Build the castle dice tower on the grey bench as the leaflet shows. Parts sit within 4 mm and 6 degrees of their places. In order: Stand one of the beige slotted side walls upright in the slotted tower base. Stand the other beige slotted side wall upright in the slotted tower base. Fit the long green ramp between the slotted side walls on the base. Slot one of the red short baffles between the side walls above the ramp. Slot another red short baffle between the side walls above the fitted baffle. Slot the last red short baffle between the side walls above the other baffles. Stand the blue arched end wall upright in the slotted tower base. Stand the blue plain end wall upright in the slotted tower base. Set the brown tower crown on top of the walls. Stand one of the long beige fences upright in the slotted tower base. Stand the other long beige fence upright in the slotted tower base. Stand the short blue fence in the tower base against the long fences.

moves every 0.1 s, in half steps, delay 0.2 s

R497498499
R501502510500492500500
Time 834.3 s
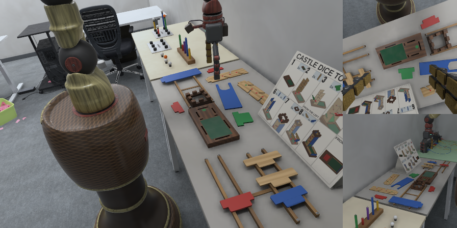C535 R528602455500600500504500600132e443469452

R507512529499480498460
R513522555499464498460
R517532572497448499460
R522534579497440499463
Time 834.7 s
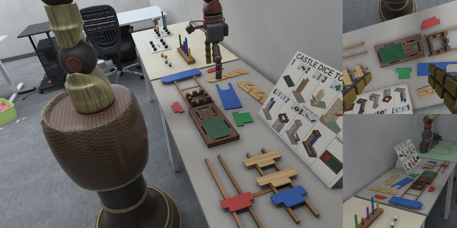C535 R529604461501600499491501600123e446471454

R522532579499438496500
R520528575499438496500
R520526574499438498500
R519526572499438498500
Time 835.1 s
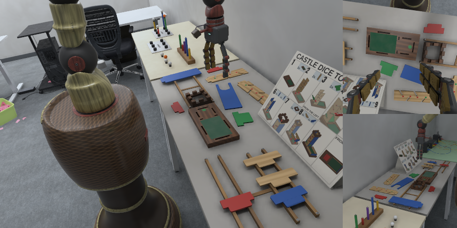C535 R534612478503600497450504586087e454475461

R519526572499438498500
R517524572498438501500
R517522572498438501500
R519522572500438500500
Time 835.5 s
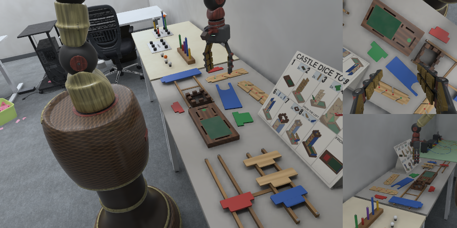C535 R538618493504600497417505556086e461480469

R518522570500438500500
R518520570498438501500
R518520570498438501500
R518520570498438501500
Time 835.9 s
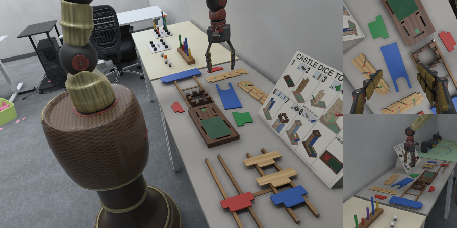C535 R542623506504600496402505520086e465484475

R517520570500438500500
R517520570500438500500
R516520568499438503500
R515520567499438503500
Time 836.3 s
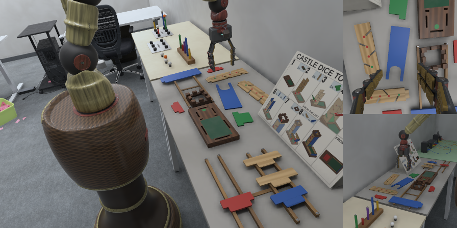C535 R547628523505600496405503470086e472492486

R516520568501436502500
R515522567501438502500
R515522567501438502500
R515524565501438502500
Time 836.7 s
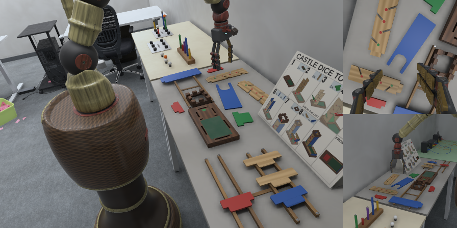C535 R551633538504600497428500431086e477500495

R514524563501438502500
R512526561501438502500
R513528559501438504500
R512532555503438503500
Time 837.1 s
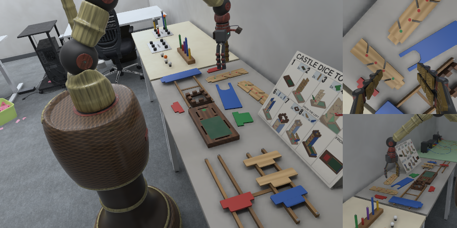C535 R554639551503600497465498406086e481509503

R510538549503438503500
R506538538503444503500
R504536526503454501500
R502530514503466501500
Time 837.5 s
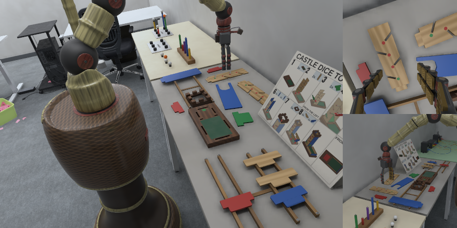C535 R556647562500600498507498400086e485520509

R497522505503476501500
R498510501502486499500
hold
R497498499
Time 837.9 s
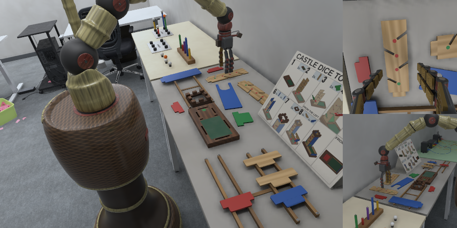C535 R557653564499600499526499403086e487524511

hold
hold
hold
R497494497
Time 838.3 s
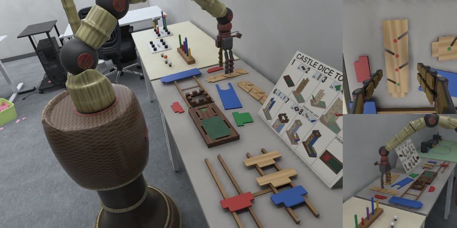C535 R557653564500600499527500404086e487525511

R496492495
R496492495
hold
hold
R496510508502500499500
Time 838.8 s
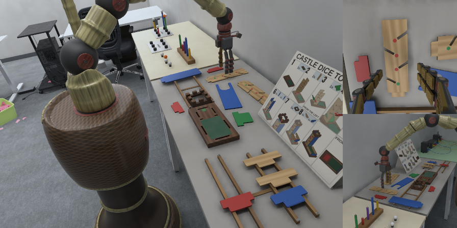C535 R557653564500600500527500404086e487524511

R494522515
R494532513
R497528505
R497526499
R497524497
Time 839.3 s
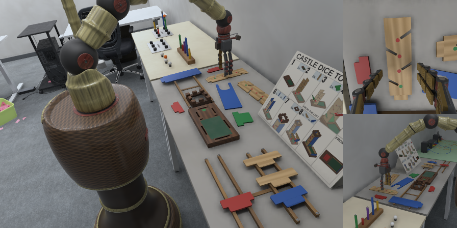C535 R556658567500600500527500404086e487529513

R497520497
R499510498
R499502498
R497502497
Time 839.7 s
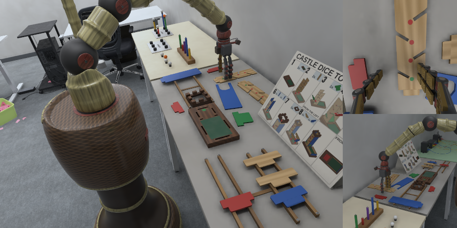C535 R556663566500600500527500404086e488531514

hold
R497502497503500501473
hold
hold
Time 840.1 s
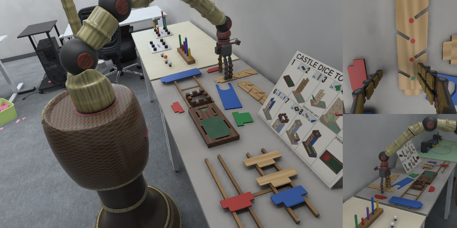C535 R556663567500600500526500404087e488532514

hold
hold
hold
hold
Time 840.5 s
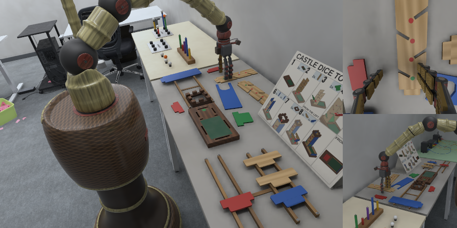C535 R556663566500600500526500404083e488532514

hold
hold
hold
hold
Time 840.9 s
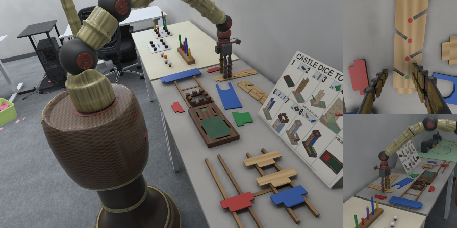C535 R557662567501600500526500404060e488531514

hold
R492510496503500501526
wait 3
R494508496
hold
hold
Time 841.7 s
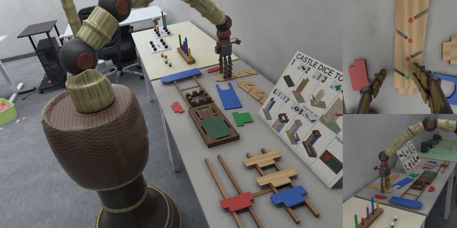C535 R556663567501600500526500404077e488532514

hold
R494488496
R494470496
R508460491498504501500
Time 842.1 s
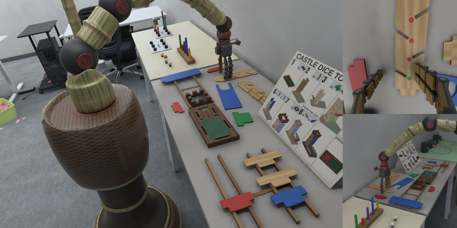C535 R556663567500600500526500404085e488531513

R526464483494508500500
R540476481494510500500
R548482486498510501500
R543484497504510499500
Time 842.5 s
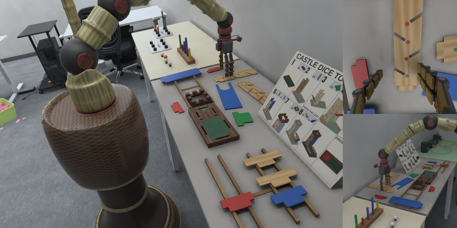C535 R559657564500600498523498403086e489530512

R529490499506506500500
R515494499504504499500
R504494499502502499500
hold
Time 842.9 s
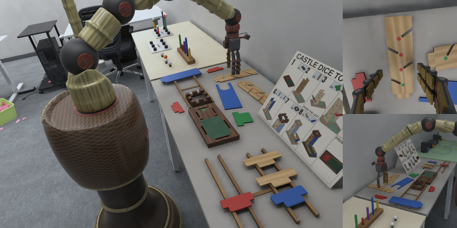C535 R568656564499600500517500402086e493534510

R497496499
hold
R499504496502498499500
R498516492501494497500
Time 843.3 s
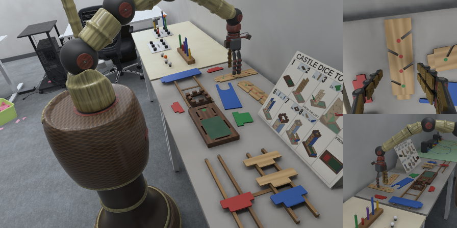C535 R568656564500600500517500401086e493534510

R497528490499492498500
R496532493
R497528497
R497518499
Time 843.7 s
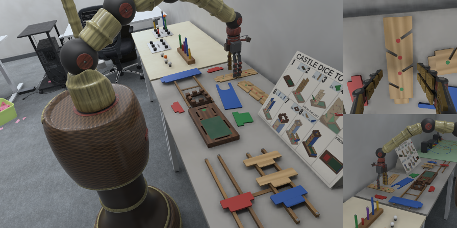C535 R568660563500600500521500402086e493535510

R497506499
hold
hold
hold
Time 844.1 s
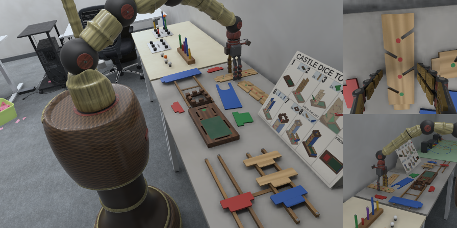C535 R568664563500600500521500402086e494538511

R497496499500500500473
hold
hold
hold
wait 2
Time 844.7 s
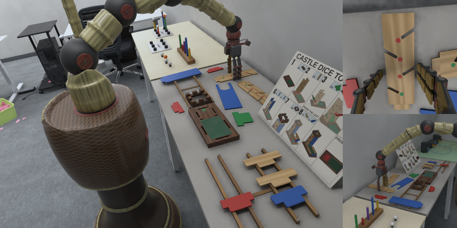C535 R568664563500600500521500402079e494538511

hold
hold
hold
hold
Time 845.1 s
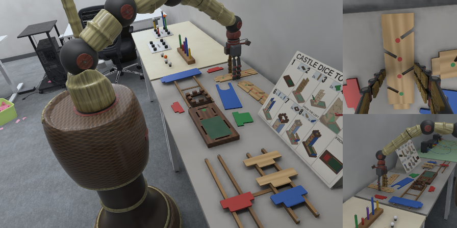C535 R568664563500600500521500402069e494538511

hold
hold
R497486497
R497476497502502499500
R499462496510514499500
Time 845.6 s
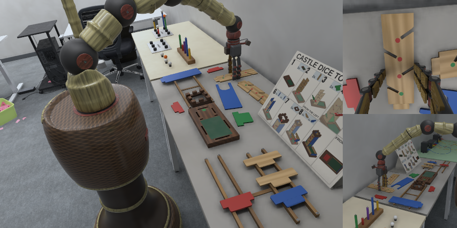C535 R568664563500600500521500402069e494538511

R499454492516530499500
R501448483525544500500
R501446477530552501500
R501450470531554505500
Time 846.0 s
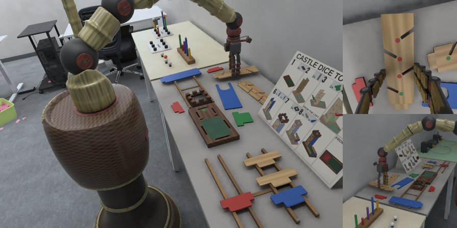C535 R568656562502599511502511401069e492528506

R500456466530556507500
R500460462531556511500
R498464461530556514500
R499464458530554515500
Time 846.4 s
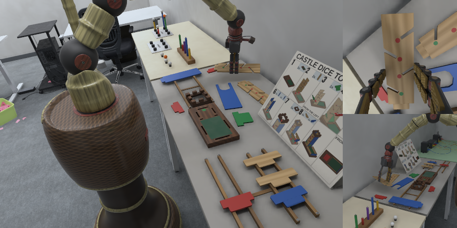C535 R569647555506595531463531412069e490516495

R498466454529554518500
R497468453530552520500
R495470451530552522500
R495472451531552524500
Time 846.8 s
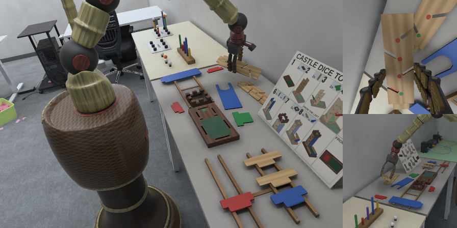C535 R569641546510588547429540442069e489510484

R494472449529550524500
R493474447530550526500
R493476446528548529500
R493476446529548532500
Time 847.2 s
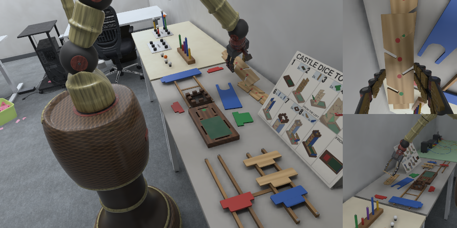C535 R568636536516578560408534480069e486506474

R493476446529546532500
R490480442530546534500
R492478442530544534500
R491480440530542534500
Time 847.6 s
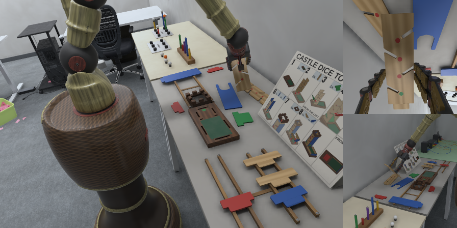C535 R567632525521568570402511518069e485504464

R489480440531542536500
R488482439531542538500
R488482439531540538500
R488484437531540538500
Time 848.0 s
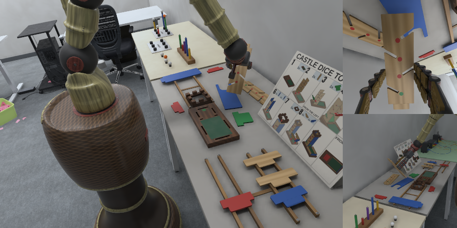C535 R565629513527559576414479546069e485503456

R487482435532538540500
R485484435532538540500
R485484435530536541500
R485486433533536542500
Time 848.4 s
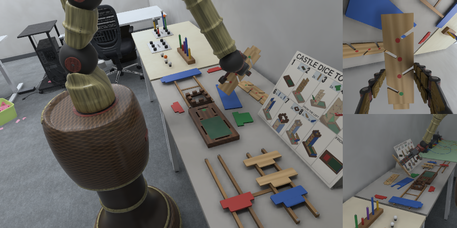C535 R563626499534549580440446559069e484502447

R484486432533536542500
R484488432533536542500
R482488432533534542500
R482488430534534541500
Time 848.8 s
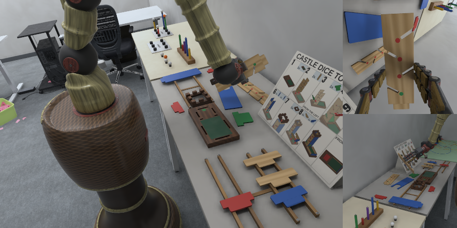C535 R560624486541542581476419554069e483502438

R481490428534536541500
R481490428534536541500
R481490428536534539500
R478490427538534538500
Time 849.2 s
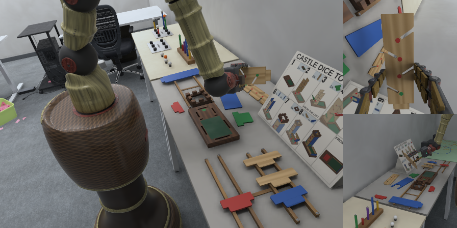C535 R557622471550536579514407533069e481501429

R478490427538534538500
R480490426538534538500
R478492427539534536500
R478492427540536533500
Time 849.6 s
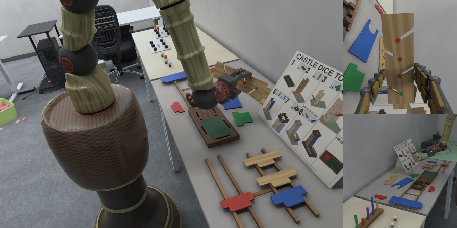C535 R553621456560530574545410501069e478501419

R477494428542536533500
R478492427541536531500
R477494428543538528500
R477492428546538525500
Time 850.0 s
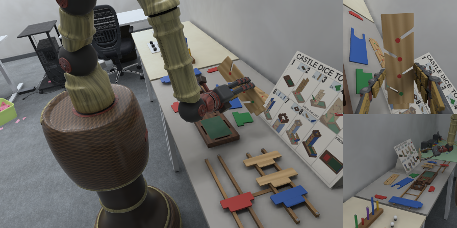C535 R548620440571525566559429463069e474502410

R475494428547538521500
R477492430547538516500
R478494432549538514500
R480492433551538509500
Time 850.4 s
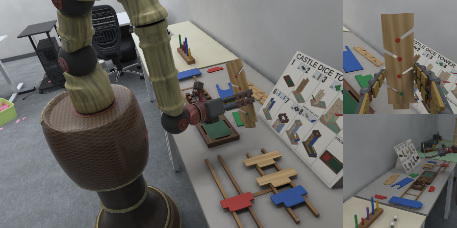C535 R543619425584518551554457427069e469504401

R480492439549538503500
R484492451544532498500
R488492464534526495500
R493492477523518494500
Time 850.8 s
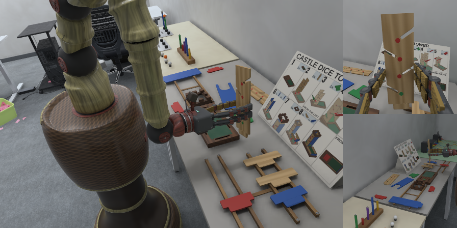C535 R540618412594506533533488406069e468509394

R494494487515512495500
R497494497
hold
R499496503
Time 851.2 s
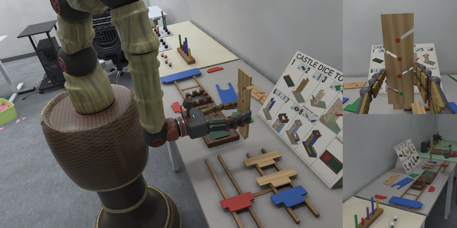C535 R539617408597500524524500403069e469513393

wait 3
R499496504
R498496507
Re520506489
Re522504489
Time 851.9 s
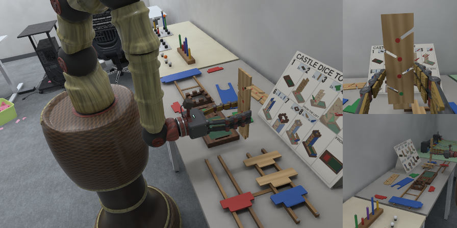C535 R539617408597500524524499403069e469513393

hold
hold
R499496503 B500501500
B498507500
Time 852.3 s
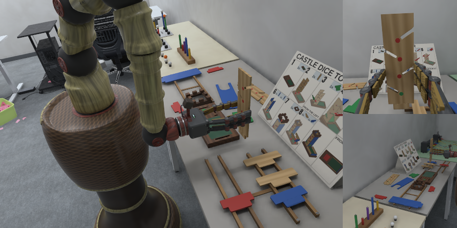C535 R539617409597500524524499403069e471513392

B495516500
B491527500
R496496508500502500500 B488537500
R496496506 B486546500
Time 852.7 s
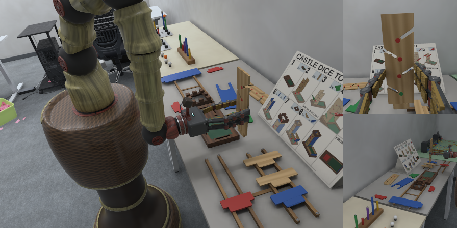C535 R538617414597500524524499403069e469513398

B484552500
B482557500
B481560500
B481560500
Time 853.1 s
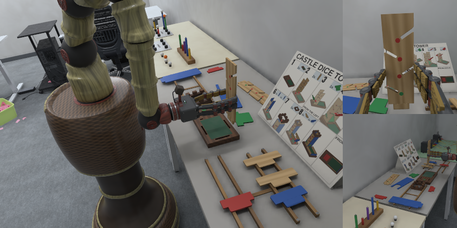C535 R532617436597500524524500403069e464513419

B482558500
B483554500
B484549500
B487541501
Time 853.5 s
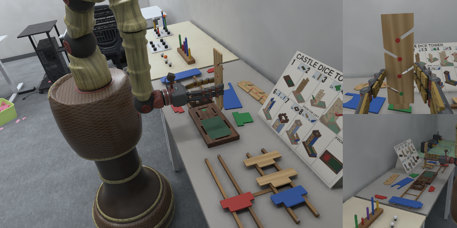C535 R525617460597500524524500403069e458513443

B490532501
B493522500
B496512500
hold
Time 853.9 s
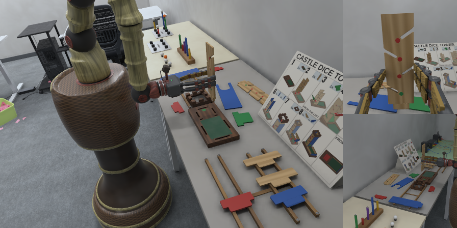C535 R522617475597500523523499403069e454513457

hold
hold
hold
hold
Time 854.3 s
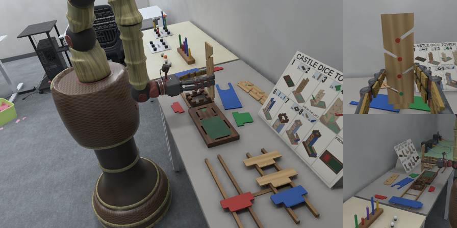C535 R522618475597500524524500403069e454513458

hold
hold
hold
R502516499
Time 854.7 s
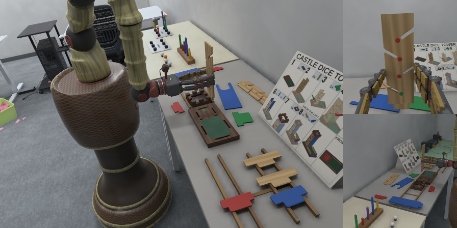C535 R522617475597500524524500403069e454513458

R508538498
R510554499
R509554503500502500500
R506542506
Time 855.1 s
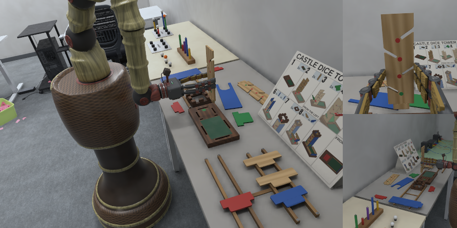C535 R523624474597500524524500403069e457520456

R504526507
R503510503
hold
R498496501
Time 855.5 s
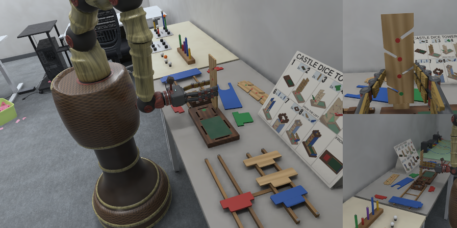C535 R525631475597500523523500403069e460527455

hold
R496498501
R492502502
R490506503
R492508502
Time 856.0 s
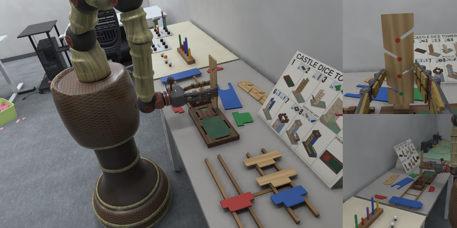C535 R525632475597500523523500403069e460528455

R494508502
R496508501
R499506503
R499504503
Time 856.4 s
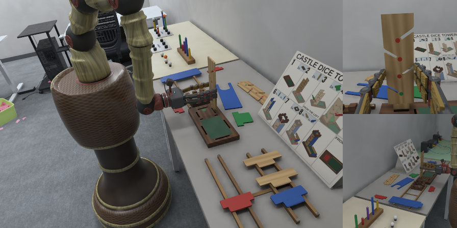C535 R523634475597500523523500403069e461530454

R499504503
R498504501
R498504501
hold
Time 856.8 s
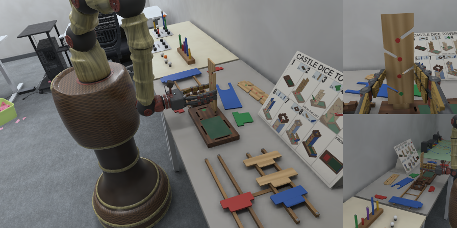C535 R524636475597500523523500403069e461532454

hold
hold
R499504503
R499510503
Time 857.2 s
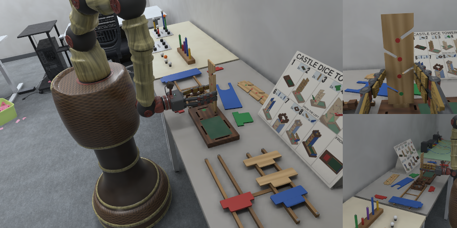C535 R524636475597500523523500403069e461532454

R499514503
R498510501500500500514
R498504501
hold
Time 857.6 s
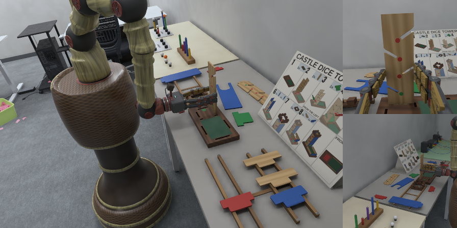C535 R524639475597500523523500403069e462535453

hold
hold
R497498503
hold
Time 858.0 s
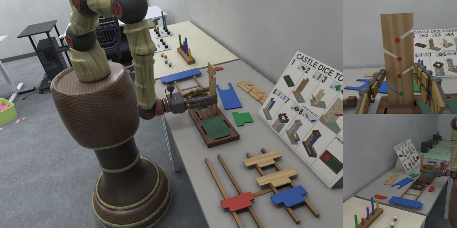C535 R524640475597500523523500403078e462536453

hold
hold
hold
R487496498
R473496494496500499500
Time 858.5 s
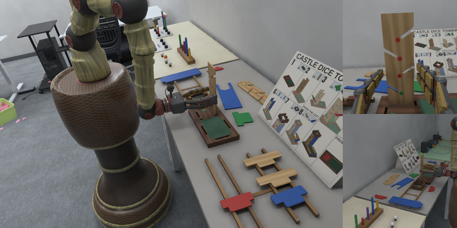C535 R523640475597500523523500403083e462536453

R463490491482498497500
R460482486467498494500
R460476475451496493500
R464476466443494491500
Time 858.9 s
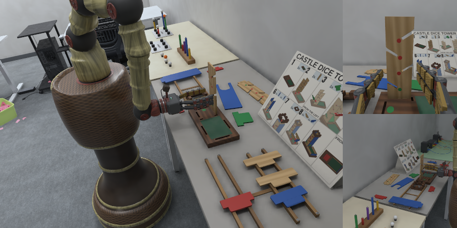C535 R517638473597501524524488404083e456534449

R471478457437492493500
R480482452437490495500
R492482448439486499500
R500484448439482501500
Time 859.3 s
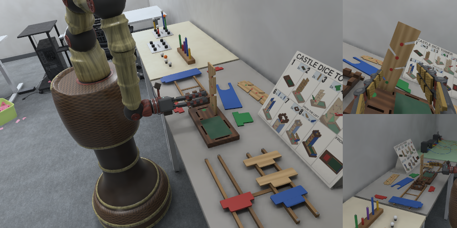C535 R511635464596507527526448419083e445525444

R507486449439480501500
R514490451439476501500
R521490453441474500500
R525492454441472500500
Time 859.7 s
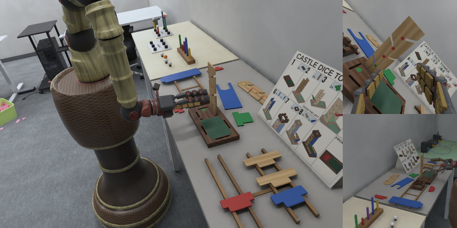C535 R512633453592520534536419453083e438516445

R528492462443468500500
R531492465446466501500
R534494470449464500500
R538496475451462497500
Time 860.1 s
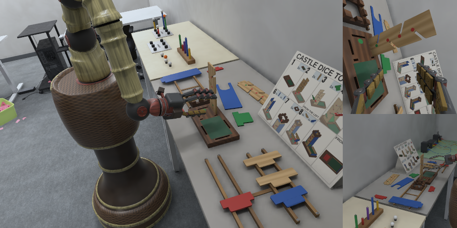C535 R518632444583536543541409497083e438510447

R543498482453458496500
R544496488453456496500
R545498496456454495500
R547498502458454493500
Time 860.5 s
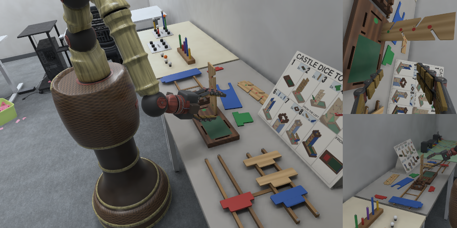C535 R527632440570550551533414540083e443509450

R549500509460452492500
R550500517461450491500
R550500526463450491500
R550500532465448490500
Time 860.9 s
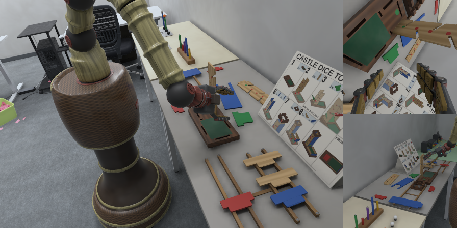C535 R538632441554563556509429570083e451511453

R552502538467448490500
R553504546468446487500
R553504554470446486500
R551504561470446486500
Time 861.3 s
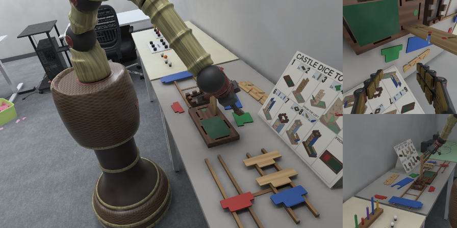C535 R549634448537573557474449582083e461514459

R551506567470446486500
R550508576472444486500
R550508583473444488500
R547512588473444488500
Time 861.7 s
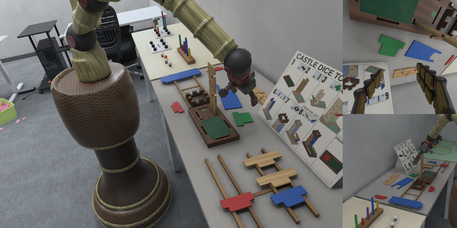C535 R560636462522582553439469573083e471517469

R547512594473446488500
R545514599473446488500
R543516602471444488500
R540520603471444488500
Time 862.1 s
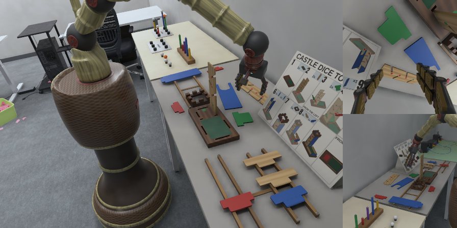C535 R571639480509590542412487546083e480520483

R538524603470446491500
R533528603470446491500
R529532596468446492500
R521540586468446493500
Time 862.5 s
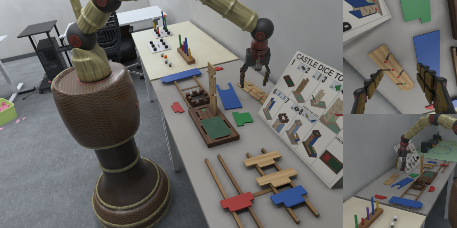C535 R579645501502597524400500509083e487524500

R516538562473454496500
R509536539478464497500
R503526516484476497500
R497518505491484499500
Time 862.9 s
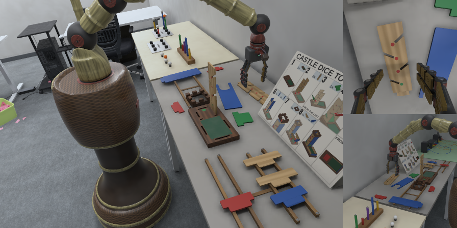C535 R583653515500600505403501476083e492530514

R498506501496492499500
hold
hold
hold
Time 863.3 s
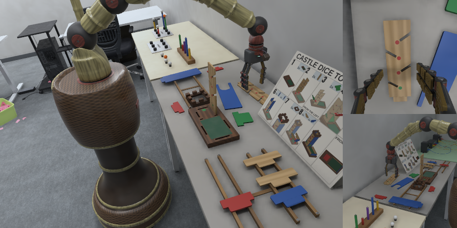C535 R583656517500600500405500468083e492532517

hold
hold
R496498495
R496498493
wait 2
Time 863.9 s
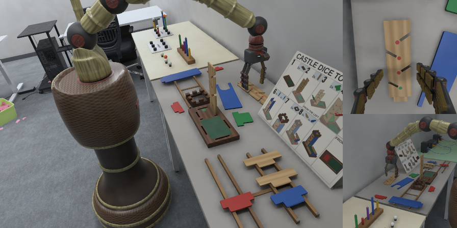C535 R583656516500600500405500469083e492532516

hold
R498508507
R500522513
R499530511
R499528503
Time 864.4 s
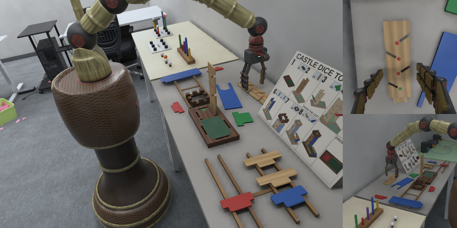C535 R583658517500600500405500469083e493534517

R497518497
R495510497
R497500499
R497498499
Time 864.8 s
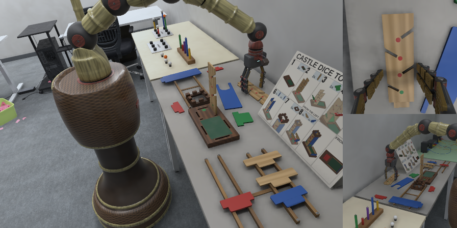C535 R583663518500600500405500469083e494537517

R497498499502500499476
hold
hold
hold
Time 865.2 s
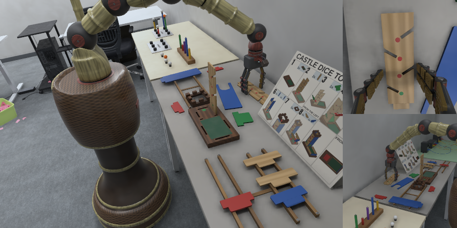C535 R583664518500600501405500469083e494537517

hold
hold
hold
hold
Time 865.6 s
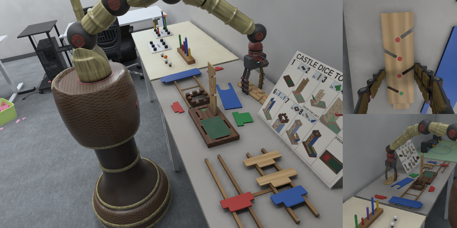C535 R583664518500600501405500469070e494537517

hold
hold
hold
hold
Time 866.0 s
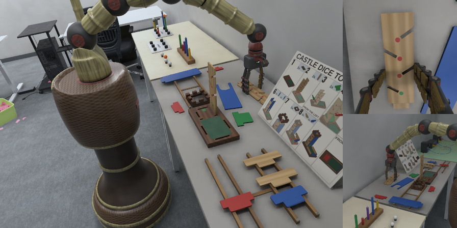C535 R583664518500600501405500469069e494537517

R497486499
R497472499500504500500
R493450498502516499500
R485432499503532497500
R473406496507546496500
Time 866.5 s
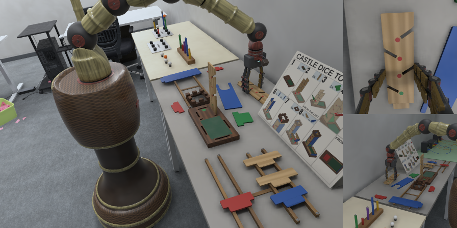C535 R584661518500600501404500471069e493534517

R461386496511556494500
R452378495515560493500
R446382495517560493500
R443390493521558493500
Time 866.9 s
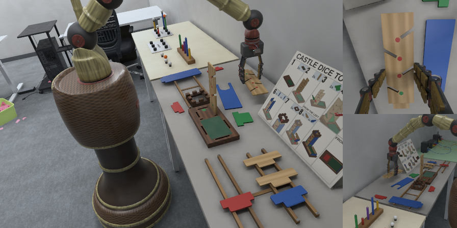C535 R578642518506600506400505505069e481513515

R442398489523558493500
R443404487523558494500
R443410485525556494500
R442418483528556495500
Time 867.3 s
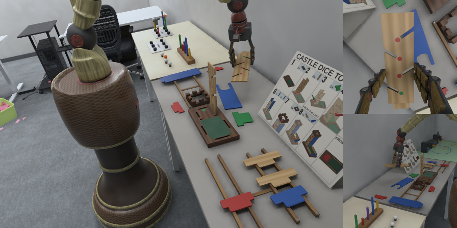C535 R566620516517597515412508546069e464493511

R439426482528556497500
R441432481528554497500
R443440479531552498500
R444446476533552498500
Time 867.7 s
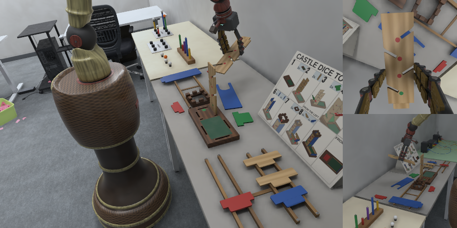C535 R554604513529593525438499578069e445480508

R444452476534552500500
R444460476534552500500
R446464476535550499500
R447470473538550500500
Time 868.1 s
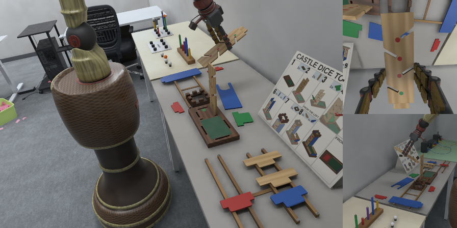C535 R543594508541585532471479593069e429474507

R448476470539548502500
R450484470539548502500
R450488470540546502500
R450494470543546503500
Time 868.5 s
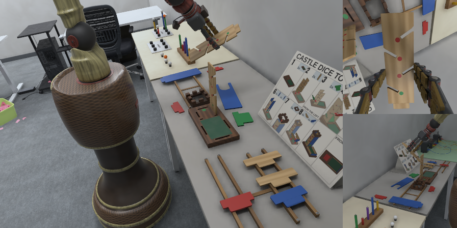C535 R534589503552577537500457590069e420471506

R452498469543544503500
R456504468543542503500
R458510467545540502500
R458514467547540502500
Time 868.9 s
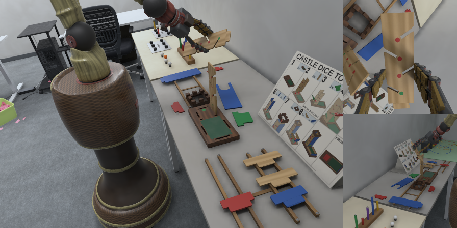C535 R523588496566564539530430565069e411472505

R459520469549540503500
R462522468549538503500
R464526467551536502500
R466532467551534502500
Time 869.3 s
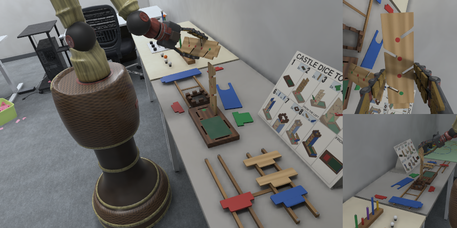C535 R514592489576552539545415526069e411474501

R469536468553532502500
R471538469553530502500
R471542469555530501500
R476544470555528501500
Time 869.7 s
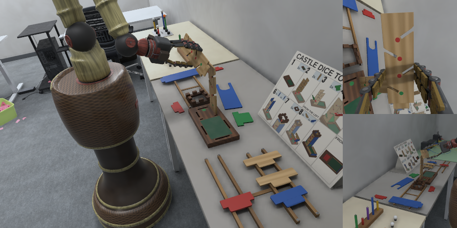C535 R508599483584539537547414482069e417481489

R478548471557526500500
R483550474557522500500
R486552477558522498500
R489552480558520498500
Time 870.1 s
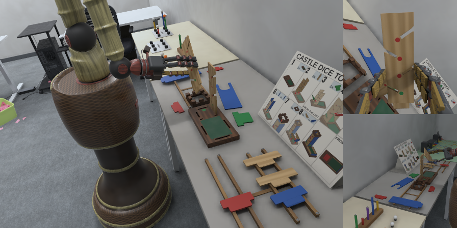C535 R503609476591525533541430441069e424493473

R494554481559518500500
R499554485559514500500
R505550490559514500500
R507542496551510500500
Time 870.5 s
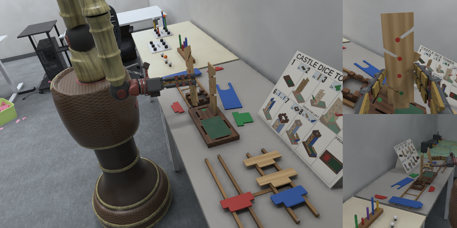C535 R502621471595511529531462413069e432512457

R507532502540508500500
R508518504529504499500
R505510503519502500500
R503504501509502501500
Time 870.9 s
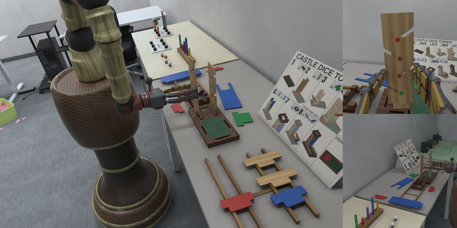C535 R504630470597502525525494403069e438525451

Re521504474
R497496503
hold
Re510506486
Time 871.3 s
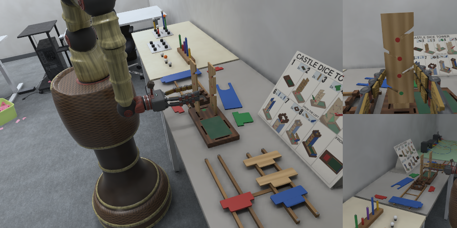C535 R505631470597501524524500403069e440526449

hold
hold
R501504502
R501512502
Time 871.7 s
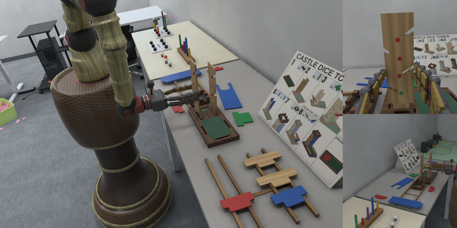C535 R505631470597501524524500403069e441526449

R501514502
R499510503
R499506503
R496506501
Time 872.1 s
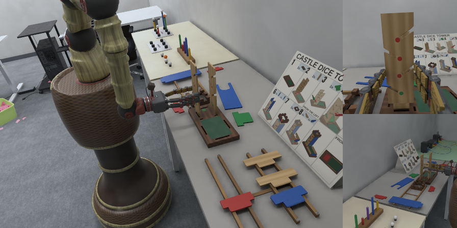C535 R505634470597501524524500403069e442529448

R496506501
R499506503
R499504503
R499504503
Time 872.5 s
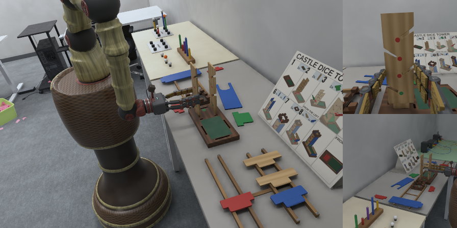C535 R505635470597501524524500403069e442531447

hold
hold
hold
hold
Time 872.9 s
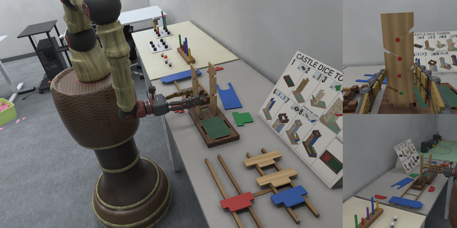C535 R505637470597501524524500403069e443532447

hold
R499498504
hold
R497496505
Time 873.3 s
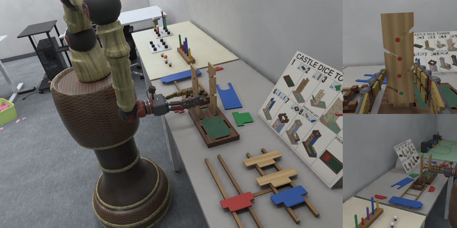C535 R505637470597501524524500403069e443532447

hold
hold
R499504503502500499500
R499510503
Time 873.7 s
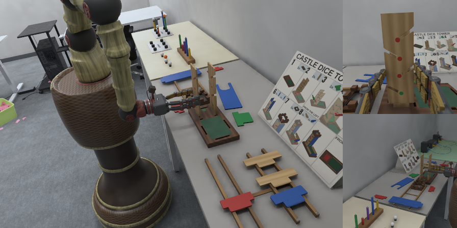C535 R505637471597501524524499403069e443532447

R499514504
R499512504502500499514
hold
hold
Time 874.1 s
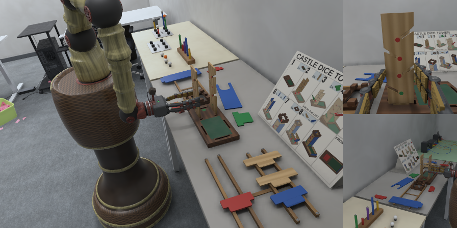C535 R505639471597501523523499403069e443535446

R499500504
hold
hold
hold
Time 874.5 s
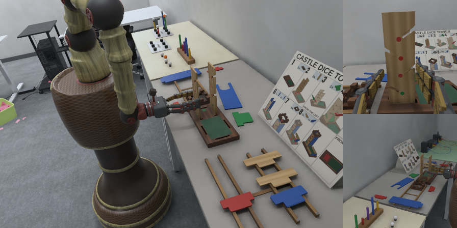C535 R505640471597500523523500403083e444536446

hold
hold
R485496499
R473494496501498502500
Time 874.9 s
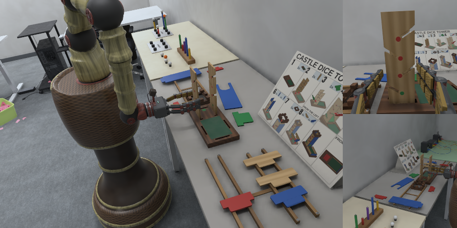C535 R505640471597500523523500403083e444536446

R468492492501486510500
R473488488502474518500
R481488473500462527500
R488490456495454535505
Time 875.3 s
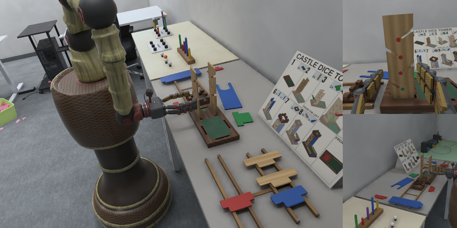C535 R500639469595506532532503405083e437531443

R510496434483452537500
R532502422471454535500
R561508423461458528500
R583510431455462523500
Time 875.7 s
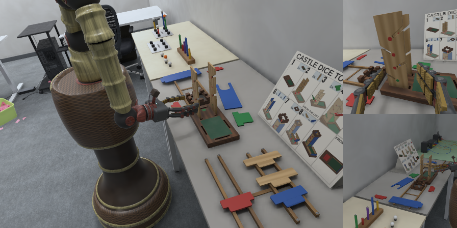C535 R501639457576531557559505419083e434517442

R600514451451464518500
R608514469450466514500
R612516495449466512500
R614516515449466512500
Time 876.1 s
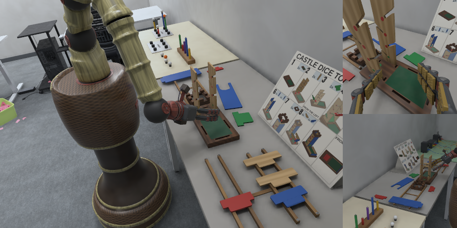C535 R521643445553560560578492439088e447513449

R611518538449466512500
R603520551449466512500
R586524558451466516500
R572524559451466518500
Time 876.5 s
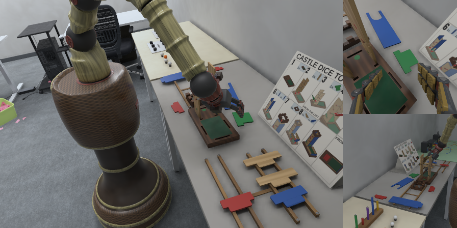C535 R544647451533583546592483465088e463513463

R551526553450468522500
R534526541452472522500
R519522525458478520500
R506518513466484519500
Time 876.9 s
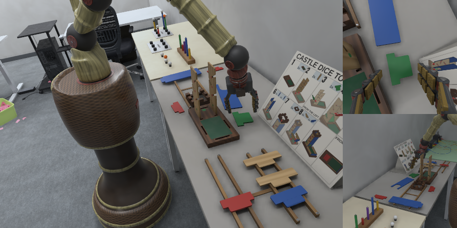C535 R557653461511597520599490492088e476515479

R499512504475490514500
R494508502484494509500
hold
R496498501496498501500
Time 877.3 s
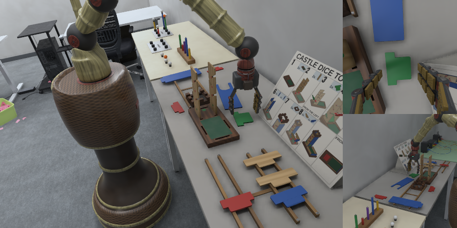C535 R558656463500600502600500502088e481519487

hold
R496498501500500500500
hold
hold
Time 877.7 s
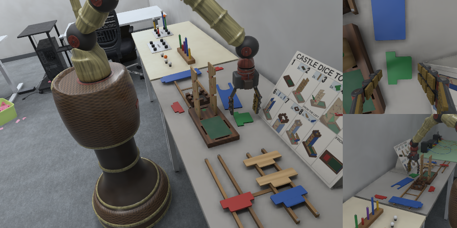C535 R558656463499600500600501503088e482519488

R496510499
R495524497
R496530499
R498526501
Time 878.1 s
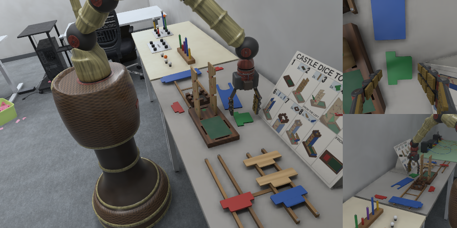C535 R558659463499600500600501503088e482520487

R496516501
R496510501
hold
hold
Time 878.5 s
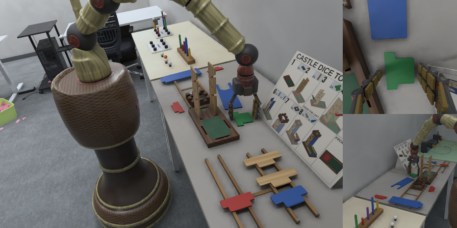C535 R558664462499600500600501503088e483523486

hold
R499498503500500500473
hold
hold
hold
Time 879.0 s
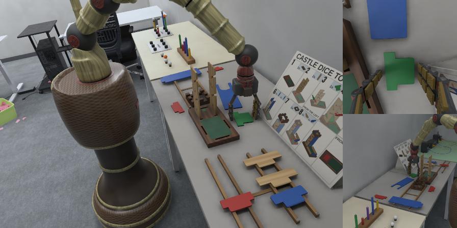C535 R558664463499600501600501503088e484524486

hold
hold
R494498502500500500500
hold
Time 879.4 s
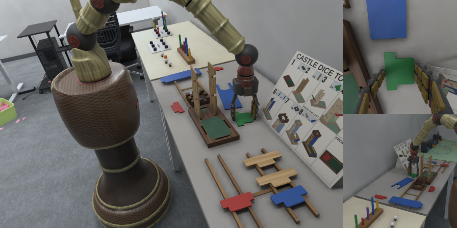C535 R558664463500600500600500503071e484523486

hold
hold
hold
hold
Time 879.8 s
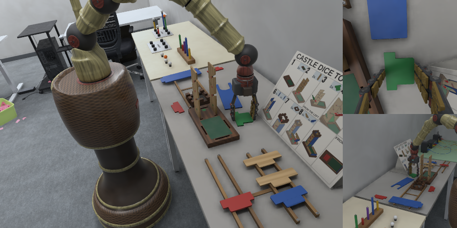C535 R558664463500600500600500503071e483523486

R498488501
R497476497
R491456480501498508500
R478444457500494519500
R456446428501490523500
R432458408500488521500
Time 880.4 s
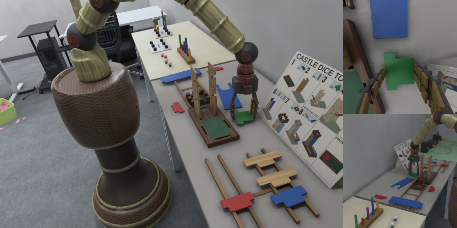C535 R556659460496600501600504504071e482521485

R409472408501488515500
R396476418500486506500
R382484440501484497500
R379488457501486491500
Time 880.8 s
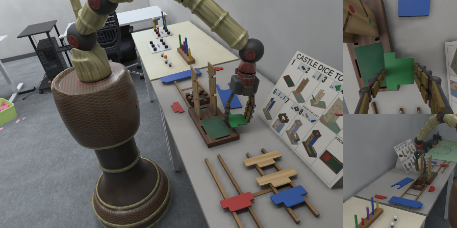C535 R542652442484599501598516512071e476516476

R394500478500488487500
R419508491499492484500
R451516499499494484500
R477516501500498487500
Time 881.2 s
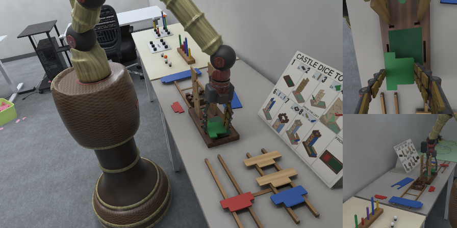C535 R519651434492600500597508522071e462505472

R492508502500498494500
hold
hold
hold
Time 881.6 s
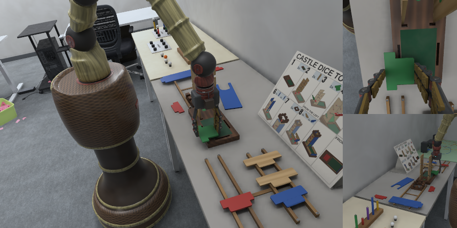C535 R515654434499600500597501524071e460503471

hold
R501504502501502497500
R501510504
R501512504
R501506502500500500513
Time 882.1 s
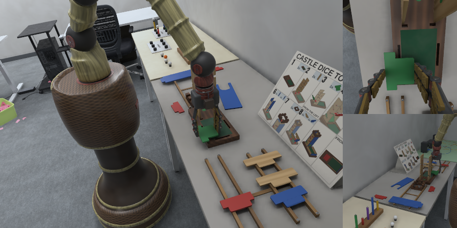C535 R515655434500600500597500523071e460504470

hold
hold
hold
hold
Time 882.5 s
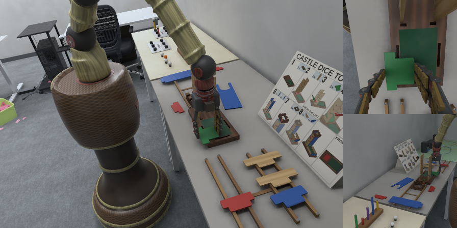C535 R516657434500600501597500523071e460505470

hold
R499496503
R499486503
R497476503499500498500
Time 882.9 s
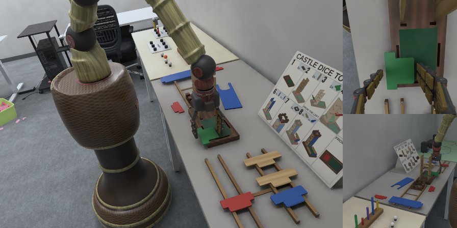C535 R516657434500600501597500523084e460505470

R494476500505500490500
R489484499513500481460
R484488495517500474460
R480490492517500469460
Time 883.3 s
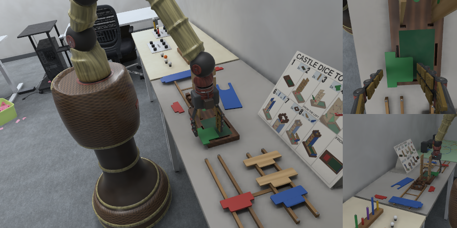C535 R515653434504600503597495523084e456502469

R477492493517500467500e459500463
R476494491517500467460e462506460
R476496491516500465460
R474498492515502463462
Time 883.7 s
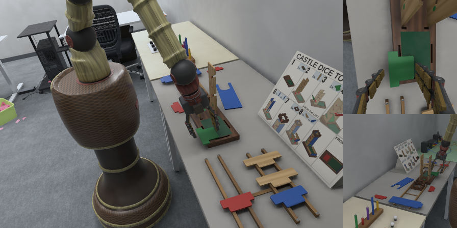C535 R511652432525596515594472521070e447500463

R472498490514502458500
R468500493512502454500
R470506497510504446500
R473510500505506444500
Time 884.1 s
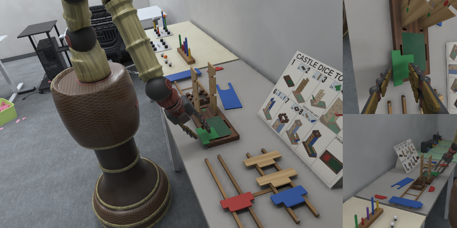C535 R506652430550583524583446516035e436506455

R482516504500506449500
R492516509497506459500
R501514510496506470500
R505510509498506480500
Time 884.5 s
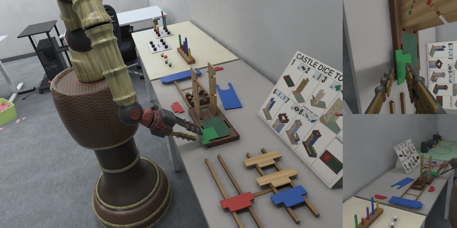C535 R501655430577559524559420511028e428519448

R504504507499504490500
hold
hold
hold
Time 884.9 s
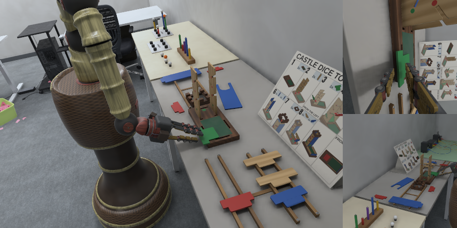C535 R502658431584550521549413511028e428524447

R505502503498498501500
R515506506
R521506508
R521498508
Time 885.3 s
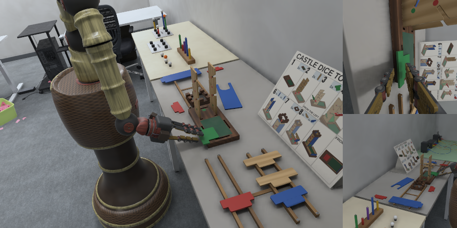C535 R504659431584550521549413512028e429525447

R513486506
R506476504
R501472504
R503472503
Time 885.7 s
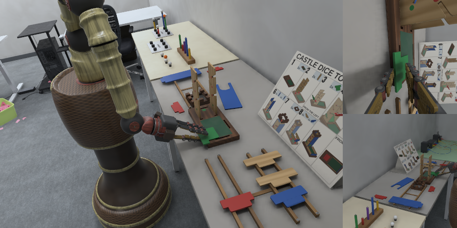C535 R507657432584550521549414512028e431524448

R503474501
R503474501
hold
R499492503
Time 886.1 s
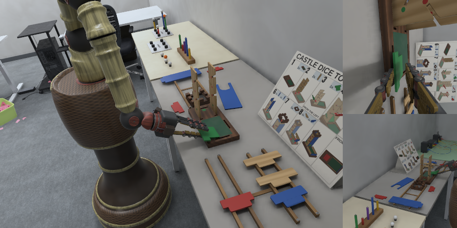C535 R508652432584550521549414512028e430520450

R499496503
R498496501497500499472
R499496503
R499496503500500500500
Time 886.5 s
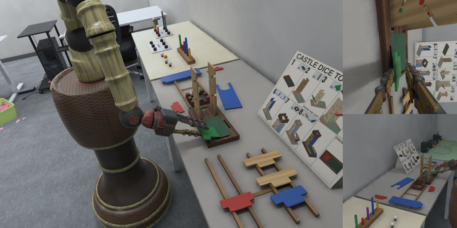C535 R508652432584550521549414512028e430519451

hold
hold
hold
hold
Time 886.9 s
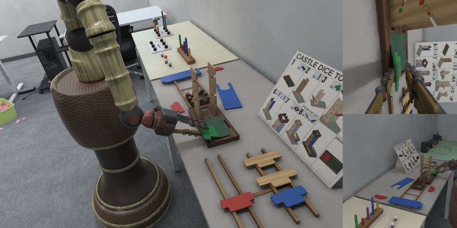C535 R508652432584550521549414512021e430519451

hold
hold
hold
hold
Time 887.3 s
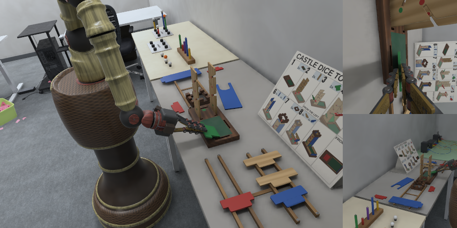C535 R508652432584550521549414512005e430519451

hold
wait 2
R498486501
R497474503499498503500
R490462509494492513500
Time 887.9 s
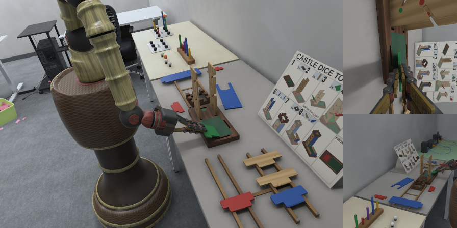C535 R508652432584550521549414512005e430519451

R480458521489484525500
R460456546482474535500
R441458570477464539500
R428462589474458538500
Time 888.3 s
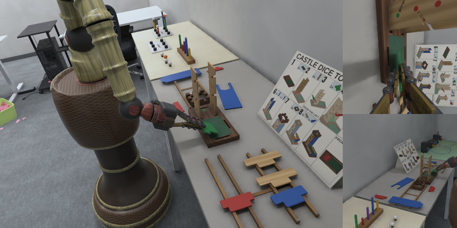C535 R506645435576561523557420520005e428506459

R427470599474454536500
R434476608475450533500
R443480611476448531500
R456482611478446530500
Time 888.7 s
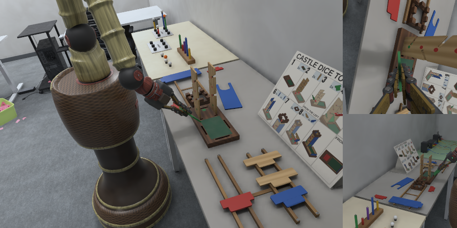C535 R492638453550582528564443551005e425489476

R468484609478446530500
R480486605480446528500
R492486604480446528500
R507488599479446526500
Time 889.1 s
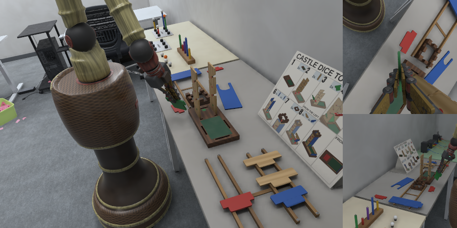C535 R485635472525593527552464577005e426481487

R521488592475448525500
R535492581469450521500
R546492569465452516500
R553494552459458511500
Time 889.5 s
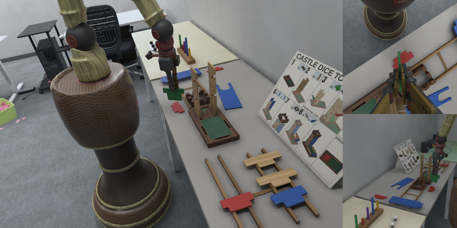C535 R487633494496599512520489597005e436477505

R556496536454464507500
R555500522449468500500
R552502511445472493500
R544504498443478487500
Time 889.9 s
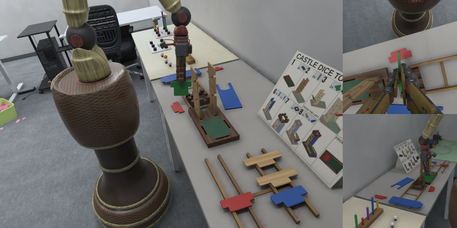C535 R498633505489597479491520598005e446481520

R537504490442480483500
R530506482443484479500
R523506480444486476500
R516506478451488478500
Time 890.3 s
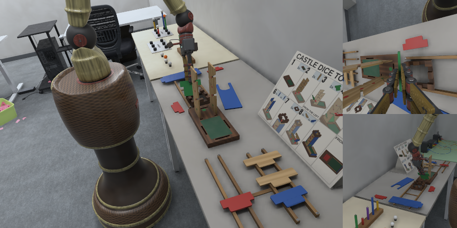C535 R508634505503581442480558579005e452490534

R508504480461490483500
R503504482473494488500
R498502486482496491500
R498500492492498494500
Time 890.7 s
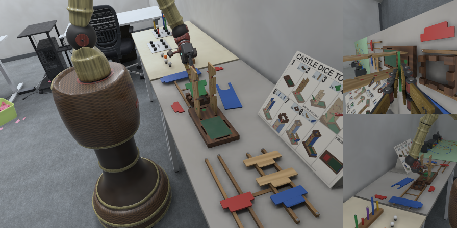C535 R511635502518558420485582556005e458501542

hold
hold
hold
R497496497
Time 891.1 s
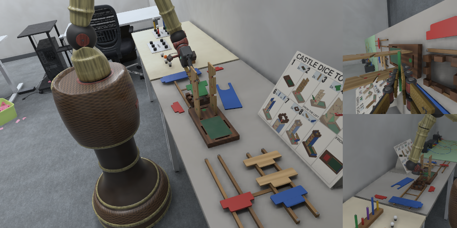C535 R511636501521552417487585551005e459503543

hold
R499498496
R500502494500502500500
R502504493
R502504493502502499500
R503506489
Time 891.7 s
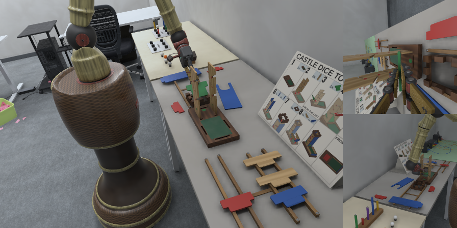C535 R512637500520552417487585551005e460504543

R501508483
R501510479
R503510478
R503510478
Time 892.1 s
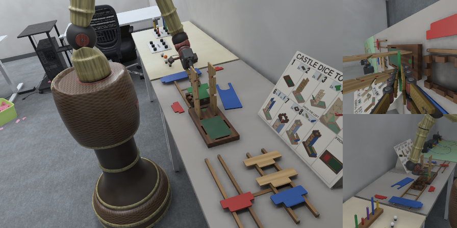C535 R513639498519553418488585552005e461505541

R501510479
R501510479
R501510479
R503510478
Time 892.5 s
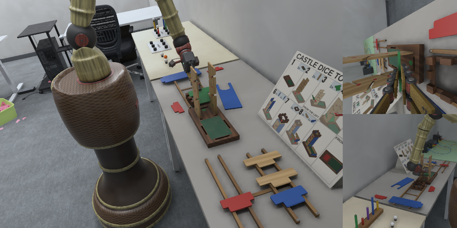C535 R514642493519553418488585552005e463507539

R503510478
R503510478
R501512479
R502510480
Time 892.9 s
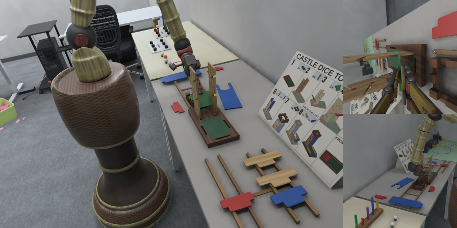C535 R515644489520553418488585552005e465509537

R501508483
R501506485
R501506485
R501506485
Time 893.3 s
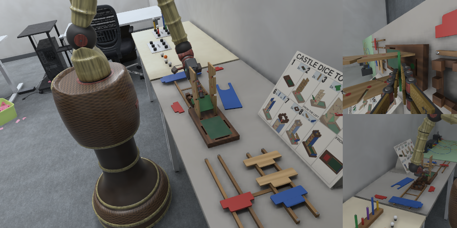C535 R516647486520553418488585552005e467511535

R501506485
R500504487
hold
hold
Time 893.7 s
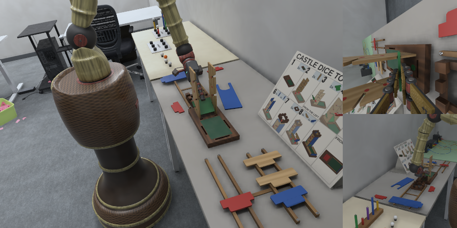C535 R516649483520553418488585552005e468513533

hold
R497498499501502502500
R497498499501502502510
hold
R495498497502500499500
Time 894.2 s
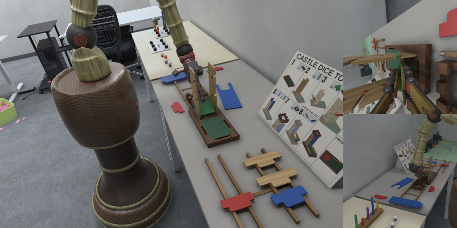C535 R516649483519553418488585552005e468513533

hold
R499496498
hold
R499496503
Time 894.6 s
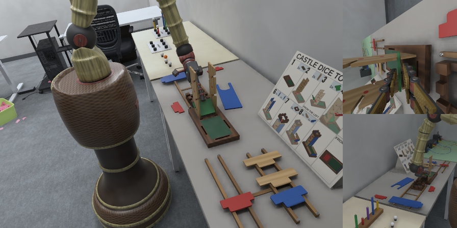C535 R516649483519554418488584552016e468513533

R492486515
R492474534502500499500
R498470553513500502500
R510476568527500506540
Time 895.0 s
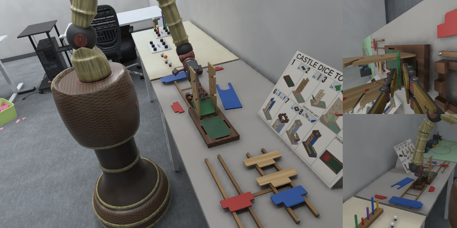C535 R516647486519554418488584553016e466511535

R528488586541498510540
R545498601552498512540
R553504611555498514540
R555506617552498512540
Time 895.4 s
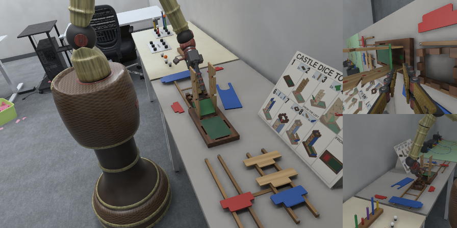C535 R520644504516574435482567572018e461501536

R549508619547498510536
R546506622543498509500
R541506621537498509500
R540506622534498508500
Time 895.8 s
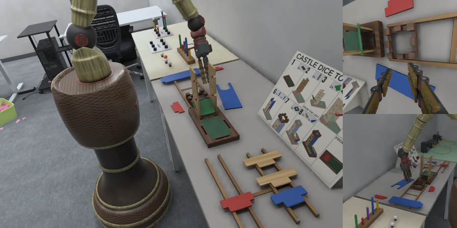C535 R530646525511590459477543588045e462498537

R537506620530498507500
R535506621527498506500
R532506624525498505500
R530508625523500505500
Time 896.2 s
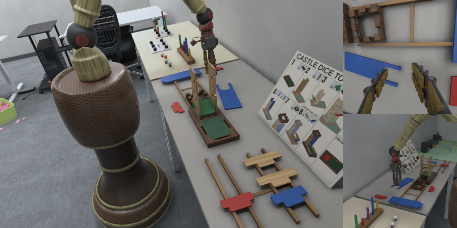C535 R539648553505598481474520594060e468502544

R527510624520498504500
R524514618518498505500
R518516601514498504500
R513518580511500503500
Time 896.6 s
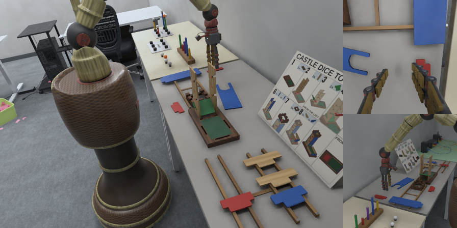C535 R545650579502600494473507596060e472509552

R508518550509500501500
R502518527
R501510508
R499502503502498499500
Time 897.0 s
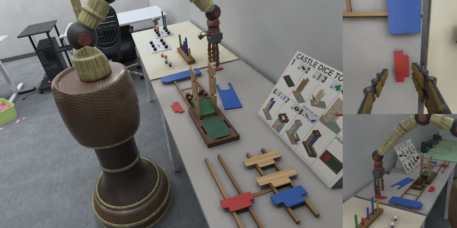C535 R547655591500600499472501596060e475516557

hold
R497498497502500499500
hold
hold
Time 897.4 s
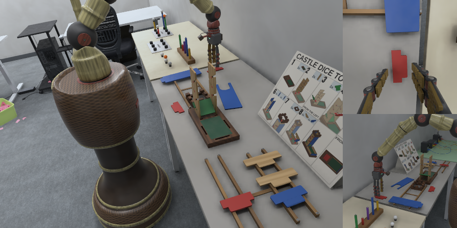C535 R547655592500600499472501596060e475516558

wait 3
R499494496
hold
hold
R497498497
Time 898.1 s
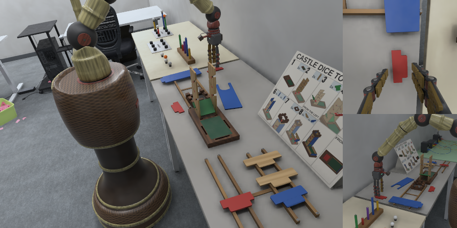C535 R547655591500600500472500596060e475516557

hold
R497504499
R496516499
R494526500
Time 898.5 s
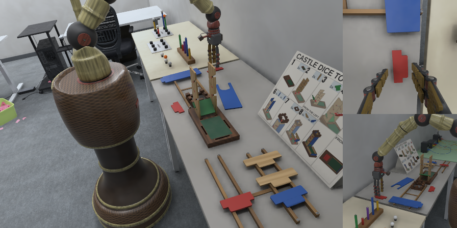C535 R547656591500600500472500596060e475516557

R496530499
R498524501
R497516499
R497506499
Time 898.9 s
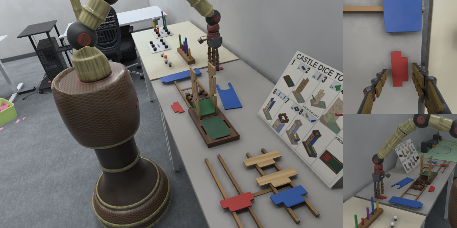C535 R547662592500600500472500596060e477520558

hold
hold
R499496498500500500473
hold
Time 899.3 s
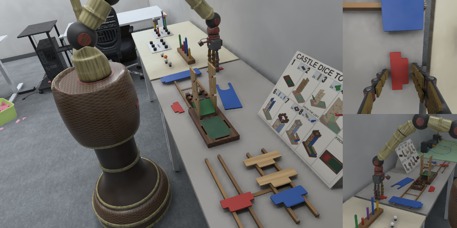C535 R546663592500600500472500596060e477521559

hold
hold
hold
R497498497
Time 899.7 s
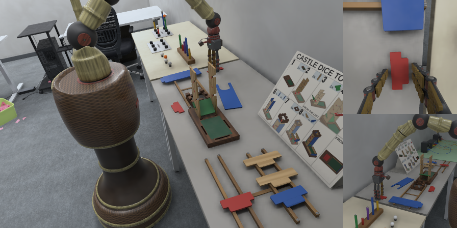C535 R547663592500600500472500596056e477521558

hold
hold
hold
hold
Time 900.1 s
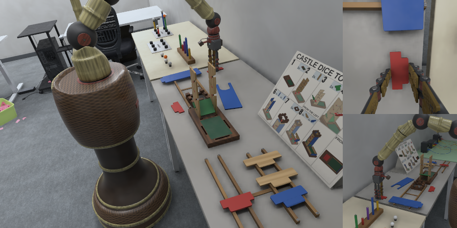C535 R547663592500600500472500596043e477521558

hold
hold
R497488497
R498474494501502502500
R501452479500508506500
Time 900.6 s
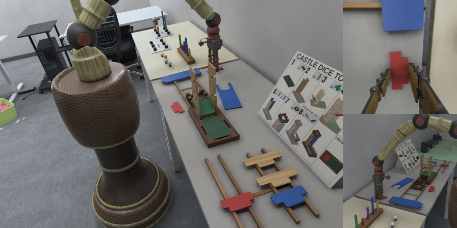C535 R546663591500600500472500596043e477521558

R502436455500516513500
R503424425499522517500
R505418404499524521500
R505418391497522522500
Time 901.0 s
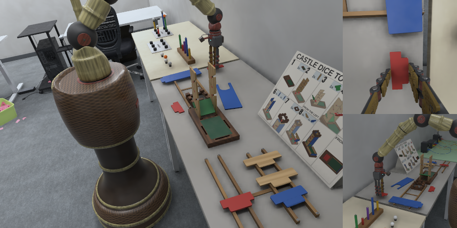C535 R547654586494600500479499598043e477515552

R503420387497522522500
R501424386495522523500
R498424385495520523500
R498428383493520523500
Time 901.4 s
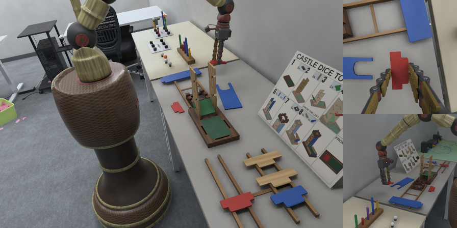C535 R548638564480598501496498600043e478509539

R495428382492520521500
R491432381492522521500
R491430381492522521500
R488434380490520522500
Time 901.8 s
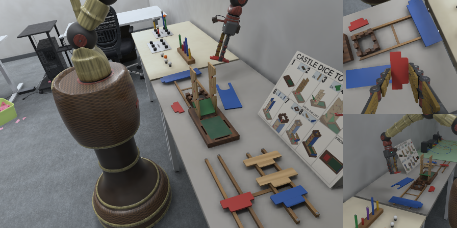C535 R548624540466594501510502599043e480507526

R486434378488520521500
R481438378487522519500
R479440376487522519500
R474444376485522518500
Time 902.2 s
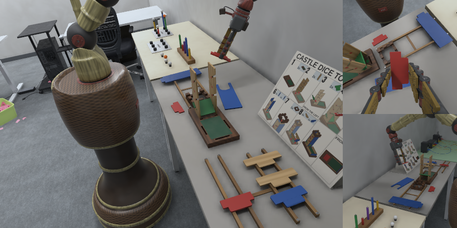C535 R546611516453588502524511596043e481507514

R473448376484522516500
R468452376483524514500
R464458375480524511500
R459466374479526507500
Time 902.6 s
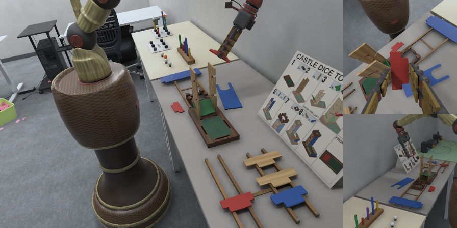C535 R542600491444583502538523590043e481508502

R453476374478528503500
R445492377476530497500
R443510382476532491500
R440534393475534481500
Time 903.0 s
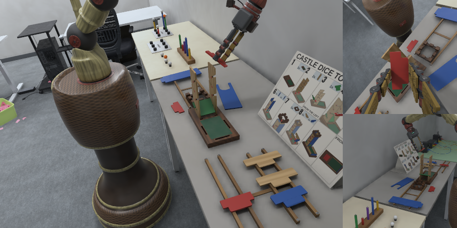C535 R533594465441581503553536576043e476505490

R439560404477534474500
R444584424479534467500
R452602442481532462500
R462616460485528461500
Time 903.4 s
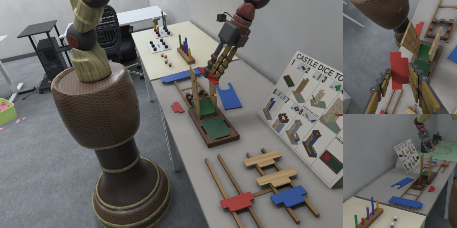C535 R521604443453588502575538555043e464498481

R470622474490524461500
R478628484492522463500
R487626492495520464500
R491608497496516470500
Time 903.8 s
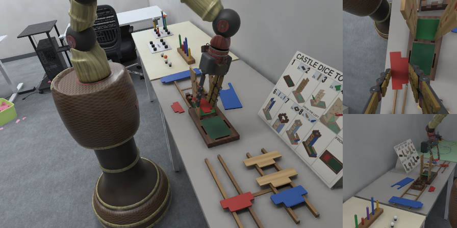C535 R514628435478598501591520535043e457497476

R496586499497510478500
R499560503497506484500
R499540504499504490500
R499518503
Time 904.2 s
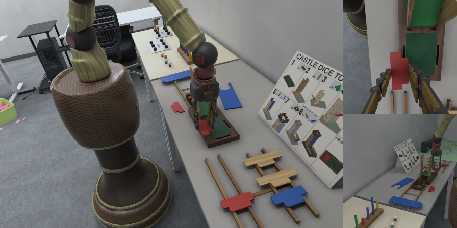C535 R513649434496600501597503525043e457502472

hold
hold
R497496503
hold
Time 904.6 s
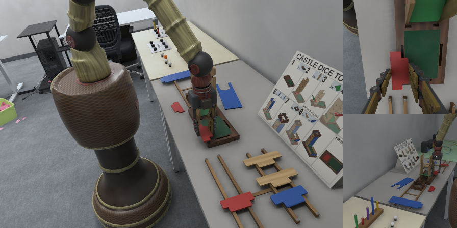C535 R513653434500600500597500524043e457503471

R499504503499502498500
R500510500
R500512500
R500508500498500501513
hold
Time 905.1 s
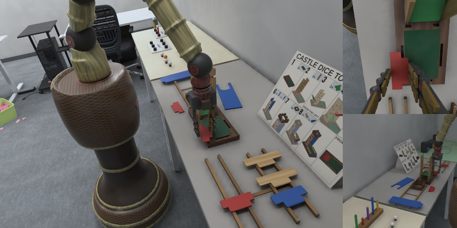C535 R513655434500600500597500523043e458504471

hold
R497496503
hold
hold
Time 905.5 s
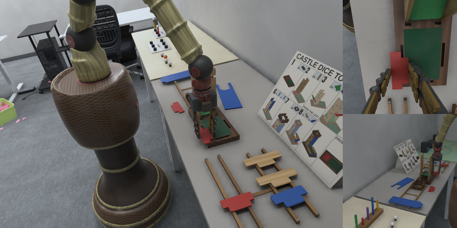C535 R513656434500600499597500523049e458505471

R498496501
R498486501
R497476503501500497500
R496476501505500488500
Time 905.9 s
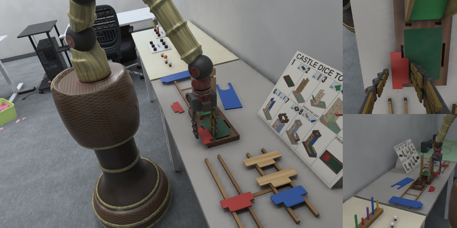C535 R513656434500600500597500523056e458504471

R494484500510500480472
R489492499514500472500
R486492496515500470500
R484494495515500468500
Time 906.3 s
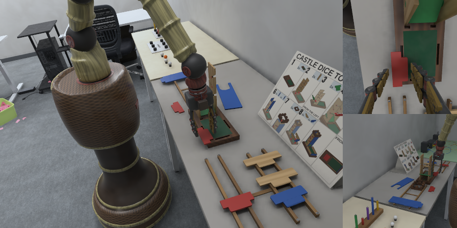C535 R512653434509599504597490523056e454502470

R484496495514500466500
R482498497514500466500
R480500496514500464500
R478500497512502460500
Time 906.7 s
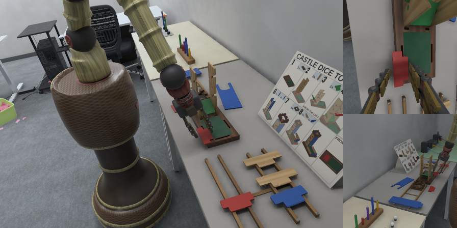C535 R509653432534593516591463520039e443502464

R475504495512502454500
R476506497512502446500
R479510499509504443500
R485512501504506448500
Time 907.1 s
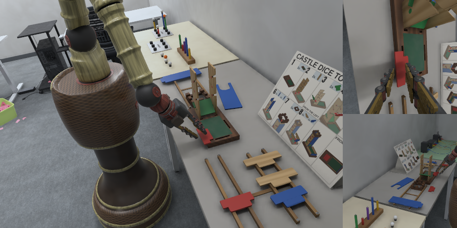C535 R504654431561576523575435515028e431511458

R495512504501506458500
R500510506498504469500
R502508508498504480500
hold
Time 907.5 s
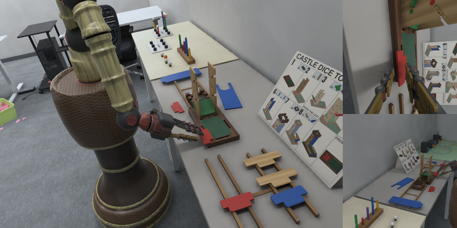C535 R503657431582553522552416511028e426524453

R501498502499502496500
hold
hold
hold
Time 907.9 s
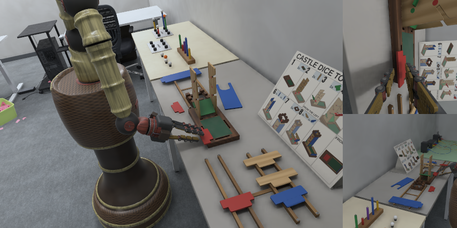C535 R503658431584550520549413511028e425526452

hold
R497496505
R498496507
hold
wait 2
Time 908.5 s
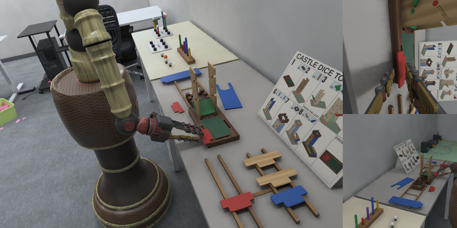C535 R503658432584550520549413511028e425526452

R506502500500498500500
R515506499
R521504501
R523498505
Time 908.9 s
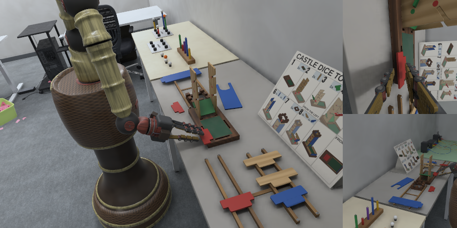C535 R504658432584550521548413512028e427527452

R515488506
R504482505
R499478503
R501480502
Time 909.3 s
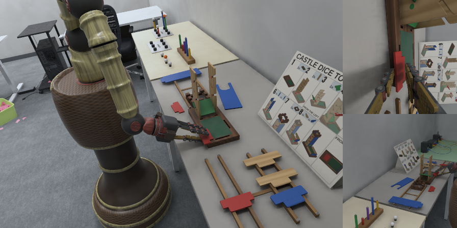C535 R508658432584550521549413512028e428527453

R501486502
hold
hold
R498496501500500500472
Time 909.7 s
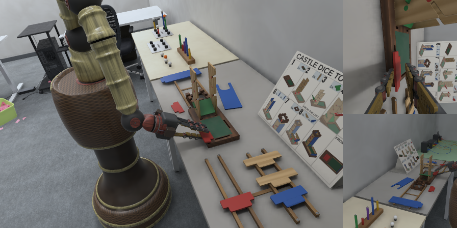C535 R508655432584550521549413512028e428525454

hold
hold
hold
hold
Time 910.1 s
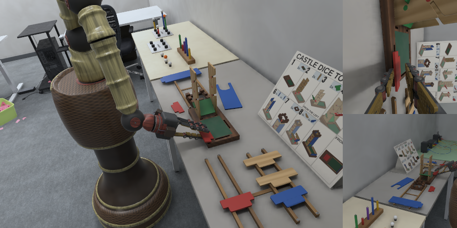C535 R508655432584550521549413512028e428525454

hold
hold
hold
hold
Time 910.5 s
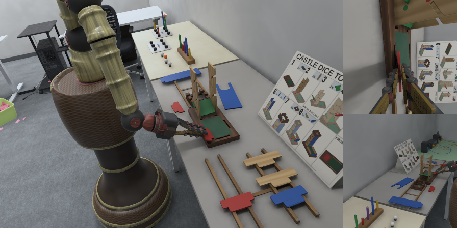C535 R508655432584550521549413512006e428525454

hold
hold
hold
R499486503
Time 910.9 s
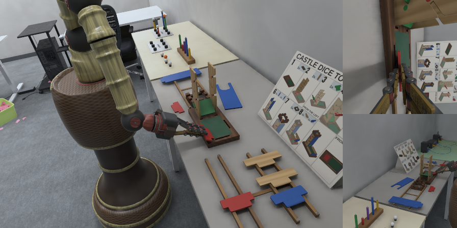C535 R508655432584550521549413512005e428525454

R499476503498496501500
R502466506497484503500
R507462508496470508500
R516464510495456512500
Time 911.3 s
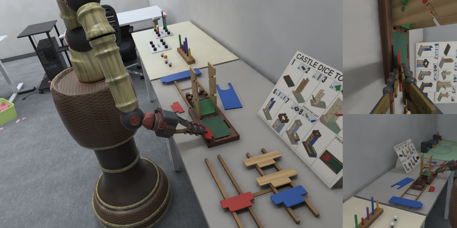C535 R509652433583551524549414515005e428522455

R523466512495446512500
R525468517497440511500
R523470520499440511500
R524468522501440508500
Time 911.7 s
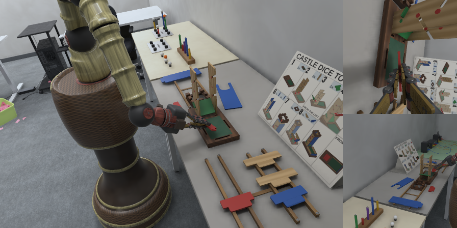C535 R513645435566558548547419534005e434519452

R523466524500440506500
R523464524501440504500
R521462527503440503500
R520462529504440501500
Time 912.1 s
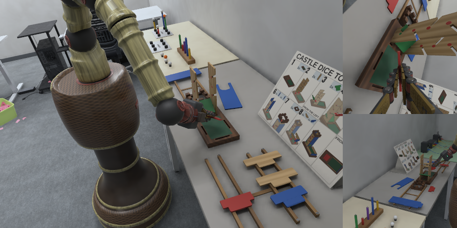C535 R518639439537561570533421552005e445523449

R518460530506440500500
R515458533508440499500
R514458536510444497500
R507466535511452494500
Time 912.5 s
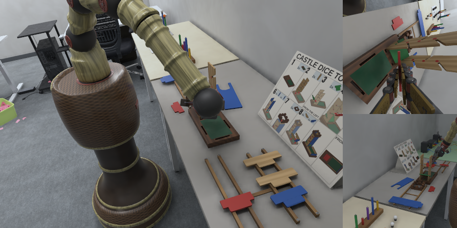C535 R522632444503559581510419558005e458531450

R502476533511462494500
R499488528508472493500
R497496522504482494500
R496498514503492495500
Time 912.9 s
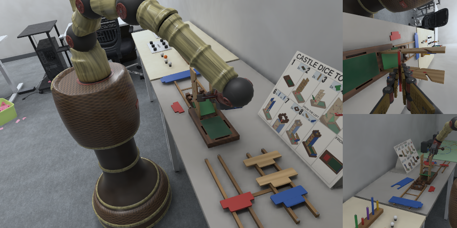C535 R524627450482554582491416553005e466537453

hold
hold
Re511504490
hold
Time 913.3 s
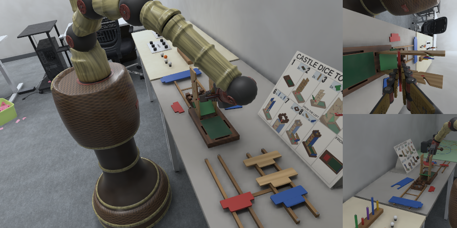C535 R523627452480553582487415552005e467537453

hold
R498500507
R497504511
R497506516
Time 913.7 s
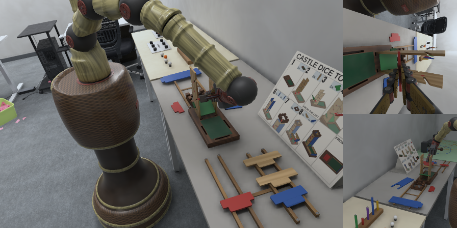C535 R523628452480553582487415552005e467537453

R496504514
R497504516
R495506516
R494508519
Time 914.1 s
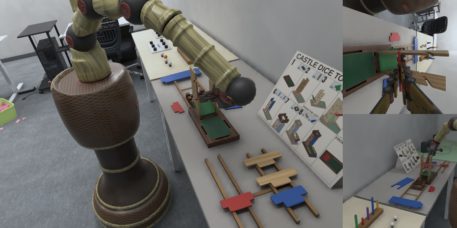C535 R523629455480553582487415552005e467536454

R493506517
R493506517
R495506518
R494508521
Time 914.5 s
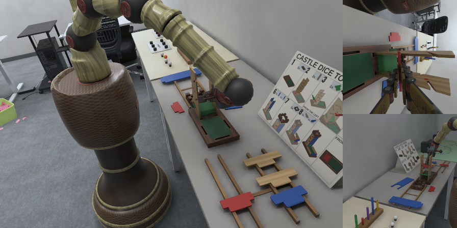C535 R522631458480553582487415552005e467536455

R494508521
R494508519
R495506516
R494506515
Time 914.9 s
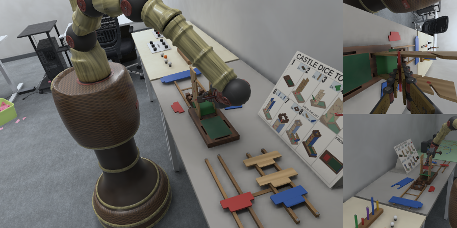C535 R522634462480553582487415552005e467535457

R494506515
R493506517
R495506516
hold
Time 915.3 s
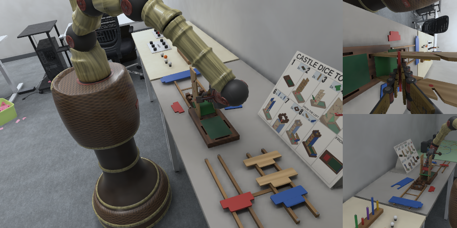C535 R521636464480553582487415552005e468535458

hold
R497496503
hold
hold
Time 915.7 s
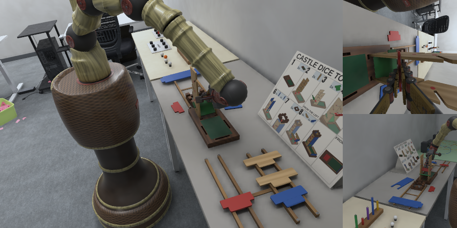C535 R521636465480553582487415552005e468535459

R499496503500500500510
hold
hold
hold
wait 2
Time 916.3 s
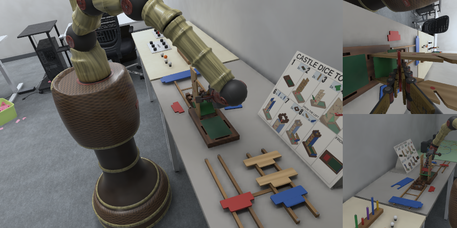C535 R521636466480553582487415552008e468535459

R497496499
R501486485
R506474467498500501500
R504460446487498498500
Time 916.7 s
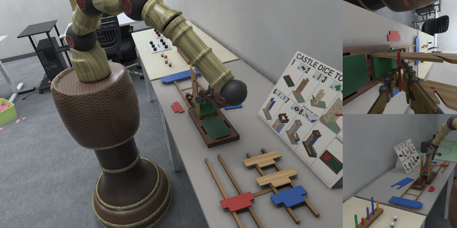C535 R521636465480553582487415552016e468535458

R496454436475494493500
R482442426463484483500
R465440425455476477540
R451444434453468471540
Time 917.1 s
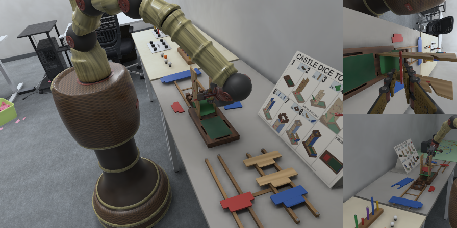C535 R521629453480563575483422560016e464527458

R444454451455462471540
R442466470460456473540
R443476485462452474540
R442488504467448477540
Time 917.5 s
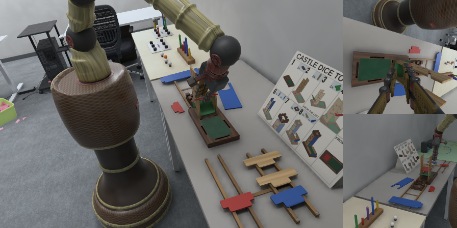C535 R512619440481586547454450574018e451505468

R442498521470446480500
R441510540475444481500
R445520556479442481500
R450534573482440485500
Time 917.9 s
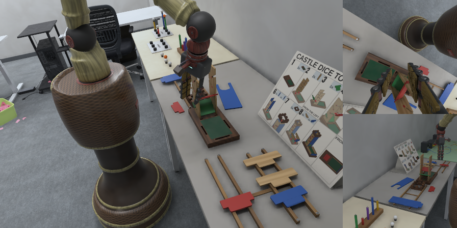C535 R500617441485597520423476559049e438492482

R455544588486440488500
R463554600491442490500
R469560607495446491500e487496544
R476564609499452492500e500504538
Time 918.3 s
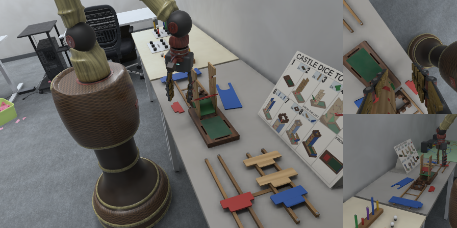C535 R491626457491600502403491524060e428487496

R480566607502458493500e509512533
R486570607502462493500e518520530
R492568604504464492500
R495560588504472494500
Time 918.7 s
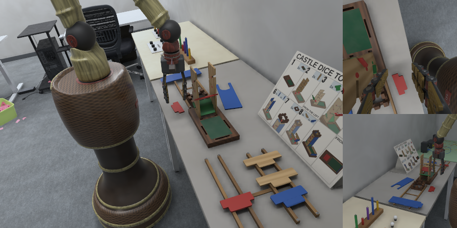C535 R486640479496600498401496490060e429489504

R496550566503480497500
R499540542503488497500
R500528525
R499512511
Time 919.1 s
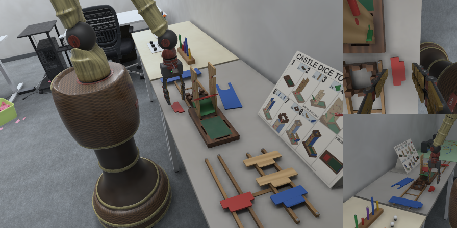C535 R486652496499600498404499471060e434493508

R499502503502500499500
hold
hold
R499496498
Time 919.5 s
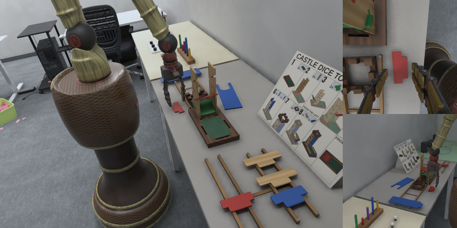C535 R486655498500600500405500470060e436495508

hold
R499496498
R499496496
hold
hold
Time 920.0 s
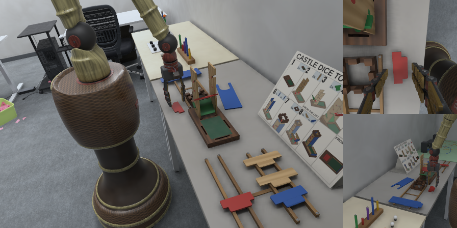C535 R486655498500600500405500470060e436494508

hold
R495512504
R494524508499498498500
R494528508
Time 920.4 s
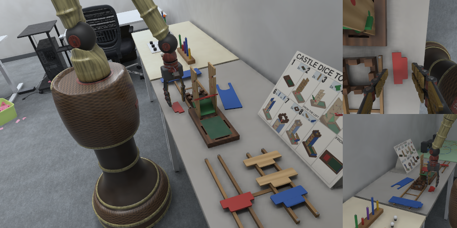C535 R486656498500600500405500470060e436495508

R499520503
R497516499
R497516499
R497514499
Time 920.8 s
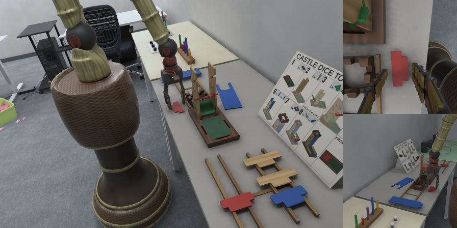C535 R486661499501600500405500469060e439498508

R497510499
hold
hold
R497498499500500500473
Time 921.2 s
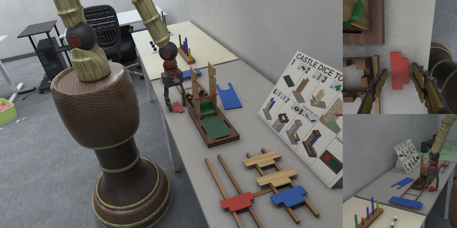C535 R486664499501600500405501469060e441500507

hold
hold
hold
hold
hold
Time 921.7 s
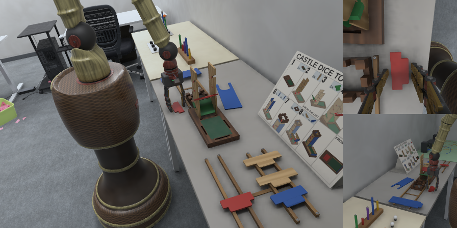C535 R485663499500600500405500469050e441500507

hold
hold
hold
hold
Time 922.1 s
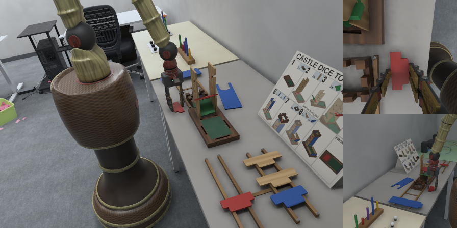C535 R485663499500600500405500469043e441500507

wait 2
R498490501
R497476499500502500500
R498458486497516497500
R496448470496532495500
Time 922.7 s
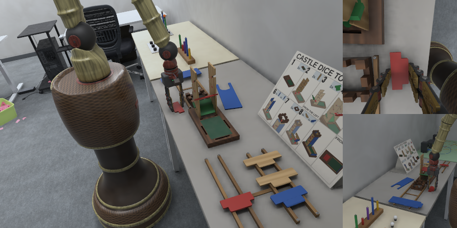C535 R486663499501600500405500469043e440499508

R497448446496546493500
R496456430496556493500
R499464418495562491500
R501470418496562493500
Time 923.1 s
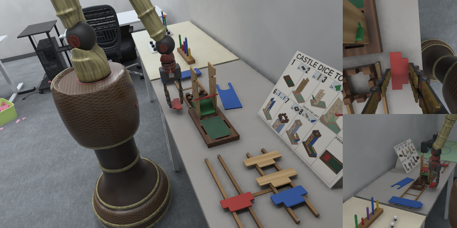C535 R485653492504600497400504493043e431492506

R503476419498562492500
R504480421498562492500
R504482423498562492500
R506484427500562494500
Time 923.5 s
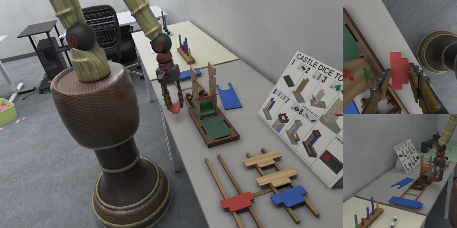C535 R486648475508599493408510537043e428491501

R507486430502562493500
R510488434502562493500
R511488437502562493500
R512490441504562494500
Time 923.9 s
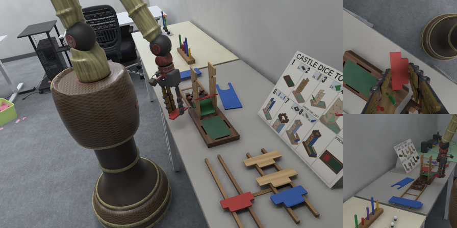C535 R487645460509599491433513573043e428492496

R514492445504562494500
R517492448504562494500
R517492455504562494500
R519492456505562496500
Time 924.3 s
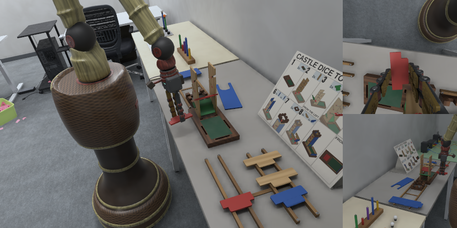C535 R490644448509599490472512595043e430494490

R521494462505562496500
R522496465505560496500
R522498470506560498500
R525498473508562498500
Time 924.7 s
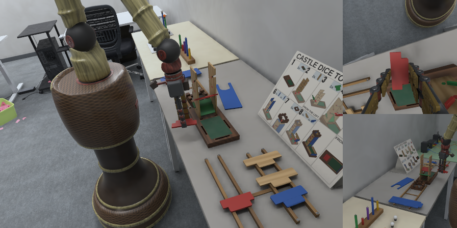C535 R494643440507599491510508599043e433496486

R527500479508562498500
R528502483506562498500
R530504488506562500500
R534504493506562500500
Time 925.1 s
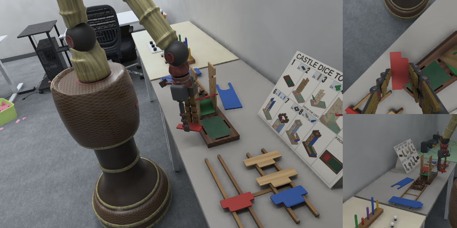C535 R500643434505600494552503586043e437499482

R534510502507560502500
R535516505505560503500
R530522509505552503500
R525524511503542501500
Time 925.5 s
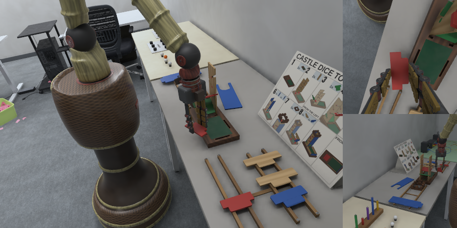C535 R507646432502600497586500551043e446505478

R514524510502528499500
R506522506502516499500
R501514504
R501502502500502500500
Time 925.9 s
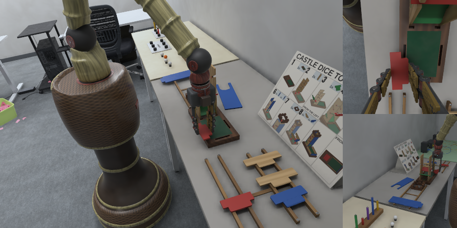C535 R512652433500600499597500526043e450509476

hold
hold
hold
hold
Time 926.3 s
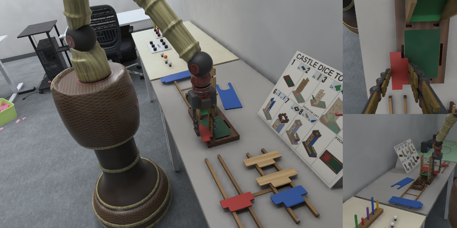C535 R513653434500600500597500524043e451510476

R497498503
hold
R497496505
hold
hold
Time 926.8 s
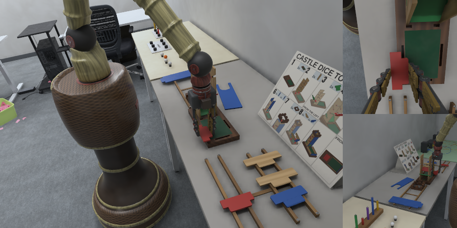C535 R513653434500600500597500524043e451510476

hold
R499506498500502500500
R499514498
R499514498
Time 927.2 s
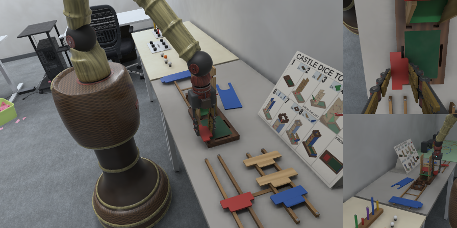C535 R513654434500600500597500524043e451510476

R498508501499500498513
R499502503
R497498503500500500500
R499496503
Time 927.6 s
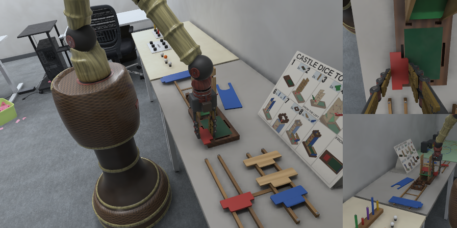C535 R513657433500600500597500524043e452512475

hold
hold
hold
hold
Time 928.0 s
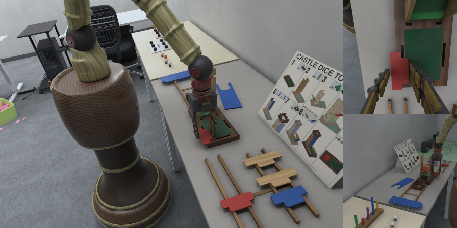C535 R513657433500600500597500524056e452512475

R498494501
R498486501
R499476503501500497472
R494474502506500487500
R489480499513500475500
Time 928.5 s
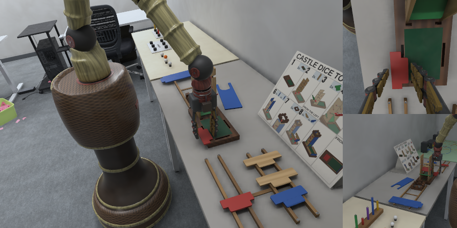C535 R513655433500600500597500524056e451511475

R484486495516500465500
R479490494519500460500
R479492492518500458500
R479494494517500456500
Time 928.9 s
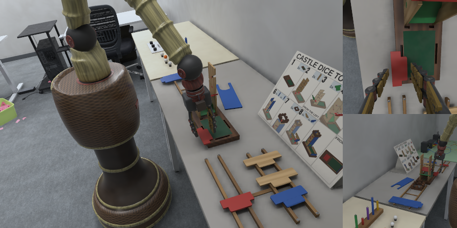C535 R511652433518598509595481523051e441508472

R477496495519502454500
R475500495517502450500
R475506495515502443500
R476512497512504439500
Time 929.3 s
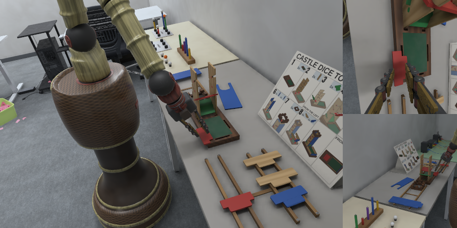C535 R507651431547586521585450518028e429513468

R481518500507506443500
R489520506500506454500e480564471
R499518509496506468500e495544472
R505514509496506480500e504530480
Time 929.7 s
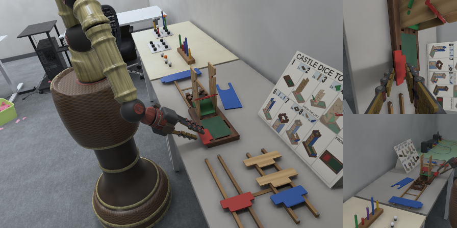C535 R502655430576560524559420512028e420527463

R502510508499504490500e505522490
Re503510495
hold
hold
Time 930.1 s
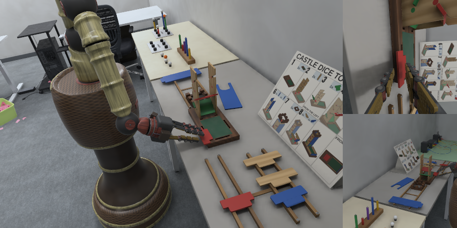C535 R503658431584550521549413511028e421531461

R505500503500498500500
R514504504498498501500
R521502506498498501500
R521498506
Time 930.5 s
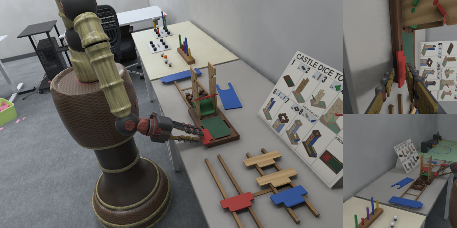C535 R504658431584550521549413512028e422532460

R515488506
R506482504
R501478502
R499480503
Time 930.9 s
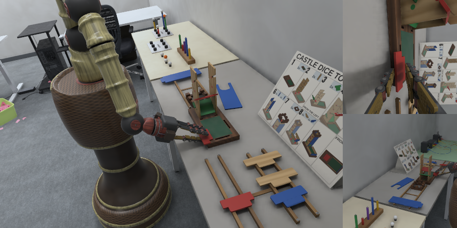C535 R508658432584551521549414513028e423531461

R499486503
hold
hold
R498496501500500500472
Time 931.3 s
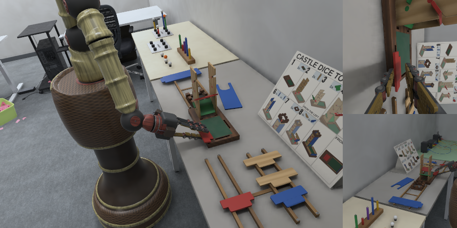C535 R508655432584551521549414513028e423530462

hold
hold
hold
hold
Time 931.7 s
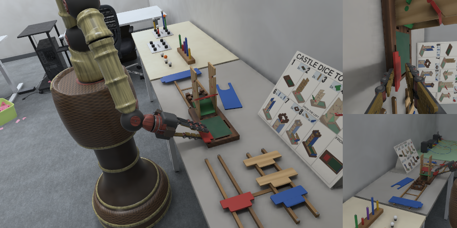C535 R508655432584551521549414513028e423529462

hold
hold
hold
hold
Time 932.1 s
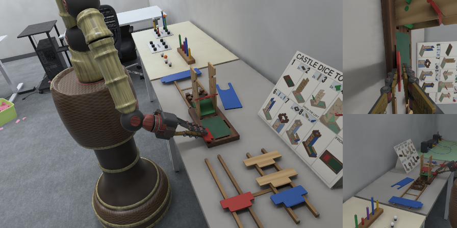C535 R508655432584551521549414513006e423529462

hold
hold
hold
hold
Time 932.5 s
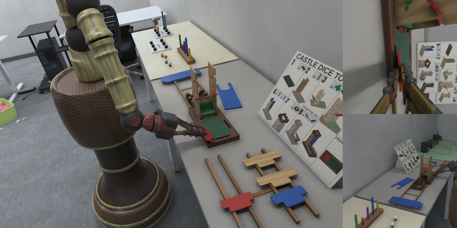C535 R508655432584551521549414513005e423529462

hold
R499486503
R499472503501498502500
R492458509499494515500
R483448518497488530500
R467436536495478542500
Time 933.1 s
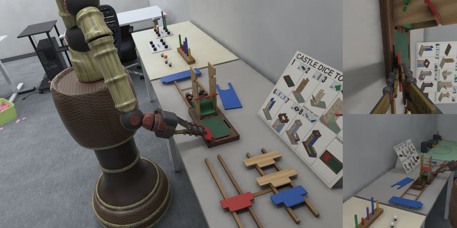C535 R508652432583552522550414513005e422525464

R455430555491472549500
R445430570488466552500
R444430581487462550500
R446432591486458549500
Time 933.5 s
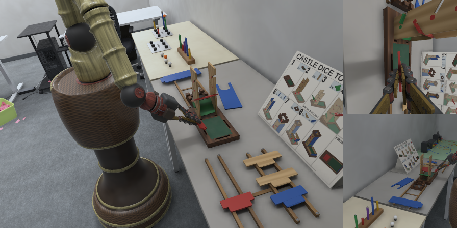C535 R501640440560574528570433526005e421503475

R450434598485456545500
R458436604484454541500
R464438608483452537500
R475440611481450533500
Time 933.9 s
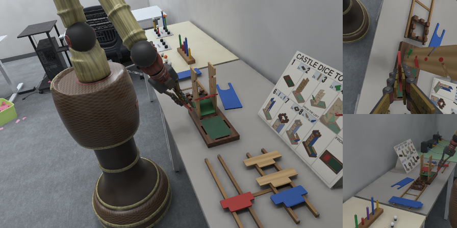C535 R491627459525592531576462553005e420487490

R484444612478448528500
R497448608474448523500
R508454603472448517500
R520462592468450512500
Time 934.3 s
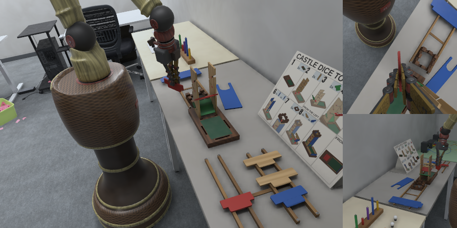C535 R487615481495598519558488581005e418479505

R527470582465450509500
R536476566461452504500
R540484552458456499500
R543492534456460495500
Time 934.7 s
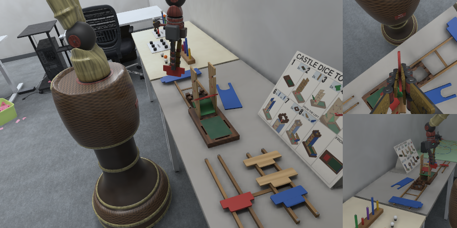C535 R492608499485598490526514596005e419477516

R543498522454462494500
R544506505451464493500
R544512492449466491500
R542520474446470490500
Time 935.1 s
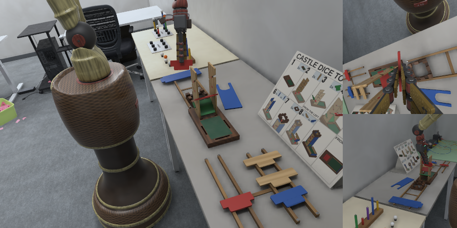C535 R501607507495590456500544590005e425481524

R538524462446472488500
R530526457452478488500
R519524456463484489500
R510518461474490492500
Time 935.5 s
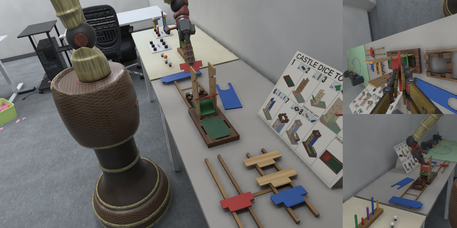C535 R510612502512567427487574566005e434490531

R503514470482492495500
R498504482
Re502516499
R497498497
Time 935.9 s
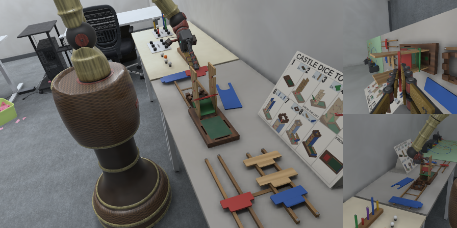C535 R513616496521552417487585551005e439496533

hold
R499498496
R500500494
R501504491502502499500
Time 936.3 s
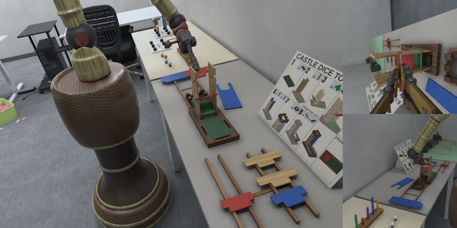C535 R513616495521552417487585550005e438496533

R503506491
R503506491502502499500
R503506489
R502506487
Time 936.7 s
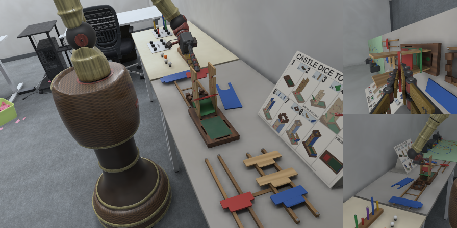C535 R514617494520553417488585551005e440497532

R501506485
R501508483
R501508483
R503506482
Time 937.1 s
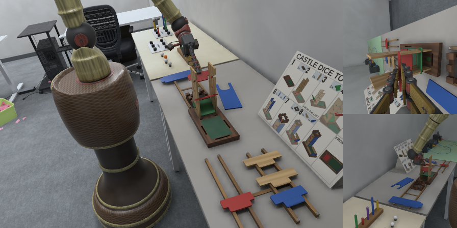C535 R514619491519553417488585552005e441498531

R503508482
R502510480
R500510481
R501506483
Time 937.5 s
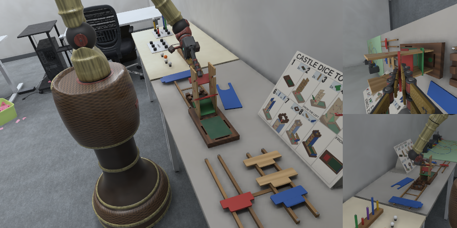C535 R515622488519553417488585552005e443500530

R501506485
R501506485
R501506483
R501506485
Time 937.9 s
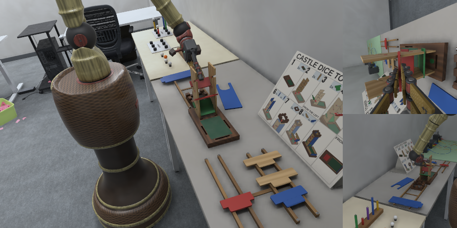C535 R516624485519553417488585552005e444501529

hold
hold
hold
hold
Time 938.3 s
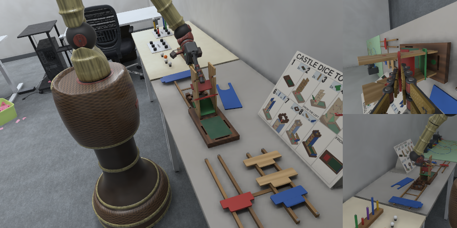C535 R517625483520553417488585552005e445502528

R497498497
R496498495
hold
hold
hold
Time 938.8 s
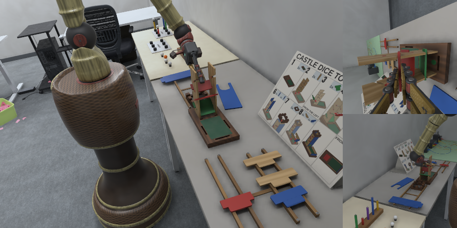C535 R517625482520553417488585551005e445502528

R499498496500500500510
hold
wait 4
R497496499
hold
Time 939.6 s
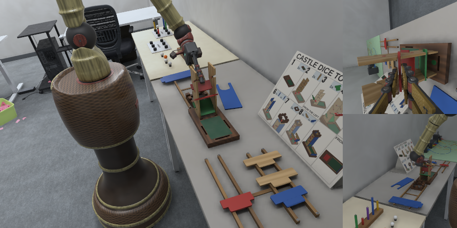C535 R517625482520553417488585551016e445502528

R494490508
R492480526
R479476540504502492500
R461482548513508483500
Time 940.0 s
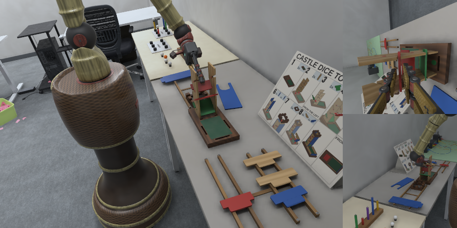C535 R516625483519553417488585551016e444501529

R435498538522516472540
R412512520528524464540
R400526490532532462540
R404532457535536465540
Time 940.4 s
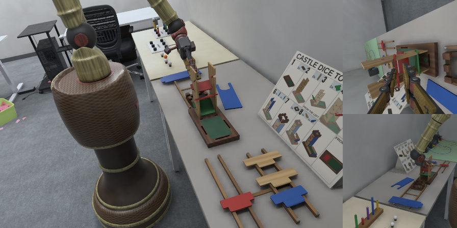C535 R507623492522558422504580560016e432496529

R418532428535540472540
R434528406532542481540e454490448
R449522395529540491540
R462518388527536500540
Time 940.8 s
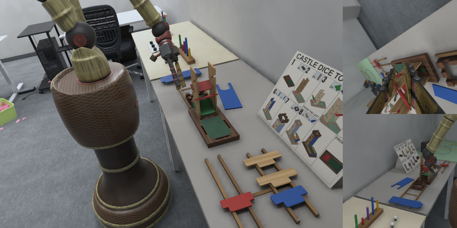C535 R489629483518571432537559571029e419493520

R471510398523532507540
R479508416518526515540
R485504442512518517540
R490502468509510516540
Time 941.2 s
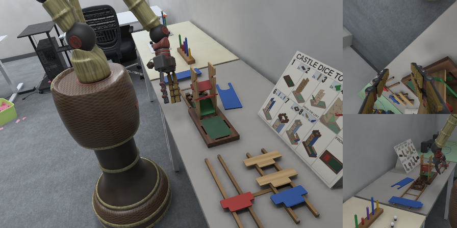C535 R481633461502583444555546570065e422490510

R491498486505504509538
hold
hold
hold
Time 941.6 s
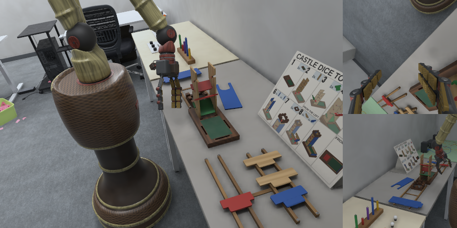C535 R480634455491586449555547569100e427490507

hold
R497498499501500502500
R497498499
hold
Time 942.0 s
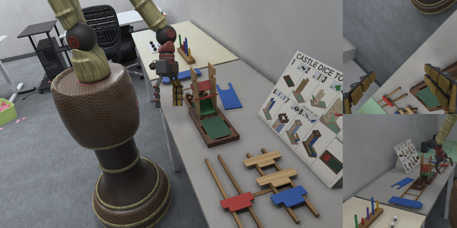C535 R480634455491585449555547569116e427490507

hold
B501497500
B503490500
B506479500
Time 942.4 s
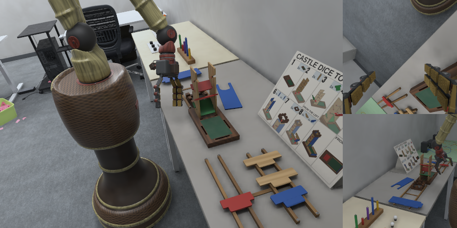C535 R480634455490585449554548569116e427490506

B510467500
B513456500
B516447500
B518440500
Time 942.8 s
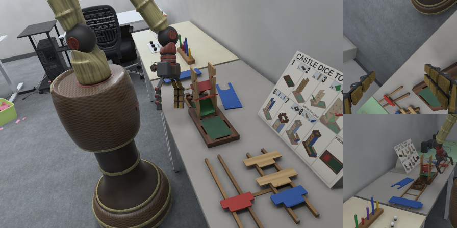C535 R482634445490585449554548569116e431490494

B519436500
B520434499
B520434499
B519436500
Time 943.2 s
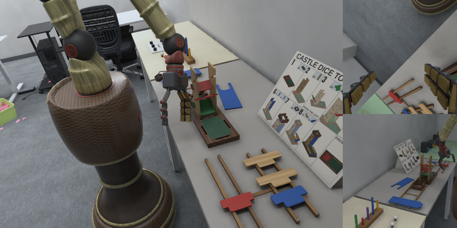C535 R489634420490585449554548569116e437490468

B517441500
B516448500
B513457500
B510467500
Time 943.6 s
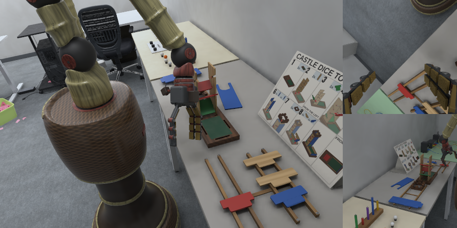C535 R495634393490586449555547569116e443490443

B506478499
B503490500
hold
hold
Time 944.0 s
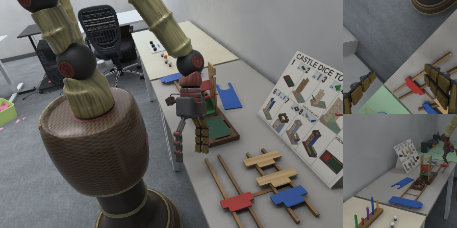C535 R498634381490586449555547569116e445490433

hold
hold
R514510485507508496500
R529520474514518491500
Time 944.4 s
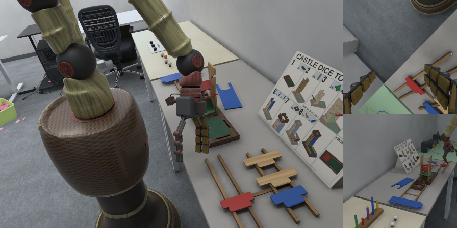C535 R498634382490585449555548569116e446490433

R543532463523530486500
R549538457528538483500
R557536450531544479500
R565532447531546479500
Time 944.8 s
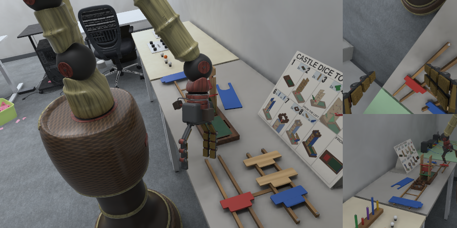C535 R505639376489591461568536564116e455493424

R571528447531546479500
R574530449529544480500
R564528458524538484500
R548528472519530488500
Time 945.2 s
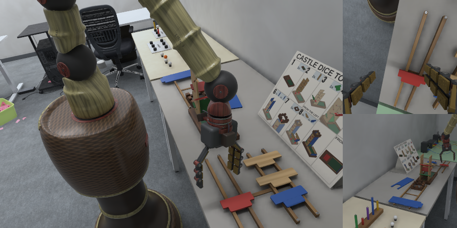C535 R519647365493599486589513544116e465501409

R527522487511522490500
R511518496508514493500
R501508502503508497500
hold
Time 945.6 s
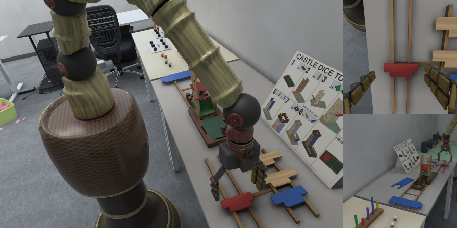C535 R528653359499600499597501525116e469507401

R499496503
hold
hold
hold
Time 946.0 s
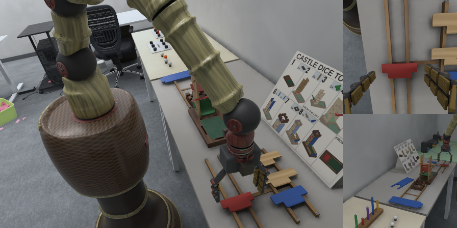C535 R528654359500600500597500523116e469508401

R499496503
R499496504
hold
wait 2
R496510501
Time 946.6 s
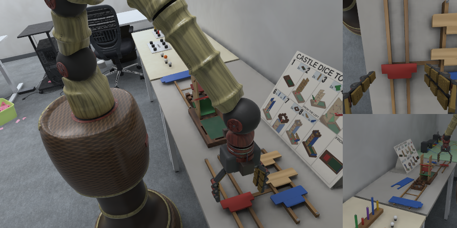C535 R528654359500600500597500523116e470508401

R494522500502500499500
R494532500
R497528499
R499520503
R499510503
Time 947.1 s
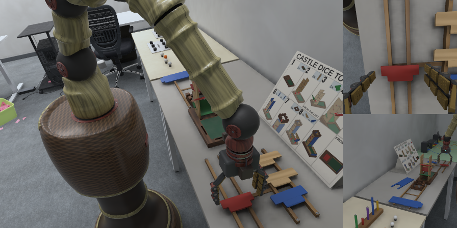C535 R528659359500600501597500523116e471512399

R497504503
hold
hold
R498496501500500500473
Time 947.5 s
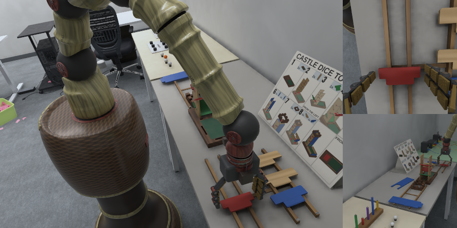C535 R528662359500600501597500523116e472513398

hold
hold
R499496503
hold
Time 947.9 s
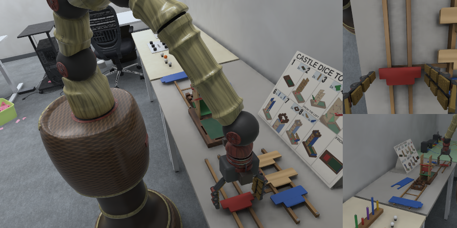C535 R528662359500600501597500523113e472513398

hold
hold
hold
hold
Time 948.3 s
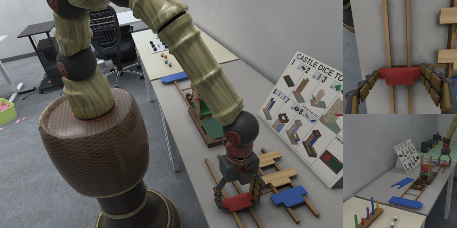C535 R528662359500600501597500523099e472513398

hold
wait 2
R499486503
R499474503498496501500
R498460507497484503500
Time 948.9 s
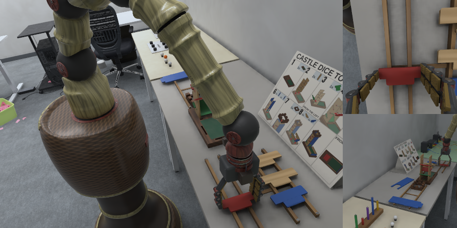C535 R528662359500600501597500523099e472512398

R497456518496468508500
R501446535494452513500
R502442552492444520500
R503442566490440522500
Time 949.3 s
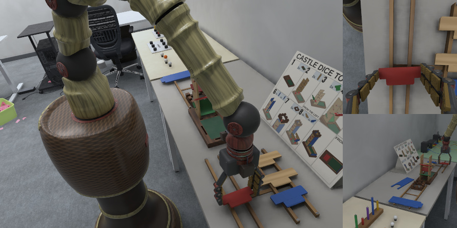C535 R528655361497600498592504538099e471507403

R501444573493440523500
R500444578495440523500
R501446580497440522500
R500446584499438521500
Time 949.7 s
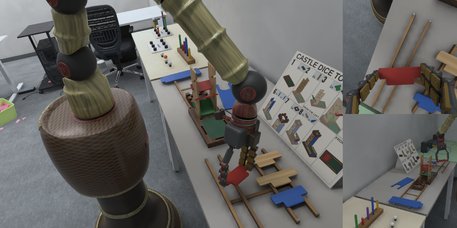C535 R528643375484598488566520572099e471500416

R499448587500438521500
R499448587500438521500
R499448587500440521500
R496450585502438518500
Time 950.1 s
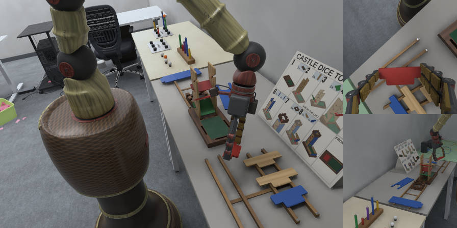C535 R529633392478595477525528593099e470494429

R496450583504438518500
R495452582503438516500
R496452579503438516500
R494454578502438514500
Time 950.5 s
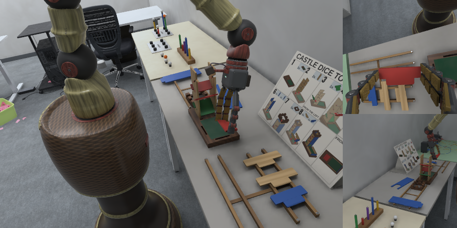C535 R528623410478592467479528594099e465488440

R493456576500438513500
R492458572500438513500
R491460570498438513500
R492462566498438513500
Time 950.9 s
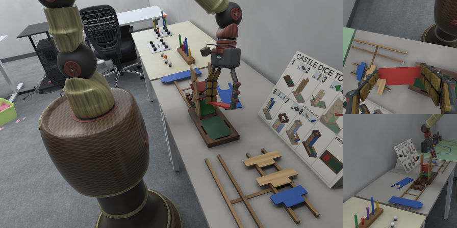C535 R527614426486590459437524574099e456482449

R489466564495438512500
R489470563495438512500
R488474561494438513500
R487480557492438515500
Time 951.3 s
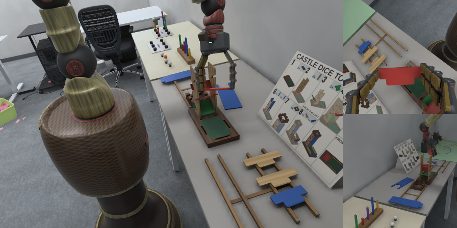C535 R526607440498588452409519538099e448478454

R486488555491440518500
R488496548493450517500
R489504537495462516500
R493506523495474512500
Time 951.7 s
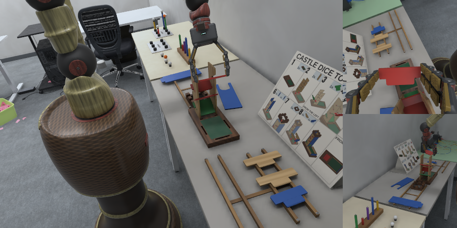C535 R523604453511585449401509494099e443476458

R494506515499482509500
hold
hold
R497496497500500500500
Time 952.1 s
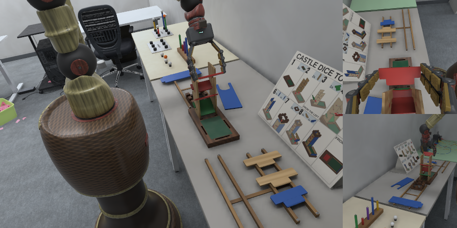C535 R523606458513584448403501477099e443477460

hold
hold
hold
R497498497
R496498495
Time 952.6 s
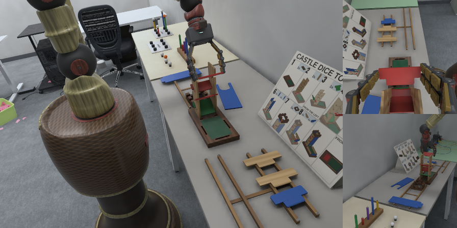C535 R522606458513585448403500476099e443477460

hold
hold
hold
R497498503
R496500508
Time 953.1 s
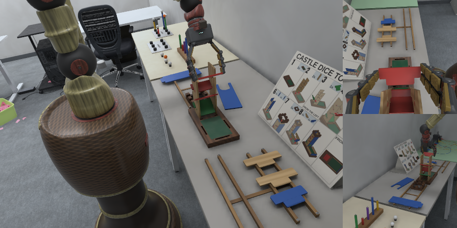C535 R522606457513585448403500476099e443477460

R497502509
R495504510
R495506510
R494506513
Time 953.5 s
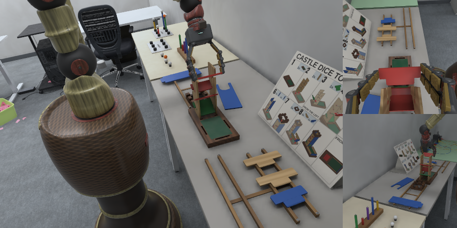C535 R522607460513585448403500476099e444477461

R494506513
R494506515
R496506514
R496506514
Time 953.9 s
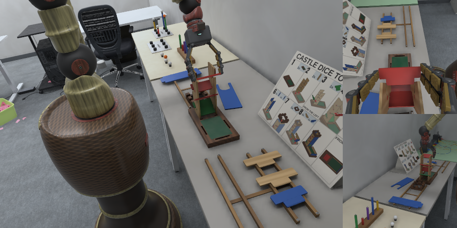C535 R521609462513585448403500476099e444478462

R494508515
R492510515
R492510513
R494508513
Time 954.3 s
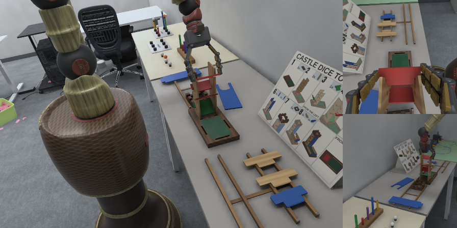C535 R520611466513585448403500476099e446479465

R494506513
R494504513
R494504513
R495504510
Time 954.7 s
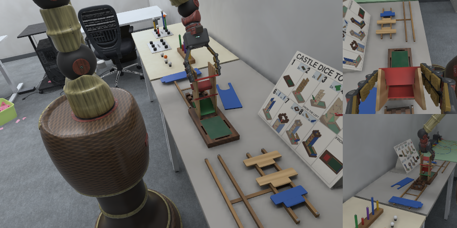C535 R519613469513585448403500476099e447480467

R496504506
hold
hold
hold
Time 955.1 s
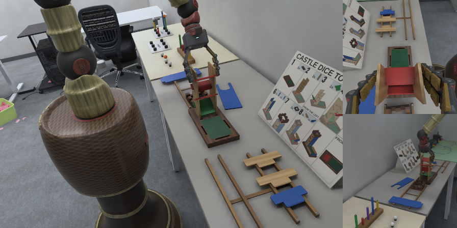C535 R519614471513585448403500476099e447481468

R497496499500500500515
hold
hold
hold
hold
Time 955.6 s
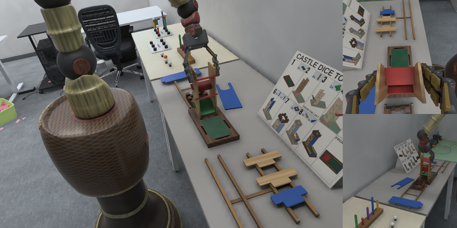C535 R519614471513585448403500476099e447481468

hold
hold
hold
R498490501
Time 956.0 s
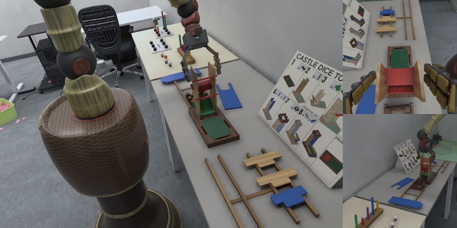C535 R519614471513585448403500476114e447481468

R496480508
R494462519
R489446531500498500500
R486430549499494503484
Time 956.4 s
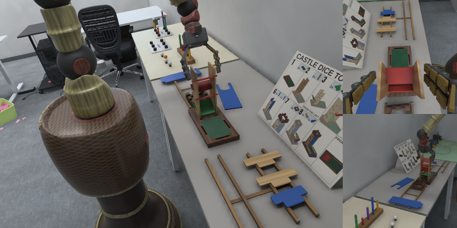C535 R518611473513585448403500476114e446480468

R482422569496486508500
R480434588495476512500
R476464602496464520500
R474502609498454526500
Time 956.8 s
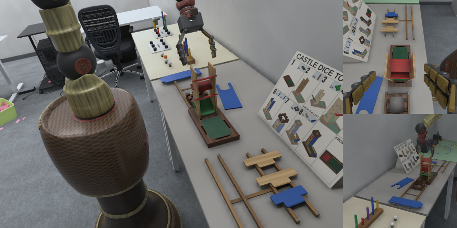C535 R515597487514584448406496467114e440476469

R474532607501450529500
R473550604504450530500
R472558602507452529500
R469564598511454528500
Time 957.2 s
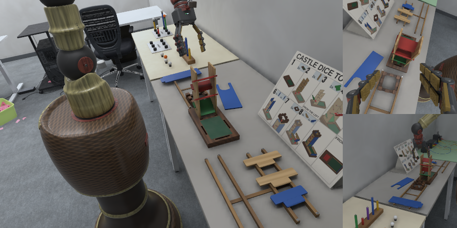C535 R510601509515586452424478438098e442479480

R471568598515454527500
R470568596518456524500
R470568596518456524500
R470568596519456521500
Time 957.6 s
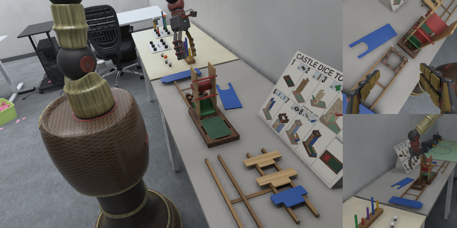C535 R506613527512591461449472419098e445484488

R471570598521458520500
R471570598523458518500
R470570596524458515500
R470570594524458515500
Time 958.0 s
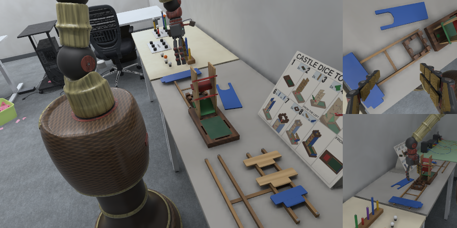C535 R499629550507597478484479404098e448493500

R469572592523460513500
R473570585523462512500
R477562566520468508500
R484548543514474504500
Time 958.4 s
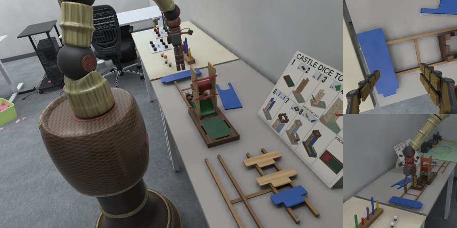C535 R493644569502600493513493401098e451502510

R491536524509482501500
R495522510506488500500
R496508501
hold
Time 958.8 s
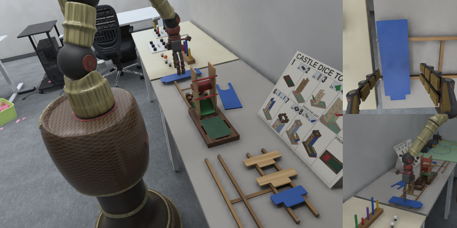C535 R491653576500600499527499404098e452508514

hold
hold
R504484492500512500500
R510472480500526500500
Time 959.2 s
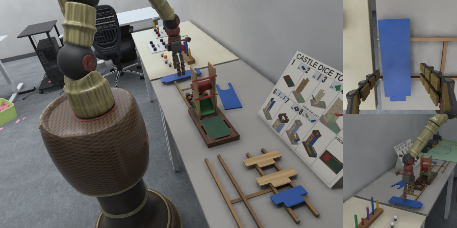C535 R491653576500600500528500404098e452507514

R527470453502544499500
R542482428502554499500
R557494410502560499500
R566500405502562499500
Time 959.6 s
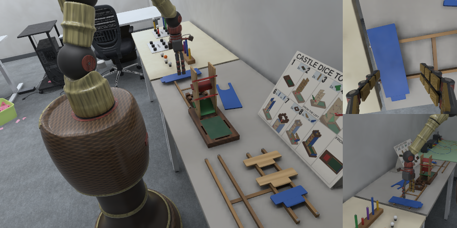C535 R496649568500600501501501400098e454503507

R572504405502562499500
R577504406499560498500
R579504407499560498500
R580504411500560500500
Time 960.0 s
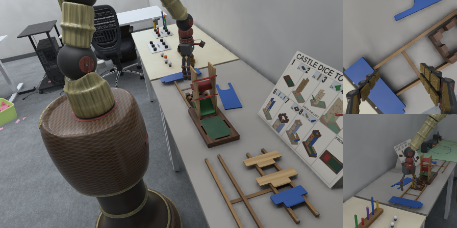C535 R512650549501600502458503409098e462501497

R582502417500560500500
R583500420498560501500
R583498427498560501500
R583498433498562501500
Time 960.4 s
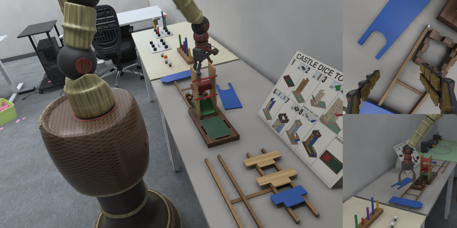C535 R529651531501600502424502436098e471503489

R581500444497562499500
R573506453497558499500
R556514465497550499500
R539518477498540501500
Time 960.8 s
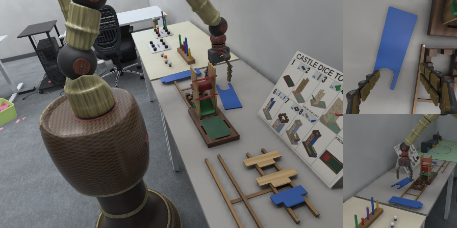C535 R544652520501600501405501469098e478506484

R519520488500528500500
R507520496499518498500
R499512498499510498500
R497502499
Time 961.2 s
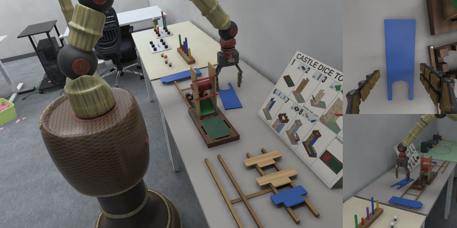C535 R552657516500600501400500497098e485512482

hold
hold
R496508499500498500500
R494518502
R494526502500498500500
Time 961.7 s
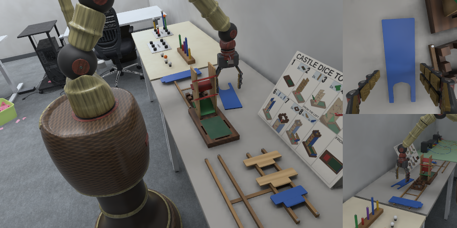C535 R552657516500600500400500498098e486512483

R498522501
R497516499
R497508499
R497502499
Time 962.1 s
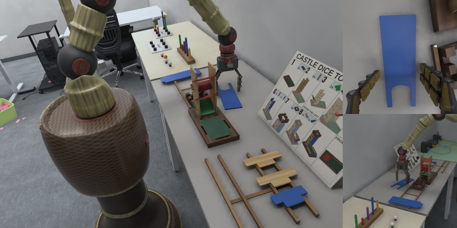C535 R551663517500600500400500497098e487516484

hold
hold
R499496498502500499473
hold
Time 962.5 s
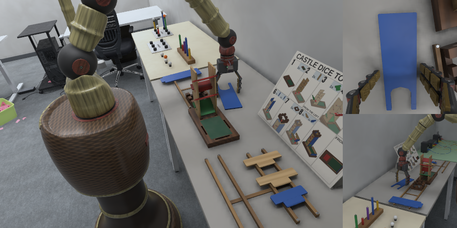C535 R551664517500600500400500497098e488517484

R497496497500500500500
hold
R497496499
hold
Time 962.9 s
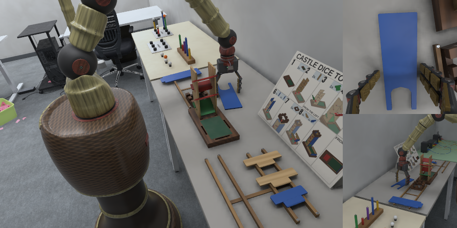C535 R551664517500600501400500497098e488517484

hold
hold
hold
hold
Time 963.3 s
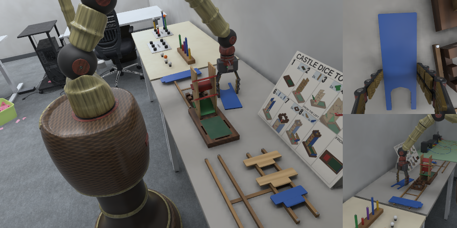C535 R551664517500600500400500497082e488517484

hold
hold
R499486498
R498474494501500502500
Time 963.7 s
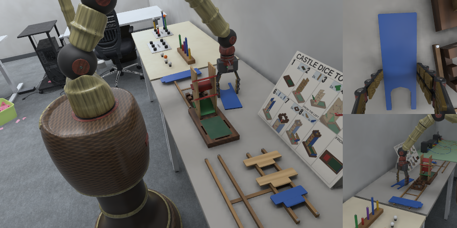C535 R551664517500600500400500497081e488517484

R504452480506504513500
R508440460512512523500
R515432430514520531500
R517434404513528534500
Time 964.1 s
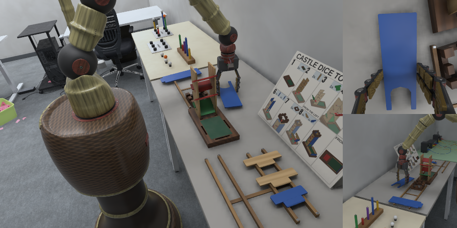C535 R552658514495600503400495499081e488513479

R517436391513536534500
R514440386510542532500
R507446384507546534500
R505448385505548534500
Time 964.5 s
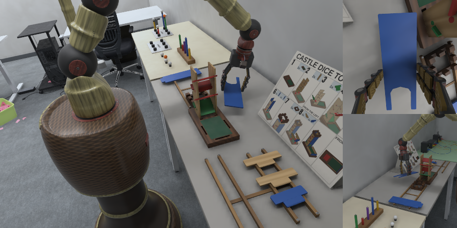C535 R555646495475595516406472519081e494512462

R498454389505550536500
R493456395504552537500
R489460401501550535500
R485464408499550536500
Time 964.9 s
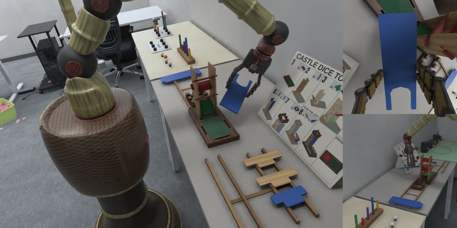C535 R556636473461586532427450547081e499513445

R480468418500550538500
R478470425500548538500
R475472435498548540500
R471476442498546540500
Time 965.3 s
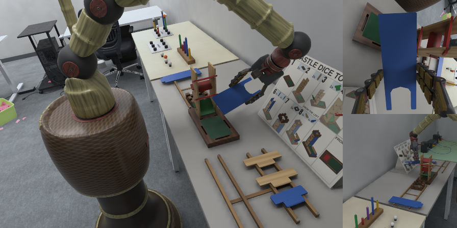C535 R553630455454575548464435567081e500516430

R467480450499546542500
R467480458501544542500
R464484467502542544500
R460488475502542546500
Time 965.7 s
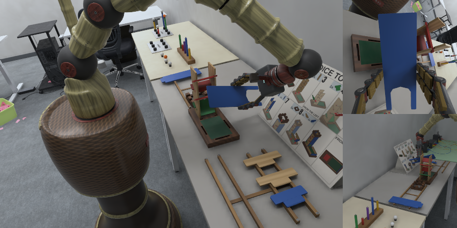C535 R548625443453562563508432573081e499518419

R459490484503540547500
R458492493503538549500
R457496503506536551500
R456500512508534550500
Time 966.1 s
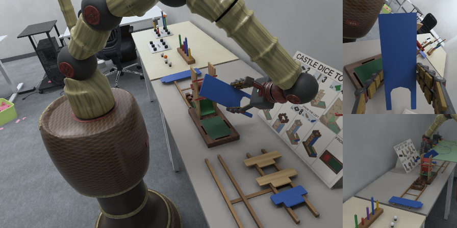C535 R540623438456545578549440563081e497520410

R456504525508532552500
R455508538511530553500
R456514552513526555500
R459518562515524552500
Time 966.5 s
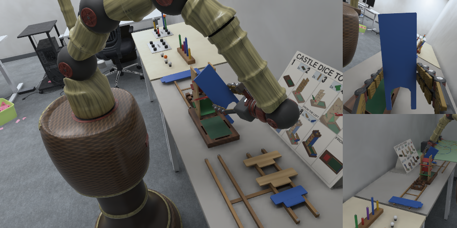C535 R531624441464526589581462544081e496524405

R465520566515518546500
R474518561514514536500
R482514548510510524500
R488510533506506517500
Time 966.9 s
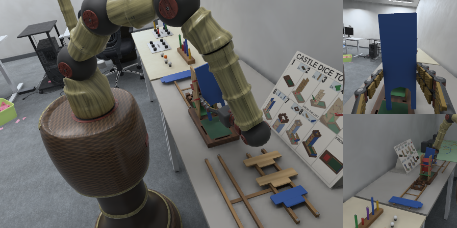C535 R524628453473505596596490528081e499532406

R493502517
hold
R498496501
hold
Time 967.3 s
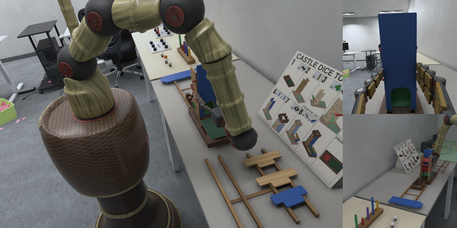C535 R522631459476499597597499524081e501534407

hold
hold
R499498503
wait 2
R499496503
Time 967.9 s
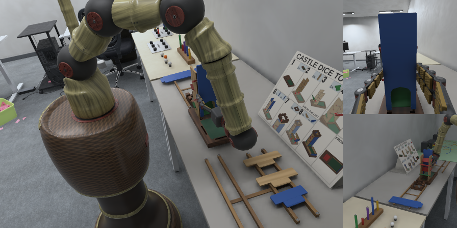C535 R522631459476499597597499524081e501535407

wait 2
R495506504503502501500
R493514504
R493516504
R497510503
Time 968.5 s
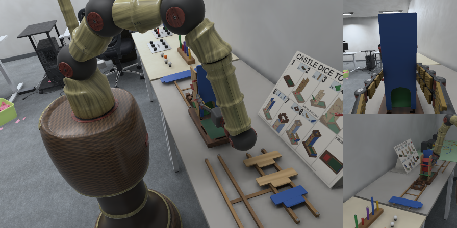C535 R522632460476498597597499524081e501536407

R497506503498500501500
R499506503
R498506501
R498506501
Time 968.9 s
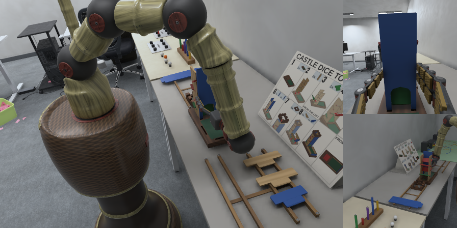C535 R521635460477498597597500523081e502538407

R498506501
R498504501
R498502501
hold
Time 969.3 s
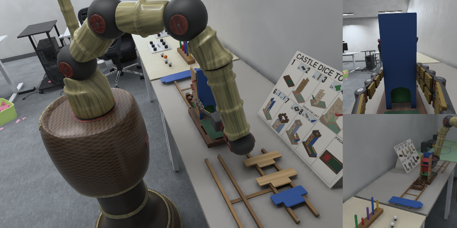C535 R522636460477498597597500523081e502540407

hold
hold
R497502503
R497510503
R497514503497500499500
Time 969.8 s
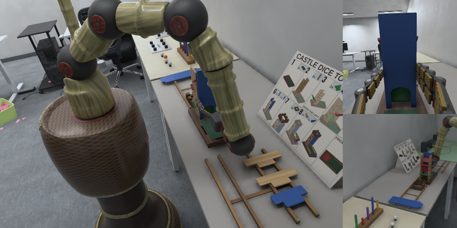C535 R521637460477498597597500523081e502540407

R497514503497500499515
hold
hold
hold
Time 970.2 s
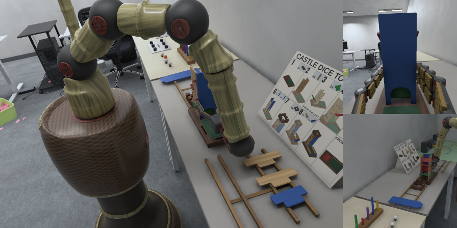C535 R521640461476500597597499524081e503542407

hold
hold
hold
hold
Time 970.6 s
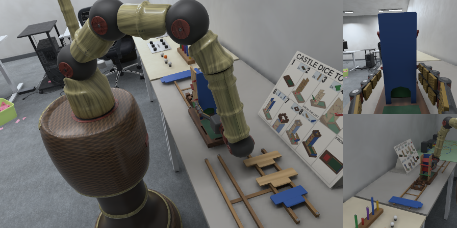C535 R521640461476500597597500524096e503542407

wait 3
R501498489
R504496473
R507482451499498492500
R507464437498494480500
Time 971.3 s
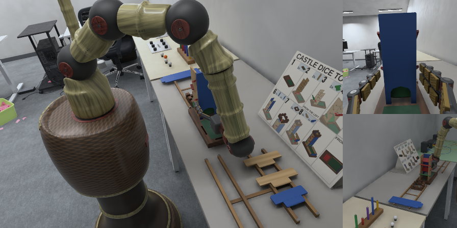C535 R522640459476500597597500524096e502542405

R497442427495488464500
R483428430491482452500
R473422448490478444500
R462426472492472442500
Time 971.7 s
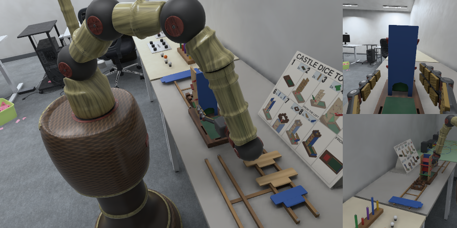C535 R522632446472507596594483529096e497531400

R456432495494468443500
R455436510497466444500
R454440521499462446500
R453444530502460449500
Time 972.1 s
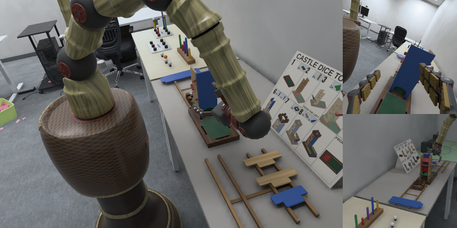C535 R515618441461525589573451546096e487511406

R454448538503458451500
R453450545505458452500
R455452548507456451500
R456456552510456455500
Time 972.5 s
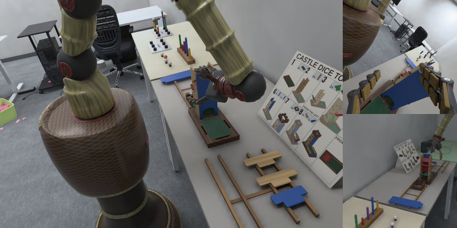C535 R506607447451541577536429561096e477495419

R458460558511454456500
R459464562512452458500
R462466563514452460500
R464468564517452461500
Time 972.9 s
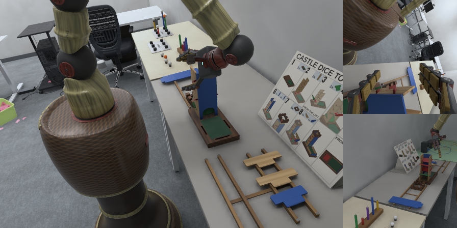C535 R499600456445552565497421561096e468486428

R465472568517452463500
R468474569517452463500
R470478571518450465500
R473480572519450467500
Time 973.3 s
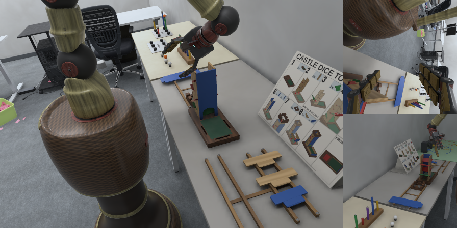C535 R491594472441564549451423541096e453477443

R476484575519450469500
R477486577521450468500
R479490578522448470500
R482492580520448470500
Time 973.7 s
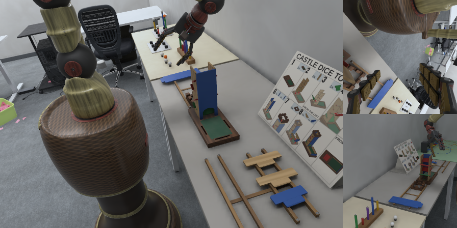C535 R485590487442573536424435509096e444473450

R485496583520448470500
R487500584520448470500
R490504585519448473500
R492508587519448473500
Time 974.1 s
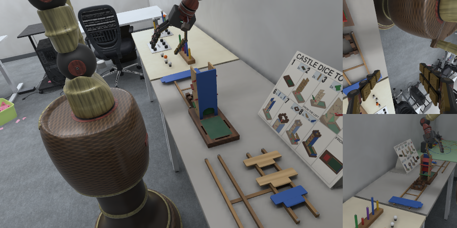C535 R482590504447581524416454470096e439472457

R495512588519446473500
R495518588516446472500
R500522590516446472500
R502528592514444472500
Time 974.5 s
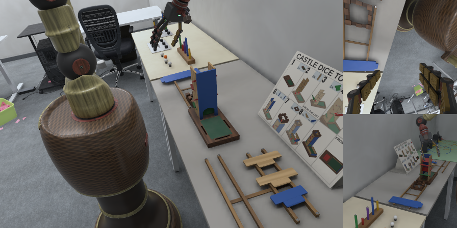C535 R481592523455588515429475434096e439473465

R505536593512444473500
R507544594512444473500
R512552595510444474500
R516562594508446474500
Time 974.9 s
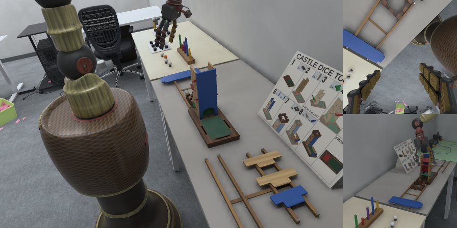C535 R482599542469595507458493409096e441477477

R517574591506448473500
R518586589506450473500
R520596580505456477500
R520604567502462480500
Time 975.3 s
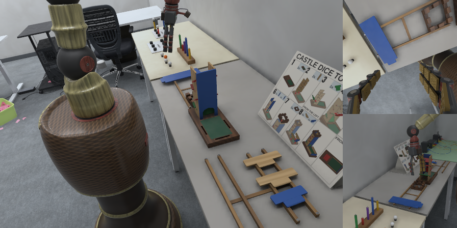C535 R485613562485599502496501400096e444487493

R519612553501470483500
R513616540502478487500
R510604524503486491500
R506584511502492493500
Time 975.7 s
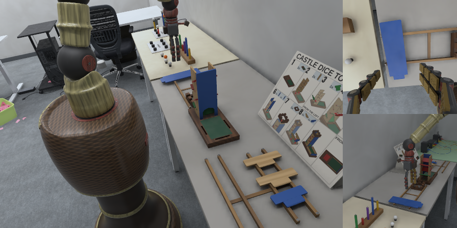C535 R489635576497600499523500403096e448501508

R503558503
R499540498
R501518497
hold
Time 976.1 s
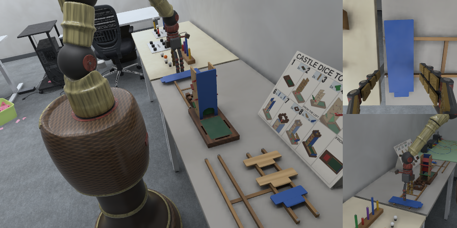C535 R490651579500600499528499404096e451509514

hold
hold
hold
hold
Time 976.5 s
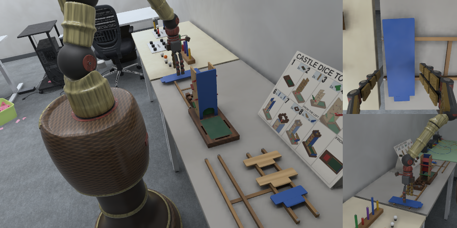C535 R490653579500600500528500404096e451510514

R497496497
R498496494
hold
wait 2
R496508499
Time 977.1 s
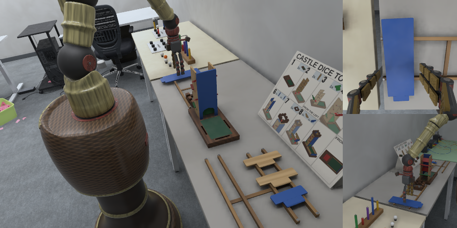C535 R490653578500600500528500404096e451509514

R496522499502500499500
R495530497
R497528499
R497520497
R497512497
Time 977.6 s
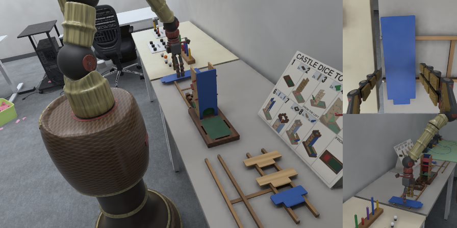C535 R490658579501600500528500404096e452513516

R499502498
hold
hold
R497496499500500500475
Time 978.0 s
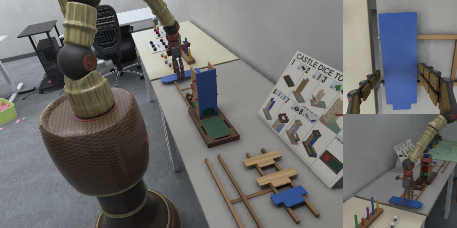C535 R490661579501600501528500404096e452514516

hold
hold
hold
hold
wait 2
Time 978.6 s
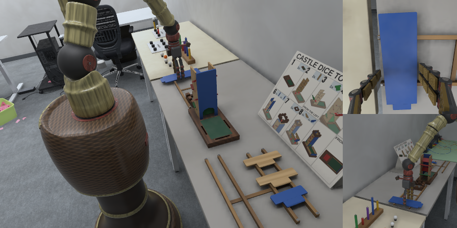C535 R490661579500600500528500404086e452514516

hold
hold
hold
hold
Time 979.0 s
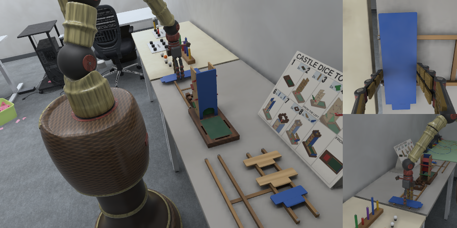C535 R490661579500600500528500404081e452514516

hold
R497486499
R499474496
R503452491492508494500
R510438478480518490500
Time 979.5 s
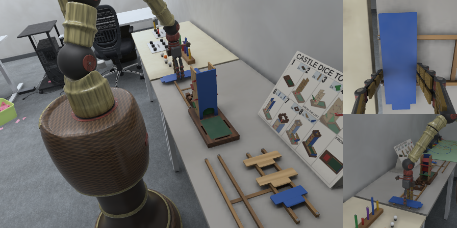C535 R490660579500600500528500404081e452513516

R522424457469530483500
R534420436463536476500
R541422419461538471500
R543426412462538468500
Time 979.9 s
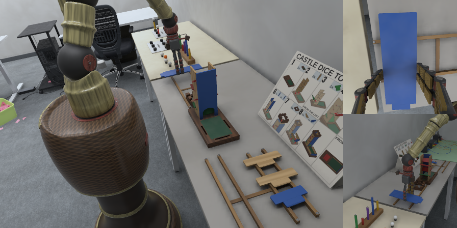C535 R493647573507599485512484402081e449507515

R544436408464538466500
R543442406463536464500
R543448404464536461500
R541452405466534461500
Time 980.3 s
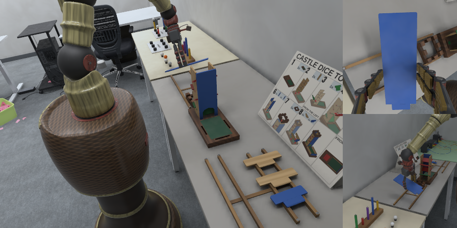C535 R502634555520588458480462410081e448505514

R536458404467532458500
R534462405469530455500
R530468406470528453500
R527474409469528451500
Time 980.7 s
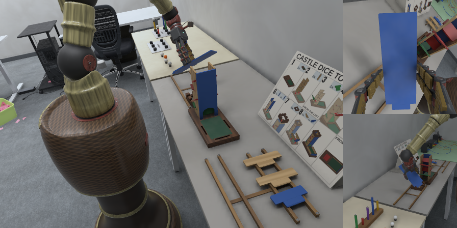C535 R510626536529570434449453428081e450507514

R522480411471526449500
R518486412471522449500
R511494412473520448500
R506502414473520448500
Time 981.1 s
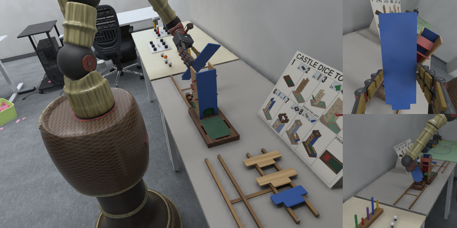C535 R516621518534544417422463449081e455514515

R496514417473518448500
R489524420473516450500
R483532428476514459500
R480534439481514473500
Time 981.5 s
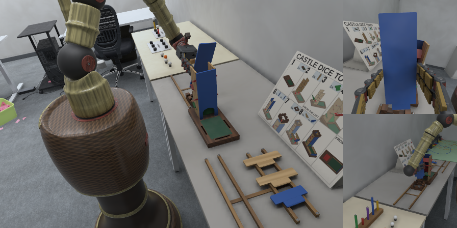C535 R517623501532515407407487466081e462528518

R485528454487512487500
R492518469494508496500
R496506482498504501500
hold
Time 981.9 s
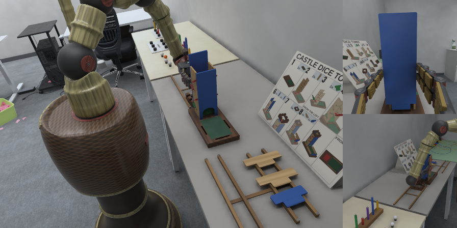C535 R514630490525498403403499475081e467539518

hold
hold
R501504496
R504512492502500499500
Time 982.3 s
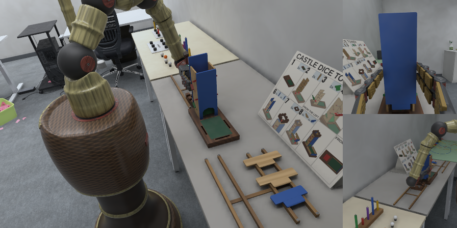C535 R514631489524498403403499476081e468539518

R504514492
R501510496
R497508497
R497506497
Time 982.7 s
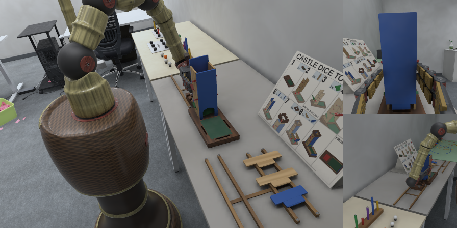C535 R515634488524498403403499476081e469541518

R497504499
R499504498
R499504498
R497506499
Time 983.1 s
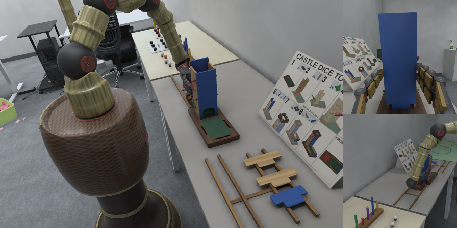C535 R515635488524498403403499476081e469543518

R497502499e499518498
Re498516494
hold
hold
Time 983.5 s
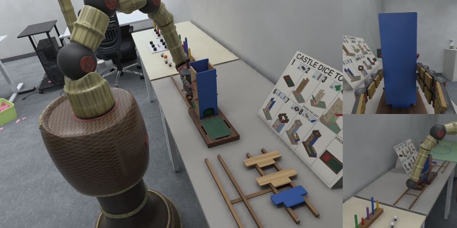C535 R515637488524498403403499476081e469544518

R499502498
R499508496502500499500
R499512496
R499512496502500499515
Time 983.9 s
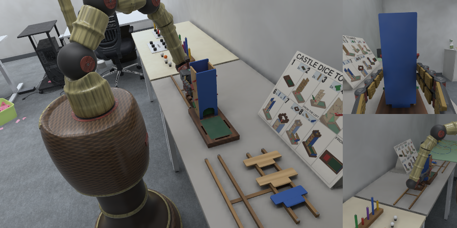C535 R515638488524498403403499476081e469545518

R499506496502500499500
hold
R499500498
hold
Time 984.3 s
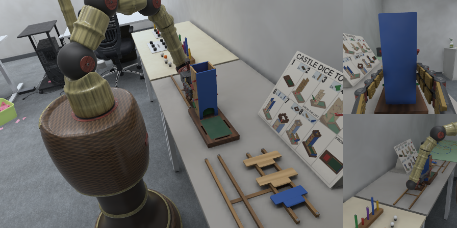C535 R515640487524499403403499476081e469546518

hold
hold
hold
hold
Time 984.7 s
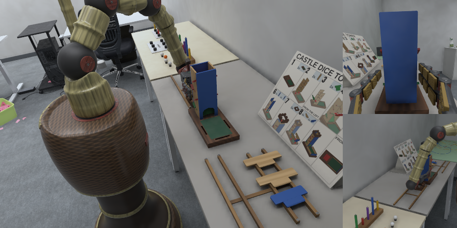C535 R515640487524500403403499476096e469546518

hold
R495496510
R492496521502502499500
R487496525514508498500
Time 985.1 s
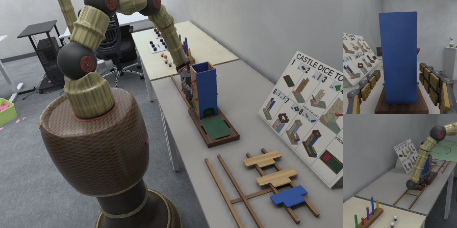C535 R515640488524500403403499476096e469546518

R486498521528514495518
R485498518541522489500
R482504514548528485500
R484506516548532480500
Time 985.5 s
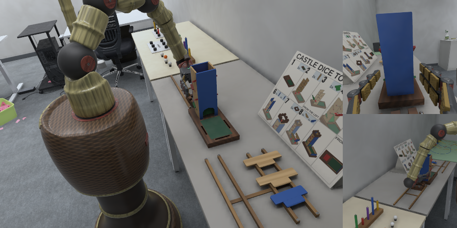C535 R512641493515515402401506486096e468540518

R487508517548534478500
R488506516545536477500
R491506518544536475500
R493506517544536475500
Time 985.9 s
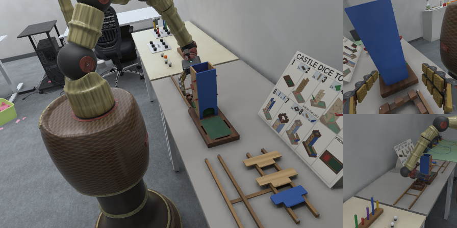C535 R510643497498546411403522513114e468527510

R495504518543536476500
R498504520542538474500
R500504521542538474500
R502504520542538474500
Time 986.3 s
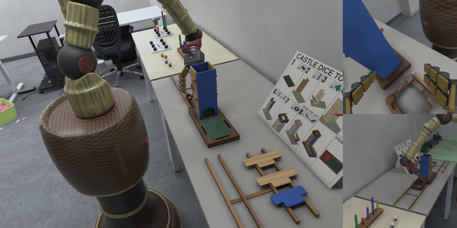C535 R509644501488571431416530545114e467516500

R504504520541538476500
R504506520541538476500
R504506520543538476500
R506506519543538476500
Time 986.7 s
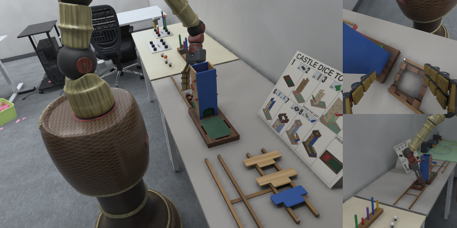C535 R511646506488590458438526574114e464507489

R506506519543536478500
R507508515538530481500
R505508509531522486500
R502508506522514491500
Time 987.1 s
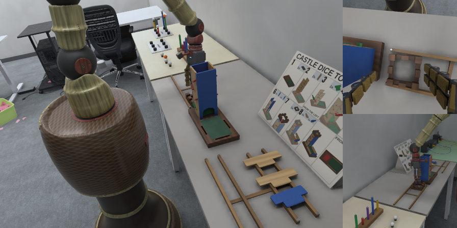C535 R512648510496599488463510592114e459500479

R499506503515510493500
hold
hold
R497496499502500499500
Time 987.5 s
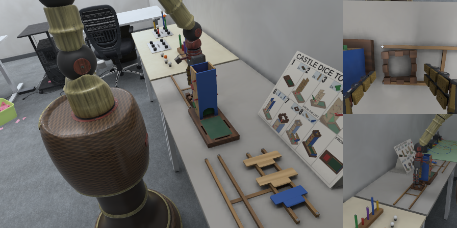C535 R513650511500600499471501596114e457499475

hold
Re502512499
hold
hold
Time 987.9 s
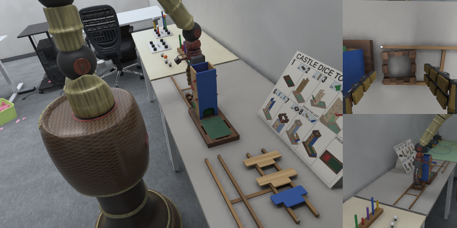C535 R513650511500600500471500596114e457499475

R499512496500498500500
R501524496
R501530496
R501524497
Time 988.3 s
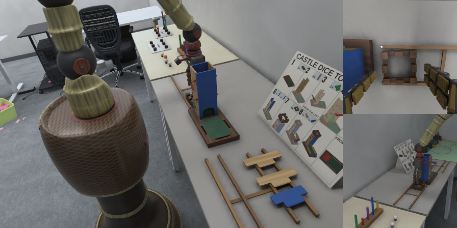C535 R513653510500600500470500595114e458501475

R497524497
R497524497
R497524497
R497524499
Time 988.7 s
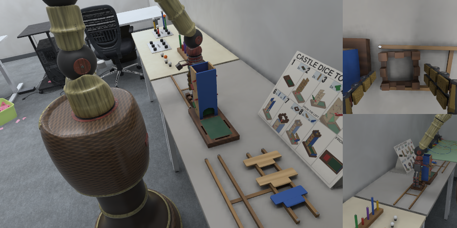C535 R513659510500600500470500595114e461504477

R500518500
R497510499
R497502499
hold
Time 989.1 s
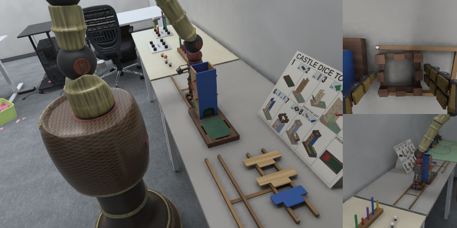C535 R513663510500600500470500595114e463507478

hold
R499498498500500500473
hold
hold
hold
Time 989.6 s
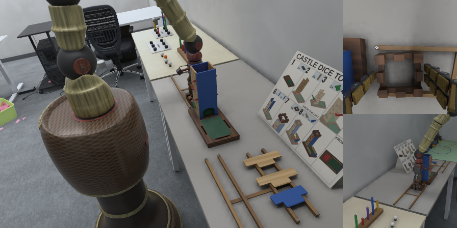C535 R513663510500600500470500595114e463507478

hold
hold
hold
hold
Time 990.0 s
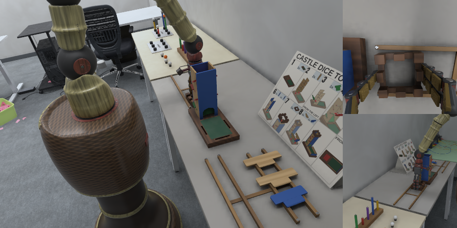C535 R513663510500600500470500595098e463507478

hold
hold
R497496499
hold
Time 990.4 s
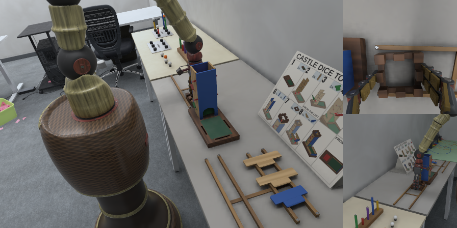C535 R513663510500600500470500595097e463507478

hold
R497486499
R497472499501498502500
R495446504502490506500
R489426510501482510500
R480402521502470514500
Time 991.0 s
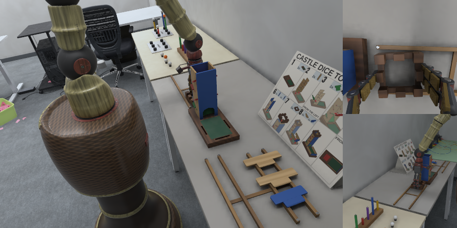C535 R513659511499600500467499594097e461504477

R469388527503460516500
R467376528505454515500
R468374519507450515500e460456481
R473374502509446514500e460458473
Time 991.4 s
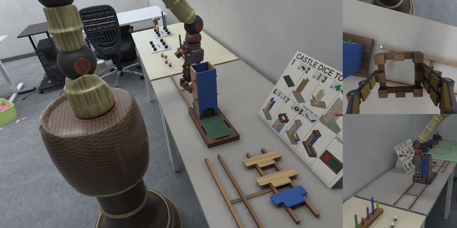C535 R508637516490599501444494583097e453494474

R483374487510444511500e462462468
R494376468509444510500
R501382451510444505500
R512390433509444501500
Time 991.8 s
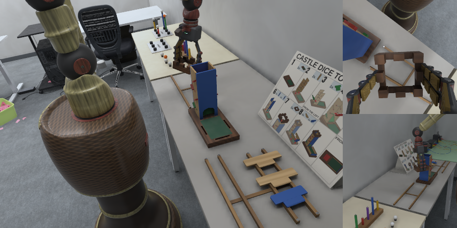C535 R504612514482598502418484555097e444484466

R518400420508446498500
R527416407507448496500
R534434398506448492500
R542460390504448486500
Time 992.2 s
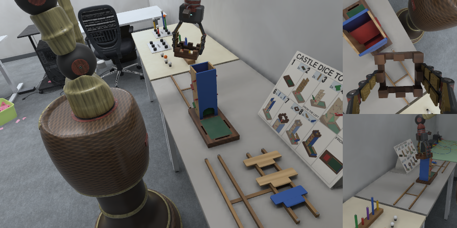C535 R508593499483599502403483519097e435477457

R545484391502450480500
R535516413500460479500
R523538440498470482500
R511544469498482486500
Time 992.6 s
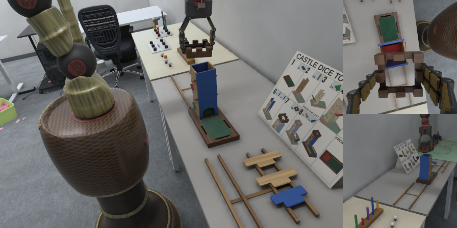C535 R517589478494600501401494485097e430476450

R504534486499490490500
R499518496
hold
hold
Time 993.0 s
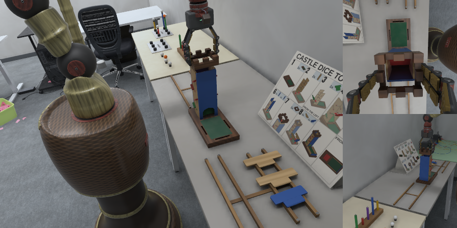C535 R518597475500600500403500476097e429477450

hold
R499500496
R499504496
R499506496
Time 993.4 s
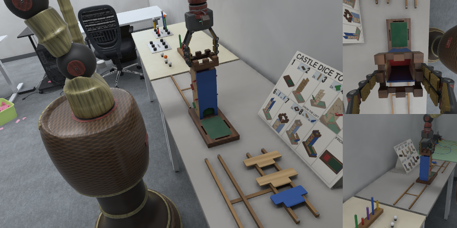C535 R518597474501600500403501476097e429477450

R497506499499500498500
R497508499
R497510497
R497512497
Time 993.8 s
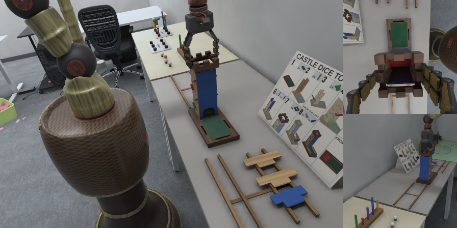C535 R518599474501600500403501476097e430477450

R497512497
R497510499
R497508499
R497506499
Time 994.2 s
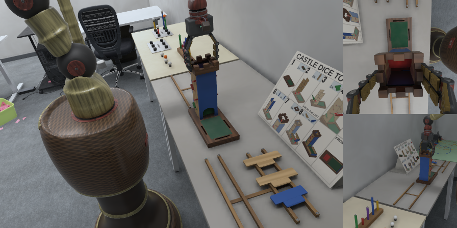C535 R518602474501600500403501476097e431478450

R499504496
hold
R497498499
R497496499
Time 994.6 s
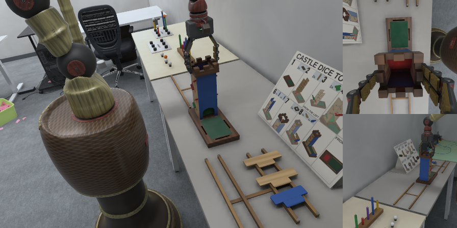C535 R519604474501600500403501476097e432479450

hold
R499496498500500500517
hold
hold
R497496497
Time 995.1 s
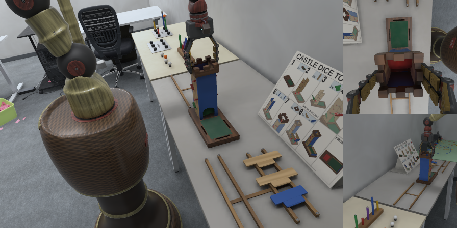C535 R519604474501600499403501476097e432479451

hold
hold
R497498499
hold
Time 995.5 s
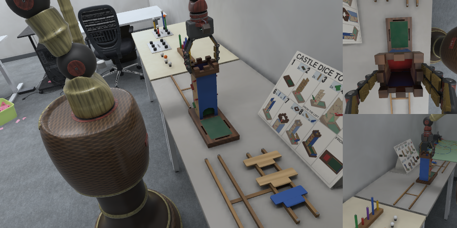C535 R518604474501600499403501476107e432478450

R497494499
R497472499
R499450496499498503500
R508442487494494513500
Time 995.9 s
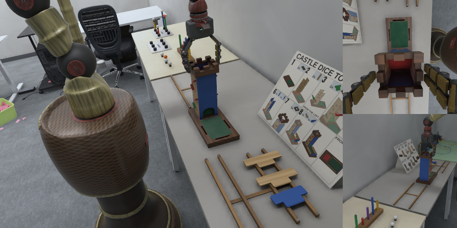C535 R518603474501600499403501476114e432478450

R520452472485490524460
R548478449479478532460
R569504427477466533460
R577530412480458530500
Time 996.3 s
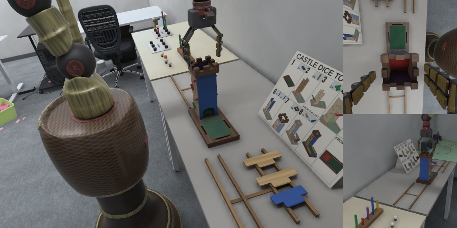C535 R521593471491599492405489471114e441478452

R571544408482454523500
R563556408484450516460
R560564411485448513460
R554574413487446511460
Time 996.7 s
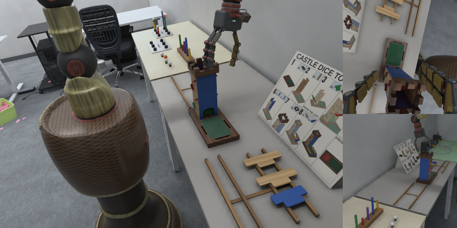C535 R537600454476594474422466448097e463488454

R551582416487444511460
R545588418486442509460
R539590420485440507460
R528592424483440507463
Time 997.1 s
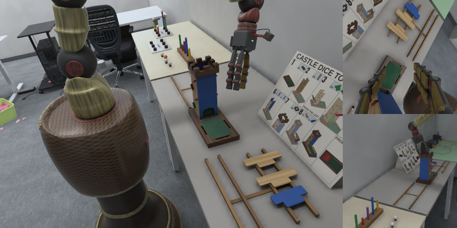C535 R549616437480589458450454427061e476498453

R518594427481440506500
R511598429479440507500
R504596434477442506500
R499584446478450505500
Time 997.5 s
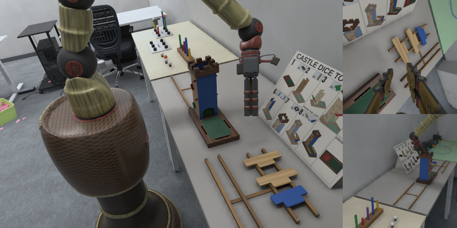C535 R555635422496582443486443419025e482507452

R497568457482460504500
R498546467488472502500
R496532476492482501500
R498514486
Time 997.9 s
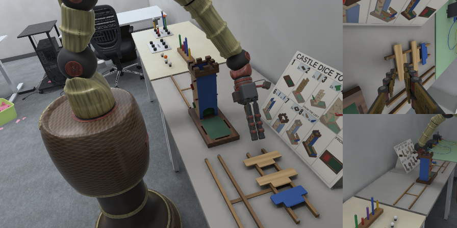C535 R556651411512573433513432428020e485516451

R496506493497496499500
hold
R496498499
hold
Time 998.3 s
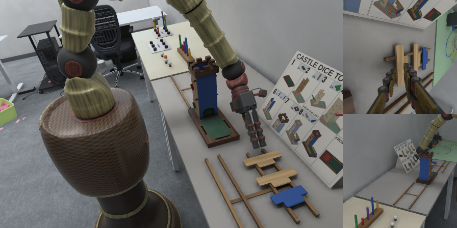C535 R556654409516571432517430431020e485518451

hold
R499506492
R501516485
R501522483
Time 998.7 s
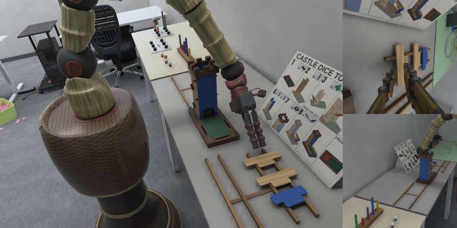C535 R556655409516571431517430431020e485518451

R503518482
R501514483
R501512483
R501510483
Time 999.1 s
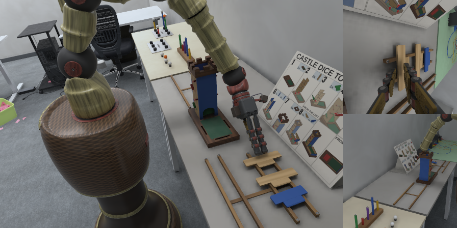C535 R556659405516571431517430431020e487522449

R501510483
R501506489
hold
hold
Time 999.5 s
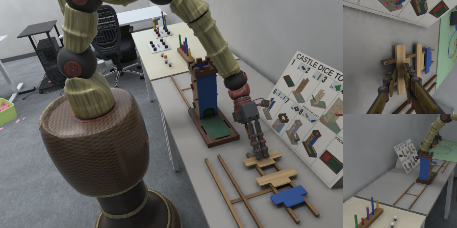C535 R557662402516571431517430431019e489524447

R497498499500502500480
Re493514498
R497496499
hold
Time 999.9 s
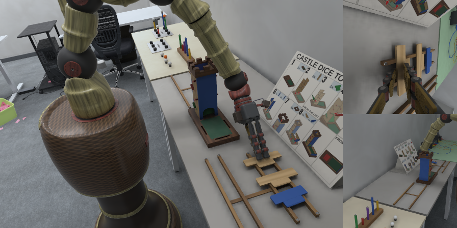C535 R557662403516571431517430431019e489525447

hold
hold
hold
R499502498502500499500
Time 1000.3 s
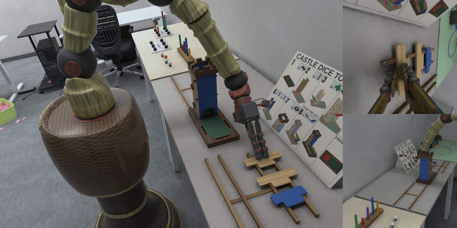C535 R557661402516571431516429431013e488525447

hold
hold
hold
hold
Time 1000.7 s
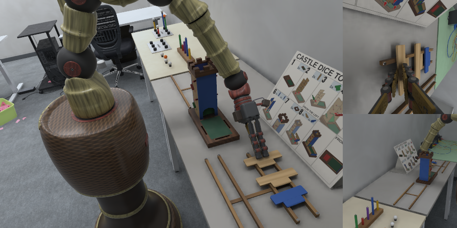C535 R557661403516570430516428432011e488525448

R497504497
hold
R497496497
R498486492
R498476488
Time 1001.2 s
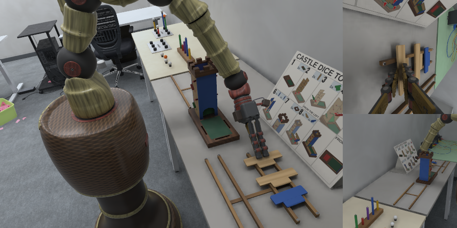C535 R557660403516570430516428432011e488524448

R499472485
R500472487
R498472488
R499474492
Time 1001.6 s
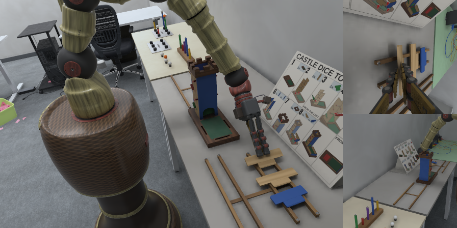C535 R558656401516570431516429431006e486520446

R498482494
hold
hold
hold
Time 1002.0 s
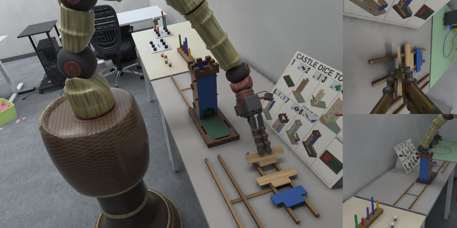C535 R558652399516571432516430431005e485518445

R497486499
R496472499502502499500
R489460504510512499500e485476494
R478456511520524498500e482470491
R467460521527540493500
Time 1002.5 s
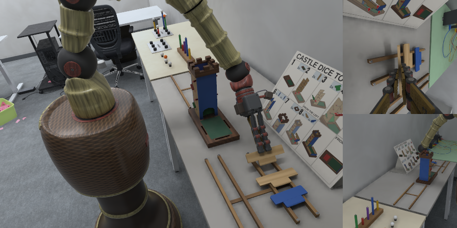C535 R557649400515572432515430430005e482514445

R462462533530550488500
R459472543531556486500
R461474548528558483500
R461480555528558483500
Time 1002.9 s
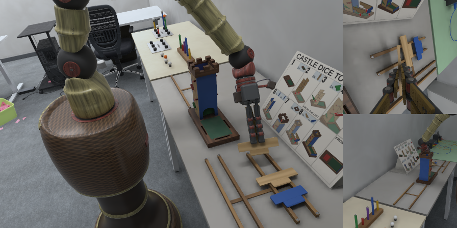C535 R552642404504581442494442419005e478508444

R465482562527558481500
R467486567527560481500
R470490571525560481500
R473494574526558483500
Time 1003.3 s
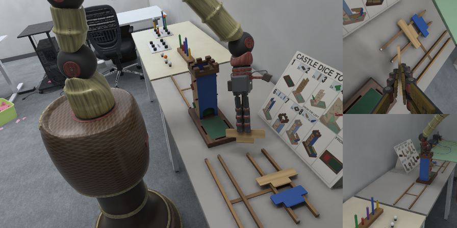C535 R544638417496592461449464421005e471499444

R477498577528558483500
R481504584528558483500
R482508586528558483500
R487514578525550486500
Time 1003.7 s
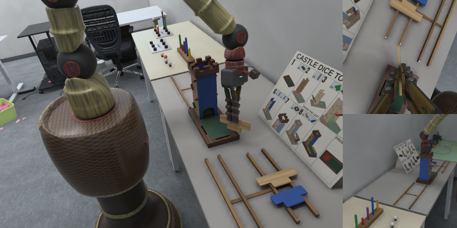C535 R539637432496598480418485445005e466495445

R491518562523538488500
R495524542518524492500
R497522524513514494500
R497514509
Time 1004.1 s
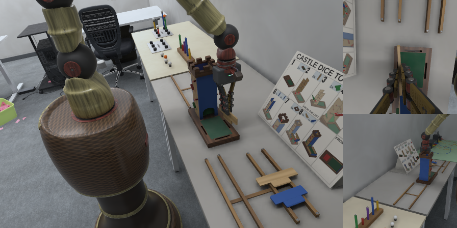C535 R537640447502600497404501472005e464495446

R497504503502502499500
hold
hold
R497504499
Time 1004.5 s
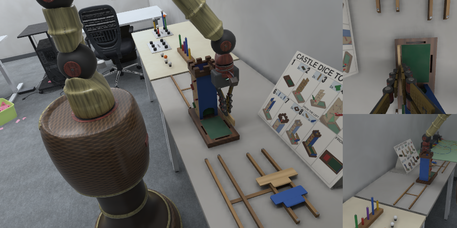C535 R537643450503600500403503476005e464496446

R497512499
R499514498502502499500
R499510498
R499506496
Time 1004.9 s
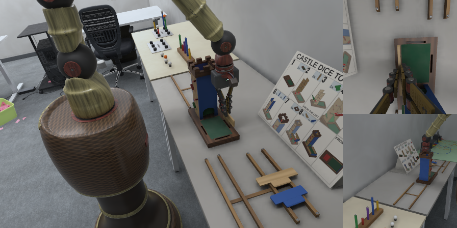C535 R537645450503600500403503476005e466497446

R497506497
R497504499
R497506499
R499506498
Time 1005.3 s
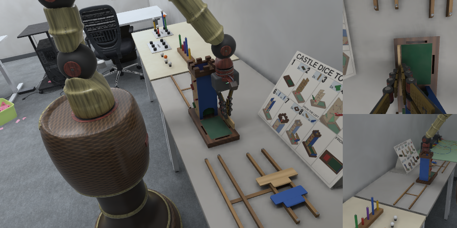C535 R537647450503600501403504477005e467498446

R499506498
hold
hold
hold
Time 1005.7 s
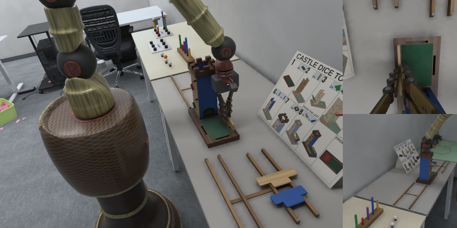C535 R537649450503600501403503477005e468499446

R497502499
R497508499
R499514498
R499512498500500500512
R499506498
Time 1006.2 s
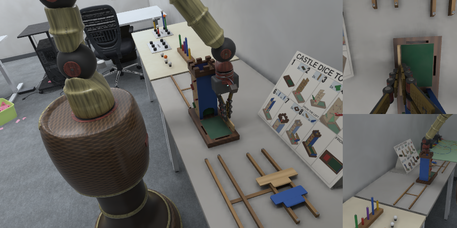C535 R537651450503600501403504477005e469500446

hold
hold
hold
hold
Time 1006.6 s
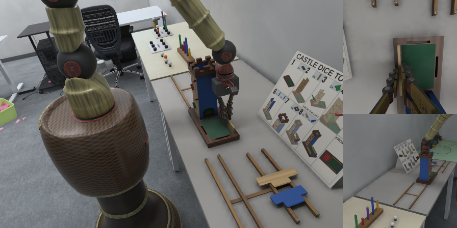C535 R538652449503600501403503477012e469501446

hold
hold
R496478499
R497460497500498500500
R499458490493486498500
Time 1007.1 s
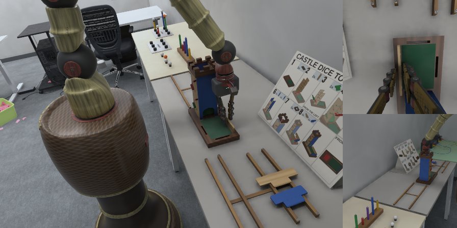C535 R537652449503600500403503477018e469500446

R501474477487470500500
R504482454481458500500
R512480433477450501500
R516480419473448502500
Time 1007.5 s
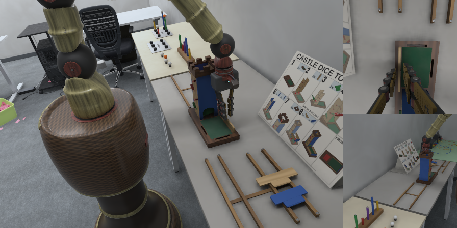C535 R537646447504600495407502463018e466497446

R520482412470448504500
R523488410468450506500
R524492412467450509500
R527498414465450509500
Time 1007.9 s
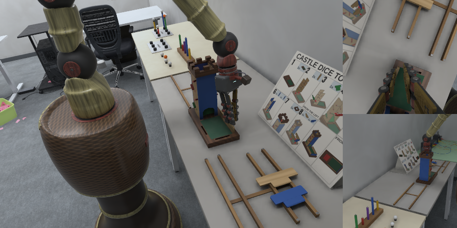C535 R541643433507598481423493436018e466497445

R530502417464452512500
R531508421463454514500
R533512426461454517500
R533520433461456517500
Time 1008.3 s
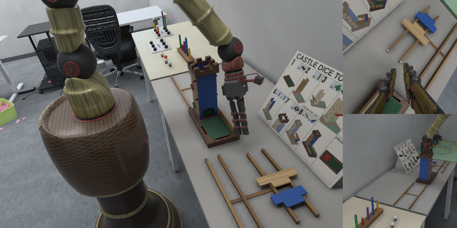C535 R547643413510591459455467417018e472502443

R532524437460458519500
R531528441459460522500
R531532448459464522500
R524532457464470518500
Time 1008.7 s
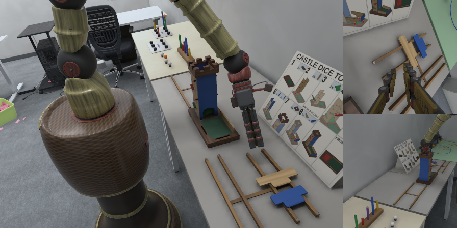C535 R554648400514579440487441420018e480513442

R517526467470476516500
R509516476478484511500
R503512482485490507500
R501504489492494502500
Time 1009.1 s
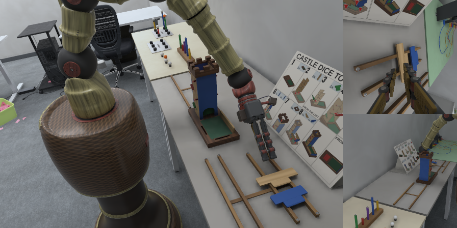C535 R560654392517565426510424436018e488524443

hold
Re496518501
Re496518501
hold
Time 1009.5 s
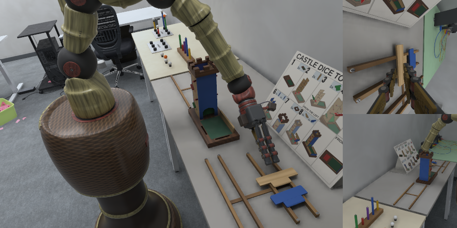C535 R560655390518562423514421440018e488526443

R497498499
hold
R499506490
R501512483
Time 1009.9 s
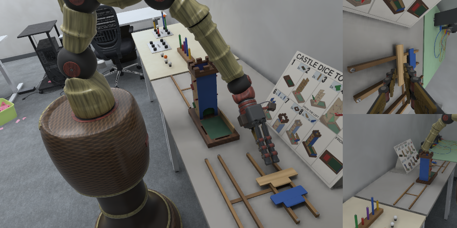C535 R560655390518562423514421440018e487526443

R501518479
R502516480
R502514480
R502510480
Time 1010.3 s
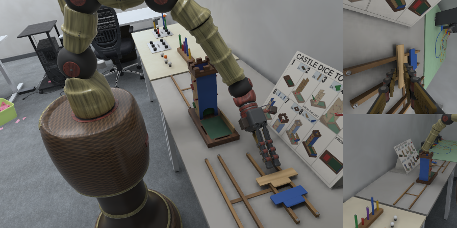C535 R561659387518562423514421440018e489529441

R502508480
R501508483
R501504489
hold
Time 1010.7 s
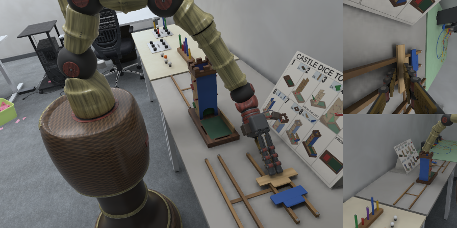C535 R562661383518562423514421440018e490532439

hold
R498498501501500502482
hold
R497496499
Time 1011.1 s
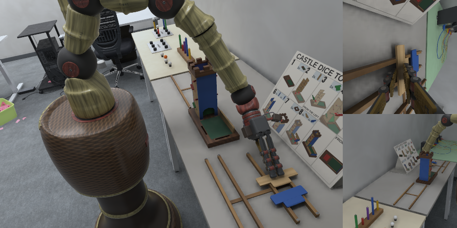C535 R562662382518562423514421440018e490532439

R497496499
hold
hold
hold
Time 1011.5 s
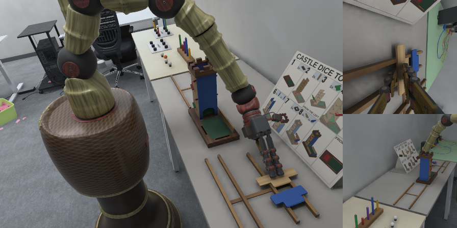C535 R562662382518562424515422440013e490532439

hold
hold
hold
hold
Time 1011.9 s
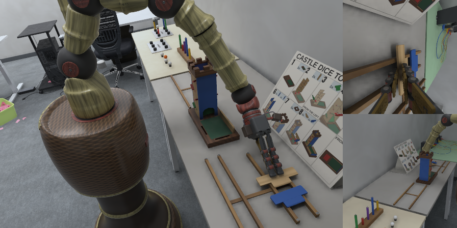C535 R562661382518561423514421440010e490532439

hold
R497502499
hold
R499496496
R498488494
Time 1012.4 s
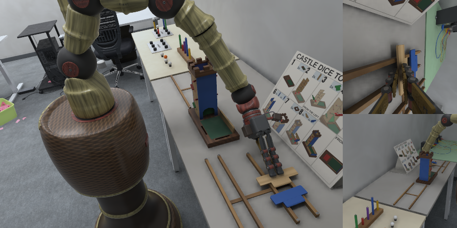C535 R562661382518561423514421441009e491532439

R499478490
R500474487
R500474487
R500474487
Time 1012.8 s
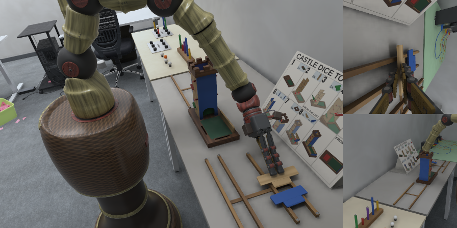C535 R562658381518561423514421441006e489529438

R499476490
hold
hold
R500496500
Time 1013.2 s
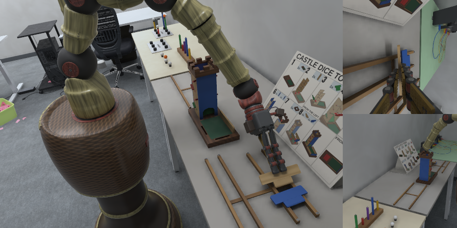C535 R562654379518562424515422440005e488526437

R500496500
hold
hold
R496496501
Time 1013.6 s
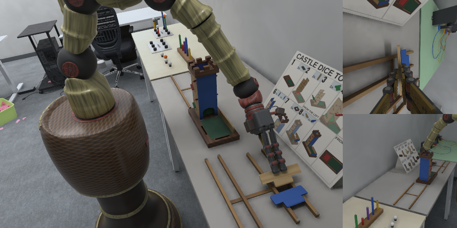C535 R563654379518562424515422440005e488526437

hold
hold
hold
R497486499
R497472499502500499500
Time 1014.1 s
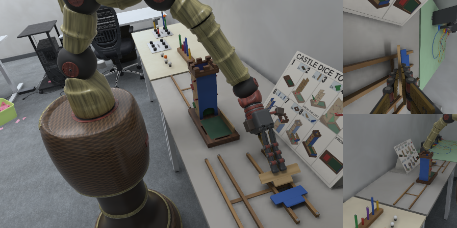C535 R562653380518562424515422440005e488526437

R490452503514506498500e479462494
R482438510527516498500
R465430522538528494500
R450434533541538491500
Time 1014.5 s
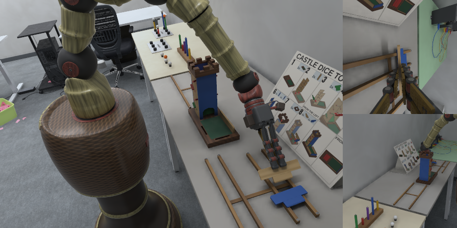C535 R561646381515568428511427433005e483517436

R437444546540544487500
R432454556538546488500
R428466563536548486500
R428474570532552488500
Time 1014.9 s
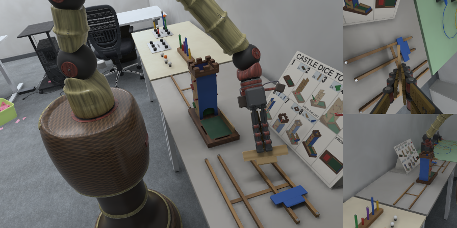C535 R549634389505585447484448416005e473501435

R426484577530554490500
R428490582531554492500
R428496589529556493500
R427502593527556491500e464482512
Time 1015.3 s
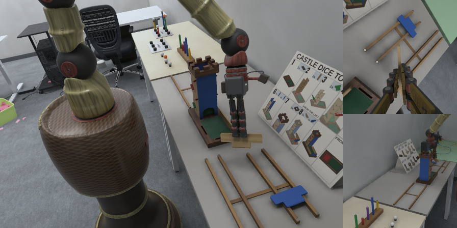C535 R535631405497594466450469419005e463492437

R428510597525556492500e464488514
R432516600523556493500e469492514
R436524601523558493500
R444532598522556491500
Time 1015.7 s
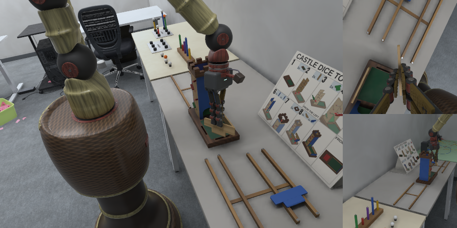C535 R521633424494598484421485441005e454488440

R459536581519548488500
R474534561515536487500
R488528535511526488500
R495520516507516489500
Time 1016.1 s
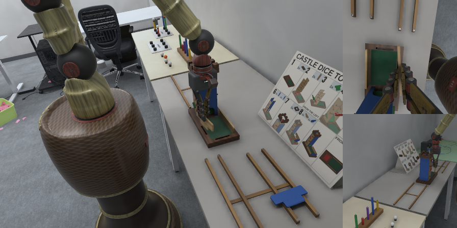C535 R513640441499600497405498469005e449488443

R499510504
hold
hold
hold
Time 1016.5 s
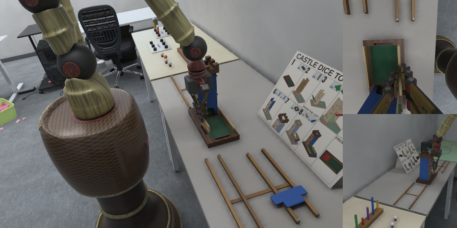C535 R513643443503600500403503476005e449489444

R498504501500502500500
R498514501502502499500
R500516500
R499512496
R499506496
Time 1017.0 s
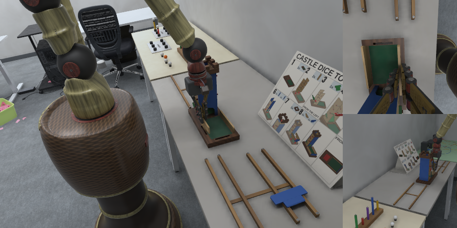C535 R513646444503600501403504477005e451490443

R497506499
R497504499
R497506499
R499506498
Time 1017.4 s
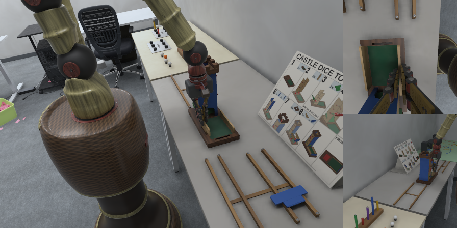C535 R513648444504600501403504477005e452491443

R499506498
hold
hold
hold
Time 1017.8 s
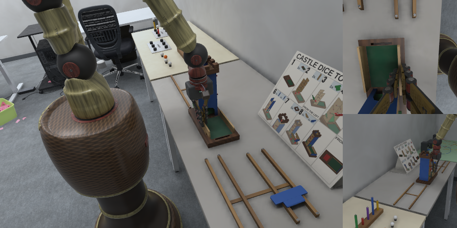C535 R513649444503600501403503477005e454492443

R497502499
R497510499
R499514498
R499512498500500500512
R499506498
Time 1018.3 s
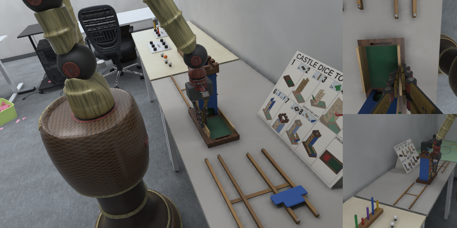C535 R513651444504600501403504477005e455493443

hold
hold
hold
hold
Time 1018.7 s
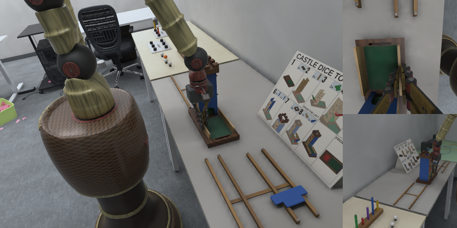C535 R513652444503600501403503477006e456494443

hold
hold
R497496499
hold
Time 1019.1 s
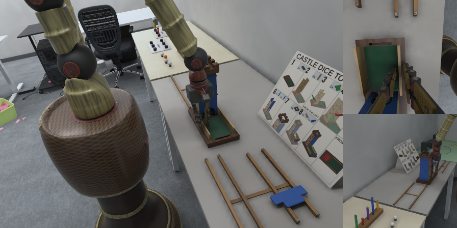C535 R513653444503600501403504477018e456494443

hold
R497478499
R499458496
R514444479496492499500
R529444459492484501500
R555442436485472501500
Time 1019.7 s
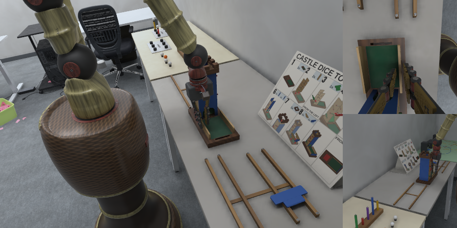C535 R513647443504600500403504476018e452490443

R568442417480464502500
R575448406474456504500
R575456402470452505500
R574468403467450509500
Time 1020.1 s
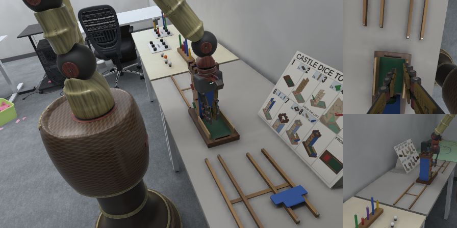C535 R524636430504599490410499456018e454488440

R572478403463448510500
R567492407462448512500
R564502412463448514500
R557514416464448518500
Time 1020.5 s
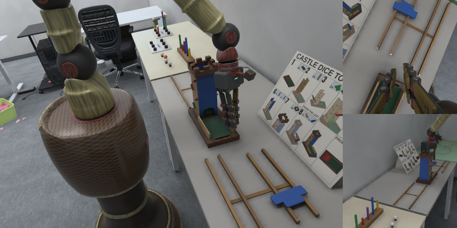C535 R540631410504595469432480430018e463492438

R554524419464448518500
R549536423464450520500
R545544426465450522500
R540556428468450525500
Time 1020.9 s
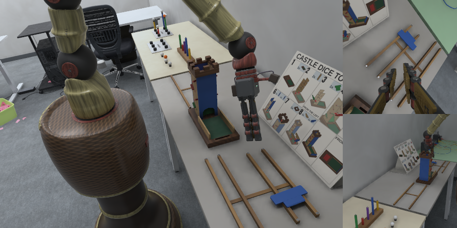C535 R552634393507586449464455418018e474502436

R537564431470450524500
R527564441475456521500
R519556454482462516500
R510540467489472510500
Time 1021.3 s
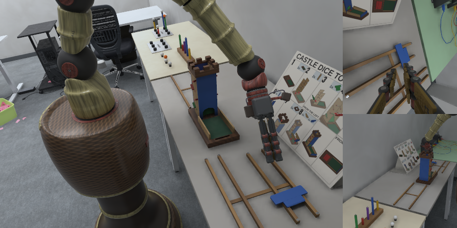C535 R560644380511576436497436423018e483512433

R505528477494480506500
R501512489496488501500
Re496524499
R498500501
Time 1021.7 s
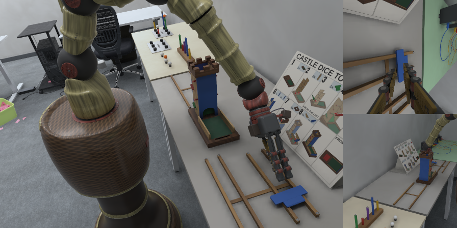C535 R563653372518571432518430431018e487520430

hold
R498498501
R498498501
R500506494
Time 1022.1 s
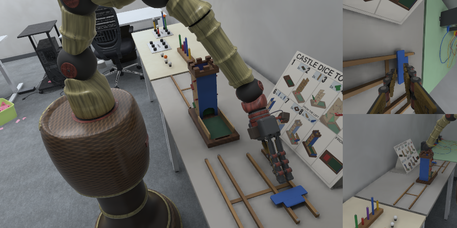C535 R563654371520571432520429432018e486522430

R501514485500502500500
R502518480
R502518480
R501516483
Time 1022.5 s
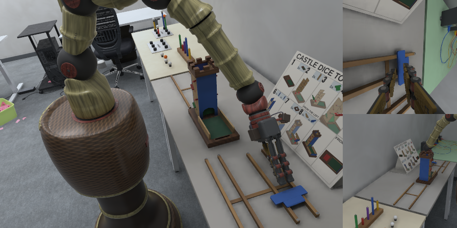C535 R564657370519571432519429432018e488524428

R501514485
R504510486
R502510487500500500500
R499506492
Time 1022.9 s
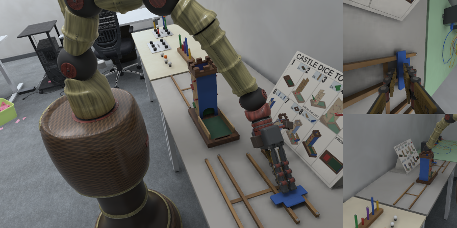C535 R565661366519571432519429432018e489528426

R499500496
hold
R499498498500500500482
hold
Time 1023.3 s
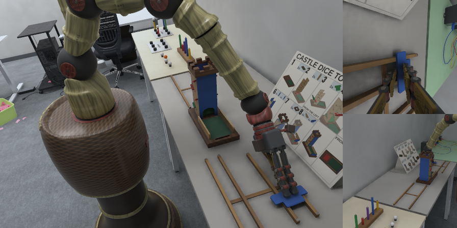C535 R565662365519571432519430432018e490529425

R497496499
hold
R498496501
R498498501
hold
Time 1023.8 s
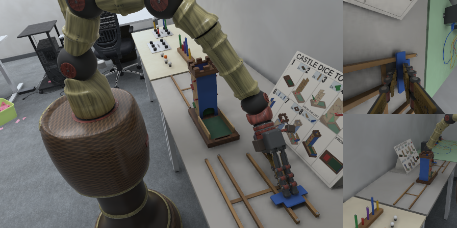C535 R565661364519571432519429432015e490529425

hold
hold
hold
hold
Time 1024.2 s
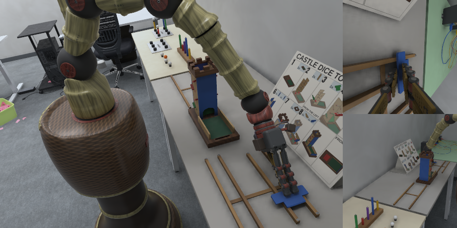C535 R566661364519570431519428433011e490529426

hold
R495498497
R496486495
R497478490
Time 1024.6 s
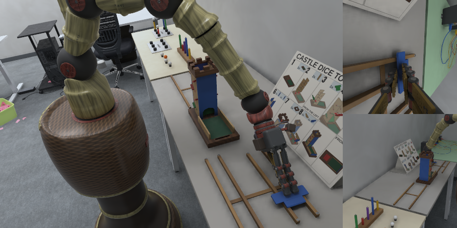C535 R566660364519570431519428433011e490528426

R499474490
R497474490
R497472490
R498474492
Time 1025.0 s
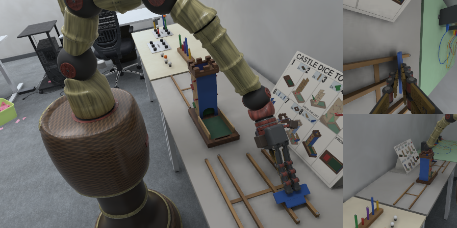C535 R566655362519570432519429432005e488524425

R501480496
hold
hold
hold
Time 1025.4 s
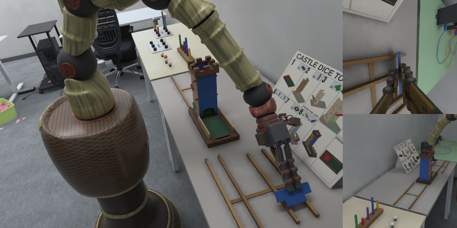C535 R566652361519571432519430432005e488522424

hold
R496484501
R497474503500502500500
R495466504504514492500
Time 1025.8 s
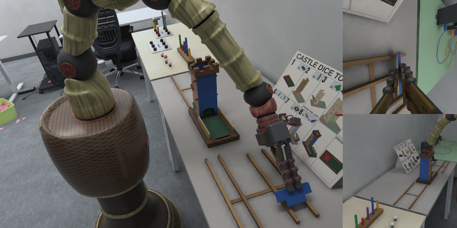C535 R566652361519571432519430432005e487521424

R490468508508528487500
R480470517511542482500
R471472528512550477500
R464474537511554475500
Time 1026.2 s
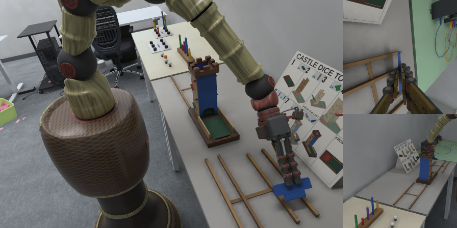C535 R564646363513573433501432426005e486517425

R459478541511556475500
R458482545510556478500
R459484547510556478500
R459486549509558476500
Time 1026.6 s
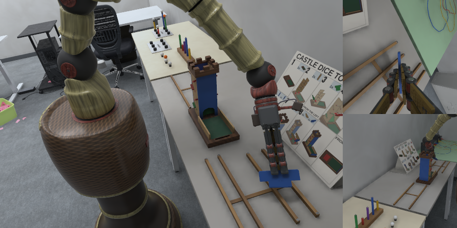C535 R557642371501577436461441429005e484513429

R460486551508558474500
R461488555507556475500
R461488555507556475500
R462490557507556475500
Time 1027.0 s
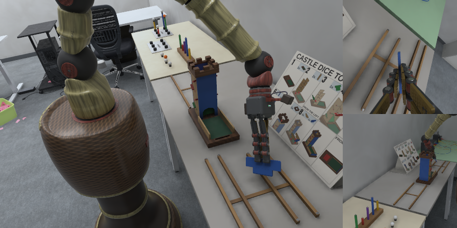C535 R549639382491581442427455448005e481509433

R464490556507556475500
R466490557507556475500
R466492557508556474500
R468492557508556474500
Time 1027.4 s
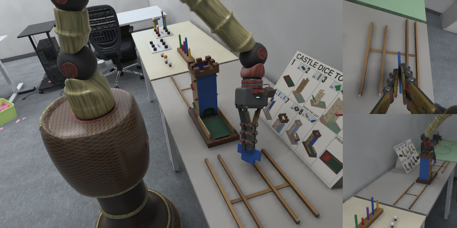C535 R542638393486586450406473480005e476506436

R470492556508556474500
R470494556508558474500
R474496555509558476500
R475496552512556477500
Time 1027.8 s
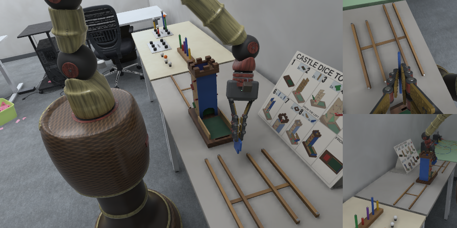C535 R536637405485591461402491518005e471501438

R477498552512556477500
R478500549512556477500
R480502549512558479500
R483504545514558479500
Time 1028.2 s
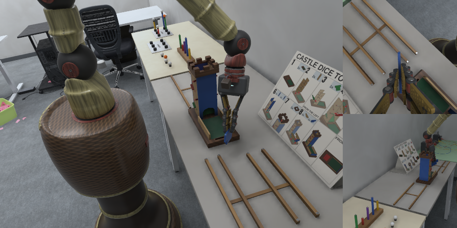C535 R532637416487596474416504554005e465498440

R484508541515558481500
R485512537515556482500
R489516531515556482500
R492518521514548485500
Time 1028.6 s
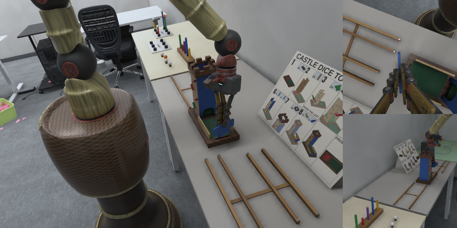C535 R529639425493599487445507584005e460496440

R494516513511538490500
R496512506508528493500
R498510501507518496500
R497504499
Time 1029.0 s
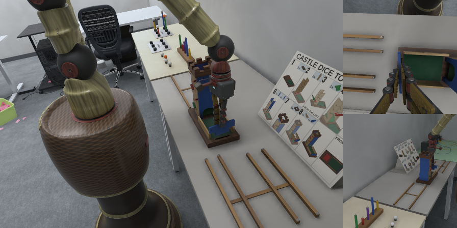C535 R528643429499600496472503596005e458496438

R497500499502502499500
hold
hold
R500504500496502501500
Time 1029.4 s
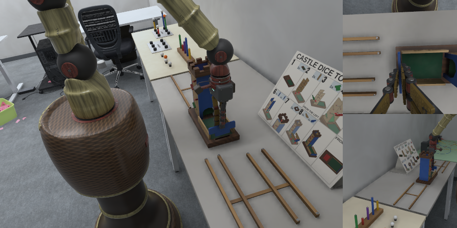C535 R528644429499600498476501597005e458497438

R503510501494502502500
R501512502
R499510503
R498506501
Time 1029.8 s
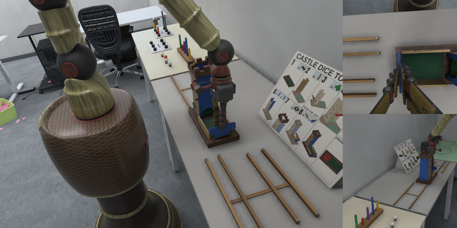C535 R529646429498600496477504597005e460498439

R497504499
R497504499
R497506499
R497506499
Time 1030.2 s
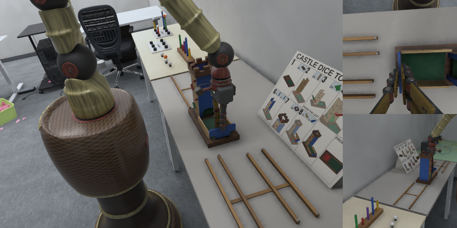C535 R529647429498600496477504597005e461499439

R497506499
hold
hold
hold
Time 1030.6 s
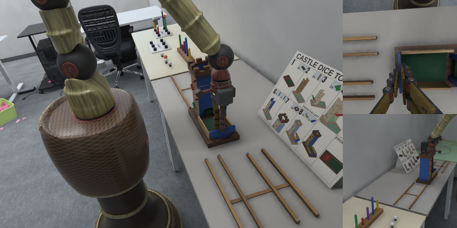C535 R529649429498600496477504597005e462500439

R497502499
R497510499
R499514498
R499512498500500500512
R497506499
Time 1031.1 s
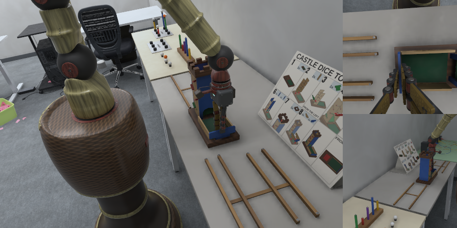C535 R528651429498600496477504597005e463501438

hold
hold
hold
hold
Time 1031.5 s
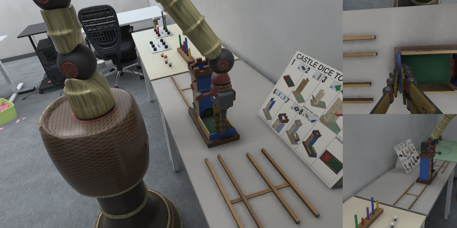C535 R529652429498600496476504597008e464502438

hold
hold
R499478498
R500458500500500500540
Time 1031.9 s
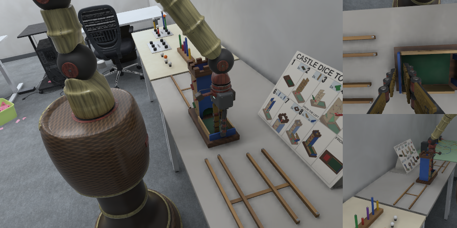C535 R529652429498600496477504597018e464502438

R499444498500500500540
R498444494500500500540
R501436485500500500540
R504430480500500500540
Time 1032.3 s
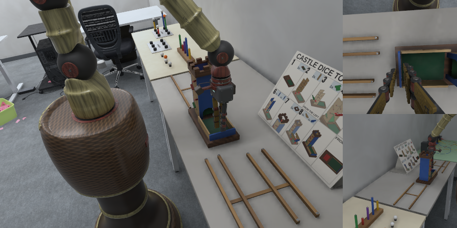C535 R529643429499600495477504597018e459497439

R504434480501500502540
R503446482501500502540
R502462487500500500534
R499472492
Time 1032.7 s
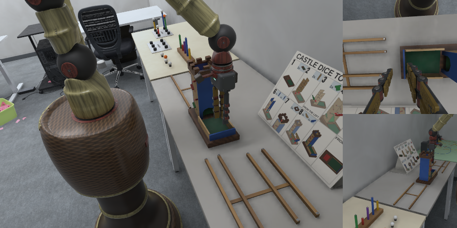C535 R530631425498600496476504597045e454491438

hold
hold
hold
hold
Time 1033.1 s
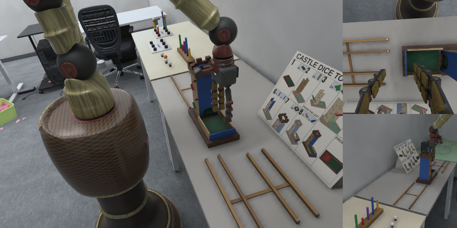C535 R530627424498600496477504597070e452490438

R499496498
hold
hold
hold
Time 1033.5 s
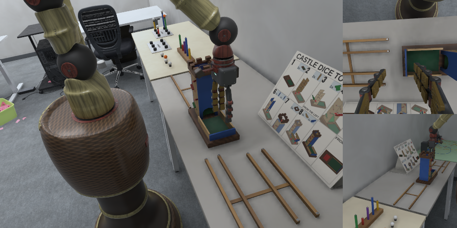C535 R530627424498600496477504597070e452490438

hold
hold
hold
hold
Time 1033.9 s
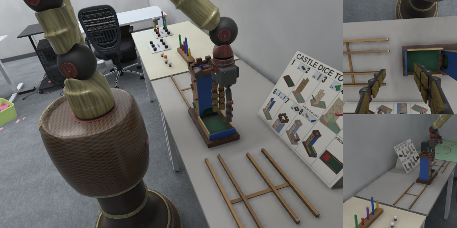C535 R530627424498600496477504597070e452490438

done
